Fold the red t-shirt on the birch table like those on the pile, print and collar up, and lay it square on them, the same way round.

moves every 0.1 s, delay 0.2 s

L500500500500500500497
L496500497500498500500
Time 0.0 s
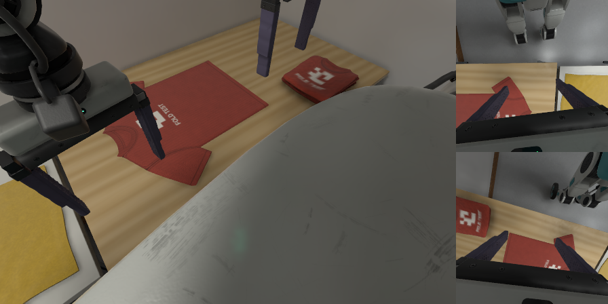C554 R531566358500600500430500428128e596516325 L458581294500600500430500428128e408525239 E453553

L490501492500494500492
L484501489500491500500
L481501487500489500496
L479501485500488500500
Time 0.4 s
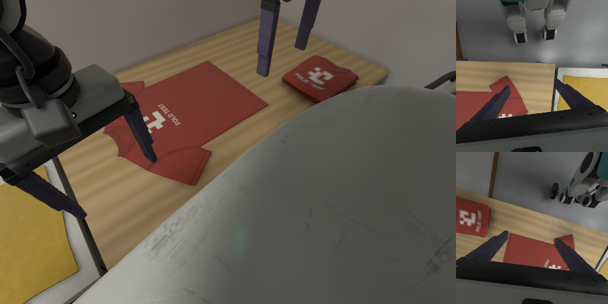C554 R531566358500600500430500428128e596516325 L455581292500600500435500424120e406525237 E453553

L477501483500487500494
L476501482499486500500
L474502481499485500494
L473502480500484500500
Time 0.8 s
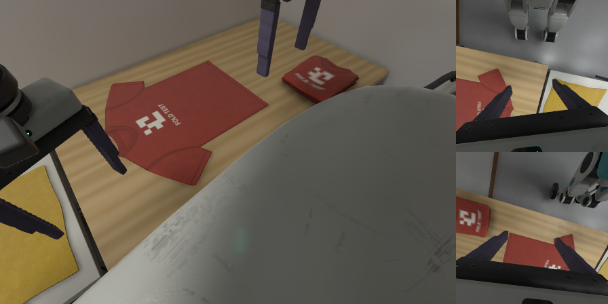C554 R531566358500600500430500428128e596516325 L445581285500600501450501413110e399525229 E453553

L471501479500484500493
L470501479499483500500
L470502478499482500493
L469502477499482500500
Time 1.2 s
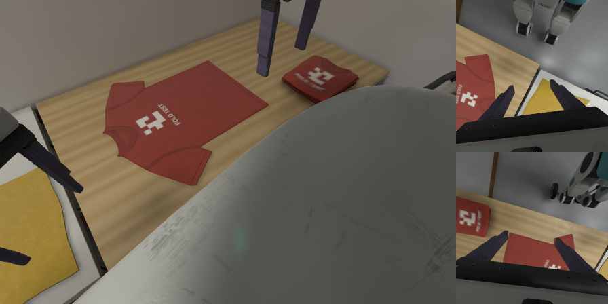C554 R531566358500600500430500428128e596516325 L433582276500600501473501404097e391527217 E453553

L468502477500483500493
L469502477500482500500
L469502477499482501494
L468502478499482501500
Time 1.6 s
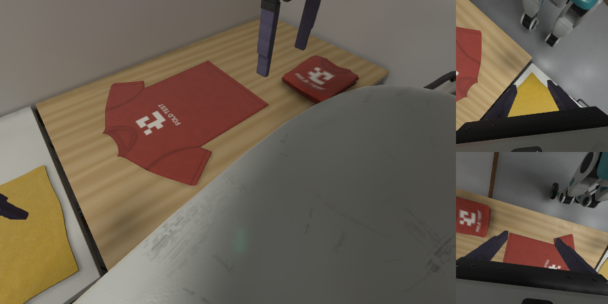C554 R531566358500600500430500428128e596516325 L419583267501600501500501400083e386528202 E453553

L469502478500482500494
L470501478500483500500
L470501479499483500494e500499472
L471502480499483500500e501499473
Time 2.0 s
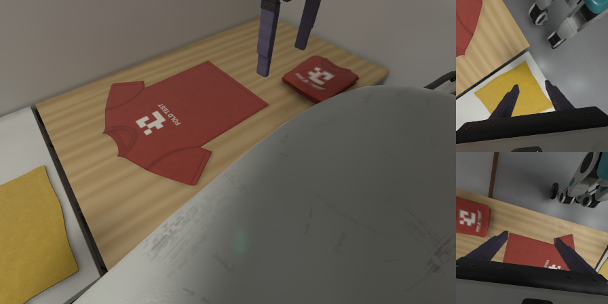C554 R531566358500600500430500428128e596516325 L405584257500600501527500404071e384530188 E453553

L472501480500484500495
L474501481500485501500
L476501482500486501496
L477502483499487500500
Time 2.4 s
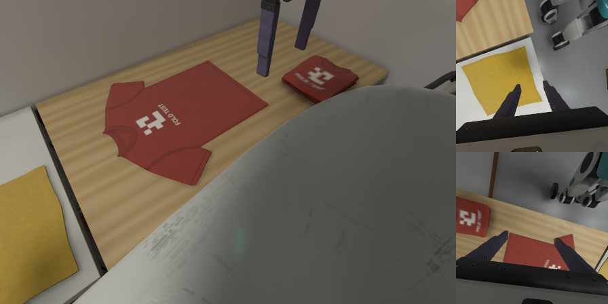C554 R531566358500600500430500428128e596516325 L392584248501600500550500414060e384530176 E453553

L478502485499488500496
L481501487500489500500
L484501488500491501500
L489500492500494501500
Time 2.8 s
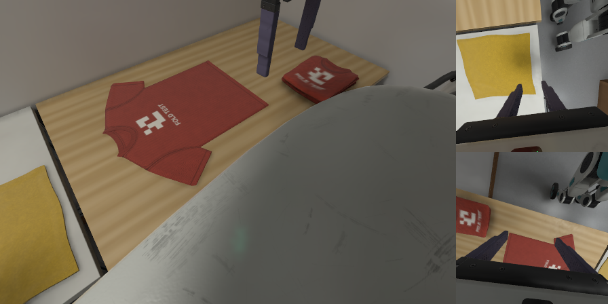C554 R531566358500600500430500428128e596516325 L383585241501600500566500425052e385531168 E453553

L495500496500497500500
hold
hold
hold
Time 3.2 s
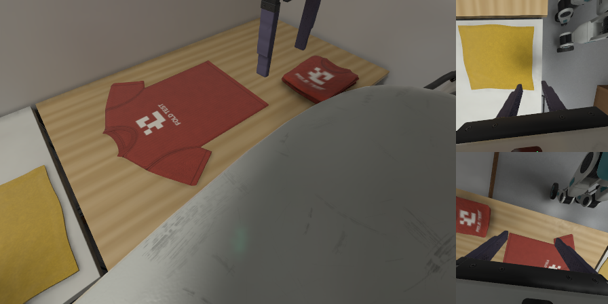C554 R531566358500600500430500428128e596516325 L379585238500600500572500431052e386531165 E453553

hold
R500502500499502501500
R499504499499504502500
R497507499498507503500
R495510498496510503500e502509501
R493512497495512504500e502511501
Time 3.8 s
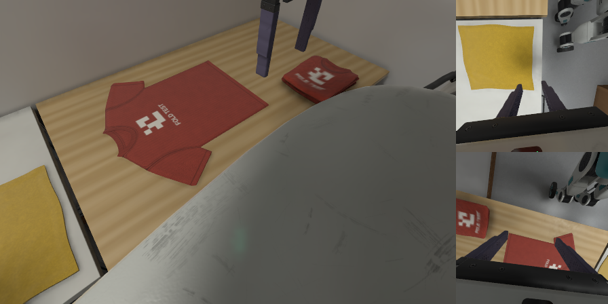C554 R531567357499600499428499430128e597518325 L379585238500600500572500430052e386531165 E453553

R491514496494514505500
R487516495493516506500e501524504
R483518493491517506500e498524506
R477519491490517505500e493526508
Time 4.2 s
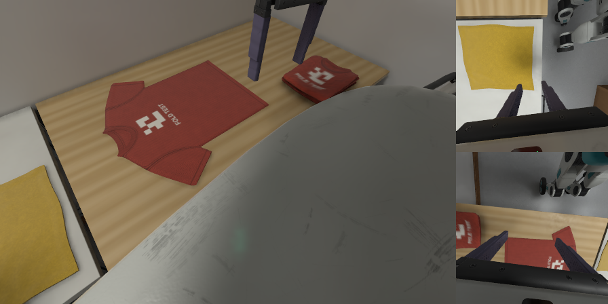C554 R528572356492599493417489445128e597524326 L379585238500600500572500430052e386531165 E453553

R472519489489518504500e490529510
R467518486488518503500e486528512
R462515483488517503500e481523513
R457512481488516501500e477523514
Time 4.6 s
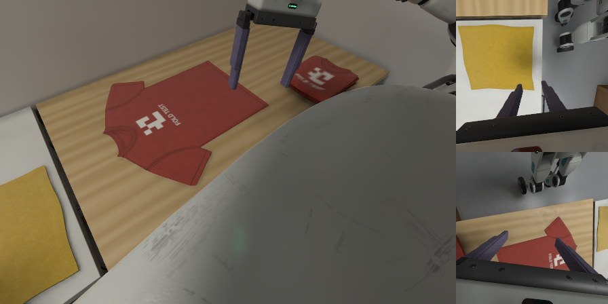C554 R518581353481596482407476471128e594536330 L379585238500600500572500430052e386532165 E453553

R454511477488515499500e470521516
R452508475488514498500e467514516
R452504473490513496500e464508516
R453501471492513494500e463503515
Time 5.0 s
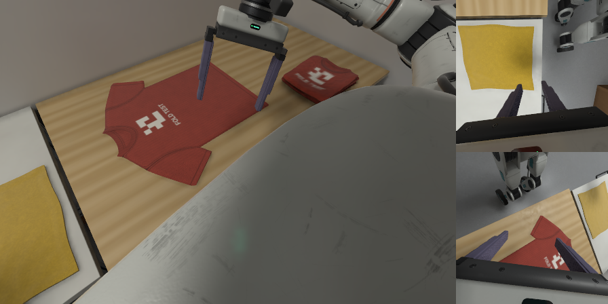C554 R500586344474592471404472500128e584546336 L379585238500600500572500430052e386531165 E453553

R456500469494512492500e460497514
R460498470496511491500e460492512
R464497472498511491500e460487510
R469498474501511490500e461481508
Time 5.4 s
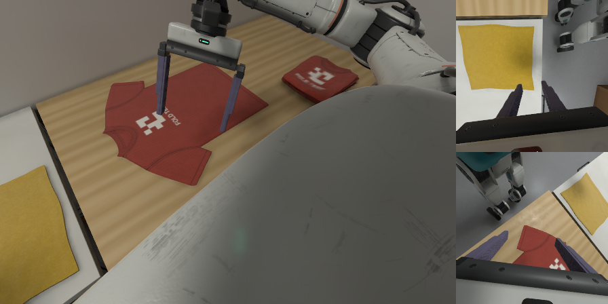C554 R479588332476590464404483521128e566548343 L379585238500600500572500430052e386531165 E453553

R473498477503511489500e461477505
R478497481505512490500e465472503
R482499485507512491500e469471500 Le500503501
R486499490509512492500e471472497
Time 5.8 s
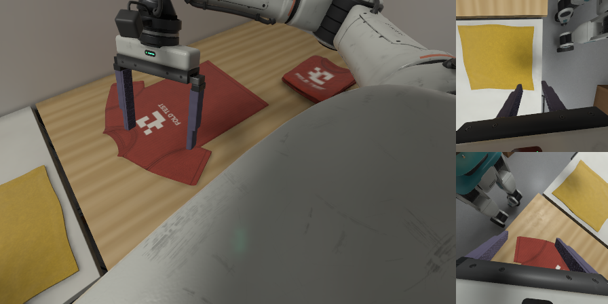C554 R465587321485593468407498537128e548541347 L379586238500600500572500430052e386532165 E453553

R489498494510512493500e474471495
R492499497509511494500e479473494
R494499500509510495500e482475493
R496499503509510496500e485479493
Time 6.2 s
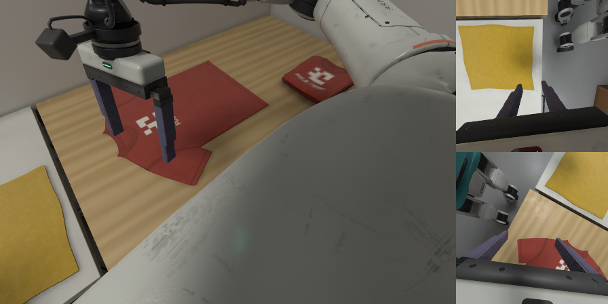C554 R458586316493598482416504554128e535527346 L379585238500600500572500430052e386532165 E453553

R497498504508508497500e488481493
R498498504506506498500e492484494
R498499503504505499500e495489496 Le501496500
R499499502503503499500
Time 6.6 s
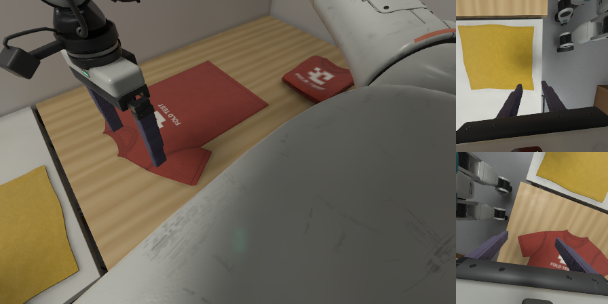C554 R456586317499600496425502566128e528517344 L379585238500600500572500430052e386532165 E453553

hold
hold
hold
B500500497
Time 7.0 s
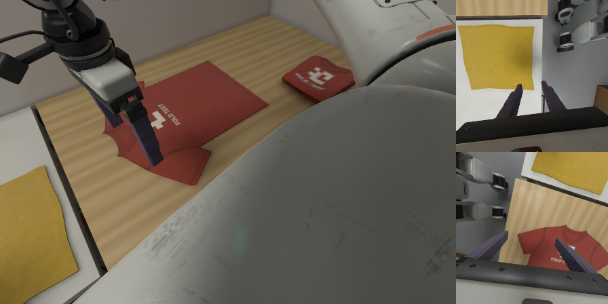C554 R456585318500600500428500570128e526514342 L379585238500600500572500430052e386531165 E453553

B500500492
B500500485
B500500479
L500500501 B500500472
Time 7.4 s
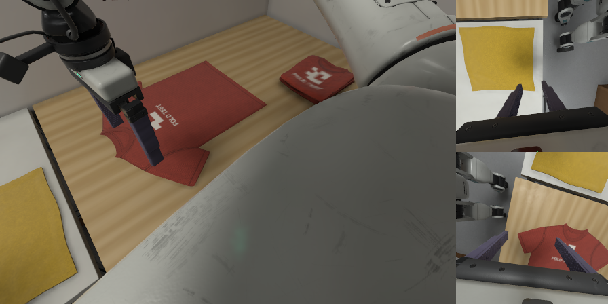C554 R456585318500600500428500570128e526514342 L379585238500600500572500430052e386531164 E453553

B500500466
R501500500 B500500459
B500500453
B500500448
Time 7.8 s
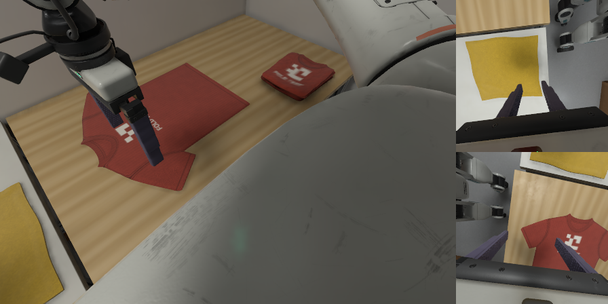C554 R456585318500600500428500569128e524514343 L379585239500600500572500430052e387531163 E453553

R500500501 L500500501 B500500443
B500500439
B500500434
B500500430
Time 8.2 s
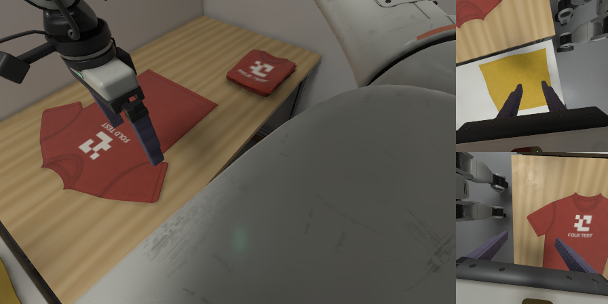C554 R456585318500600500428500569128e524514343 L379585239500600500572500430052e387531162 E453553

R501500500 B500500426
R501500500500501500500 B500500423
B500500421
L501500501 B500500419
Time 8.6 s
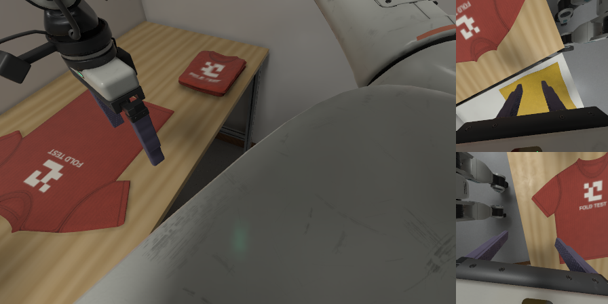C554 R456585318500600500428500570128e523514343 L379585239500600500572500430052e387531161 E453553

B500500418
B500500417
B500500416
B500500416
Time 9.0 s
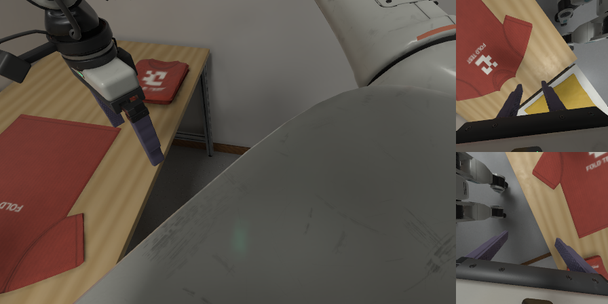C554 R456585318500600500429500570128e523514343 L379585239500600500572500430052e387531161 E453553

B500500417
B500500419
B500500420
B500500422
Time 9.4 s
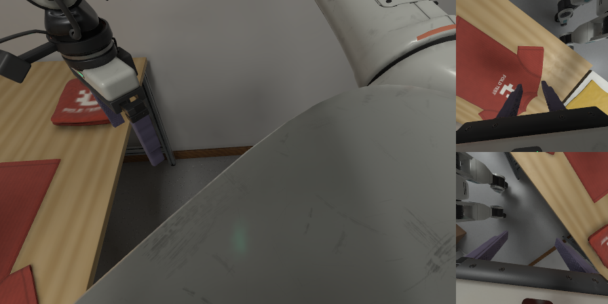C554 R456585318500600500429500570128e523514343 L379585239500600500572500430052e387531161 E453553

B500500426
B500500429
B500500433
L500500499 B500500437
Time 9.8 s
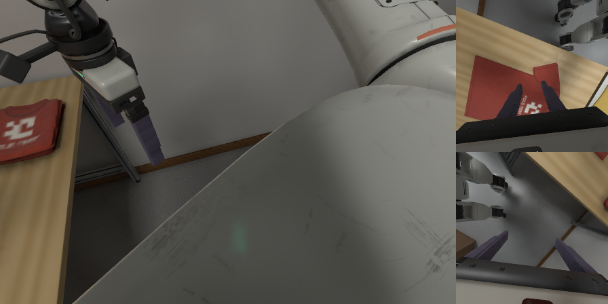C554 R456585318500600500429500570128e523514343 L379585239500600500572500430052e387531162 E453553

B500500442
B500500446
B500500452
R499500499 B500500458
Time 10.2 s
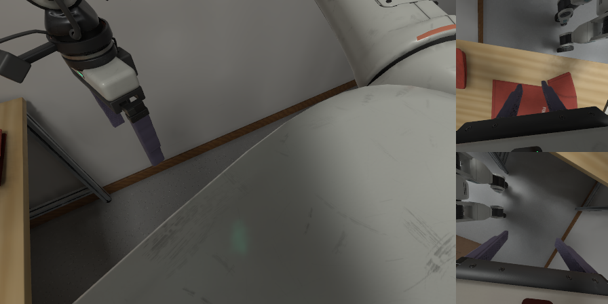C554 R456585318500600500429500570128e524514343 L379585239500600500572500430052e387531163 E453553

B500500464
R499500500500499500500 L499500499 B500500470
R500500500 B500500477
B500500483
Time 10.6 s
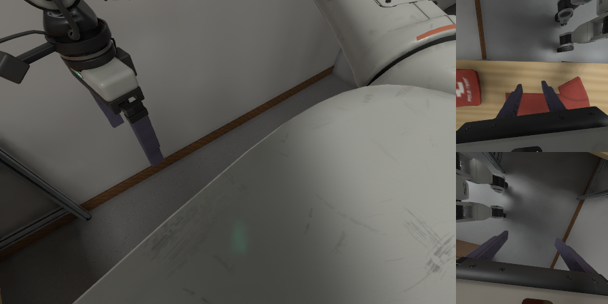C554 R456585318500600500429500570128e525514342 L379585239500600500572500430052e386531164 E453553

R499500499 L500500499 B500500490
B501500496
B506500500
B515500500
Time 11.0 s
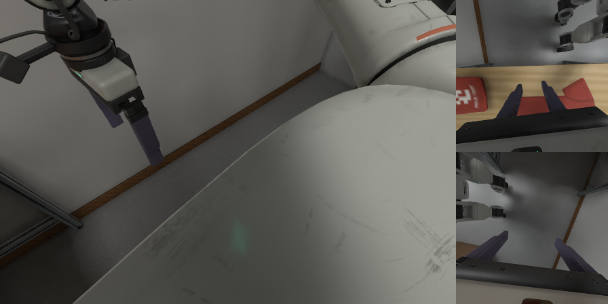C554 R455585318500600500428500569128e526514342 L379585238500600500572500430052e386531165 E453553

B525500500
B535500500
B544500500
B552500500
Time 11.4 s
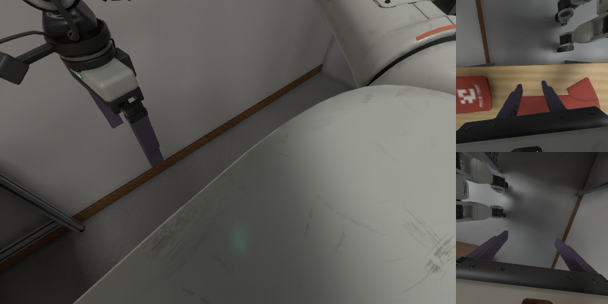C553 R455585318500600500428500569128e527514341 L379585238500600500572500430052e387531163 E453553

B557500500
B562500500
B565500500
B567500500
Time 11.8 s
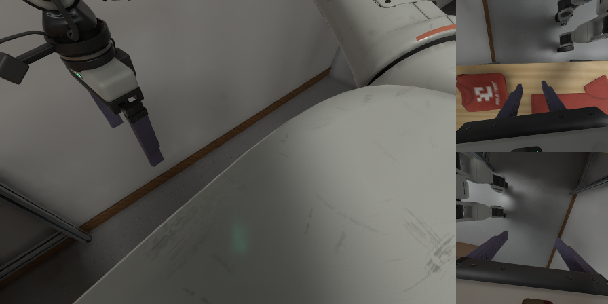C554 R455585318500600500428500570128e529514340 L379585238500600500572500430052e388531162 E453553

B567500500
B566500500
B563500500
B559500500
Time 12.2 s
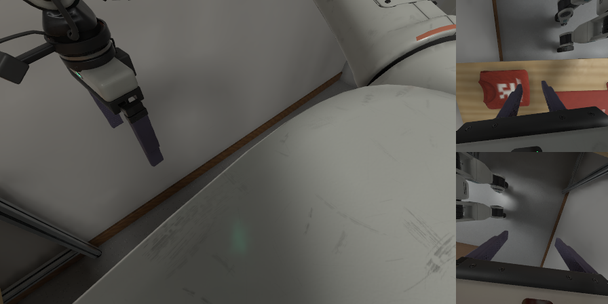C554 R455585318500600500428500570128e529514340 L379585238500600500572500430052e388531162 E453553

B553500500
B546500500
B538500500
B529500500
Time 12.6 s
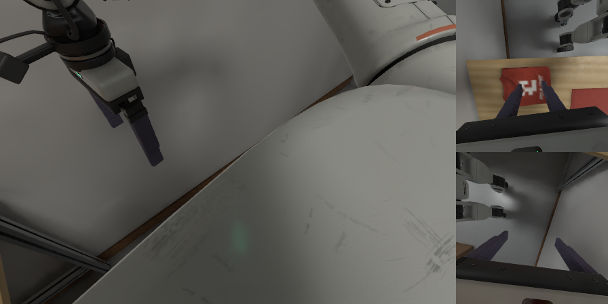C554 R456585318500600500428500570128e528514340 L379585238500600500572500430052e388531163 E453553

B519500500
B509500500
B502500502
B499500507
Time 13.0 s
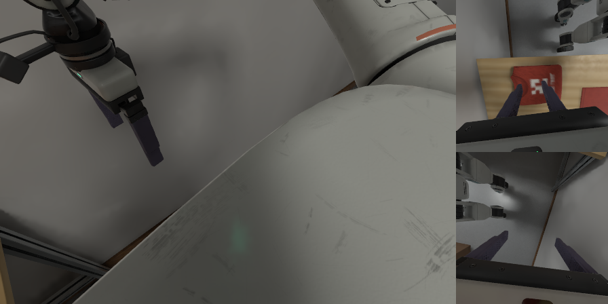C554 R456585318500600500428500570128e527514342 L379585238500600500572500430052e386531164 E453553

B499500515
B500500522
L499500499 B501500529
B501500535
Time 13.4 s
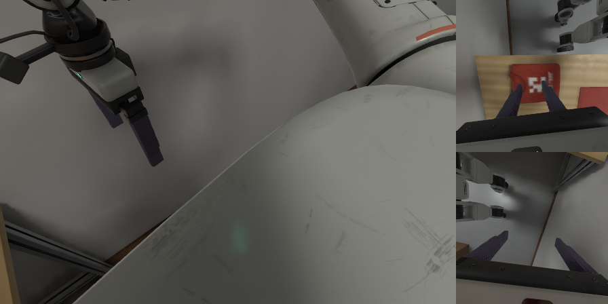C554 R455585318500600500428500569128e527514342 L379585238500600500572500430052e385531166 E453553

B501500542
B500500548
R499500499 L500500499 B500500554
B500500559
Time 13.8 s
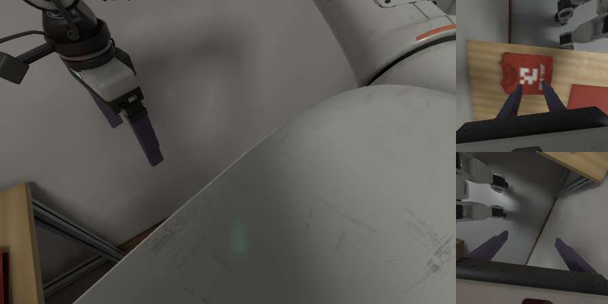C554 R455585318500600500428500569128e529514342 L378585238500600500572500430052e385531167 E453553

B500500563
B500500567
B500500572
B500500576
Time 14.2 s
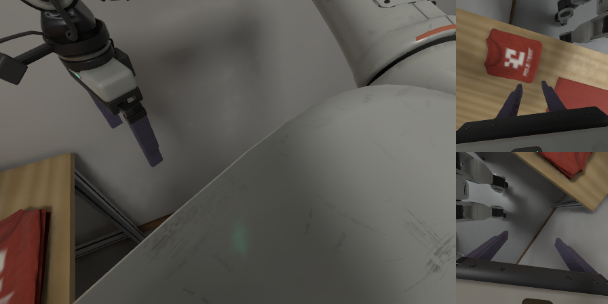C554 R455585318500600500428500569128e529514342 L379585238500600500572500430052e385531167 E453553

B500500578
B500500580
B500500582
L500500499 B500500583
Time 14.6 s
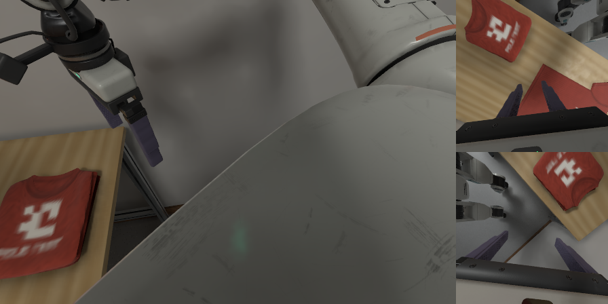C554 R455585318500600500428500569128e530514342 L379585238500600500572500430052e384531168 E453553

B500500583
B500500583
B500500583
B500500582
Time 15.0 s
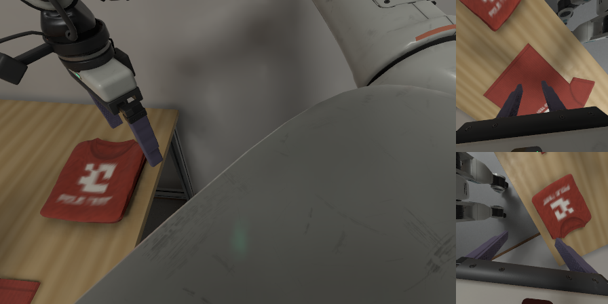C554 R455585318500600500428500569128e530514342 L379585238500600500572500430052e384531168 E453553

B500500580
B500500577
B500500573
B500500570
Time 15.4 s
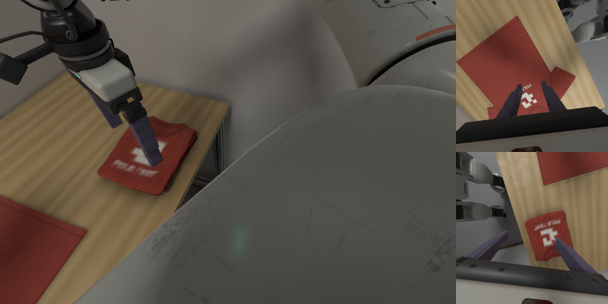C554 R455585318500600500428500569128e530514342 L379585238500600500572500430052e384531168 E453553

B500500566
B500500562
L500500501 B500500557
B500500551
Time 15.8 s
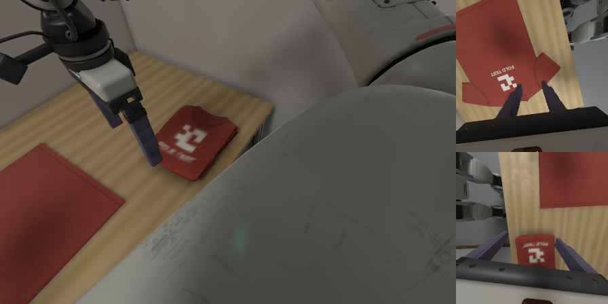C554 R455585318500600500428500570128e529514342 L379585238500600500572500430052e385531167 E453553

B500500545
B500500539
B500500533
R501500501 L501500501 B500500526
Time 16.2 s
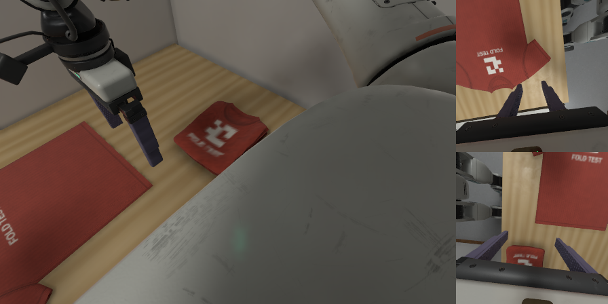C554 R455585318500600500428500570128e528514342 L378585238500600500572500430052e385531166 E453553

B500500519
B500500512
L500500501
hold
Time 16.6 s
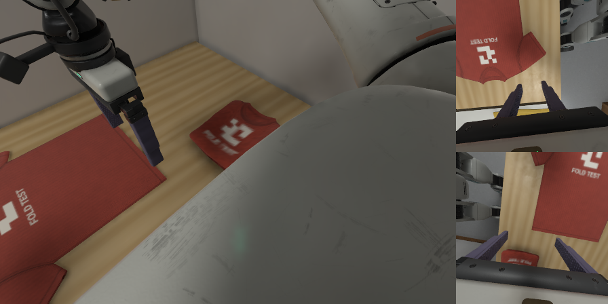C554 R455585318500600500428500570128e527514342 L379585238500600500572500430052e386531165 E453553

hold
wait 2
E506500
E527499
E560498
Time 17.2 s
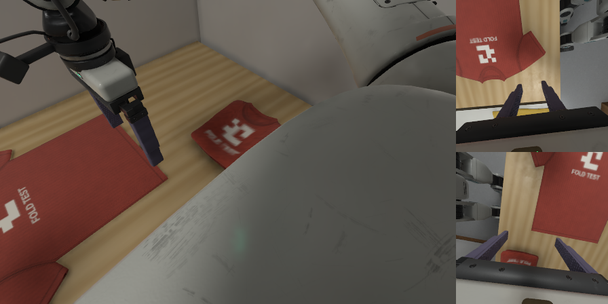C554 R455585318500600500428500569128e526514342 L379585238500600500572500430052e386531165 E453553

E593497
E619497
E631497
E628497
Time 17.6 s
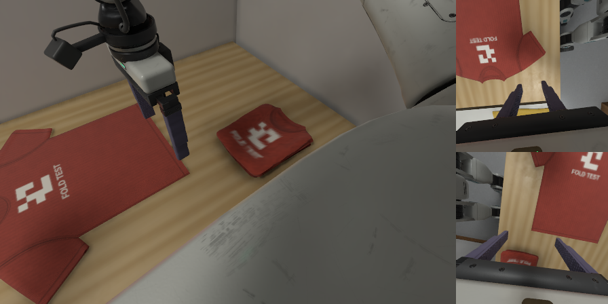C553 R474585325500600500444500583128e549515334 L383585263500600500556500417052e375531189 E465553

E610497
E578497
hold
hold
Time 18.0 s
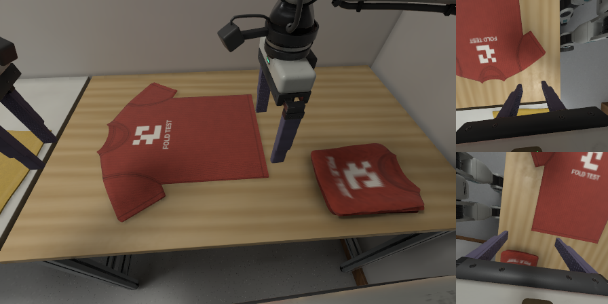C552 R527586324500600500495500600128e596515293 L417586319500600500505500400052e372531260 E496552

hold
hold
hold
hold
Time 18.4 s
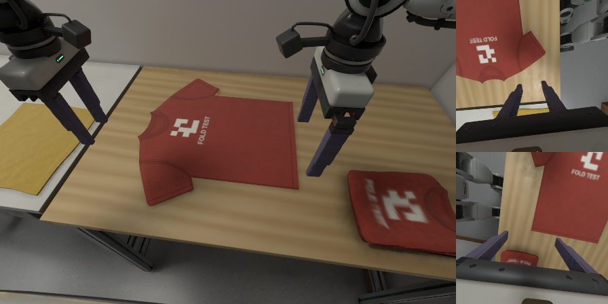C552 R541586318500600500510500599128e604515278 L431586330500600500490500401052e378532279 E505552

hold
R501502502500500500496 L501502502
R501505504500500500485 L502506506
R502511507500501500500 L503510510500501500500
R504515510500501500478 L504514514
R505518513500501500500 L505518517500501500500
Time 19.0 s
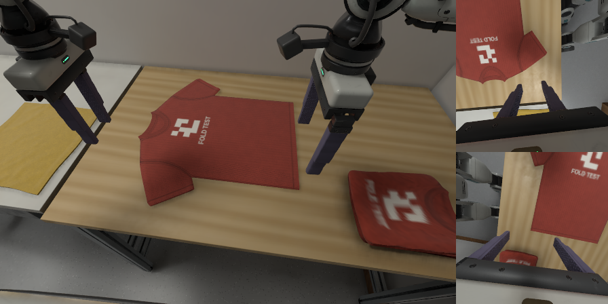C552 R541587320500600500510500599113e604516278 L432587332500600500489500401052e378532280 E505552

R505521516500501500484 L506522520500501500500
R505524517500502500500 L506524522500502500500
R505525517501502500485 L507525522
R505526517 L506526522501501500500
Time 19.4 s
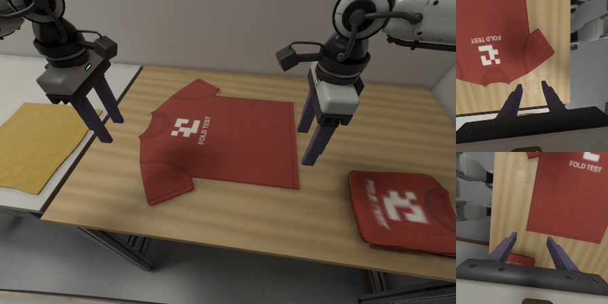C552 R544596326500600499512500599082e603520280 L434596339500600499488499401052e382534284 E505552

R505527516500501500490 L506527521501501500500
R505526515500502500500 L506527520501501500500
R504525514501501500495 L505525518501501500500
R503523511 L504523514
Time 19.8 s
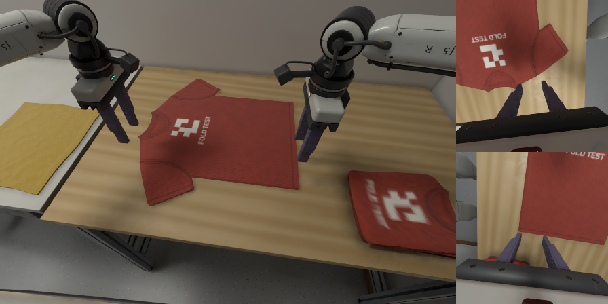C552 R546607333500600499515501599057e601526283 L437607349500600499486499401052e389539290 E505552

R502522508 L503522509501501500500
R501521506500501500500 L501521506
R500521504 L500521504
R501521503 L500520504
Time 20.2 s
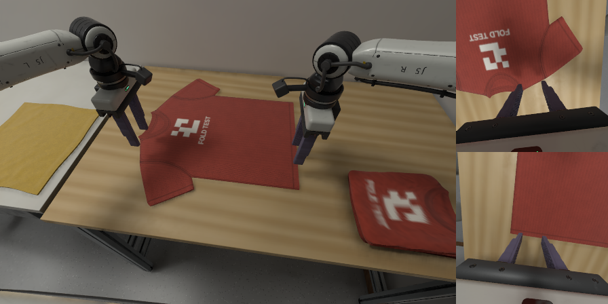C552 R547618337500600500515500599052e599532285 L439618354500600500484500401052e394543294 E505552

R501519502e497506502 L501519503
R500515502 L501514502
R500509502 L500510501
R500505501 L499505501
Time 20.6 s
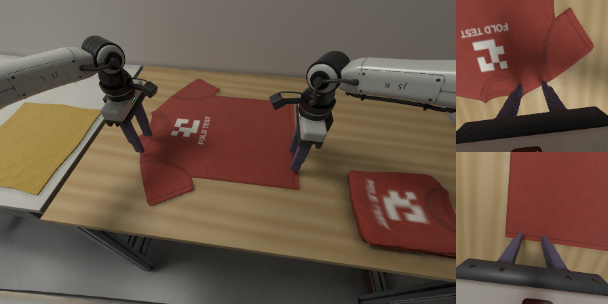C552 R548626338500600499516501599052e597536286 L439626355500600500484500401052e396547295 E505552

hold
L500500500
hold
hold
R500502500 L500502500
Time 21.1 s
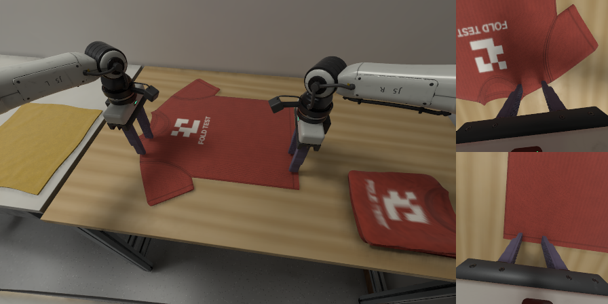C552 R548628339500600500516500599052e596537287 L439628356500600500484500401052e397548295 E505552

R500504500 L500504500
R500506500 L500506500
R500506500 L500506500
R500506500 L500506500
R500504500 L500505500
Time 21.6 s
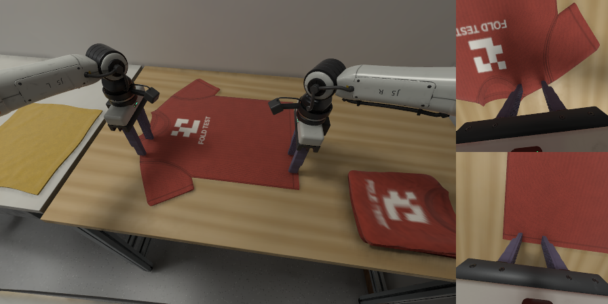C552 R548630339500600500516500599052e596538287 L439630356500600500484500401052e397549295 E505552

R500502500
hold
hold
R500501500
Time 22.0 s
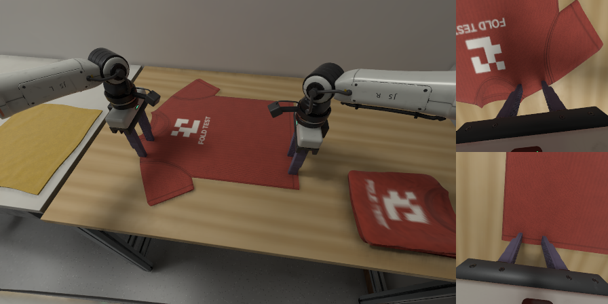C552 R548631339500600500516500599052e596539287 L439632356500600500484500401052e397549295 E505552

hold
R500502500 L500502500
R500503500
L500502499
hold
hold
R500502500500500500493 L500503500499500500493
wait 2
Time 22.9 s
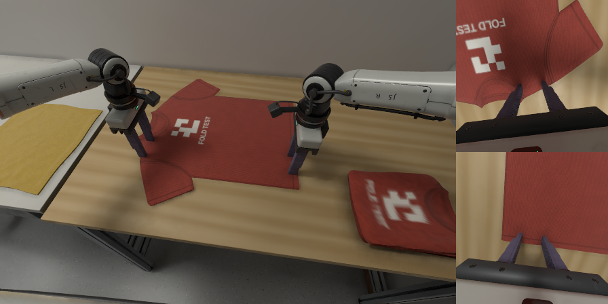C552 R548632339500600500516500599052e595539287 L439632356500600500484501401052e397549295 E505552

R500503500500500500504
hold
hold
R500502500500500500493 L500502499500500501492
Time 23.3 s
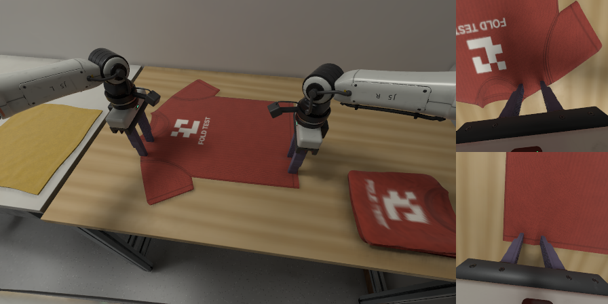C552 R548632339500600500516500599045e595539287 L439632356500600500484500401045e397550295 E505552

hold
hold
hold
hold
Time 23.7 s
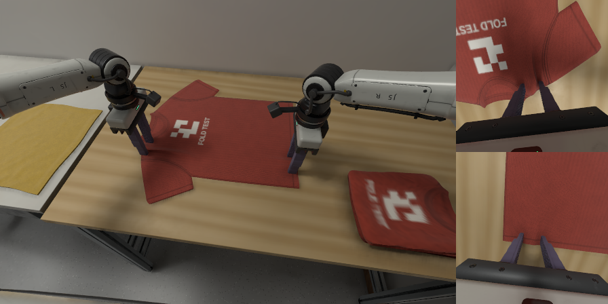C552 R548632339500600500516500599039e595539287 L439632356500600501484501401037e397549295 E505552

hold
R500503500500500500493 L500503500499500500493
hold
hold
L500502500500500500504
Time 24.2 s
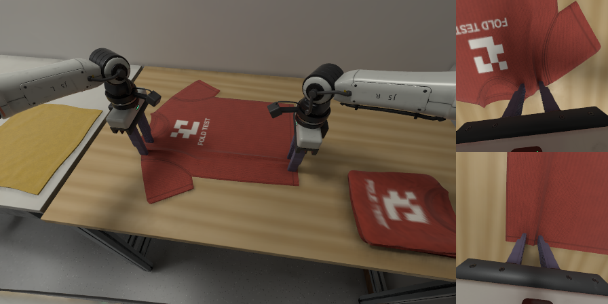C552 R547632339500600500516500599031e596539287 L439632356500600500484500401037e397550295 E505552

hold
hold
R501503500500500500492 L500503499500500500493
hold
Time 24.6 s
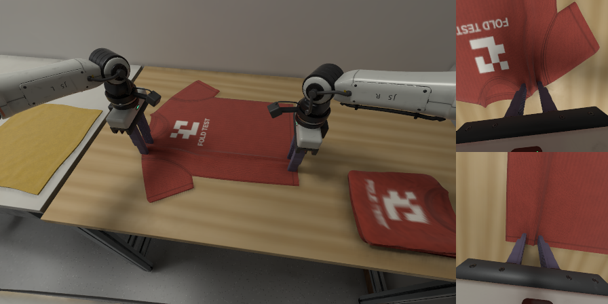C552 R547632339500600500516500599031e596539287 L439632356500600500484500401031e397549295 E505552

L500502500499500500493
hold
hold
hold
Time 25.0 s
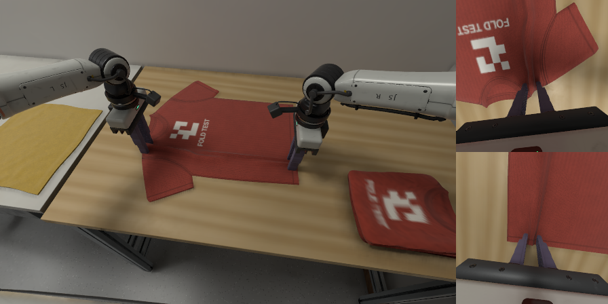C552 R548632339500600501516499599023e596539287 L439632356500600500484500401024e397550295 E505552

R500503500499500500492 L499503500500500500490
L499503500500500500490
L500502500500500500490
hold
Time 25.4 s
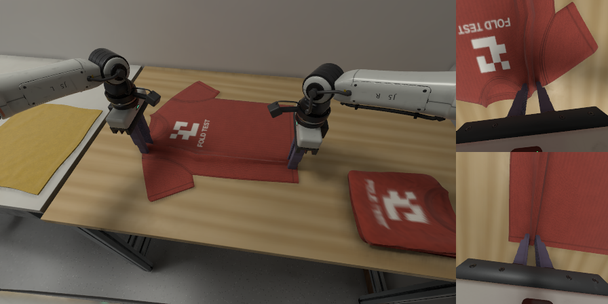C552 R547632339500600500516500599016e595539287 L439632356500600500484500401024e397550295 E505552

hold
R500503499500500500493 L500503500499500501495
hold
R501503500 L499502500500500500495
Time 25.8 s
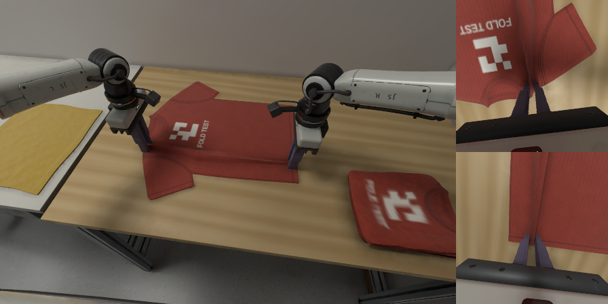C552 R547632339500600500516500599009e595539287 L439632356500600500484500401014e397550295 E505552

hold
L499503499500500500497
hold
hold
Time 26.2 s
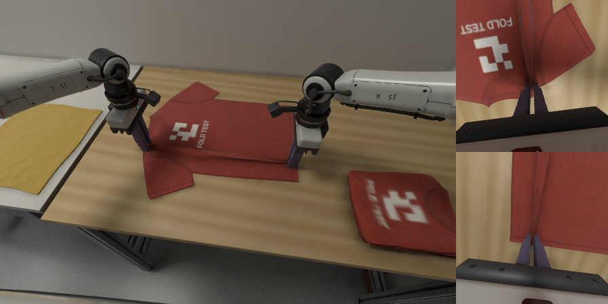C552 R547632339500600500516500599009e595539287 L439632356500600501484501401009e397549295 E505552

hold
L500503500499500500504
hold
hold
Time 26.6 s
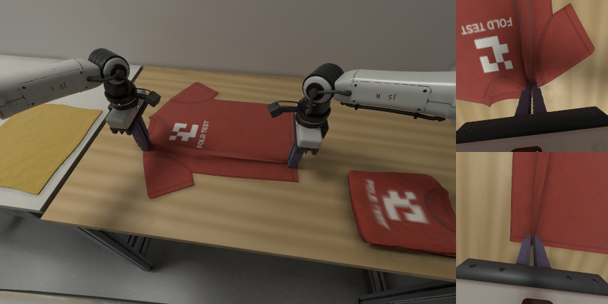C552 R547632339500600500516500599009e595539287 L439632356500600501484501401005e397550295 E505552

hold
L499502500500500501495
hold
hold
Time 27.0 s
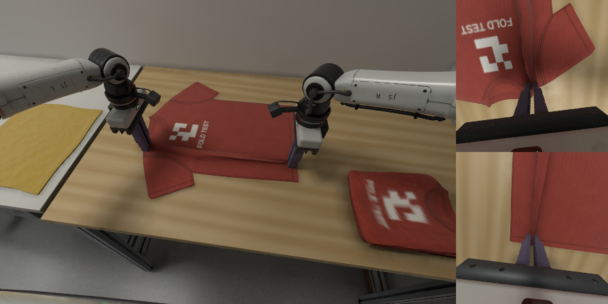C552 R547632339500600500516500599009e595539287 L439632356500600500484500401009e397550295 E505552

L500503500
hold
hold
hold
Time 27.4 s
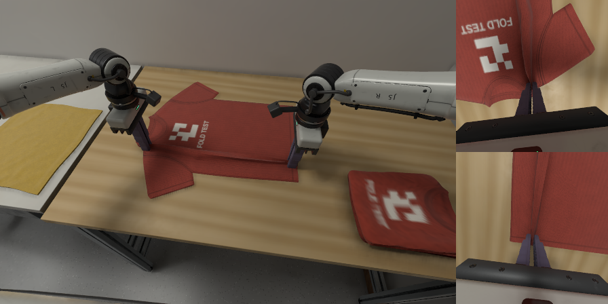C552 R547632339500600500516500599009e595539287 L439632356500600500484500401004e397550295 E505552

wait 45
R501500500 L500500500
R501497500 L500497500
R501492502 L500492501
R500487502 L500487502
R500483503 L500483503
R501482502 L500482503
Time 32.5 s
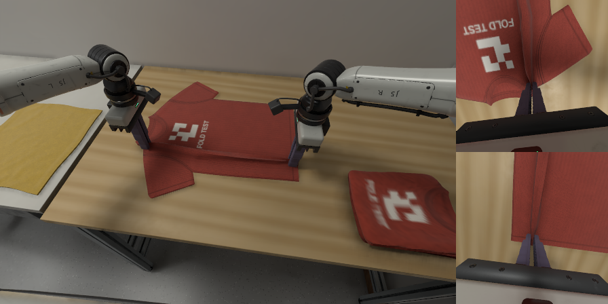C552 R548629339500600500516500599009e596538287 L439629356500600500484500401004e397549295 E505552

R501482503 L500481503
R501482503 L500482503
R500482503 L500482503
R501481502 L500482503
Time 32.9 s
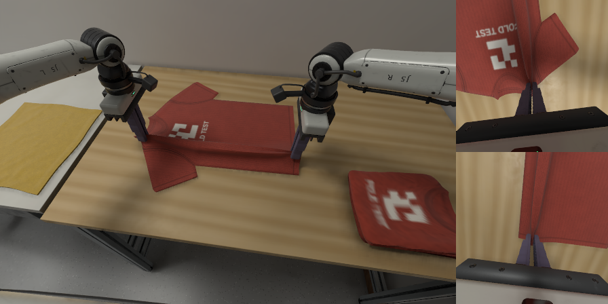C552 R548621340500600500516500599009e596535286 L439621357500600500484500401004e397546296 E505552

R501479503 L500479503
R501478503 L500477503e501487502
R500476503 L501476503
R501475503 L501475504
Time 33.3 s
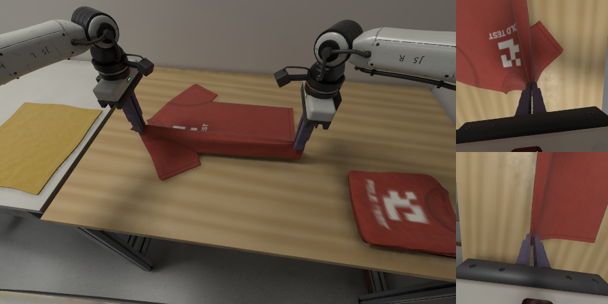C552 R548612341500600500516500599009e597531286 L439612359500600500484500401004e397542296 E505552

R501475504 L500475504
R501476504 L500475504
R501476504 L500476503
R501477503 L500477503
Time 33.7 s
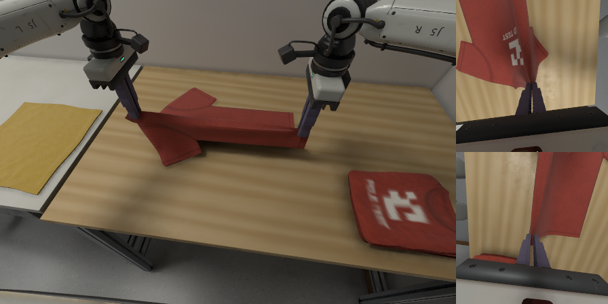C552 R549601343500600500516500599009e596526286 L440601360500600500484500401004e398537297 E505552

R500478503e497487499 L500479503
R500480503 L500480504
R501483503 L500484503
R501487502 L501487502
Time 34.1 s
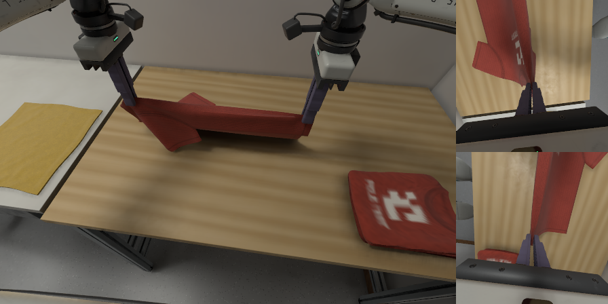C552 R549592344500600500516500599009e595522286 L440592362500600500484500401004e400533298 E505552

R500491501 L500490501
R500494501 L500494501
L500497501
hold
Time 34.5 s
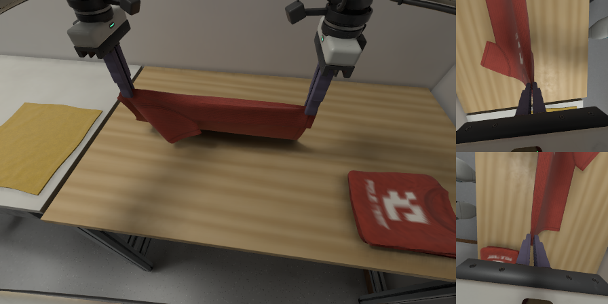C552 R549587345500600500516500599009e594519285 L440587362500600500484500401004e401530299 E505552

hold
hold
hold
hold
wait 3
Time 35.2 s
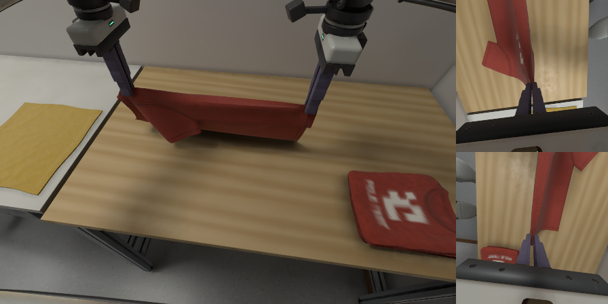C552 R549586345500600500516500599009e594519286 L440586363500600500484500401004e402530299 E505552

hold
R500501498 L499502498
R500504496501500500500 L499504496501500500500
R499507494502500500500 L499507494502500499500
R499510492502500499500 L499510492502500499500
R499512490503500499500 L498512490502500500500
R498513489503500500500 L498513489502500500500
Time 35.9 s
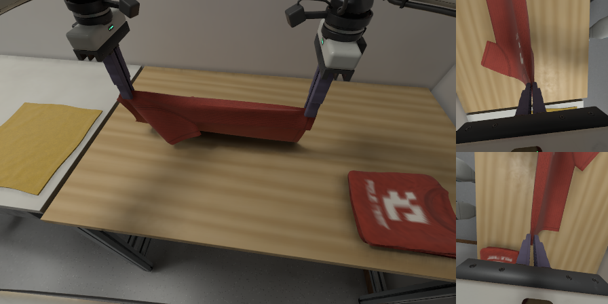C552 R549588344500600501516499599009e596519285 L440588361500600502484502401004e399531297 E505552

R499513489503500500500 L498513489503500499500
R499513489 L499513489503500499500
R499512489502500500500 L498513489502500499500
R499512489503500500500 L498512489502500500500
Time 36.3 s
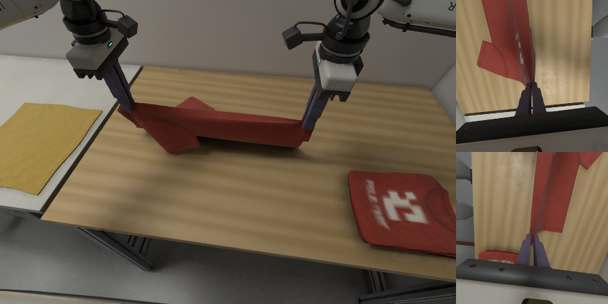C552 R548594339501600506516494599009e600521282 L439593357501600506484506401004e393534293 E505552

R499512489503500500500 L499512489503500500500
R498512489502500499500 L499512489503500500500
R498513488502500499500 L498513489503500499500
R499514488503500500500 L497514488503500499500
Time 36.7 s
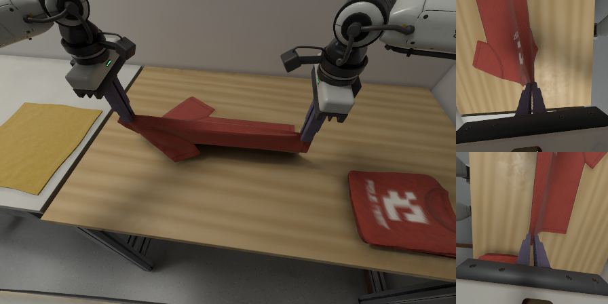C552 R547599335501599510516490598009e604522280 L438599352501600510485510402004e387536289 E505552

R499513488503500500500 L498513487503500499500
R498512488503500499500 L499513488503500500500
R498513487503500499500e504500497 L498514488503501500500
R499514487503500500500 L498513488503500499500
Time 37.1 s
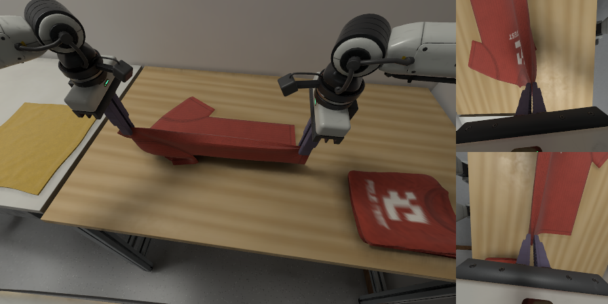C552 R547605329502599514516486598009e606524279 L437605347502599514485515402004e382538284 E505552

R498512488503500500500 L498512487503500499500
R498512487502500500500 L498512487503500500500
R498512487502500500500 L498512488503500500500
R499512488503500499500 L498512488
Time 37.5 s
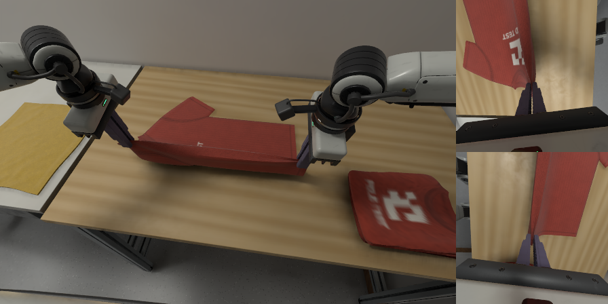C552 R546610324503598519516481597009e608525278 L437610341503598519485519403004e378540279 E505552

R499512488503500499500 L498511488502500499500
R498511487503500500500 L498511488503500499500
R498511487502500500500 L498511487504500500500
R498511487502500499500 L499511487503500500500
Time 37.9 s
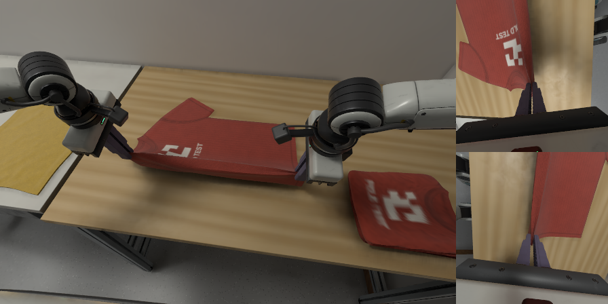C552 R545616319504597523515477596008e609527277 L436616336504597522485523404004e375542274 E505552

R498511488503500499500 L498511488503500499500
R499511488503500500500 L498511488503500499500
R499510487503500500500 L498510487503500500500
R498509488 L499509487502500500500
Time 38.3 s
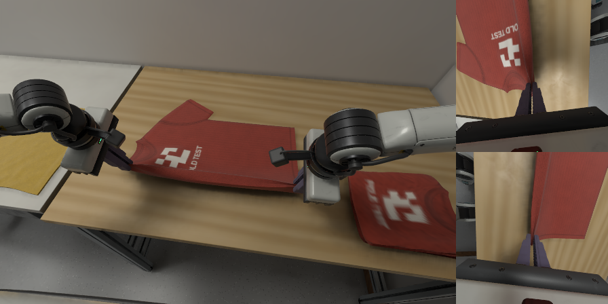C552 R544620313505596527515472595008e609530277 L435621330504596527485528405004e372543269 E505552

R498508488502500499500 L498508489502500500500
R499507488503500499500 L498507489502500500500
R499506488e497503502 L498506488503500499500
R498506488502500500500 L498505487503500499500
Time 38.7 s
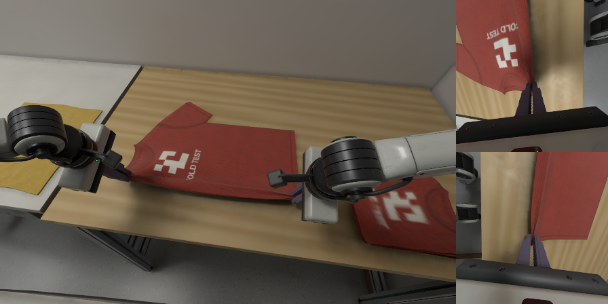C552 R543625308505595531515469594008e609533278 L434625325505595531485531406004e369544265 E505552

R498505487502500500500 L498505487502500500500
R499504486502500499500 L498505487502500500500
R499504488502500499500 L498504488502500500500
R498504489 L498503490502500500500
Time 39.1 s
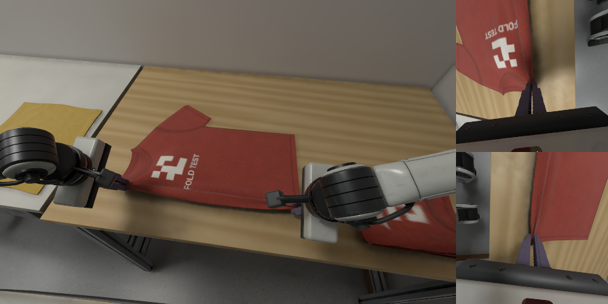C552 R542627302505594534515465593008e608535278 L433627320505594534486535407004e367544260 E505552

R499503492501500500500 L499503492
R500502495 L499502495501500500500
hold
L500500499
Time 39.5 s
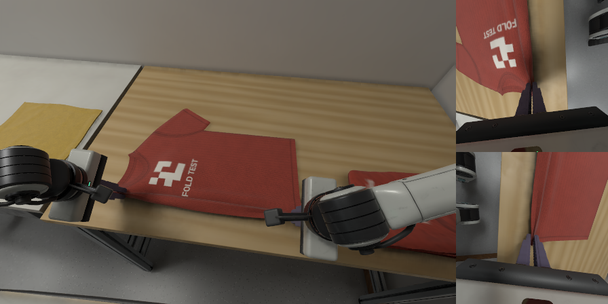C552 R541628298506593537515463592008e607538279 L432628315505593537486537408004e366543256 E505552

hold
hold
R500499500500500500497 L500500500500500500510
L500500500500500500504
R500500500
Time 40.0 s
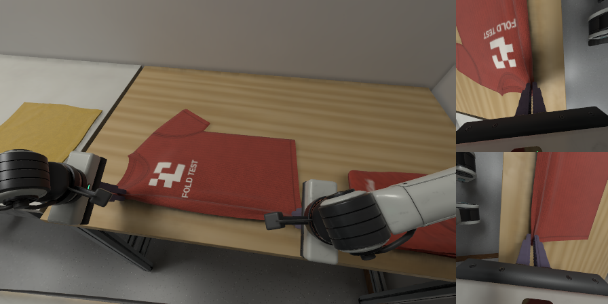C552 R541629297506593537515463592008e607538279 L432629314506593537486537408004e365543255 E505552

hold
hold
hold
L500500500500500500497
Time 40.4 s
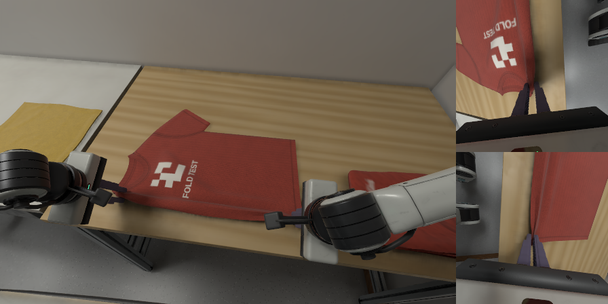C552 R541629297506593537515463592007e607538279 L432629314506593537486537408009e366543255 E505552

R500500500500500500505
L500500500500500500504
hold
hold
hold
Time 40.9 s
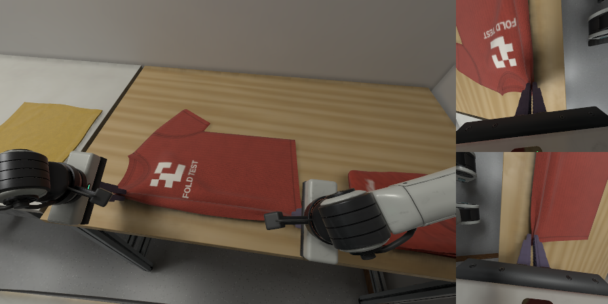C552 R541629297506593537515463592007e607538279 L432628314506593537486537408004e366543255 E505552

R500500500500500500497 L500500500500500500497
R500500500500500500497
R500500500500500500497
R500500500500500500497
R500500500500500500517 L500500500500500500521
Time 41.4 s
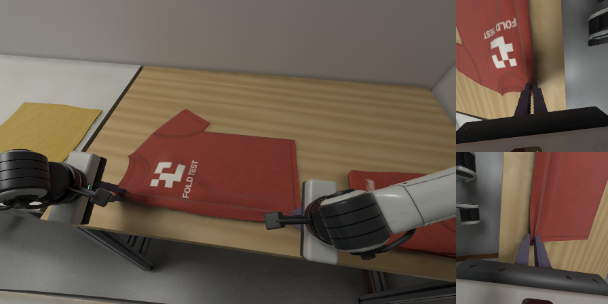C552 R541629297506593537515463592012e607538279 L432628314506593537486537408007e366543255 E505552

hold
hold
R500500499
R500499499 L500500499
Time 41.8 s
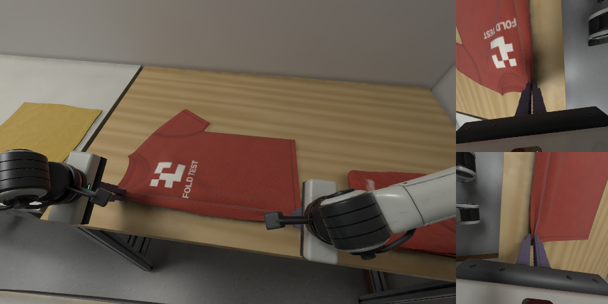C552 R541629297506593537515463592016e607538279 L432628314506593537486537408008e366543255 E505552

R499499499 L500499498
R499499498 L499499498
R499500497 L499499498499500500500
R499500495498500500500 L500500496498500500500
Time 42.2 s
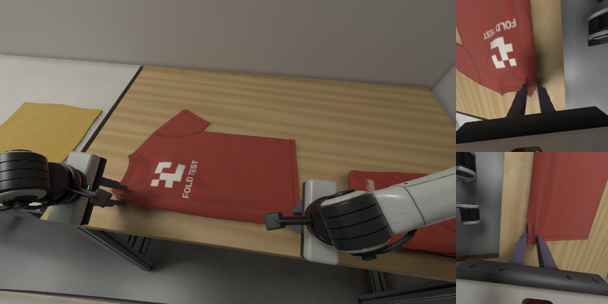C552 R541628297506593537515463592026e607538279 L432628314506593537486537408025e365543255 E505552

R499499494497500500500 L500499494497500500500
R499498493496500501503 L499499492496500500503
R499498491495500501500 L499498491496500501500
R499499491495500501500 L499498491495500501500
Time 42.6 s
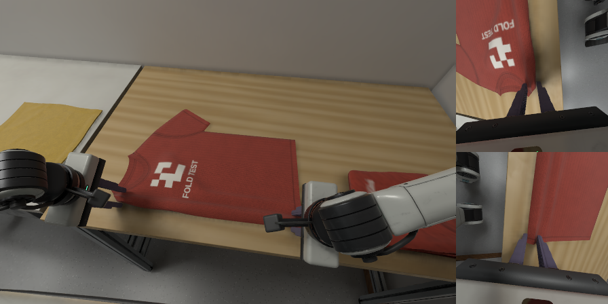C552 R541628295506594534515465593026e607538280 L432628312506594534486535407025e365543255 E505552

R498499492495500501500 L500498492495500501500
R498498494495500501500 L500498493495500501500
R499497496495500500500 L500498495495500500500
R500495498495500500505 L499496498495500501505
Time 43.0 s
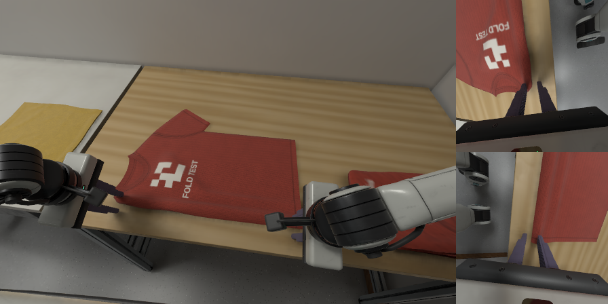C552 R540627291504596527515472595029e608537279 L432627308504596528485528405028e365542255 E505552

R500491500495500501500 L499491500495500501500
R501487501495500501504 L500486501495500501504
R501482502496500501500 L501482502495500501500
R500481502496500501500 L501482503496500500500
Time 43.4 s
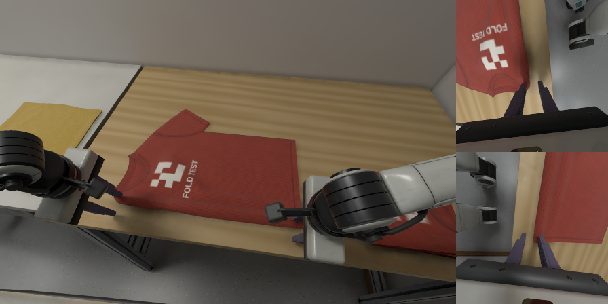C552 R540625290503598520515480597034e609535278 L431625307503598521485521403033e366542257 E505552

R500485502497500500500 L500485502497500500500
R500491501498500500500e500490499 L500490501498500500500
R500496501e498494500
R500499500500500500503 L500499500500500500503
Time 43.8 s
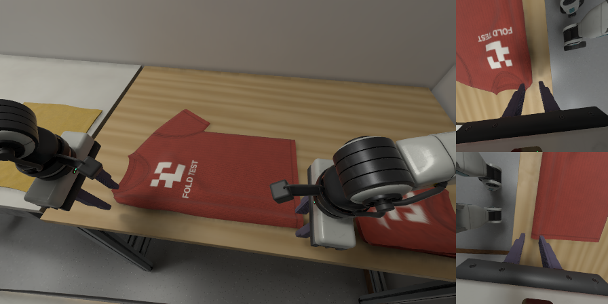C552 R540618291502599514516485598038e611530276 L432618308503599515485515402037e367541259 E505552

L500500500
hold
hold
hold
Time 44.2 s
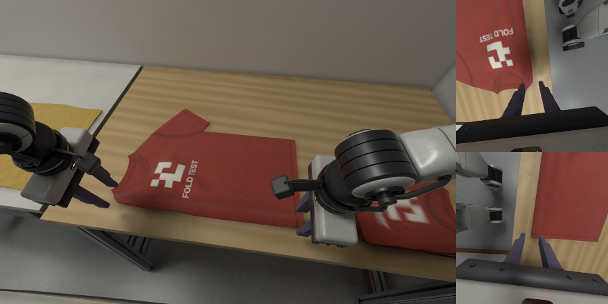C552 R540616291502599514516486598038e611528276 L432616308503599514485514402037e367541259 E505552

hold
hold
R501500506499500500500 L501500505499500501500
R502500513498500500503 L502501512498500501503
R503501523498500500500 L503501522498500500500
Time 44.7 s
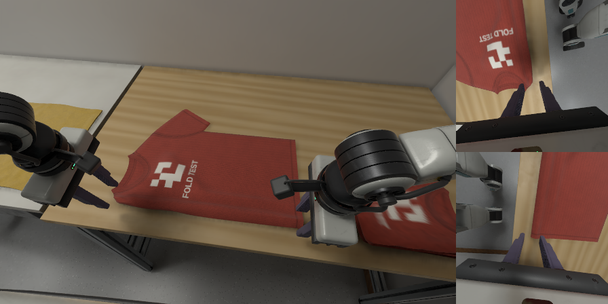C552 R540616291502599514516486598041e611528276 L432616308503599514485514402040e367541259 E505552

R504501531497500500505 L504501530497500500500
R505501538496500501500 L506501537497500501500
R506502543496500501503 L507502542496500501505e521502535
R506502545496500500500 L507502544496500500500
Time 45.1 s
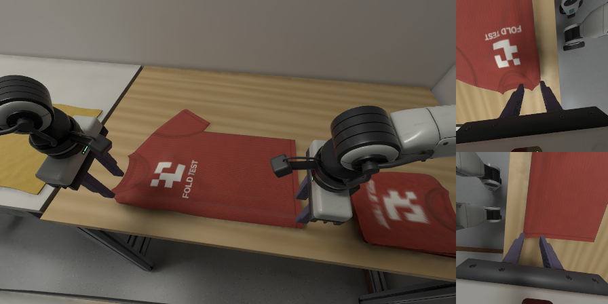C552 R542617300502599510516490598046e610529276 L433617317502599510485510402043e371542267 E505552

R506502546497500500500 L506502544496500501500
R506502544497500501500 L506502542497500501500
R505503540497500501503 L506502539498500500503
R504503532 L505503532499500500500
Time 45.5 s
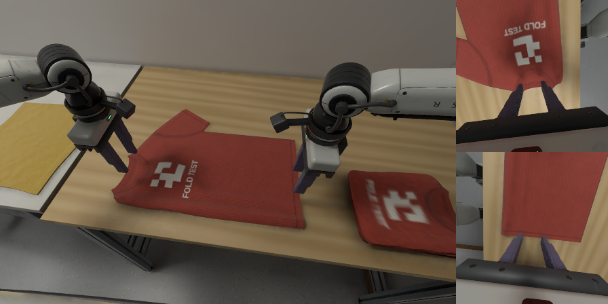C552 R544618319501600503516496599049e606530280 L436618335501600503485503401048e381544282 E505552

R504503525500500500500e489501507 L503504525500500501500
R503505518 L502505518
R502507514 L501507513
R501509511 L501510510500500500500
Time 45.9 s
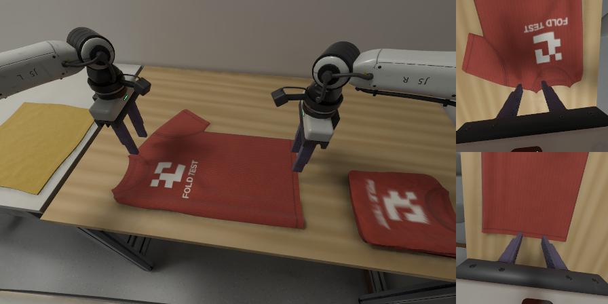C552 R547619334500600500516501599052e600533284 L439619350500600500485500401051e392545292 E505552

R501510510 L501511510
R502512508 L501512508
R501513507 L501512507
R501512505 L501512505
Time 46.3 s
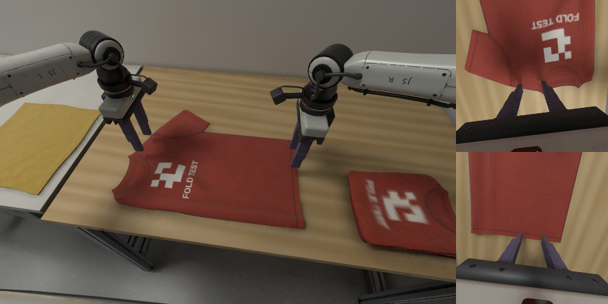C552 R547623339500600500516500599052e597535286 L440623355500600499485499401051e396547295 E505552

R501511503 L501511503
R500509502 L500509501
R499507501 L500507501
R499507500 L500507501
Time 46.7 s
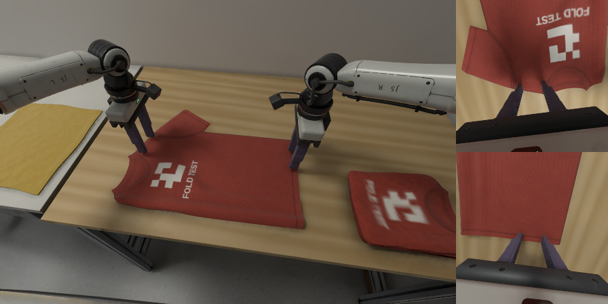C552 R548629341500600500516500599052e595539287 L440629357500600499485499401051e398549296 E505552

R500507500 L500506500
R501505500 L500505500
R500503500 L500504500
hold
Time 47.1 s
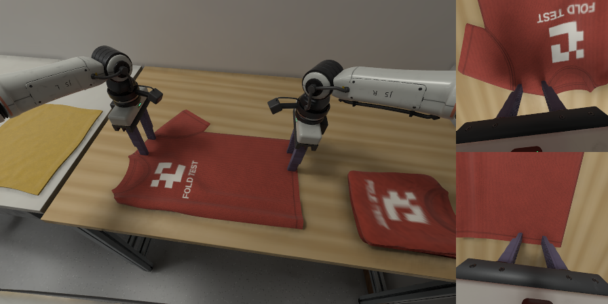C552 R548632341500600500516500599052e594540287 L440632357500600500484500401051e399551296 E505552

hold
R500503500500500500492 L500502500500500500492
hold
R501502500500500500491
hold
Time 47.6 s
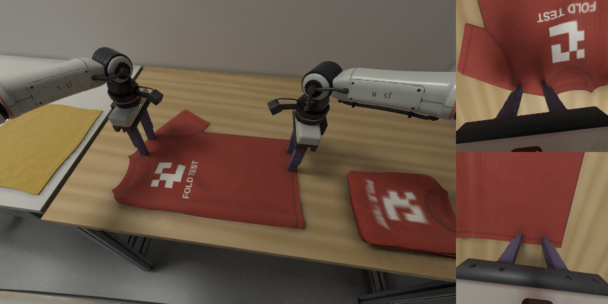C552 R548632342500600500516500599052e594541288 L440632358500600500484500401051e399551296 E505552

hold
hold
R500503500500500500492 L500503500500500500492
hold
hold
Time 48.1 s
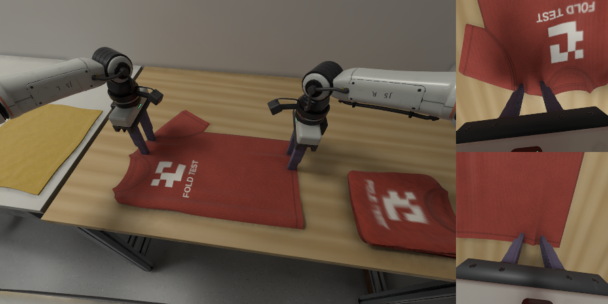C552 R548632342500600500516500599035e594541288 L440632358500600500484500401036e399551296 E505552

hold
R501502500499500500492 L499502500500500500491
hold
hold
hold
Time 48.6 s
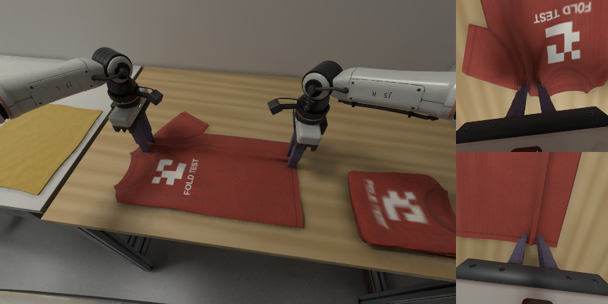C552 R548632342500600500515500599027e594541288 L440632357500600500484500401027e399551296 E505552

R501503500500500500492 L499503500500500500492
hold
hold
hold
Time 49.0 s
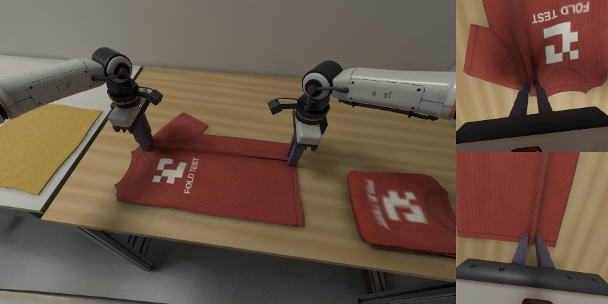C552 R548632342500600500515500599020e594541288 L440632358500600500484500401019e399551296 E505552

R500502500500500500492 L500502500500500500492
hold
hold
hold
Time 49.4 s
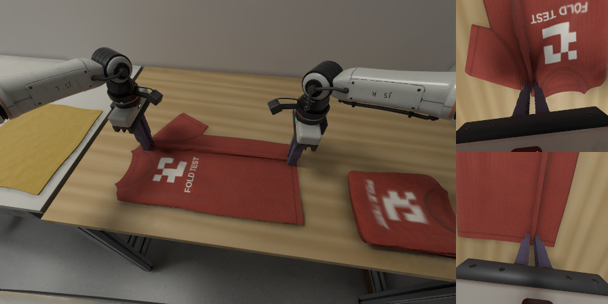C552 R548632342500600500515500599012e594541288 L440632357500600500484500401011e399551296 E505552

R501503500500500500494 L499503500500500500494
R501503500500500500494 L499503500500500500494
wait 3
L499503500499499501490
hold
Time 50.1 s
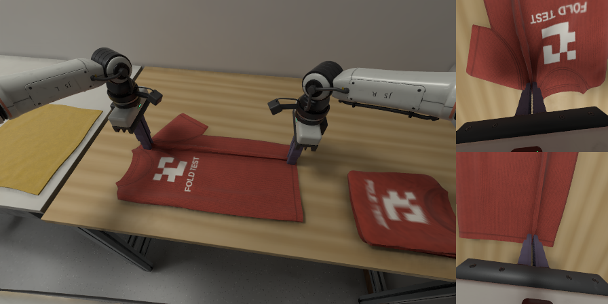C552 R548632342500600500515500599005e594541288 L440632358500600501484501401005e399551296 E505552

L499503500500500500500
hold
hold
hold
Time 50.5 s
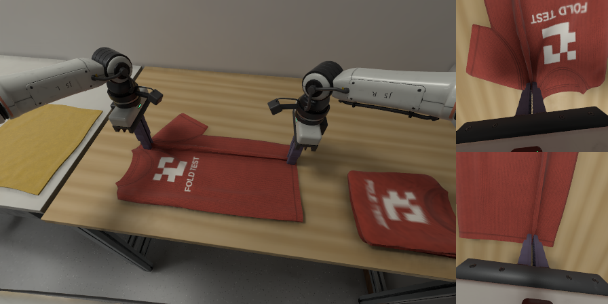C552 R548632342499600500515500599005e594541288 L440632358500600500484500401004e399551296 E505552

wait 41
R501500499 L499500499
R500498498 L499498498
R500494496 L499494496
R500489495 L499489495
R500486494 L499485494
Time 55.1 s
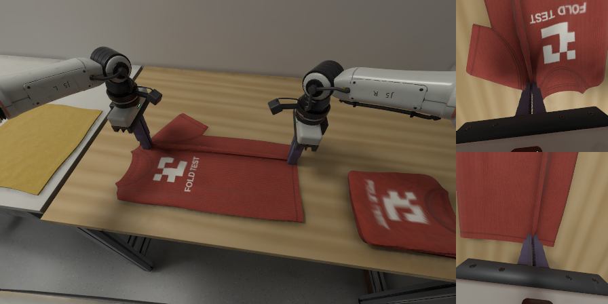C552 R548631341500600500515500599005e595540287 L440631357500600500484500401004e398551295 E505552

R500485493 L499485494
R499484493 L499485494
R499485493 L499485492
R500486492 L498485491
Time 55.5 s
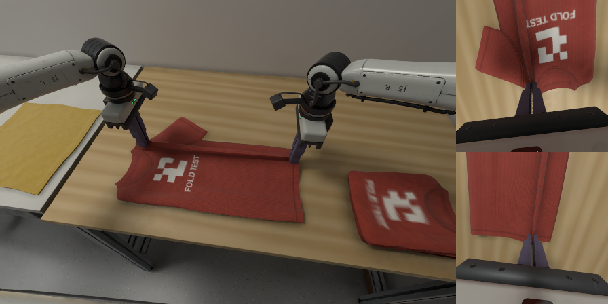C552 R547625338500600501515500599005e597537286 L439625354500600501485501401004e395548294 E505552

R499485491 L499485491
R498485490 L499485490
R499484489 L498484489
R499483488 L497483488
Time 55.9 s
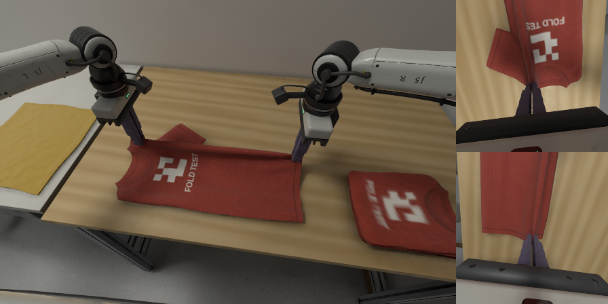C552 R547618335500600501515499599005e600533284 L439618350500600501484501401004e392546292 E505552

R498483487 L498483488
R499483486 L498484487
R499484486e503487496 L498484486
R498484485e504487495 L497483485e491491492
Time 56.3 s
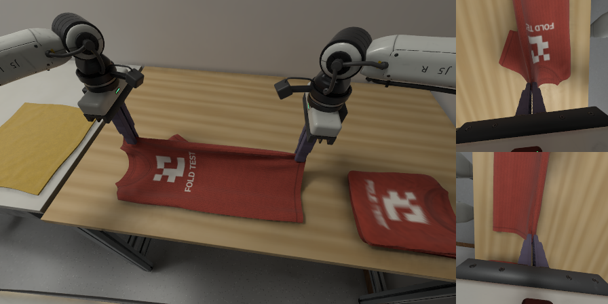C552 R546611329500600501515500599005e603530282 L438611345500600501485501401004e388543289 E505552

R498484485 L497484485
R498485486 L498485486
R498487486 L498487486
R499487485 L498487485
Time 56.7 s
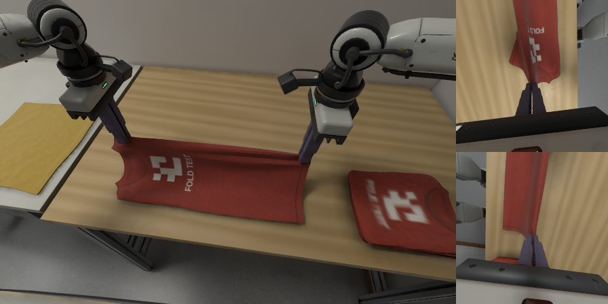C552 R545603323500600501515499599005e605524280 L437604339500600501484501401004e384539286 E505552

R499487484 L498488484
R498488482 L497488483
R497488482 L497487482
R497488481 L497487481
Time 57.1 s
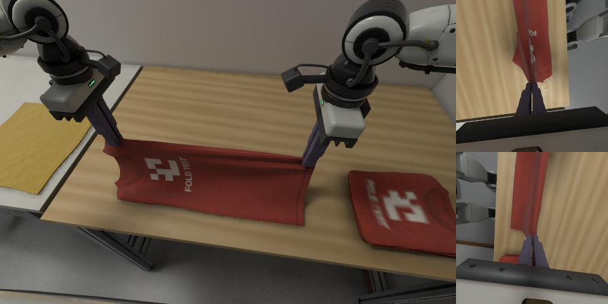C552 R544598316500600501515499599005e608521277 L436598332500600501484501401004e380537282 E505552

R498487480 L497488481
R498488481 L497488481
R497489481 L497488481
R497490482 L498490483
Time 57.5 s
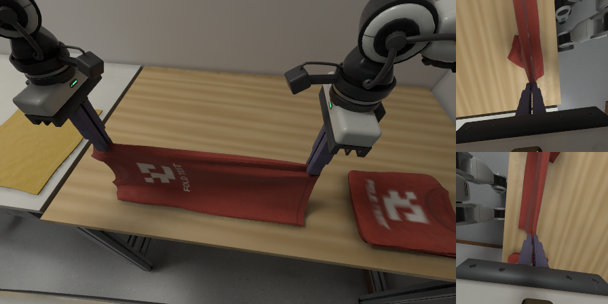C552 R543592308499600501515499599005e610519274 L434592324500600501484501401004e377536277 E505552

R498491484 L498491484
R499492487 L498492486
R499493489 L498494489
R499496492 L498496492
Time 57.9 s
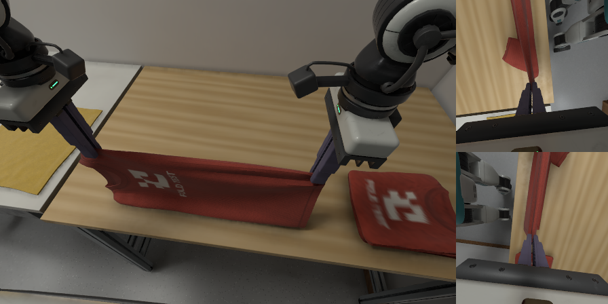C552 R542588300500600501515499599005e611516272 L433588316500600501485501401004e374534273 E505552

R499498495499500499500 L499497495
hold
R500499499
hold
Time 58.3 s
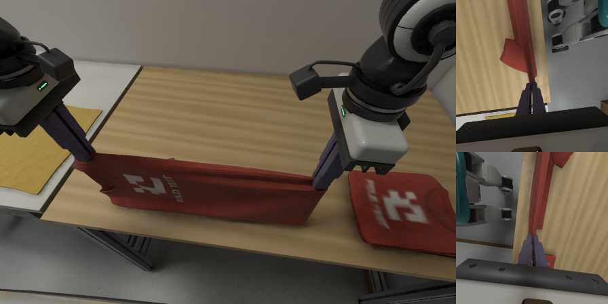C552 R541586297500600500515500599005e612515271 L433586313500600500484500401004e372534271 E505552

hold
hold
hold
hold
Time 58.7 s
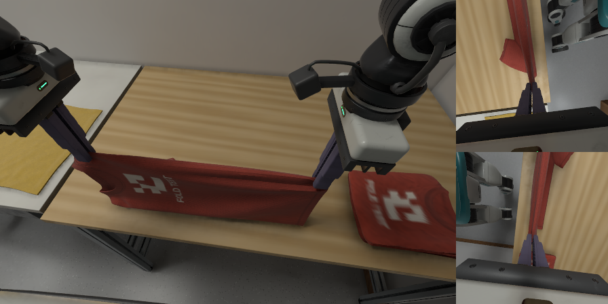C552 R541586297500600500515500599005e611515272 L433586313500600500484500401004e372534271 E505552

hold
hold
hold
R500502501 L500502501
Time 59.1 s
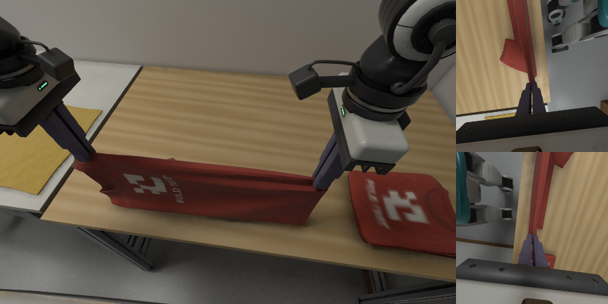C552 R541586297500600500515500599005e611515272 L433586313500600500484500401004e372534271 E505552

R500505502 L500504502499500500500
R501507503499500500500 L500507503
R501508504498500500500e500501501 L501508505499500501500
R501508506498500501500 L501508506499500501500
R501507507498500501500 L500508507498500500500
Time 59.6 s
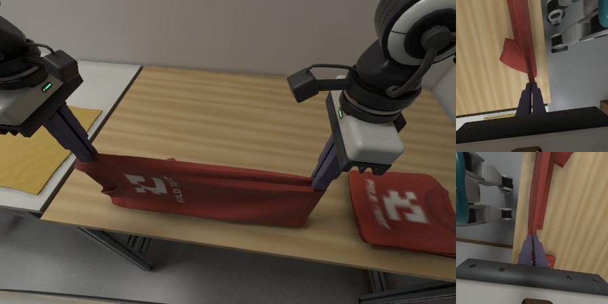C552 R541588298500600499515501599005e611516272 L433588314500600499485499401004e373534271 E505552

R501508508 L501508508498500500500
R501508509498500500500 L502508509498500501500
R502509510497500500500 L501508510498500501500
R502509510 L501509511498500500500
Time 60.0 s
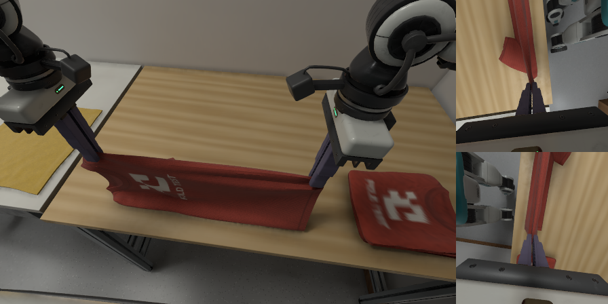C552 R542591301499600496515504599005e611517273 L433591317500600496485496401004e375536275 E505552

R501510510498500500500 L501510510498500500500e505500508
R501511510498500500500 L501511509498500500500
R502511510498500500500 L501511510498500500500
R502512510497500500500 L501512510497500501500
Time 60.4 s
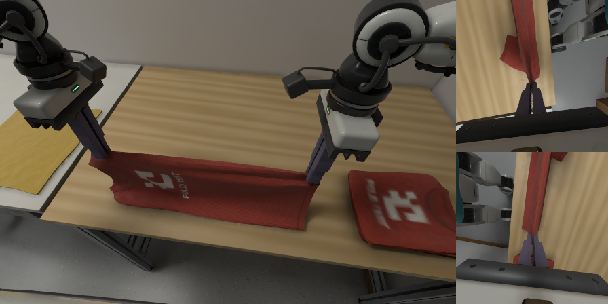C552 R542595305499600492515508599005e609520275 L434595321499600492485492402004e378536279 E505552

R501513510497500501500 L502513511498500501500
R501514510498500501500 L502514511498500501500
R502514510498500500500 L501514510498500500500
R502514510498500500500 L501514510498500500500
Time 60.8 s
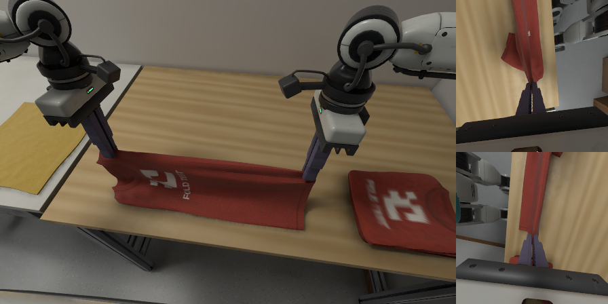C552 R543601310498599488515512598005e607523278 L435601326498599488485488402004e381538283 E505552

R501514511498500500500 L501514510497500500500
R501514511498500500500 L501514510497500501500
R501513510497500501500 L502513510498500501500
R502513510 L502513510498500501500
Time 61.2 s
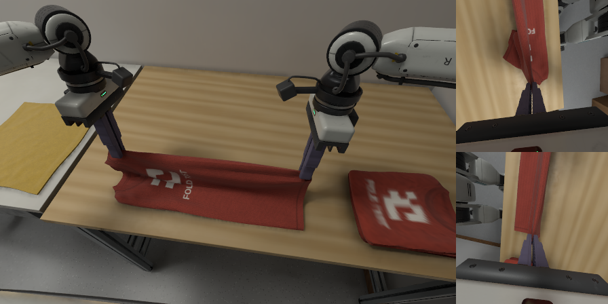C552 R544607314498599484515516598005e605527281 L435607330498599484485484402004e385540287 E505552

R502513509498500500500 L501513509498500500500
R501512509498500500500 L501512509498500500500
R501511509498500500500 L501511509498500500500
R501511509498500500500 L502510509
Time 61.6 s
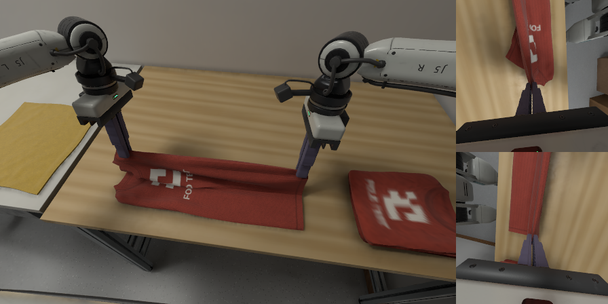C552 R545613318497598480515520597005e602531283 L436613335497598480485480403004e389543291 E505552

R502511509 L501511509499500501500
R502510509499500500500 L501511509498500501500
R501510508499500500500 L501510508
R501510508498500500500 L501509508499500500500
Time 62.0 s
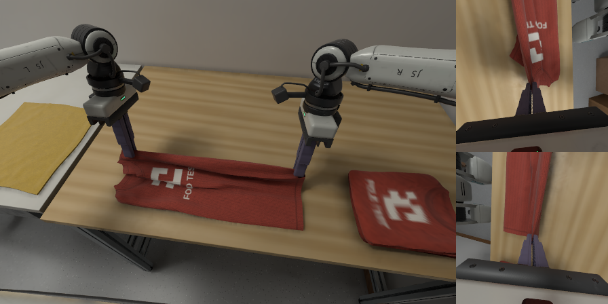C552 R545618322497597477515523596005e598535285 L437618339496597478485477404004e394545294 E505552

R501509508 L501509508499500500500
R501508508499500500500 L501509508498500501500
R501508508499500501500 L501508507498500501500
R501507508499500501500 L501507507
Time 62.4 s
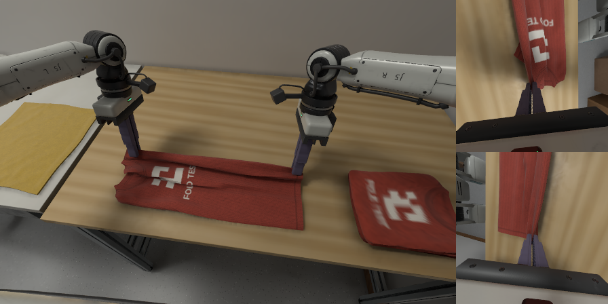C552 R546622326496597474515526595005e595538287 L437622342496597475485475404004e399547297 E505552

R501507507498500500500 L501507508499500500500
R501506508 L501507509498500500500
R502506509499500500500 L501506509498500501500
R502506508499500500500 L501505508
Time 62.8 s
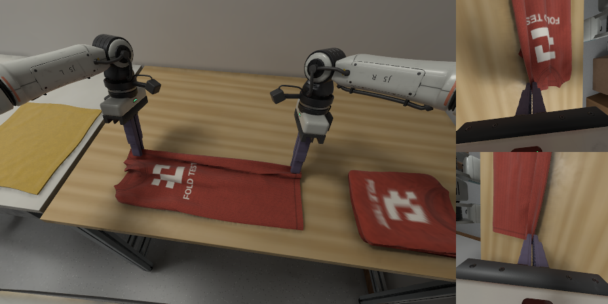C552 R546625329495596472515528595005e591541289 L438625345496596473485472405004e404548299 E505552

R501505506499500500500 L501504506499501500500
R500503504499500500500 L500503504
L500501502
R500500501 L500500501
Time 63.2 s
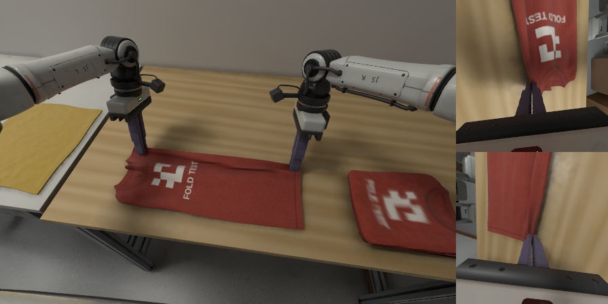C552 R547628333495595470515530594005e587543291 L438628349495595470485470406004e410550302 E505552

hold
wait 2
R501500501 L500500501
L500500502
R500500501 L501500503
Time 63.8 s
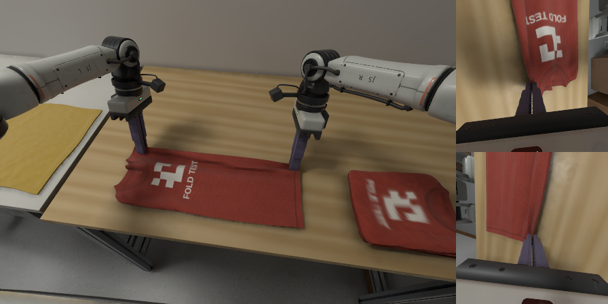C552 R547628333495595470515531594005e586543291 L438628349495595470485470406004e411550302 E505552

R500500502 L501500504
R500500503 L500500505
R501500503 L500500505
R501500503501500500500 L501500505501500500500
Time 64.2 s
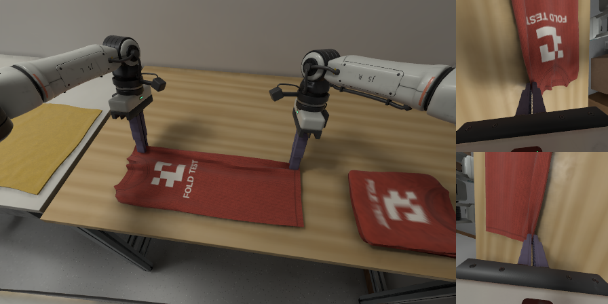C552 R547628334495595470515531594005e585543291 L439628351495595470485470406004e413550303 E505552

R501500503 L501500506
R501500503 L501500506
L501500505
R500500501 L500500503
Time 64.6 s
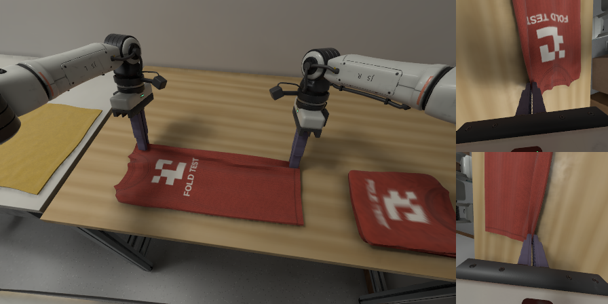C552 R547628335495595471515530594005e585543291 L439628353496595471485470406004e416550304 E505552

R500500501 L500500502
hold
hold
hold
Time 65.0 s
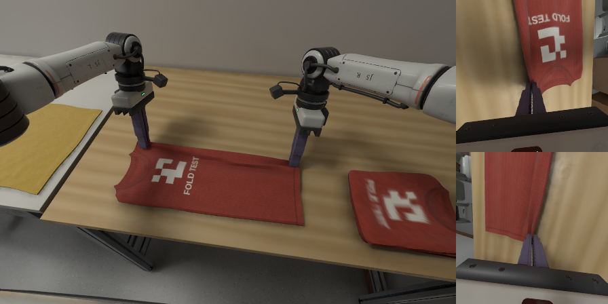C552 R547628336495595471515530594005e584544292 L439628355496596471485470406004e418550304 E505552

R500500500501500500522 L500500500501500500522
hold
hold
hold
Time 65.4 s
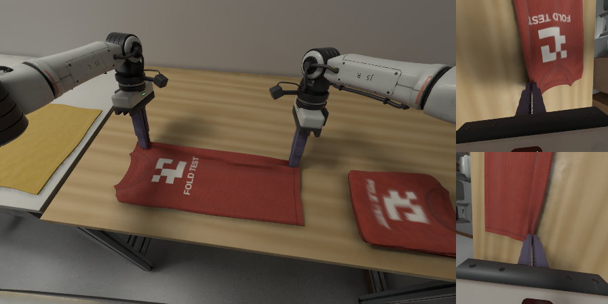C552 R547628336495596471515529595006e584543291 L439628355495596472485471405004e417550304 E505552

hold
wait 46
R500500501
L500500501
R500500501
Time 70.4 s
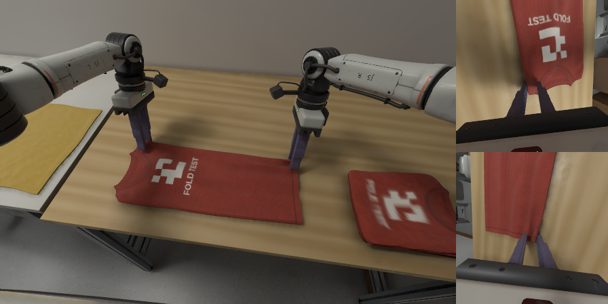C552 R547628336495596471515529595027e585543291 L439628355496596472485471405026e417550304 E505552

R500500502 L501499502
R500500503 L501499503
R500500505501500499500 L501500505501500500500
R500499507503500499500 L501499507503500500500
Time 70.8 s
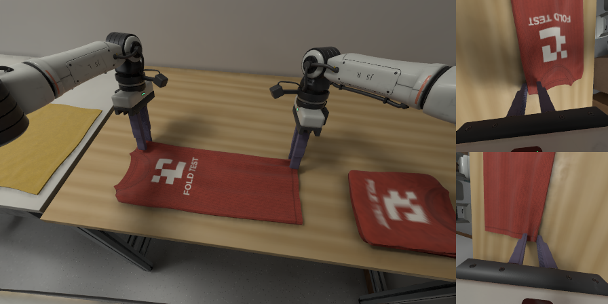C552 R547628337495596471515529595027e584544292 L439628355496596472485471405026e418550305 E505552

R501498508504500500500 L501498508504500500500
R502498508504500500500 L501498508504500499500
R501498509505500499503 L502499508504500499503
R500498508505500499500 L501498508505500499500
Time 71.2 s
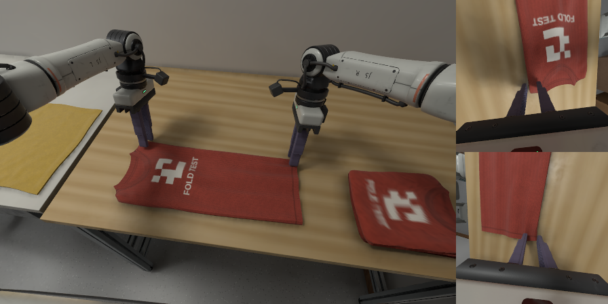C552 R548628339496597475515526595027e584543292 L440627358496597475485475405026e419549305 E505552

R501497506505500499500 L501497507505500499504
R501497505504500499500 L501497505505500500500
R500494503504500500504 L500495502504500500503
R500489501504500500500e509486497 L500490501504500499500
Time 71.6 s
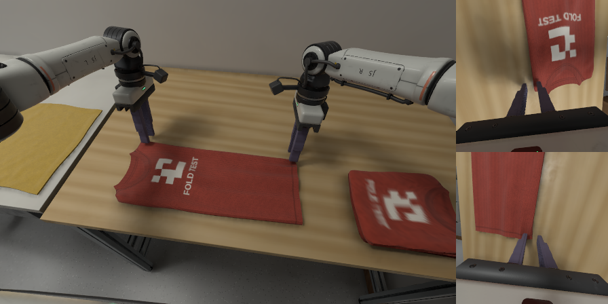C552 R548627343497598482515519597030e585541291 L441626361497598482484481403030e416548304 E505552

R500483500505500499504e511483497 L500483500505500499505
R500479500505500499500 L500478500505500499500
R500480499504500500500 L499480500504500499500
R500482500503500500500 L500482500
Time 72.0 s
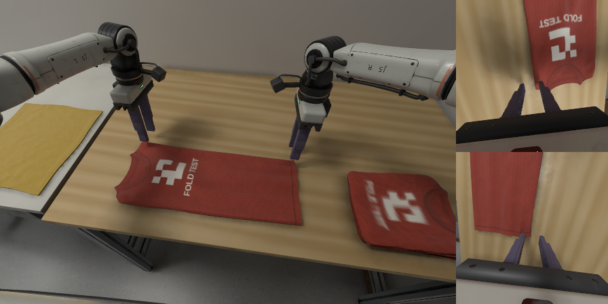C552 R548622344498599489515512598038e589537290 L441623362498599489484489402038e410546302 E505552

R500490500 L500489499501500500500
R500496500
R500499500500500500503 L500500501500500500503
hold
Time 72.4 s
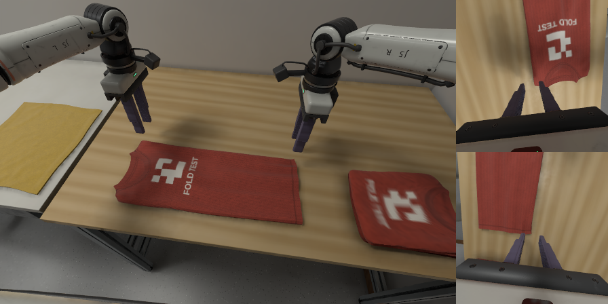C552 R548614343499600493515507599038e592532289 L441614362499600493484493402038e405543301 E505552

hold
hold
hold
hold
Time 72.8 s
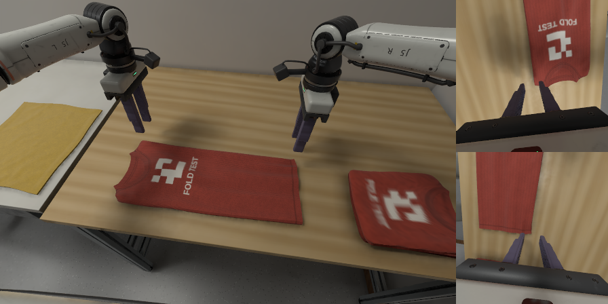C552 R548614343499600493515507599041e592532288 L441614362499600493484493402039e405543301 E505552

hold
B500500504
B500500515
B500500532
R498500500 L498500499 B500500547
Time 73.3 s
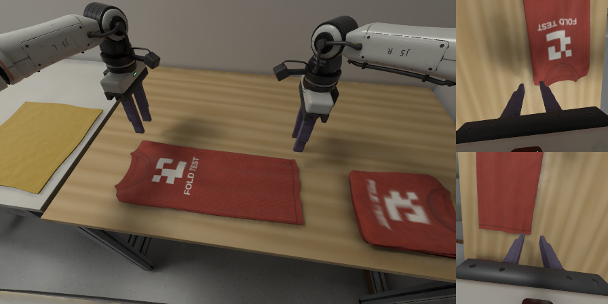C552 R548614343499600493515507599041e592532288 L441614362499600493484493402041e406543301 E505552

L498500499500499500500 B500500558
B500500565
R500500501 L499500500 B500500567
B500500565
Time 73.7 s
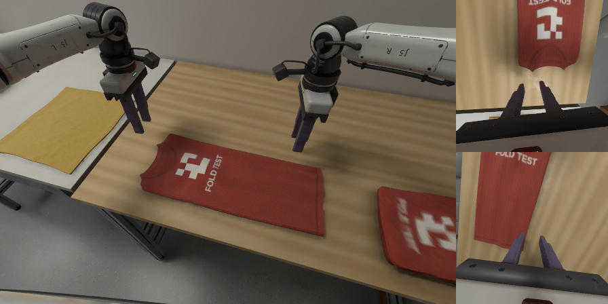C552 R548614343499600493515507599041e594532286 L440614362498600493485493401041e407543303 E505552

B500500558
B500500546
R501500499 L502500500 B500500532
B500500516
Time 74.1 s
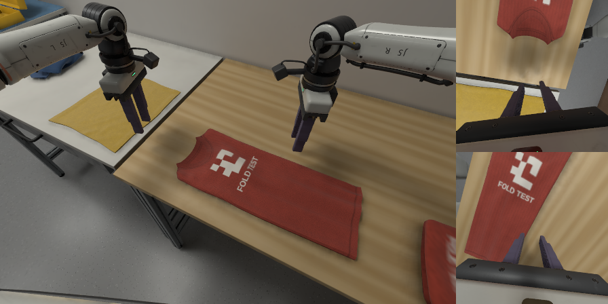C552 R548614344499600493515507599041e593532287 L440614362499600493485493401041e407543302 E505552

R502500500 L502500501
R502500500
hold
hold
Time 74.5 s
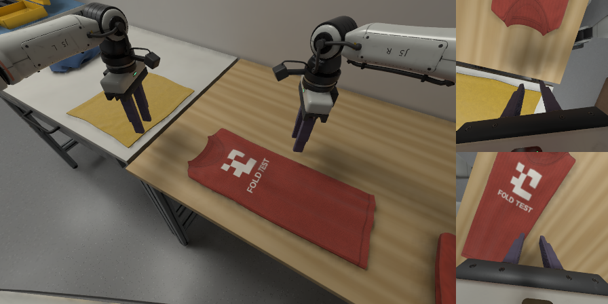C552 R548614343499600493516507599041e592532289 L441614362499600493485493401041e405543301 E505552

R500500500500499500500 L502500498500499500500
R500500500500497500503 L505499495501497500500
R500500499500495501500 L509499491501495499500
R499499499499494502504 L512498487502494499504
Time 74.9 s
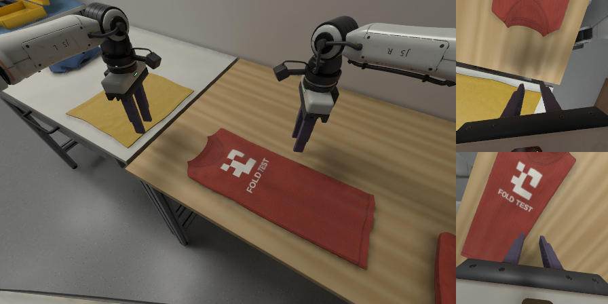C552 R548614343499600493514507599041e592532288 L441614361499600493486493401041e406543301 E505552

R498499500499492502500 L516498483502492499500
R498499499499490502507 L519497480502490498506
R498499499499488502500 L523497478503488498500
R498499499499487503500 L525497476503487498509
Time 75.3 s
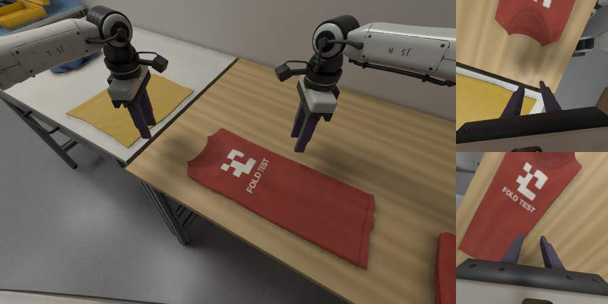C552 R548614343497600492503508600048e592532288 L447613355501600497497497400041e401543299 E505552

R498499499499487503500 L526497475503486497500
R499499499499486503505 L527497474503486497500
R498499499499486503500 L529497474503486498500
R497499498499486503500 L529497475503486498504
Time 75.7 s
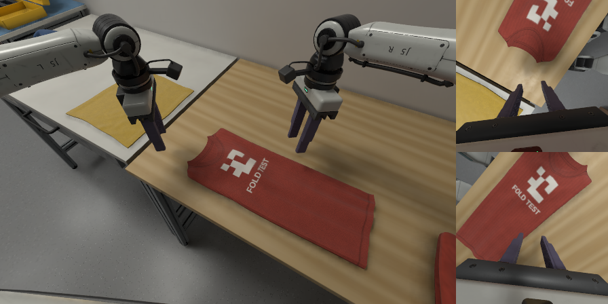C552 R547613343495599490483509598053e592533289 L458612344504600503517502401050e397543296 E505552

R498499498499486503500 L529498475503486497500
R498500499499486503504 L528498477503486497500
R498500499499487503500 L528499479502487498500
R498500498499489503500 L527499481501488498503
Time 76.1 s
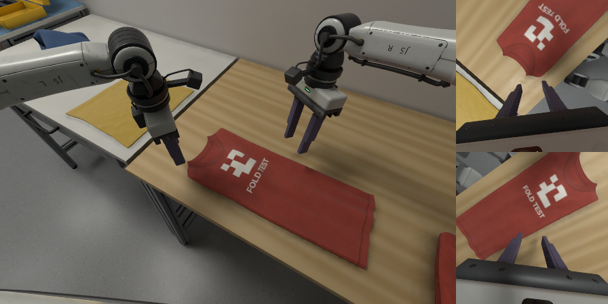C552 R546613342493599487462509592057e592534289 L470611333506599509537506407054e397544296 E505552

R498500498499489503500 L526500483501489498500
R498500498499489503500 L525501485502489497500
R498501497500489503500 L526502485502488497500
R497502497500488503504 L528502484501488496504
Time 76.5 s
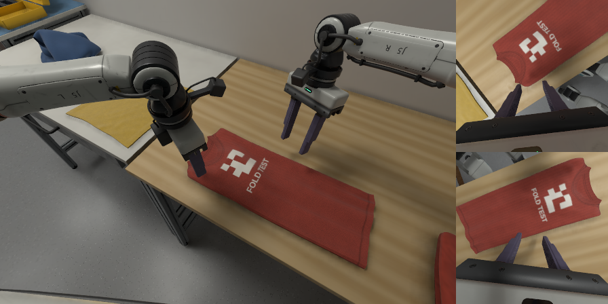C552 R545613341491598484446508583057e591535289 L482611325507599513554507416057e403546299 E505552

R497503497499488504500 L528503485501488496500e519503508
R497504496499488504505 L528503485502488496500
R498504496499488504500 L528504485502488496500
R498504496499489503507 L528505485501489495500
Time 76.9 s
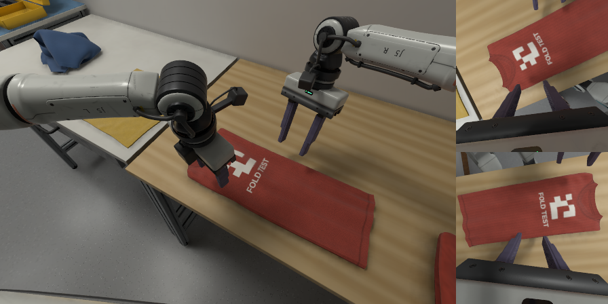C552 R544614340488598481431505572057e591537289 L494612318510598517569506427061e411548303 E505552

R497504496499490503500 L527505486501490495500
R497504496500490503500 L525505487501490496503
R497505497500492503500 L523505488501492497500
R498505498499494502500 L521505490501493497500
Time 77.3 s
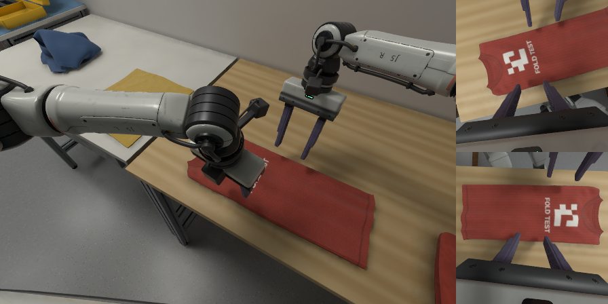C552 R543616338487597478420503560064e590539289 L506614312513597521580502440061e421551305 E505552

R498505499499495502500 L519506492501495498500
R499505499500497501500 L517507493
R500506499 L515508494500499499500
R501507500 L513509495
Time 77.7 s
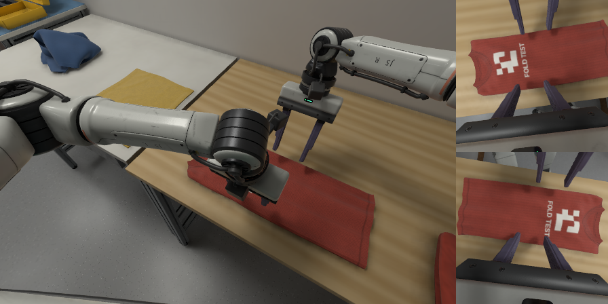C552 R542618337486596476415500552064e590541290 L515616307514596524585500448064e431555306 E505552

R500508500 L512511497
R500508500 L511511498
R500507500 L509509499
R500505500 L506507499
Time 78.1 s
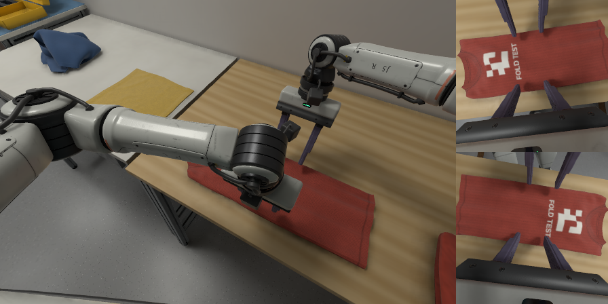C552 R542621337486596476414500552064e589542290 L520621305514596524586500448064e437557306 E505552

hold
hold
hold
R500502500 L500502501
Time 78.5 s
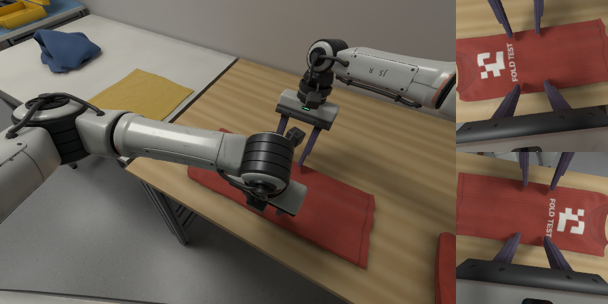C552 R542623337486596476414500552064e589543290 L522623305514596524586500448064e439559305 E505552

R500504499 L501504501
R499507498 L501507502
R498508498 L501508502
R498509498 L501509501
R499508498 L501508501
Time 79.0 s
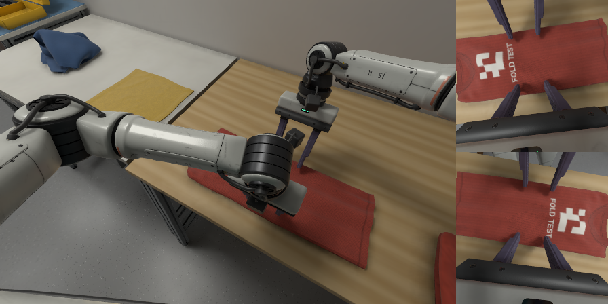C552 R542625337486596476415500552064e589544290 L523625306515596524586500448064e439560305 E505552

R500507499 L500507501
R500506500 L500506500
R500505500 L500505500
R500505500 L500505500
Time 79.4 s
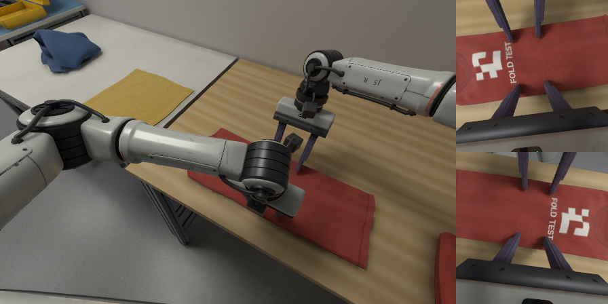C552 R541628336486596476415500552064e589546290 L523628306514596524586500448064e439562304 E505552

R500504500 L500504500
R500503500 L500503500
hold
hold
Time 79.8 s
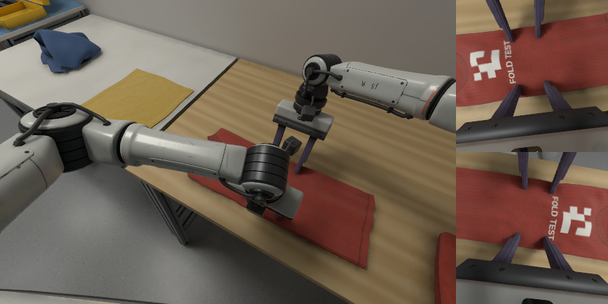C552 R541630336486596476415500552064e588547290 L523630306515596524586500448064e440562304 E505552

R500502500500500500490 L500502500500500500490
R500502500500500500490
R500502500500499500490
hold
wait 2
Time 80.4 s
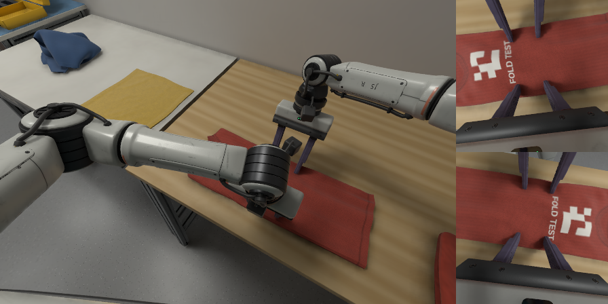C552 R541630336486596477414500552060e588547290 L523630306515596524586500448054e440562304 E505552

R501502500500500500492 L499502500499500500490
L499502500499500500490
hold
L500503500500500501500
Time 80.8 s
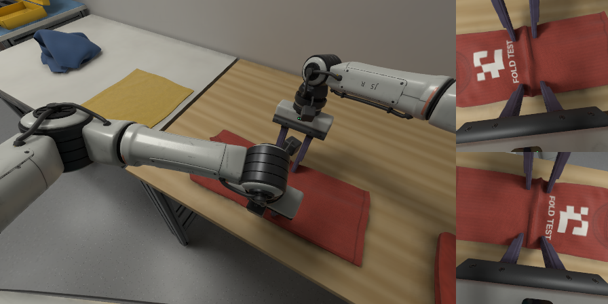C552 R541630336486596477414500551046e588547290 L523630306515596524586500448044e440562304 E505552

R500502500500500500490 L500503500500500501492
L499502500
hold
hold
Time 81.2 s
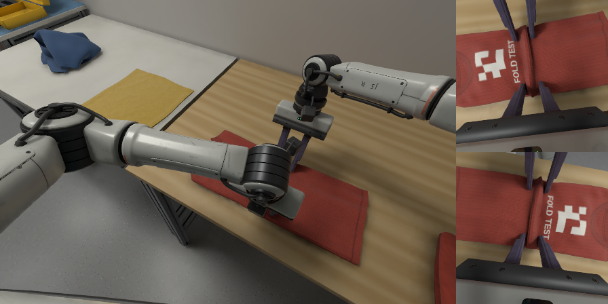C552 R541630336486596477414500551036e588547290 L523630306514596524585500448036e440562304 E505552

R501502500499500500490 L499502500500500500490
R501502500499500500490 L499502500500500500490
R500502499500500500500
hold
hold
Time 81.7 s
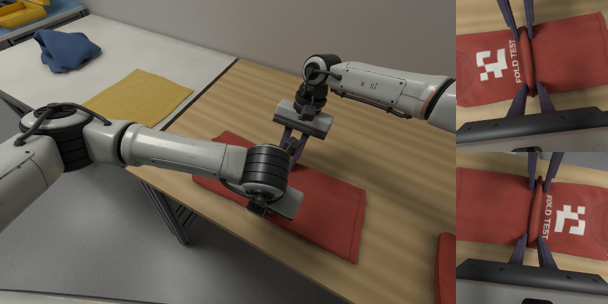C552 R541630336486596476414500552027e588547290 L523630306515596524585500448027e440562304 E505552

hold
R501502500500500500492 L499503500499500500491
hold
hold
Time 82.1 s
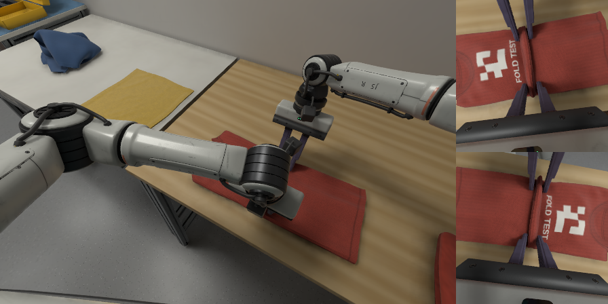C552 R541630336486596477414500552019e588547290 L523630306515596524585500448027e440562304 E505552

hold
hold
hold
R501502500499500500491 L500502500500500501491
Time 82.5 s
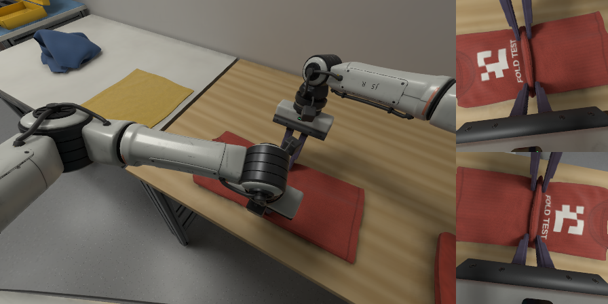C552 R541630336485596477414499552019e589547290 L523630306515596523585499448018e439563304 E505552

R501502500499500500491 L500502500500500501491
R500502500500500500491 L500503500500500500495
L499502500500500500495
L499502500500499500495
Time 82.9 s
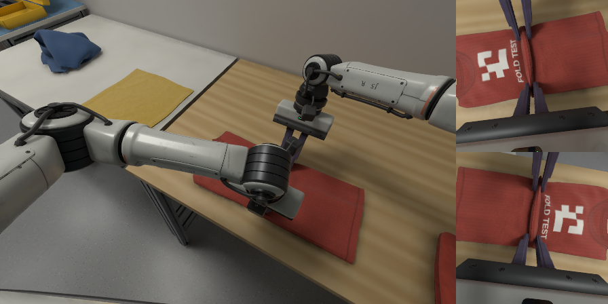C552 R541630336485596476414500552019e588547290 L523630306514596524585500448010e440562304 E505552

hold
hold
R501502500500500500494
R501502500500500500494
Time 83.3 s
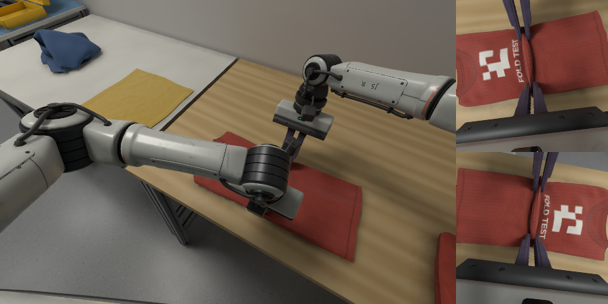C552 R541630336485596477414500552011e588547290 L523630306514596524586500449007e440562304 E505552

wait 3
R501501500 L500501500
R501499500 L500499500
R501496500 L500496500
R500493500 L500493500
R500489500 L500490500
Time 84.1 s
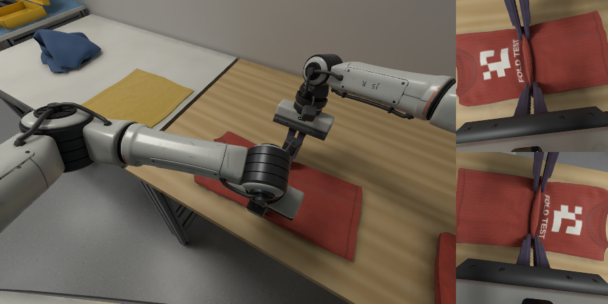C552 R541630336485596476414500552007e589547289 L523630306514596524586500449007e440562304 E505552

R500488500 L500488500
R500487500 L500487500
R500486500 L500487500
R500486500e500489502 L500487500
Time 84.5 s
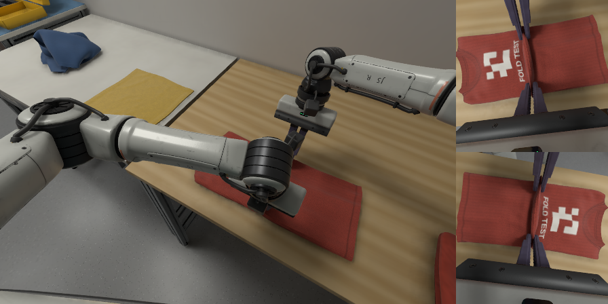C552 R541626336485596477414500552007e590545289 L523626306514596524586500449007e440560305 E505552

R500487500 L500486500
R499487500 L500486500
R500487500 L500487500
R500486500 L500486500
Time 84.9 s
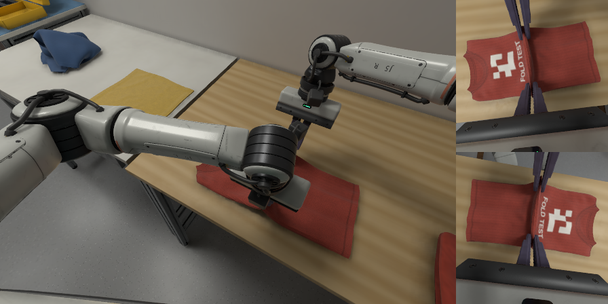C552 R541619336485596477414500552007e590541289 L523620306514596524586500449007e440558306 E505552

R500485500 L500485500
R500484500 L500484500
R500483500 L500484500
R500482500 L500483500
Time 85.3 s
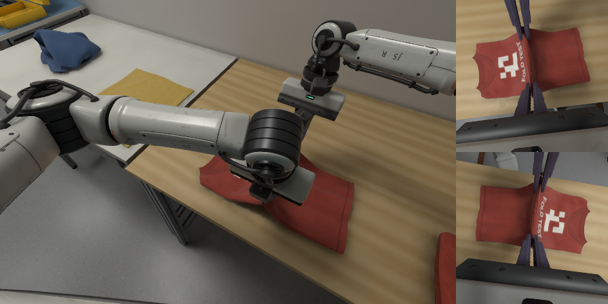C552 R541613336485596477414500552007e591538289 L523613306514596524586500449007e440555306 E505552

R500482500 L500482500
R501482500 L500482500
R500482500 L500481500
R500481500 L500481500
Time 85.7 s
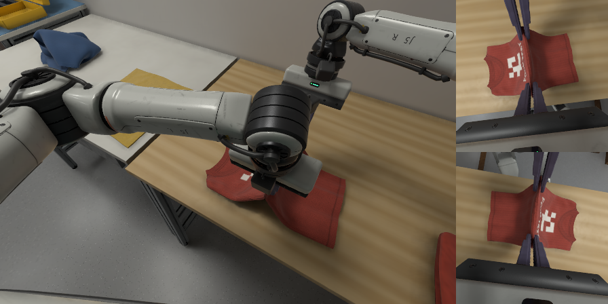C552 R541606336485596477414499552007e592534289 L523606306514596524586500449007e441551307 E505552

R500480500 L500481500
R500481500 L500481500
R500481501 L500481500
R500481501 L500481500
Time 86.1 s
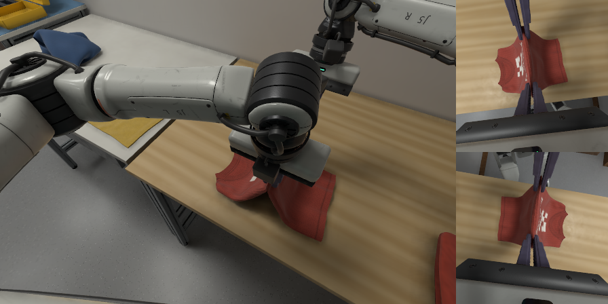C552 R541597336485596477414499552007e592530289 L523597306514596524586500449007e442546308 E505552

R500481500 L500481500e502486501
R500481500 L500482499e498479502
R500482500e497490500 L500482500e498475501
R500483500 L499482500e499480500
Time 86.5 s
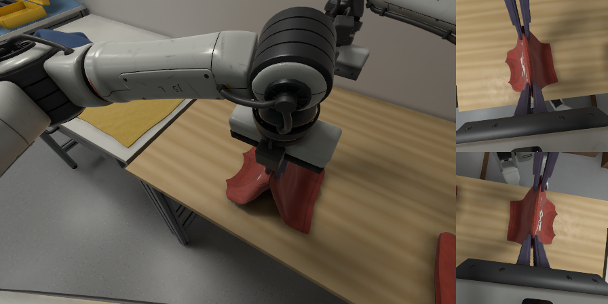C552 R541589336485596477414499552007e591527288 L523589306514596524586500449007e443542308 E505552

R500482500 L500482500
R500485499 L500485500
R500485500 L500485500e500485499
R500486500 L500485500e497481499
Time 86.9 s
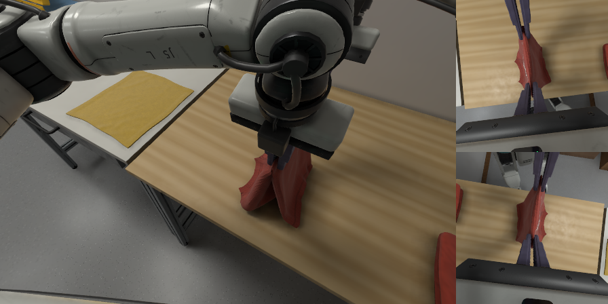C552 R541581336485596477414499552007e590523288 L523581306514596524586500449007e443533309 E505552

R500486500 L500486500e499482498
R500486500 L500487500
R500487500 L500487500
R500486500 L500486500
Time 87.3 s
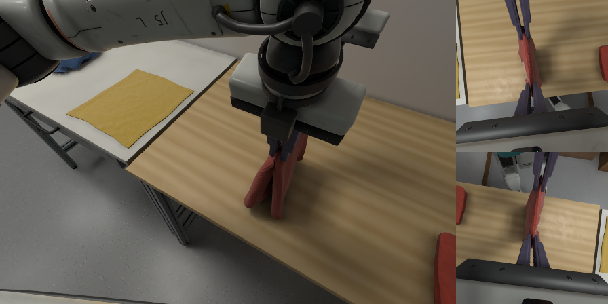C552 R541575336485596477414499552007e590520288 L523575306514596524586500449007e442526308 E505552

R500486500 L500487500
R500487500 L500487500e500489498
R500488500 L500487500e500485497
R500489500 L500489500e498486497
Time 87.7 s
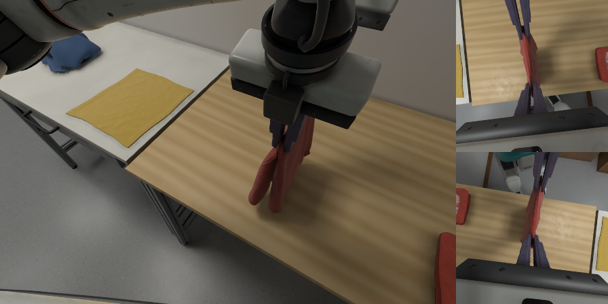C552 R541569336485596477414499552007e588517288 L523569306514596524586500448007e443522307 E505552

R500491500 L500491500e498487497
R500494500 L500494500
R500496500 L500496500
hold
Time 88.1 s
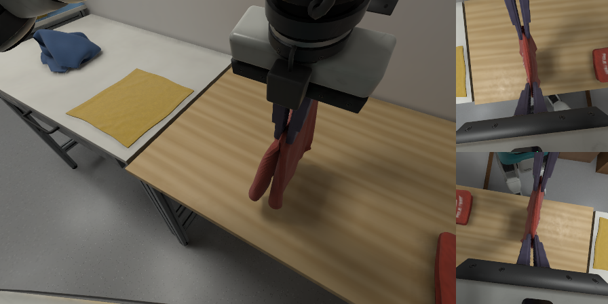C552 R541564336485596477414499552007e587515288 L523564306514596524586500449007e442516306 E505552

hold
hold
hold
hold
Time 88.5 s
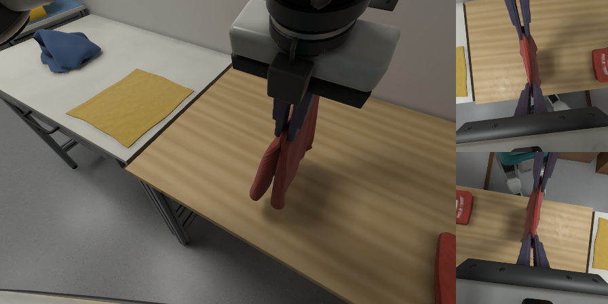C552 R541563336485596476414499552007e587514288 L523563306514596524586500449007e442516306 E505552

hold
hold
hold
hold
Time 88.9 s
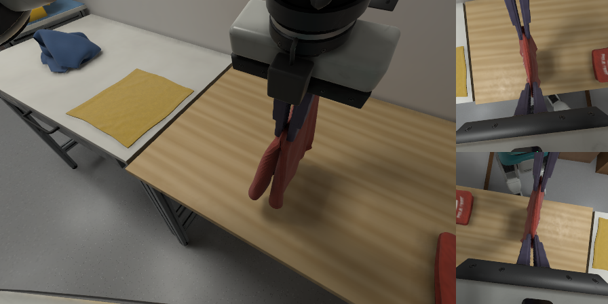C552 R541563336485596477414499552007e587514288 L523563306514596524586500449007e442516306 E505552

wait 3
L499499500500501500500
R500500500500502500500 L498499501500502500500
R499499500500503499500 L496500502500503500500
R499499500500504500500 L495500502500504500500
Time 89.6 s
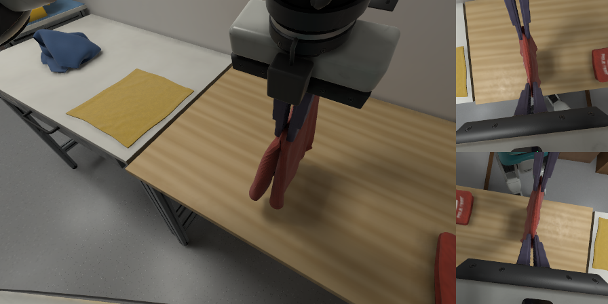C552 R541563336485596476414499552007e587514288 L523563306514596524585500448007e442516306 E505552

R499499499500505500500 L493499503500505500500
R499500499500506500500 L492499504500506500500
R498499499500507500500 L492500504500507500500
R498499499500508500500 L491500504500508500500
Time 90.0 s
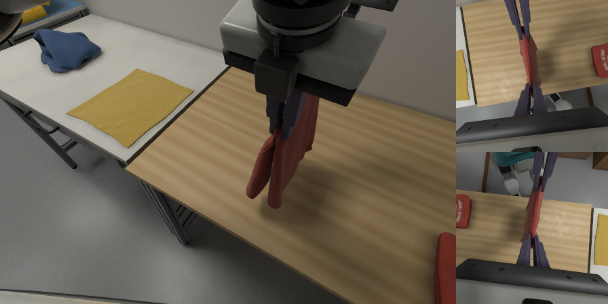C552 R541563336484596477418500557007e588514287 L521563307516596523582500443007e439517306 E505552

R499499499500508500500 L490499505500509500500
R499499499500509500500 L490499506500509501500
R498499498500510500500 L490499506500509501500
R498499498500510500500 L489499506500510500500
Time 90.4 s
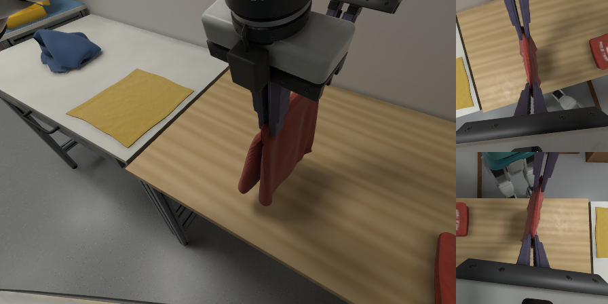C552 R540563335482596479425500566007e590514286 L517563309519596521575500434007e433519306 E505552

R497498498500510501500 L488499507500511500500
R496498497500511501500 L488499508500511500500
R497499496500512500500 L488499508500512500500
R497499497500512500500 L488499508500512500500
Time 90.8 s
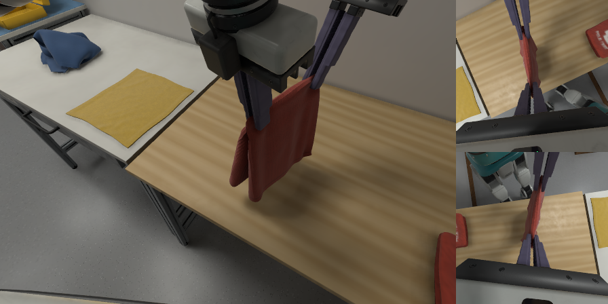C552 R539562335479596482436500577007e593514285 L512562312521596518564500423007e427521306 E505552

R496499497500512500500 L488499509500512500500
R495499496500512500500 L488499509500512500500
R495499495499513500500 L488498509500513500500
R495498496499513500500 L488498510500513501500
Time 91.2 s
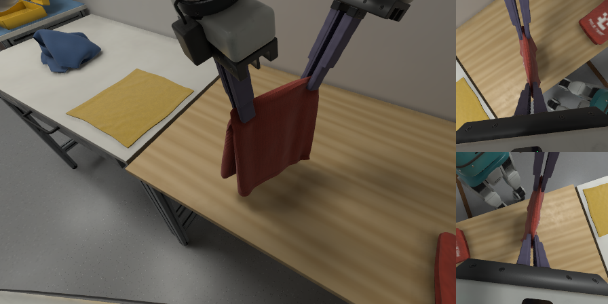C552 R538562333476596487451500587007e596513283 L507562316524596514549500413007e420524305 E505552

R494498496500513500500 L488499511500513501500
R494499496500513501500e507494493 L489499511500513500500
R494499495500513501500 L489499511500513500500
R493499495500513500500 L489499511500513500500
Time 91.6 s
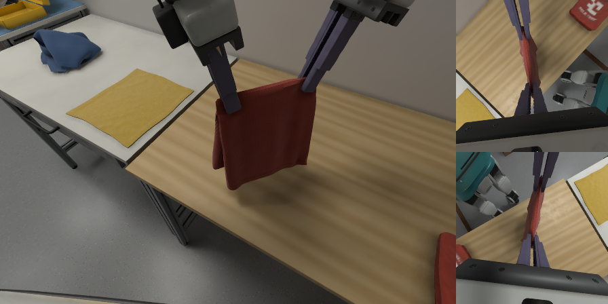C552 R535561331474596491468500595007e599512281 L502561320526596509531500405007e416526305 E505552

R492499495500513500500 L489499510500514500500
R492499495500513500500 L490499510500514500500
R492498495500513500500 L491498511500513500500
R492498495500513500500 L491498511501513500500
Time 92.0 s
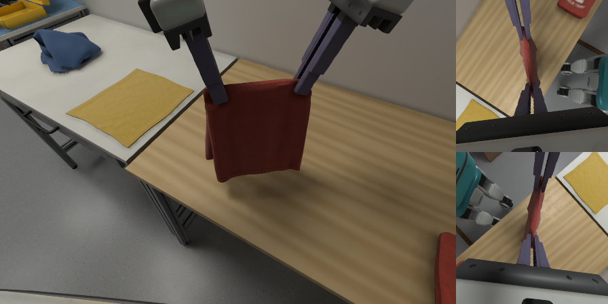C552 R532561329473596497488500599007e601510278 L497561325528596503512500401007e413528304 E505552

R492499495500513500500 L491499511501513500500
R491499495500513500500 L492499510500512500500
R491498495500512501500 L493499510500512501500e502494500
R491499495499511501500 L494499510500512501500e501489499
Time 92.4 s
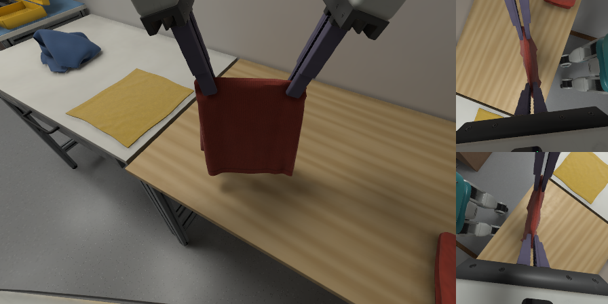C552 R528560327473596502508500600007e602508276 L493560330528596498492500400007e413529304 E505552

R491499495499511500500 L494499510500512500500e502493500
R490499496500511500500 L494499509501511500500e502497500
R490499496500511500500 L494499508501511500500
R492499496500511500500 L495498508500510500500e505494501
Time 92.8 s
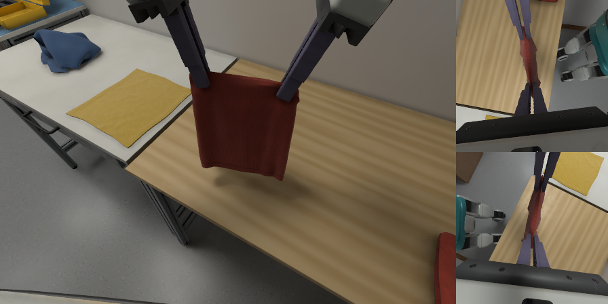C552 R524560325473596507525500597007e601505276 L490560334527596493474500403007e414526304 E505552

R492498497500510500500 L496499508500510500500e504490500
R492499497500509500500 L496499507500509500500
R492500497500508500500 L496499507500509500500
R492499498500508500500 L497499506500508500500
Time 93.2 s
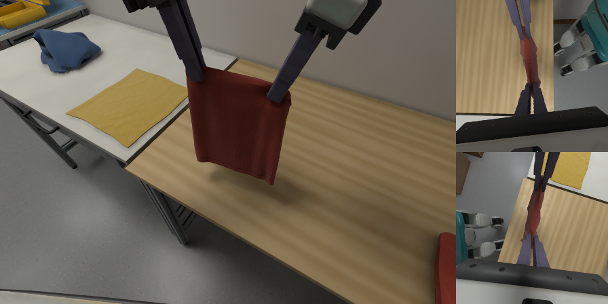C552 R520559324475596511541500591007e600502275 L488559338525596489459500409007e416524304 E505552

R493499498500508500500 L497499505501507500500e503493500
R494499497500507500500 L498499505501506500500e502492499
R494499498500505500500 L498500505500506500500e503493499
R495499499500504500500 L498500504500505500500e505496501
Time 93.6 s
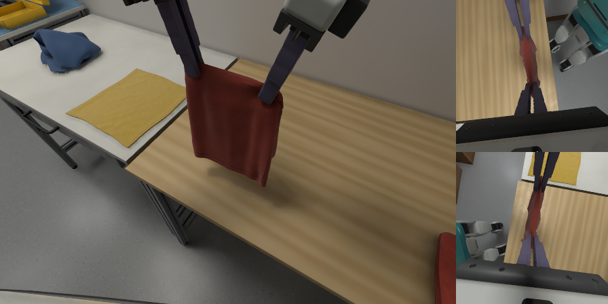C552 R517559323477596514552500586007e597500275 L487559340524596486448500414007e418522304 E505552

R496500499500504500500 L498500503500504500500
R498500499
hold
hold
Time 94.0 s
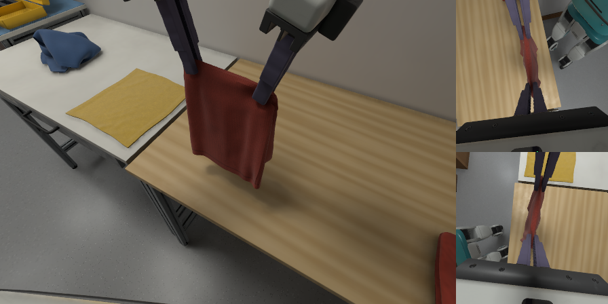C552 R515559322478596516558500582007e596498276 L486559342523596484442500418007e420520304 E505552

L500500501
hold
hold
hold
R500500500500501500500
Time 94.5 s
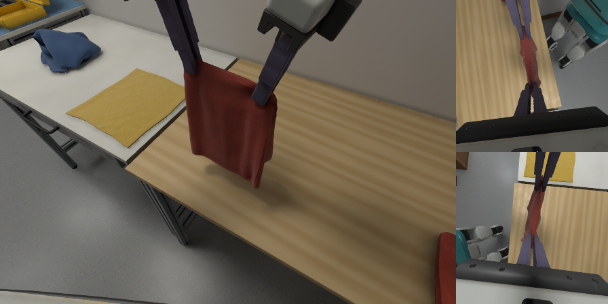C552 R515559322478596516558500582007e595498276 L486559343523596484442500419007e420520305 E505552

B500500498
B500500493
B500500486
B500500478
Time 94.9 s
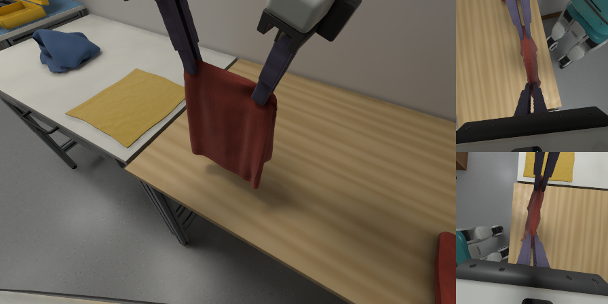C552 R515559322478596516558500581007e595498276 L486559343523596484442500419007e420520304 E505552

L501500500500501500500 B500500471
B500500464
R501500500 B500500458
L501499500 B500500452
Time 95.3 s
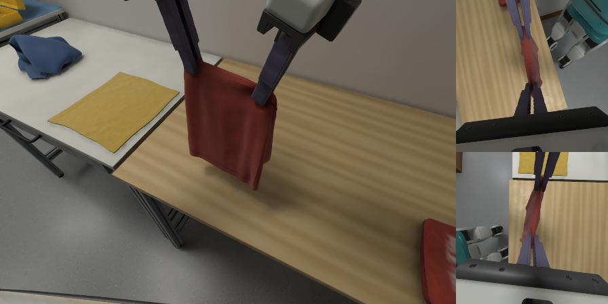C552 R515559322478596516558500581007e595498277 L486559343523596484442500419007e419520304 E505552

B500500446
R501499499 B500500440
B500500435
B500500431
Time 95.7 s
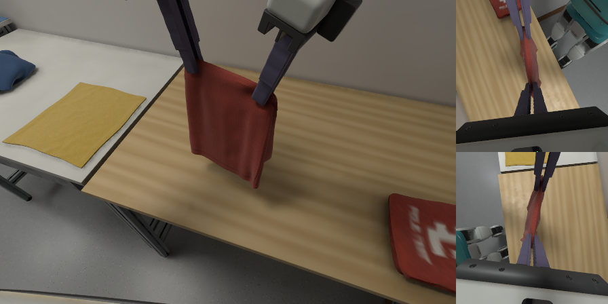C552 R515559322478596516558500581007e594498278 L486559343523596484441500419007e418520303 E505552

R500500500 B500500427
L501500500 B500500423
B500500421
R501500500 B500500419
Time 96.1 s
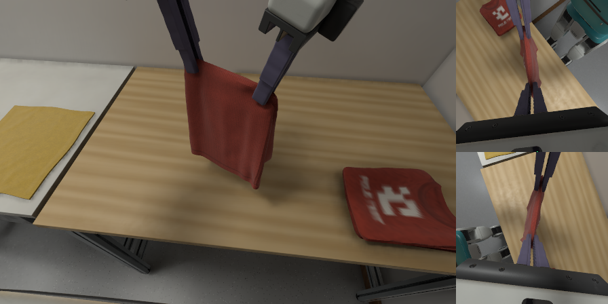C552 R515558322478596516558500581007e594498278 L486559343523596484441500419007e418520302 E505552

B500500418
B500500417
B500500417
B500500418
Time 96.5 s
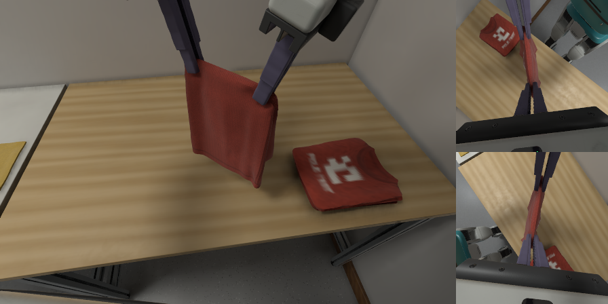C552 R515559322478596516558500581007e594498278 L487559343522596484441500419007e418520302 E505552

B500500419
B500500421
B500500424
B500500428
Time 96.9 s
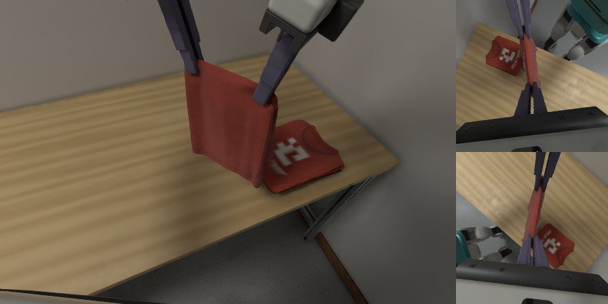C552 R515559322478596516558500581007e594498278 L487559343522596484441500419007e418520302 E505552

L499500499 B500500432
B500500436
B500500440
B500500446
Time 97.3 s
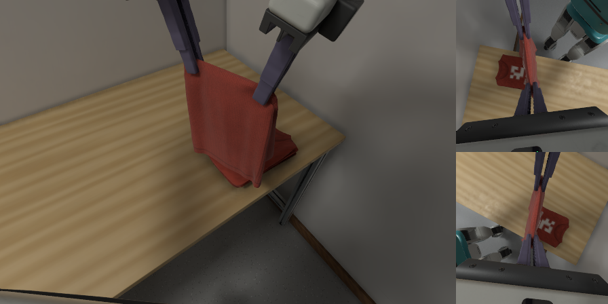C552 R515559322478596516558500581007e594498278 L486559342522596484441500419007e418520303 E505552

R499500500 B500500452
B500500459
L499500500 B500500465
B500500472
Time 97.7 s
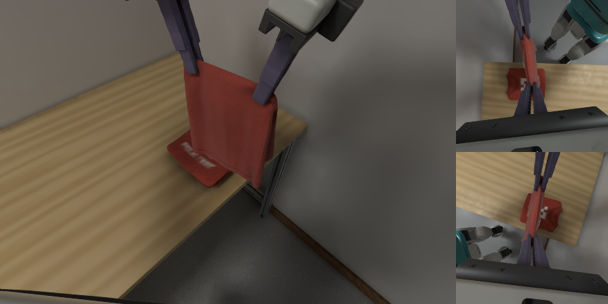C552 R515559322478596516558500581007e595498277 L486559342522596484441500419007e419520303 E505552

B500500479
L499500500 B500500487
R499500500 B500500494
B507500499
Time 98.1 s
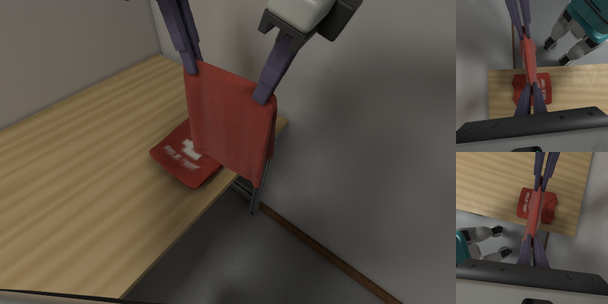C552 R515559322478596516558500581007e595498276 L486559342522596484441500419007e420520304 E505552

B521500500
B533500500
L500502504 B534500499
B523500499
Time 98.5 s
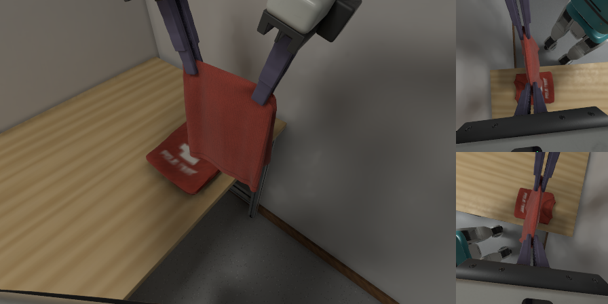C552 R515558322478596517558499581007e595498275 L486558343523596484442501419007e420520304 E505552

hold
hold
hold
hold
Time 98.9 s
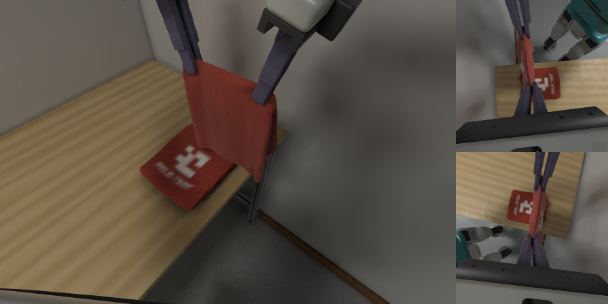C552 R515559322478596516558500581007e595498276 L486559342523596483442500419007e420520305 E505552

hold
hold
hold
R500500500
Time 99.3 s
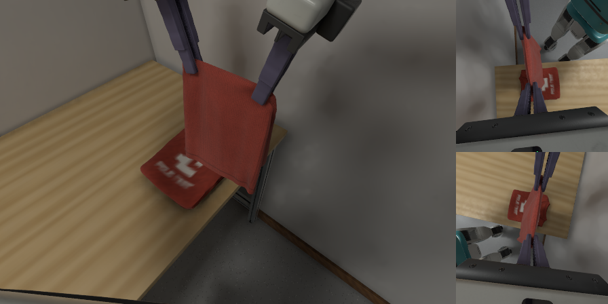C552 R515559322478596516558500581007e595498276 L486559342523596484442500419007e420520305 E505552

hold
hold
hold
hold
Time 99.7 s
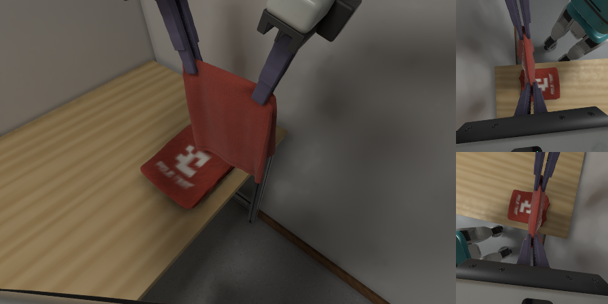C552 R515559322478596516558500581007e595498276 L486559342523596484442500419007e420520305 E505552

hold
hold
hold
hold
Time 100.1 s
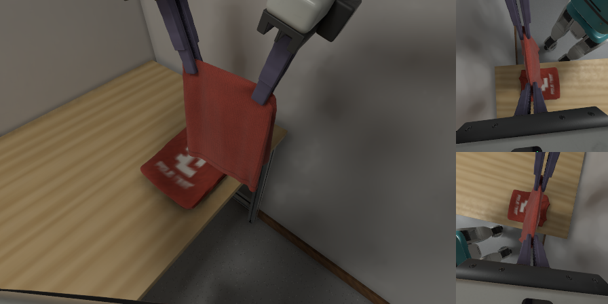C552 R515559322478596516558500581007e595498276 L486559342523596484442500419007e420520305 E505552

hold
hold
hold
hold
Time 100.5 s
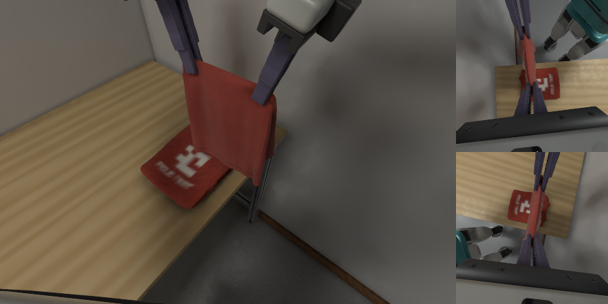C552 R515559322478596516558500581007e595498276 L486559342523596484442500419007e420520305 E505552

hold
hold
hold
hold
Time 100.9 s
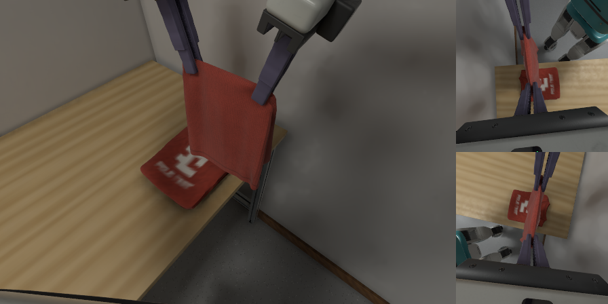C552 R515559322478596516558500581007e595498276 L486559342523596484442500419007e420520305 E505552

hold
hold
hold
hold
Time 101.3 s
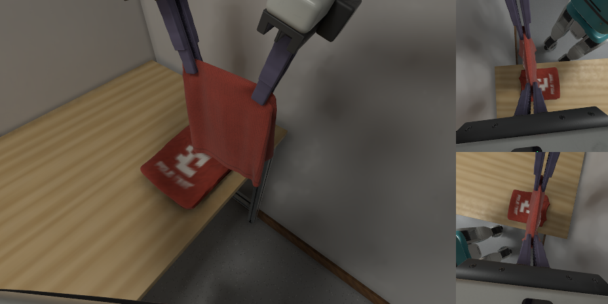C552 R515559322478596516558500581007e595498276 L486559342523596484442500419007e420520305 E505552

hold
hold
hold
hold
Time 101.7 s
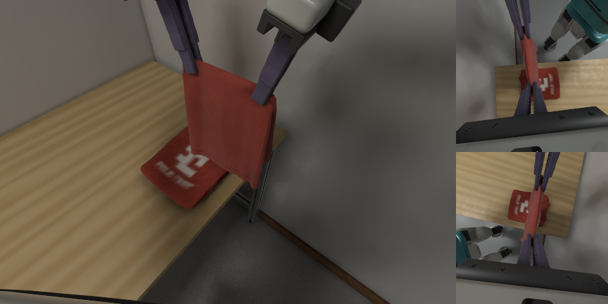C552 R515559322478596516558500581007e595498276 L486559342523596484442500419007e420520305 E505552

hold
hold
hold
hold
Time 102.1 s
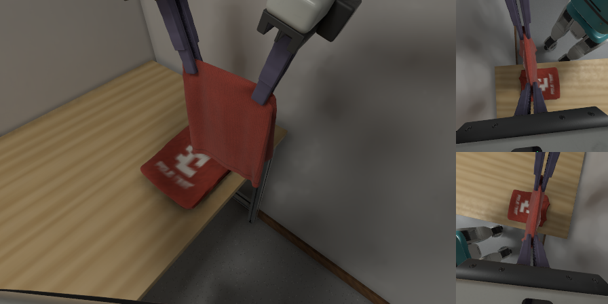C552 R515559322478596516558500581007e595498276 L486559342523596484442500419007e420520305 E505552

hold
hold
hold
hold
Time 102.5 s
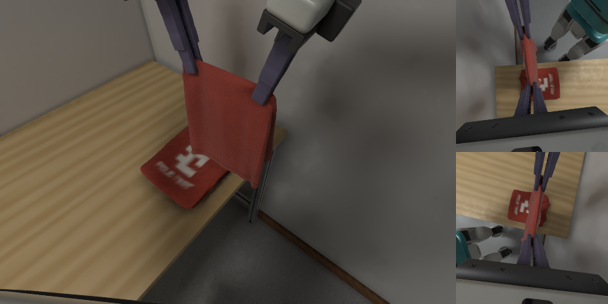C552 R515559322478596516558500581007e595498276 L486559342523596484442500419007e420520305 E505552

hold
hold
hold
hold
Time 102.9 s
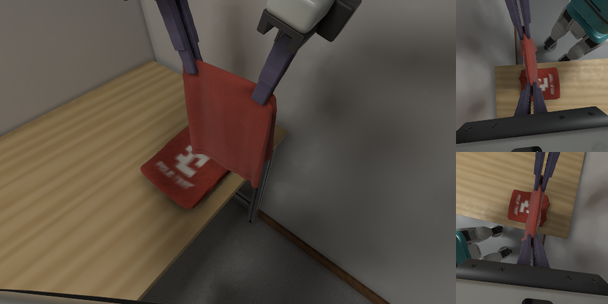C552 R515559322478596516558500581007e595498276 L486559342523596484442500419007e420520305 E505552

R500500502 L500500502
R500500504501500499500 L500500504501500499500
R499501507 L499501507502501499500
R498501510502501499500 L498501510502501499500
R499501513503501498500 L499501513503501498500
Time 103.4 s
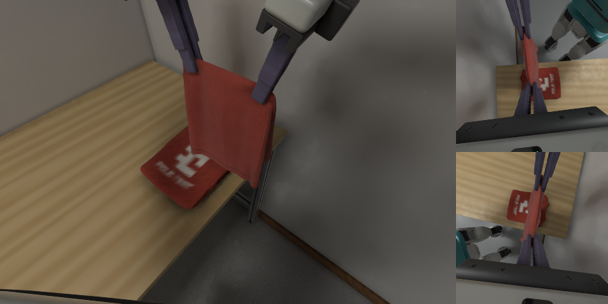C552 R514559323479596517558499581007e595498276 L486559344523596485442501419007e420520305 E505552

R499501515504501498500 L499501516503501497500
R498501517504501497500 L498502518504501497500
R498502519504501497500 L499502520504501497500
R497502520504501497500 L499502521504501497500
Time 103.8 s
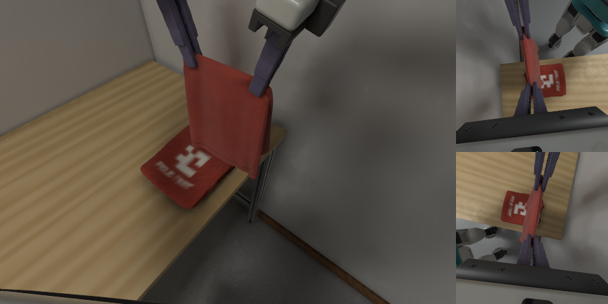C552 R514559329481596521559494581007e592498278 L485559350526596488441506420007e421521305 E505552

R498502521505501497500 L498502522505501497500
R498501521505501497500 L498501522505501497500
R497501520505502497500 L498501522505501497500
R498502520505502497500 L499502522505501497500
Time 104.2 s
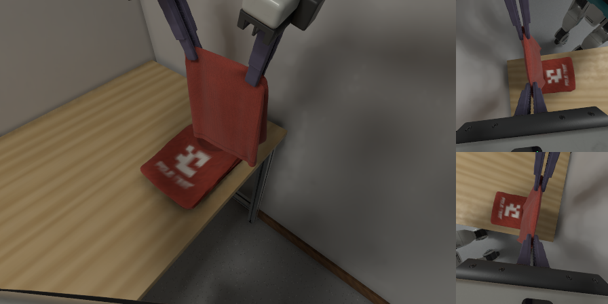C552 R513560338487595527559486579007e587498280 L485560359531595494440514421007e423521306 E505552

R498502519505501497500 L499502521505501497500
R498501518504501497500 L499501519504500497500
R498501516504501498500 L498501517504500498500
R498501514504500498500 L498501514504501498500
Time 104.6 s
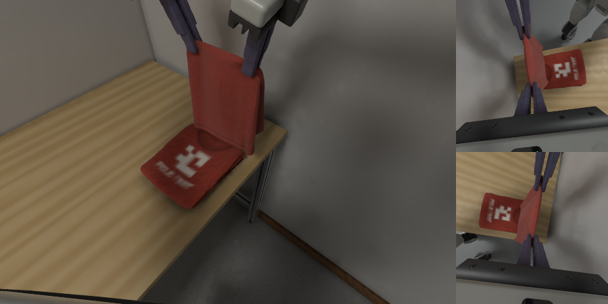C552 R512561347492594533560478577007e581498282 L484561368535594499440522423007e426521306 E505552

R499501511503500498500 L499501512
R499500508502501499500 L499500509502500499500
R499500505 L500500506502500499500
R500500503501500500500
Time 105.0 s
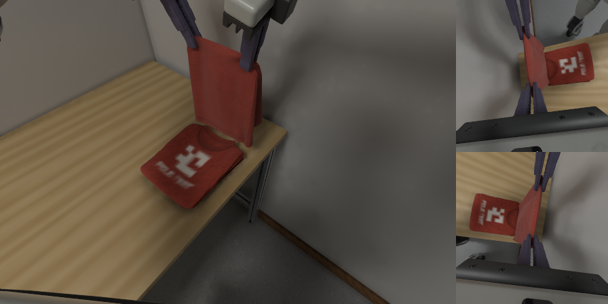C552 R512562352495593537560473576007e577499284 L484562374538593502440526425007e429521307 E505552

hold
hold
hold
hold
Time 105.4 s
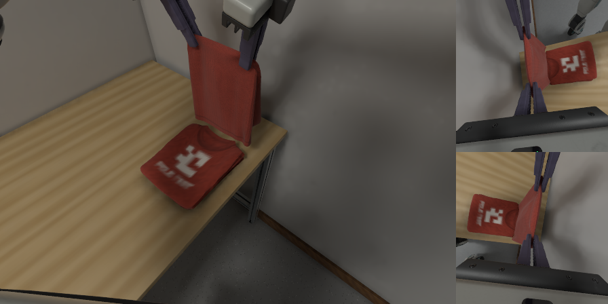C552 R511562353495592538560472575007e576499284 L484562375538592504440528425007e430522307 E505552

hold
hold
hold
hold
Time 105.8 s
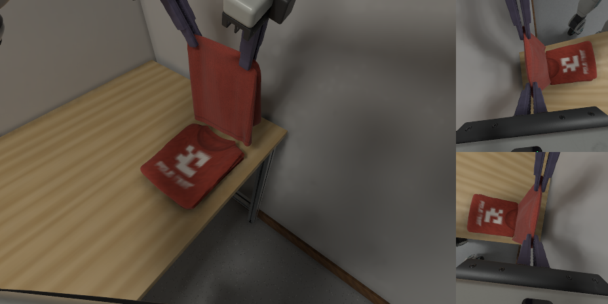C552 R511562353495592538560472575007e576499284 L484562375538592504440528425007e430522307 E505552

hold
R500501501501500499500 L500501502501500500500
R500503504 L500503504502500499500
R500505506502500498500 L500506506502500498500
R500507507503500498500 L500507508502500498500
R499509506 L500508507502500498500
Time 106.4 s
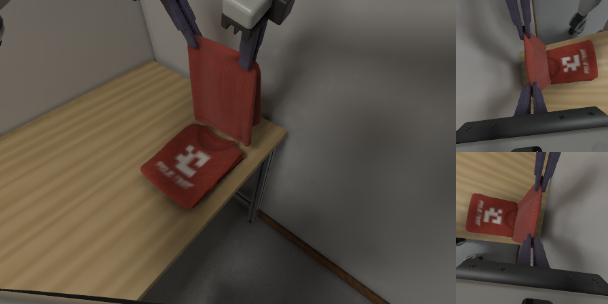C552 R511562354495592539560471575007e576499285 L484562376539592505440529425007e429522307 E505552

R499509505502500499500 L500508505502500499500
R498509503e495500501 L498509503
R497509500 L497510500
R497509497 L496510497
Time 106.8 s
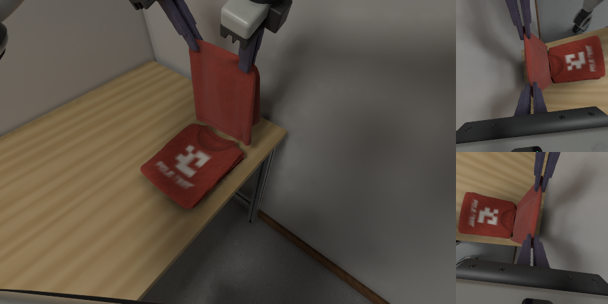C552 R511566357497591542559468574007e574500286 L484566379541591507441532426007e428524307 E505552

R496510495 L495509496
R495509495 L495508495
R494508493 L495508493
R494507491 L493508492
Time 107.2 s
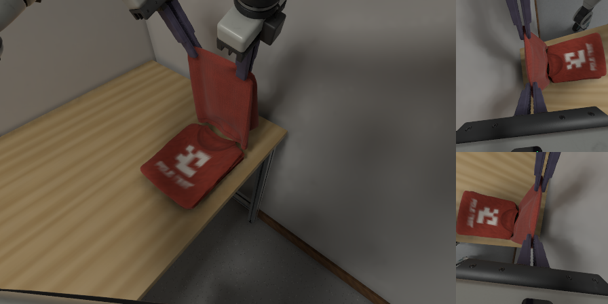C552 R510570356498591542559467574007e574501286 L482570378541591508441532426007e424527307 E505552

R493507490 L492507490
R492506489 L492507489
R492507488 L492507488
R492507488 L491507488
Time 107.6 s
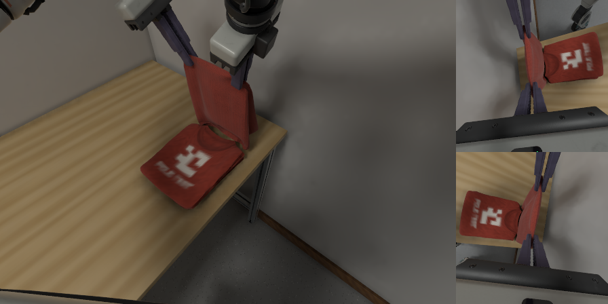C552 R507573353498591542559467574007e573501286 L479573374541591508441532426007e417530305 E505552

R491508488 L491508488
R491509488 L491509488
R492510488 L492510488
R492511488 L492511488
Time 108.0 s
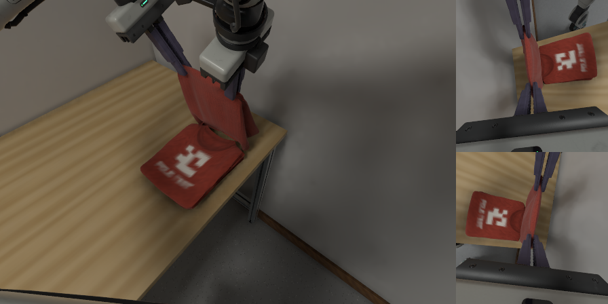C552 R503576347498591542559467574007e571501287 L476577369541591508441533426007e409533303 E505552

R492512487 L491512487
R491513487 L491512487
R491513487 L491512487
R491513486 L491513487
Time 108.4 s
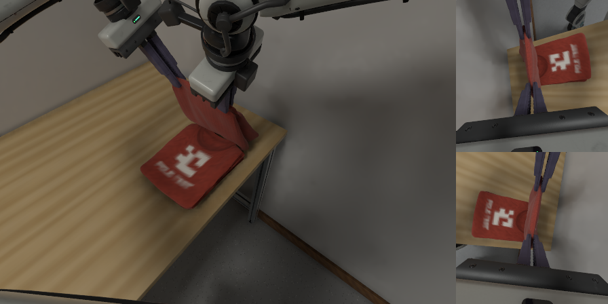C552 R499581342498591542559467574007e569501287 L472581364541591508441533426007e402536299 E505552

R491513486 L490513486
R490514485 L490514485500500499500
R490515485e487500501 L490515485
R490515485500500499500 L490516485501501499500
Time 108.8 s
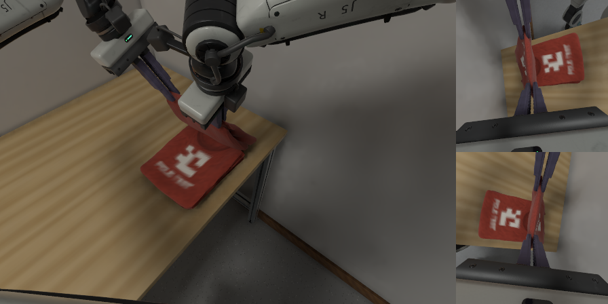C552 R495587336498591542559467574007e565502288 L468587358541591508441533426007e395539295 E505552

R490515485 L490515484
R489516484501500500500 L490515485
R490516485501500500500 L490515486
R491515486 L490515486
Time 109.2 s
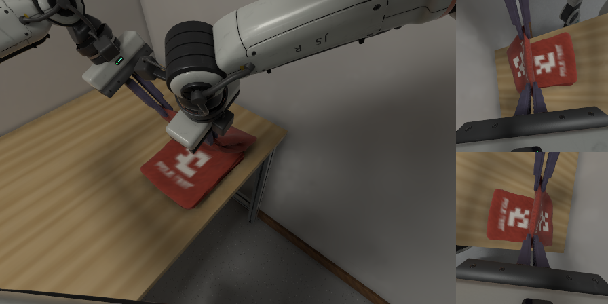C552 R491594330499591542558466574007e559503289 L463594352542590509441534427007e387543289 E505552

R491514487 L490515486
R491514487 L491515487
R491514487 L491515487
R492514488 L492513488
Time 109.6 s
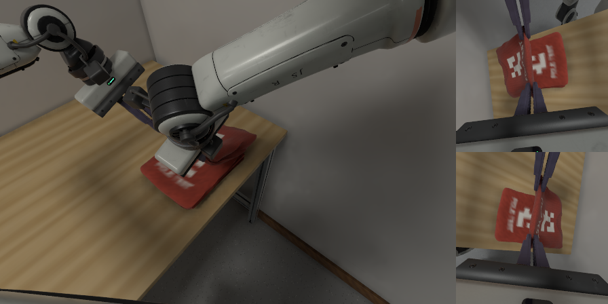C552 R486601324499590543559466573007e554505290 L459601345542590509441534427007e382545283 E505552

R492513488 L492513489
R492512489 L492512490
R493512490 L492512490
R494511491 L493510491
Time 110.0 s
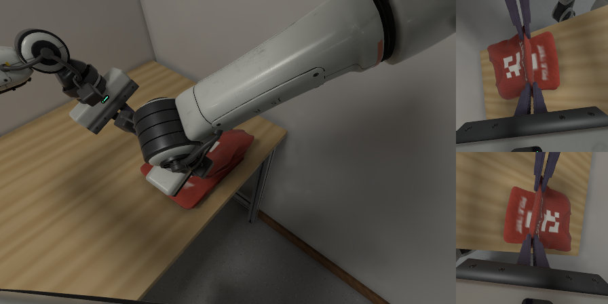C552 R482607318499590543558466574007e548508290 L455607340542590509441534427007e378546278 E505552

R494510491 L494510491
R494510491 L494510491
R494509492e494510502 L494509492
R496506494e497512503 L496507494
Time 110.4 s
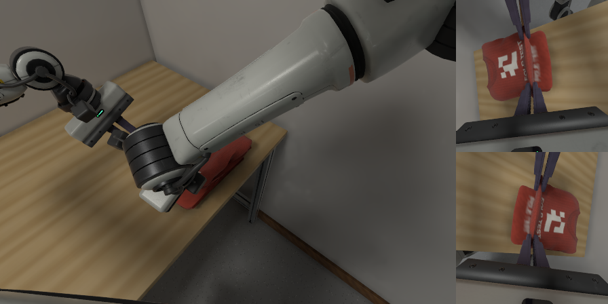C552 R479612314499590543558466574007e544511290 L452612336542590508441534427007e375547273 E505552

R497504496e500510503 L498505496
R499502498e501506502
R500501499
hold
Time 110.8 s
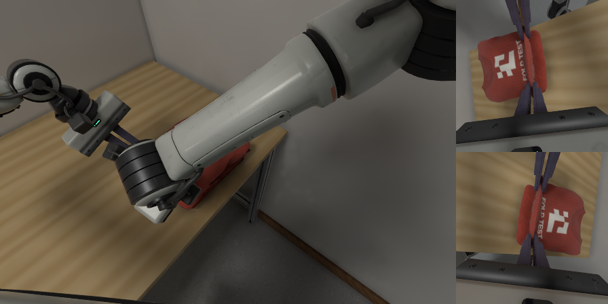C552 R477615312499590543558466574007e542515291 L450615333542590509441534427007e373547271 E505552

hold
R500501499 L499500500
R499501499501500499500 L499501499501500499500
R498501498 L498502498502500499500
R498502497502500499500e497507501 L498502497502500499500
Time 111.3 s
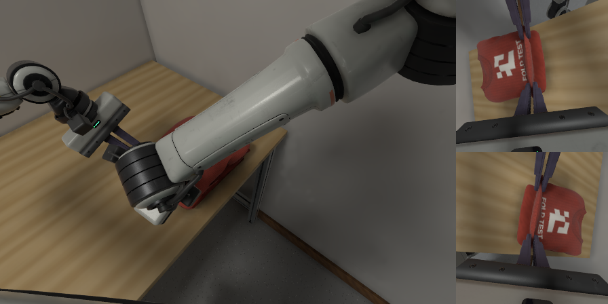C552 R477615311499590543558466574007e542516292 L450615333542590509441534427007e373547271 E505552

R498502497502500498500e497511502 L498502497502500498500
R498503496502500498500e495511501 L498502497502500498500
R498502497502500499500e496510501 L498502497502500498500
R498502496502500499500e496510501 L498502496502500499500
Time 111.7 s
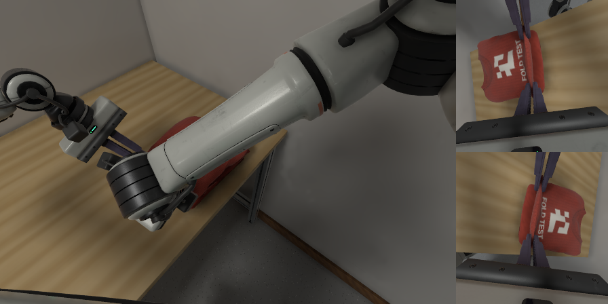C552 R476616310501589545557462573007e540519292 L449616332544589511442538428007e371547268 E505552

R499502498e497509501 L498502498501500499500
R499502498501500499500e498509501 L499502499501500499500
hold
hold
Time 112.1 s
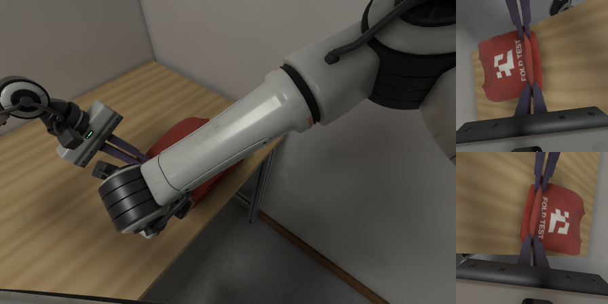C552 R476617309502588548557460572007e539523293 L448617331546588513443540428007e370547265 E505552

hold
hold
R500500500500500500525 L500500500500500500525
hold
L499500499
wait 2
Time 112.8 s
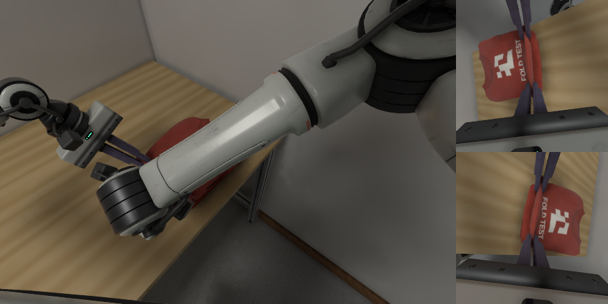C552 R476617309503588548557459571015e539524293 L448617331546588514443541429007e370547265 E505552

hold
R500500500
hold
R499500500
R499500499
R499499499 L499499499
R499499498 L499499498
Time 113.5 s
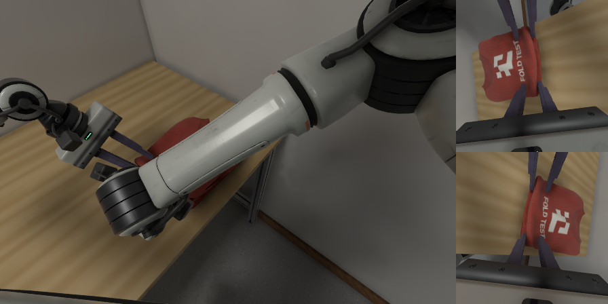C552 R476617309503588548557459571032e539524293 L448617331546588514443541429032e369546264 E505552

R498499498499500501500 L498499498499500501500
R497499496498500501500 L497499497498500501500
R497500495498500502500 L497499496498500502500
R496500495497500502500 L496499494497500502500
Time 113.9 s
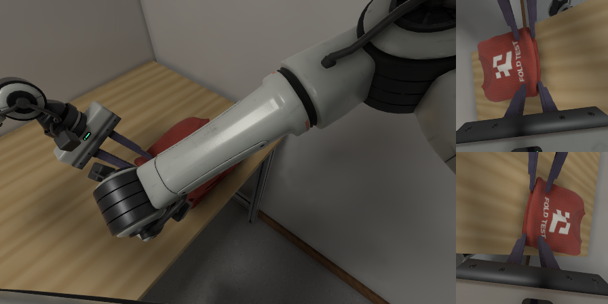C552 R475617308502588547557460572032e539524293 L447617330545588513443540428032e369546264 E505552

R496499494497500502503 L495499493497500502503
R495498494496500503500 L494499494497500503500
R495498494496500503500 L495499494496500503500
R496499495496500503500 L496499495495500503500
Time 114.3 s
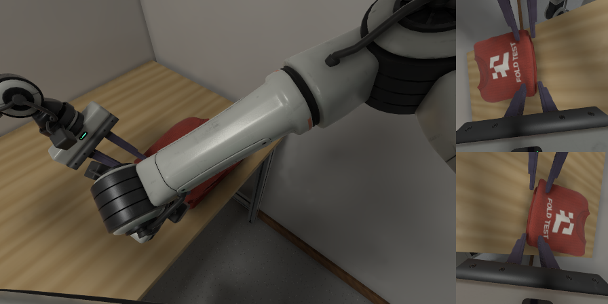C552 R473616305499590544558465573032e539524293 L445616327543590509442535427032e369546264 E505552

R496499495496500503500 L496498495496500503500
R497498496496500503500 L498498496497500503500
R498497497497500503503 L499498497497500503503
R499495499497500503500 L499495499496500503500
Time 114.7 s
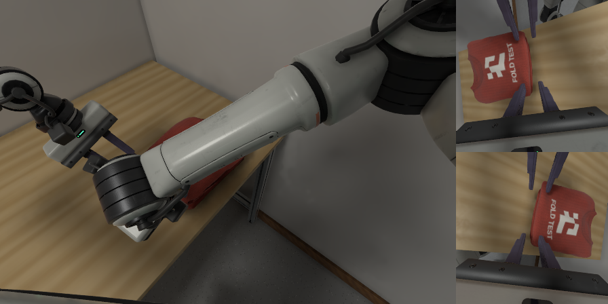C552 R471616303495592538560472575035e542525294 L443615325538592504440528425035e370545265 E505552

R500492500496500503503 L499492500496500503503
R500487500496500502500 L500487500496500503500e503494508
R500483500497500502500 L501483500497500502500
R500482500497500502500 L500481500497500502500
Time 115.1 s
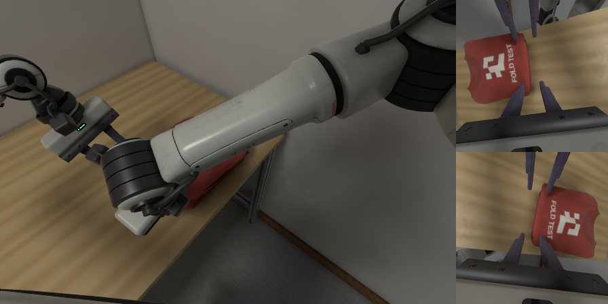C552 R471613303491594533561479577041e546525294 L443613325534594499439521423041e371545268 E505552

R500482500497500502503 L500482500497500503503
R500485500498500502500 L500485501497500502500
R500490500498500501500 L500490500
R500495500 L500495500
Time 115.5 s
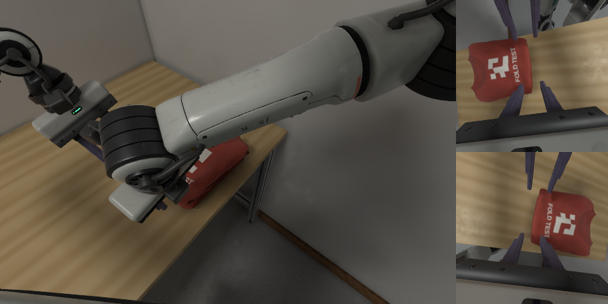C552 R471605303488595529561484577044e550522294 L443605325531595495439516423044e373543271 E505552

hold
hold
R502500501500500501500 L501500502500500501500
R506500503 L502500506
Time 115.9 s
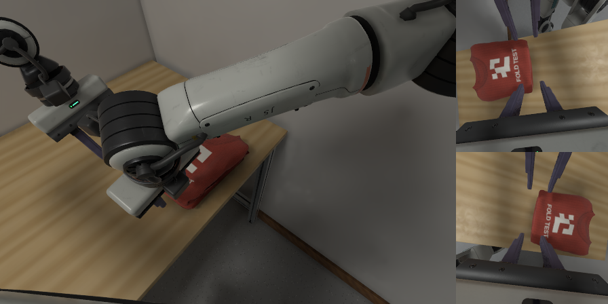C552 R471603303487595528562486578044e552521294 L443603325530595494439515422044e373542272 E505552

R511500507499500501500 L504500512499500502500
R515501510498500501500 L504501516499500503500
R520501511498500501500 L506501520500500504500
R523501512498500502500 L507501524500500504500
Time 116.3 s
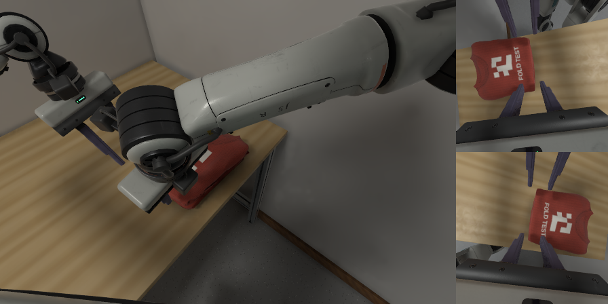C552 R474603305486595527562487578044e555521295 L445603328528596493438512422044e375542275 E505552

R526501515497500502500 L508501527500500504500
R528502516497500502500 L508501529500500505500
R529502517497500502500 L509501530500500505500
R529502517498500502500 L509502531500500505500
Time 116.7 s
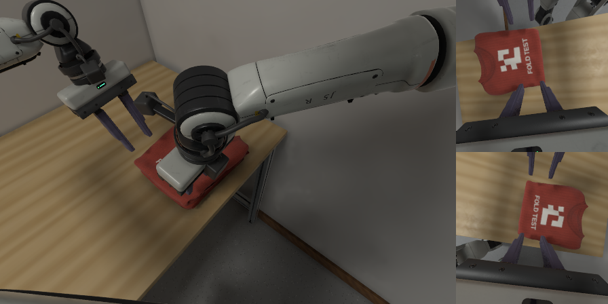C552 R485603310483596523562492578044e568523295 L448603339522597492438508422044e383543285 E505552

R529502517498500501500 L509502530500499505500
R528502517497500501500 L509502529500499504500
R526502517498501501500 L508502527500500504500
R524502515499501501500 L508502525501500503500
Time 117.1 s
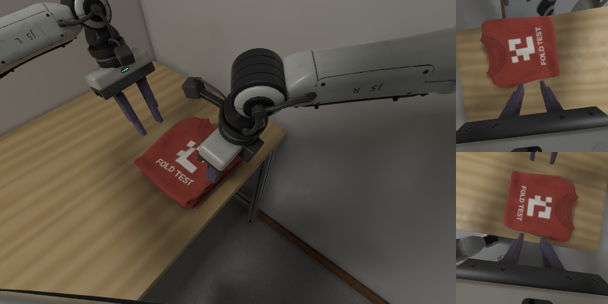C552 R498604317480596520562497578044e582525292 L452604352515598491438503422044e396542296 E505552

R520502513499500501500 L507502522501500502500
R516503512e511499495 L506503518501500502500
R513505510e509501496 L505505515
R512506509500500500500e507504497 L505507513
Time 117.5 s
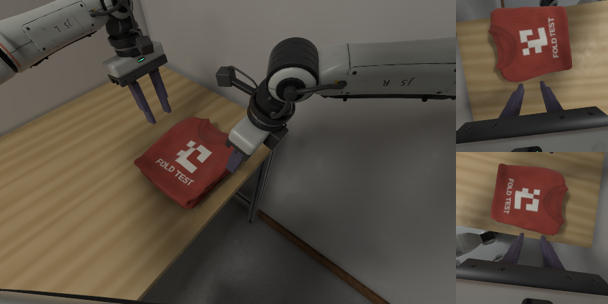C552 R507605324478596518562500578044e591527288 L455605362512599491438500422044e409541303 E505552

R511510508 L505511512
R510513509 L505513511
R509515508 L504515510
R508514506 L504515509
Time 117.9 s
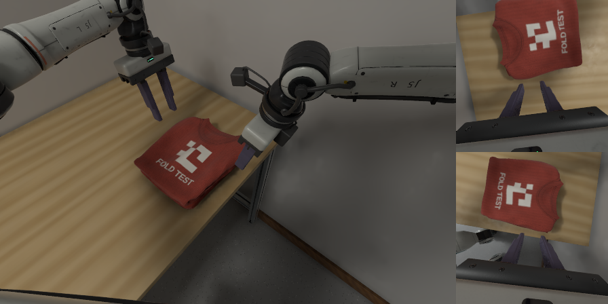C552 R513609327478596517562500578044e595529287 L457609368511599491437500422044e417542305 E505552

R506513504 L503514506
R503512504 L502512504
R501512502 L500511502
R500510501 L501509501
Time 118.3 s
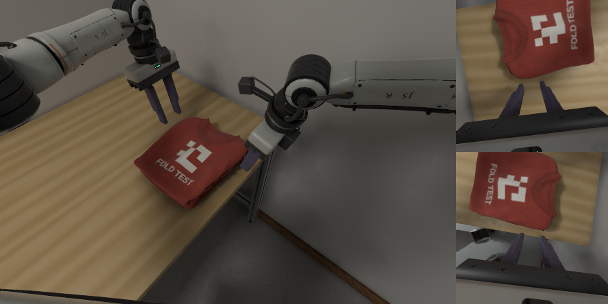C552 R516615330478596517562500578044e596532286 L459615371511599491438500422044e424544307 E505552

R499509501 L501508500
R498508501 L502507499
R498506501 L502506498
R498504502 L502504498
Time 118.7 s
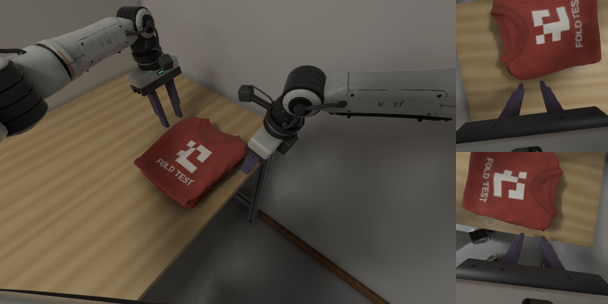C552 R516619330478596517562500578044e596535287 L460619371511599492438500422044e425546307 E505552

R497502502 L502502498
R496500502 L503501498
R496500503 L504500497
R495500504 L504500497
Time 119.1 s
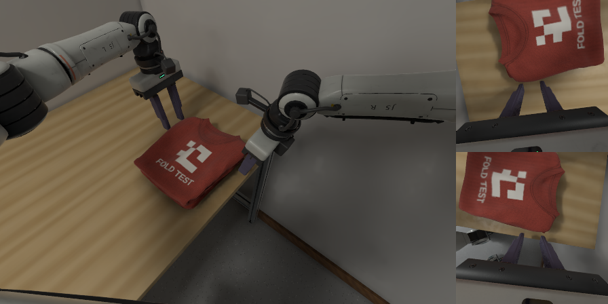C552 R515621331478596517562500578044e594536288 L461620370511599492438500422044e425547307 E505552

R494500504 L504500497
R494500504 L505500496
R494500505 L505500496
R494500505 L505500496
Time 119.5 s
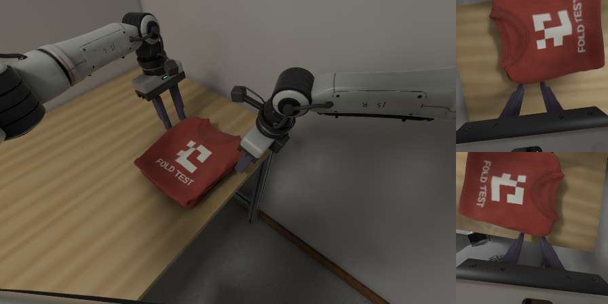C552 R512621333478596517562500578044e592536289 L462620369511599492438500422044e424547306 E505552

R494500505 L505500496
R495500504 L505500496
R495500503 L505500497
R496500503 L504500497
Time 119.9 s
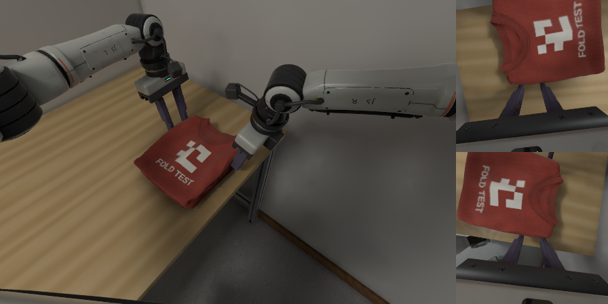C552 R510621335478596517562500578044e589537290 L465620367511599492438500422044e423548306 E505552

R497500502 L503500498
R498500502 L501500499
R499500501 L501500499
hold
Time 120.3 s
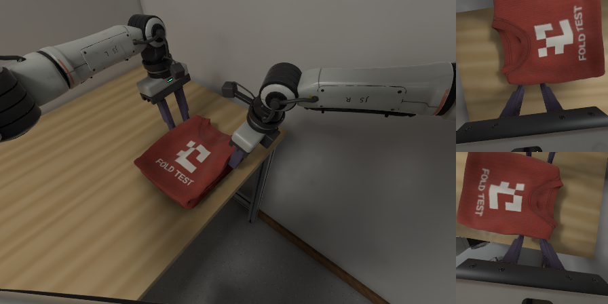C552 R508621336478596517562500578044e587537291 L466620366511599492438500422044e422548306 E505552

hold
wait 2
R501500499 L499500501
R502500499 L498499502
R504500498 L497499503
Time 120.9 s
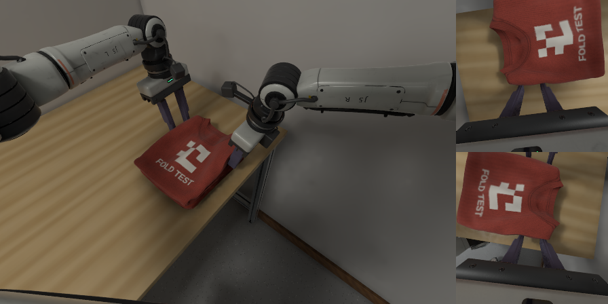C552 R508621336478596517562500578044e587537291 L466620366511599492438500422044e422548306 E505552

R505500496 L495500504
R506500494 L494500505
R508499494 L493499505
R508499494 L493499505
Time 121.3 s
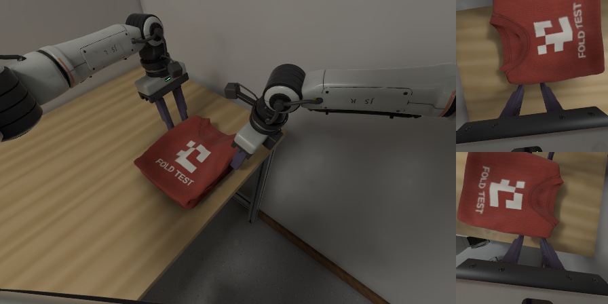C552 R510621335478596518562500578044e589537290 L464620367511599492438500422044e423548306 E505552

R507500495 L493500506
R507500495 L494500505
R506498495 L495498504
R505494495 L496494502
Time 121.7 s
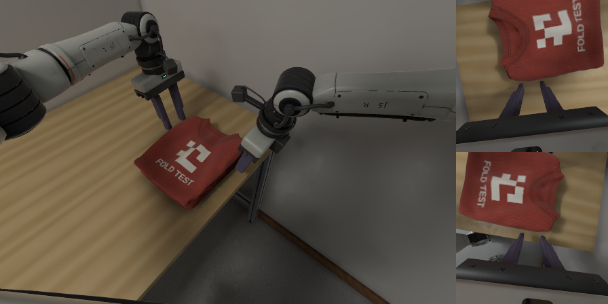C552 R513620332478596518562500578044e592536288 L461620370511599492438500422044e424547306 E505552

R504488495 L496489501
R502481494e505486497 L495482500
R502476494 L495476499
R502473493 L495473498
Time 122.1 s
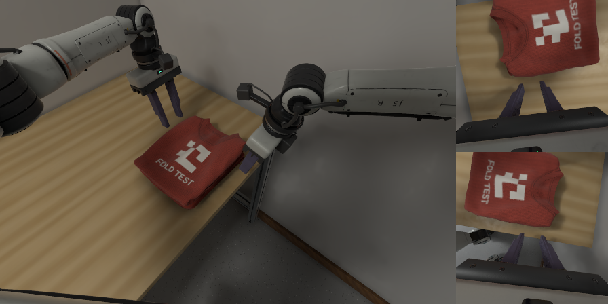C552 R515617330478596518562500578044e595535287 L460616370511599492437500422044e424546307 E505552

R502474494 L496474498
R501479496 L497479498
R501486497 L498486499
R500493498 L499493499
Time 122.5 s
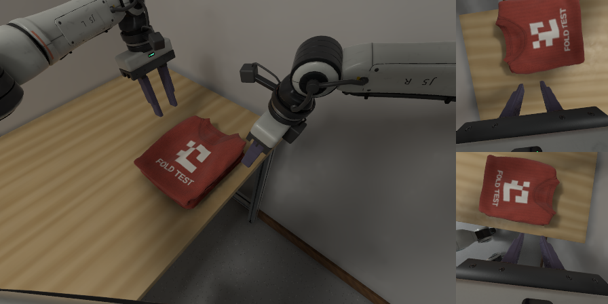C552 R516605328478596518562499578044e598528285 L458605370511599492438500422044e421541306 E505552

hold
hold
hold
R503498498500500500505 L497498498500500500505
R506495494499500499517 L493494496500500500517
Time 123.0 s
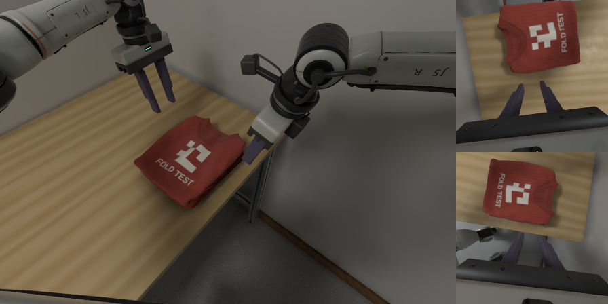C552 R516602327478596518562500578044e598526285 L457602369511599492438500422044e420539306 E505552

R510490489 L487489493
R514486484498500498534 L482486489500500500533
R518482480498500497500 L477482486
R520479477498500497528 L475480484499500500518
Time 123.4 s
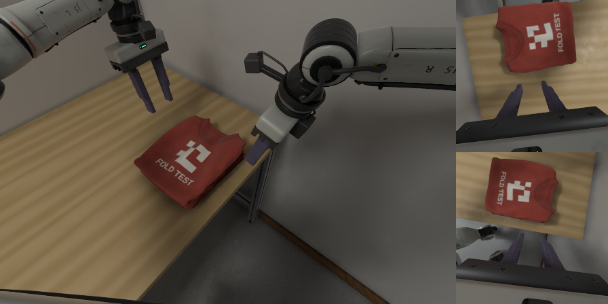C552 R518600324479596517562500578045e601525283 L454600368511599492438500422061e416538305 E505552

R522478476497500497500 L473478482
R523478475497500497516 L472477482500500500516
R522479475497500497500 L472478483
R521479476497500496512e514486483 L473480483499500500512
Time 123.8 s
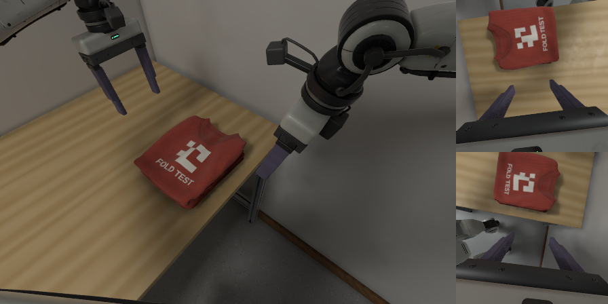C552 R527591315483598514562500578095e608520277 L443592361511599492438500422095e403535300 E505552

R519482479497500497500 L476482486
R516485483498500497505 L480484488499500500504
R512489488498500498500 L486489491
R507492492 L491493494
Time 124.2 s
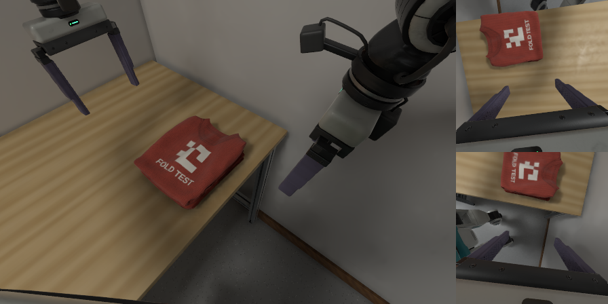C552 R536583304487599511562500578123e614515269 L431583354511599492438500422123e393532294 E505552

R504497496499500499500 L496496497
hold
R500500500 L500500500
hold
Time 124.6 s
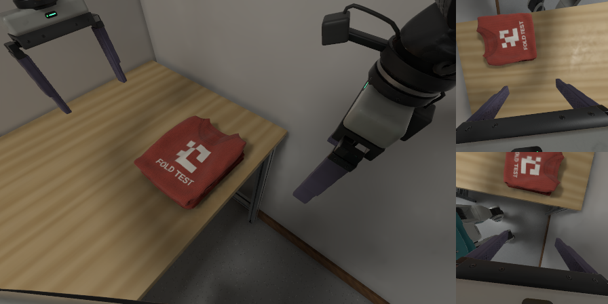C552 R539579300489599509562500578128e617514266 L427579352511599492438500422127e390531291 E505552

hold
hold
hold
hold
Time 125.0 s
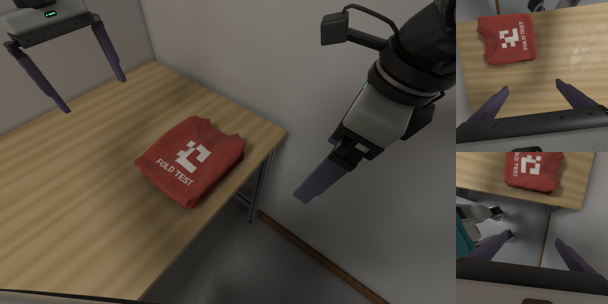C552 R539579300489599509562500578128e616514266 L427579352511599491438500422127e390531291 E505552

hold
hold
hold
hold
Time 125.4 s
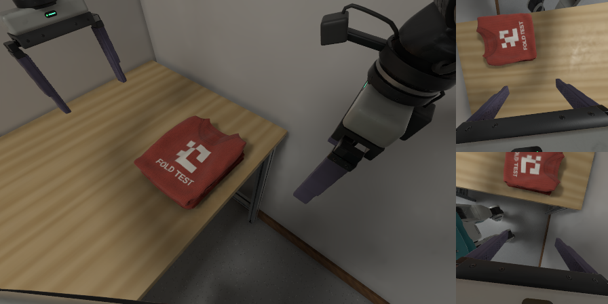C552 R539579300489599509562500578128e616514266 L427579352511599491438500422127e390531291 E505552

hold
hold
hold
hold
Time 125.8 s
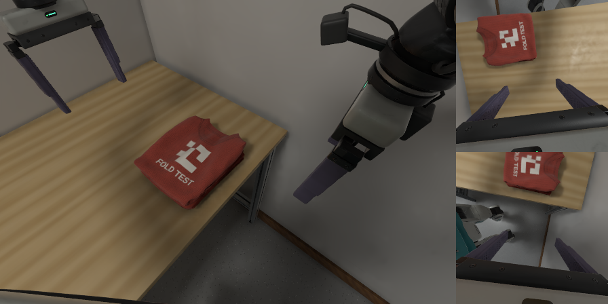C552 R539579300489599509562500578128e616514266 L427579352511599491438500422127e390531291 E505552

done
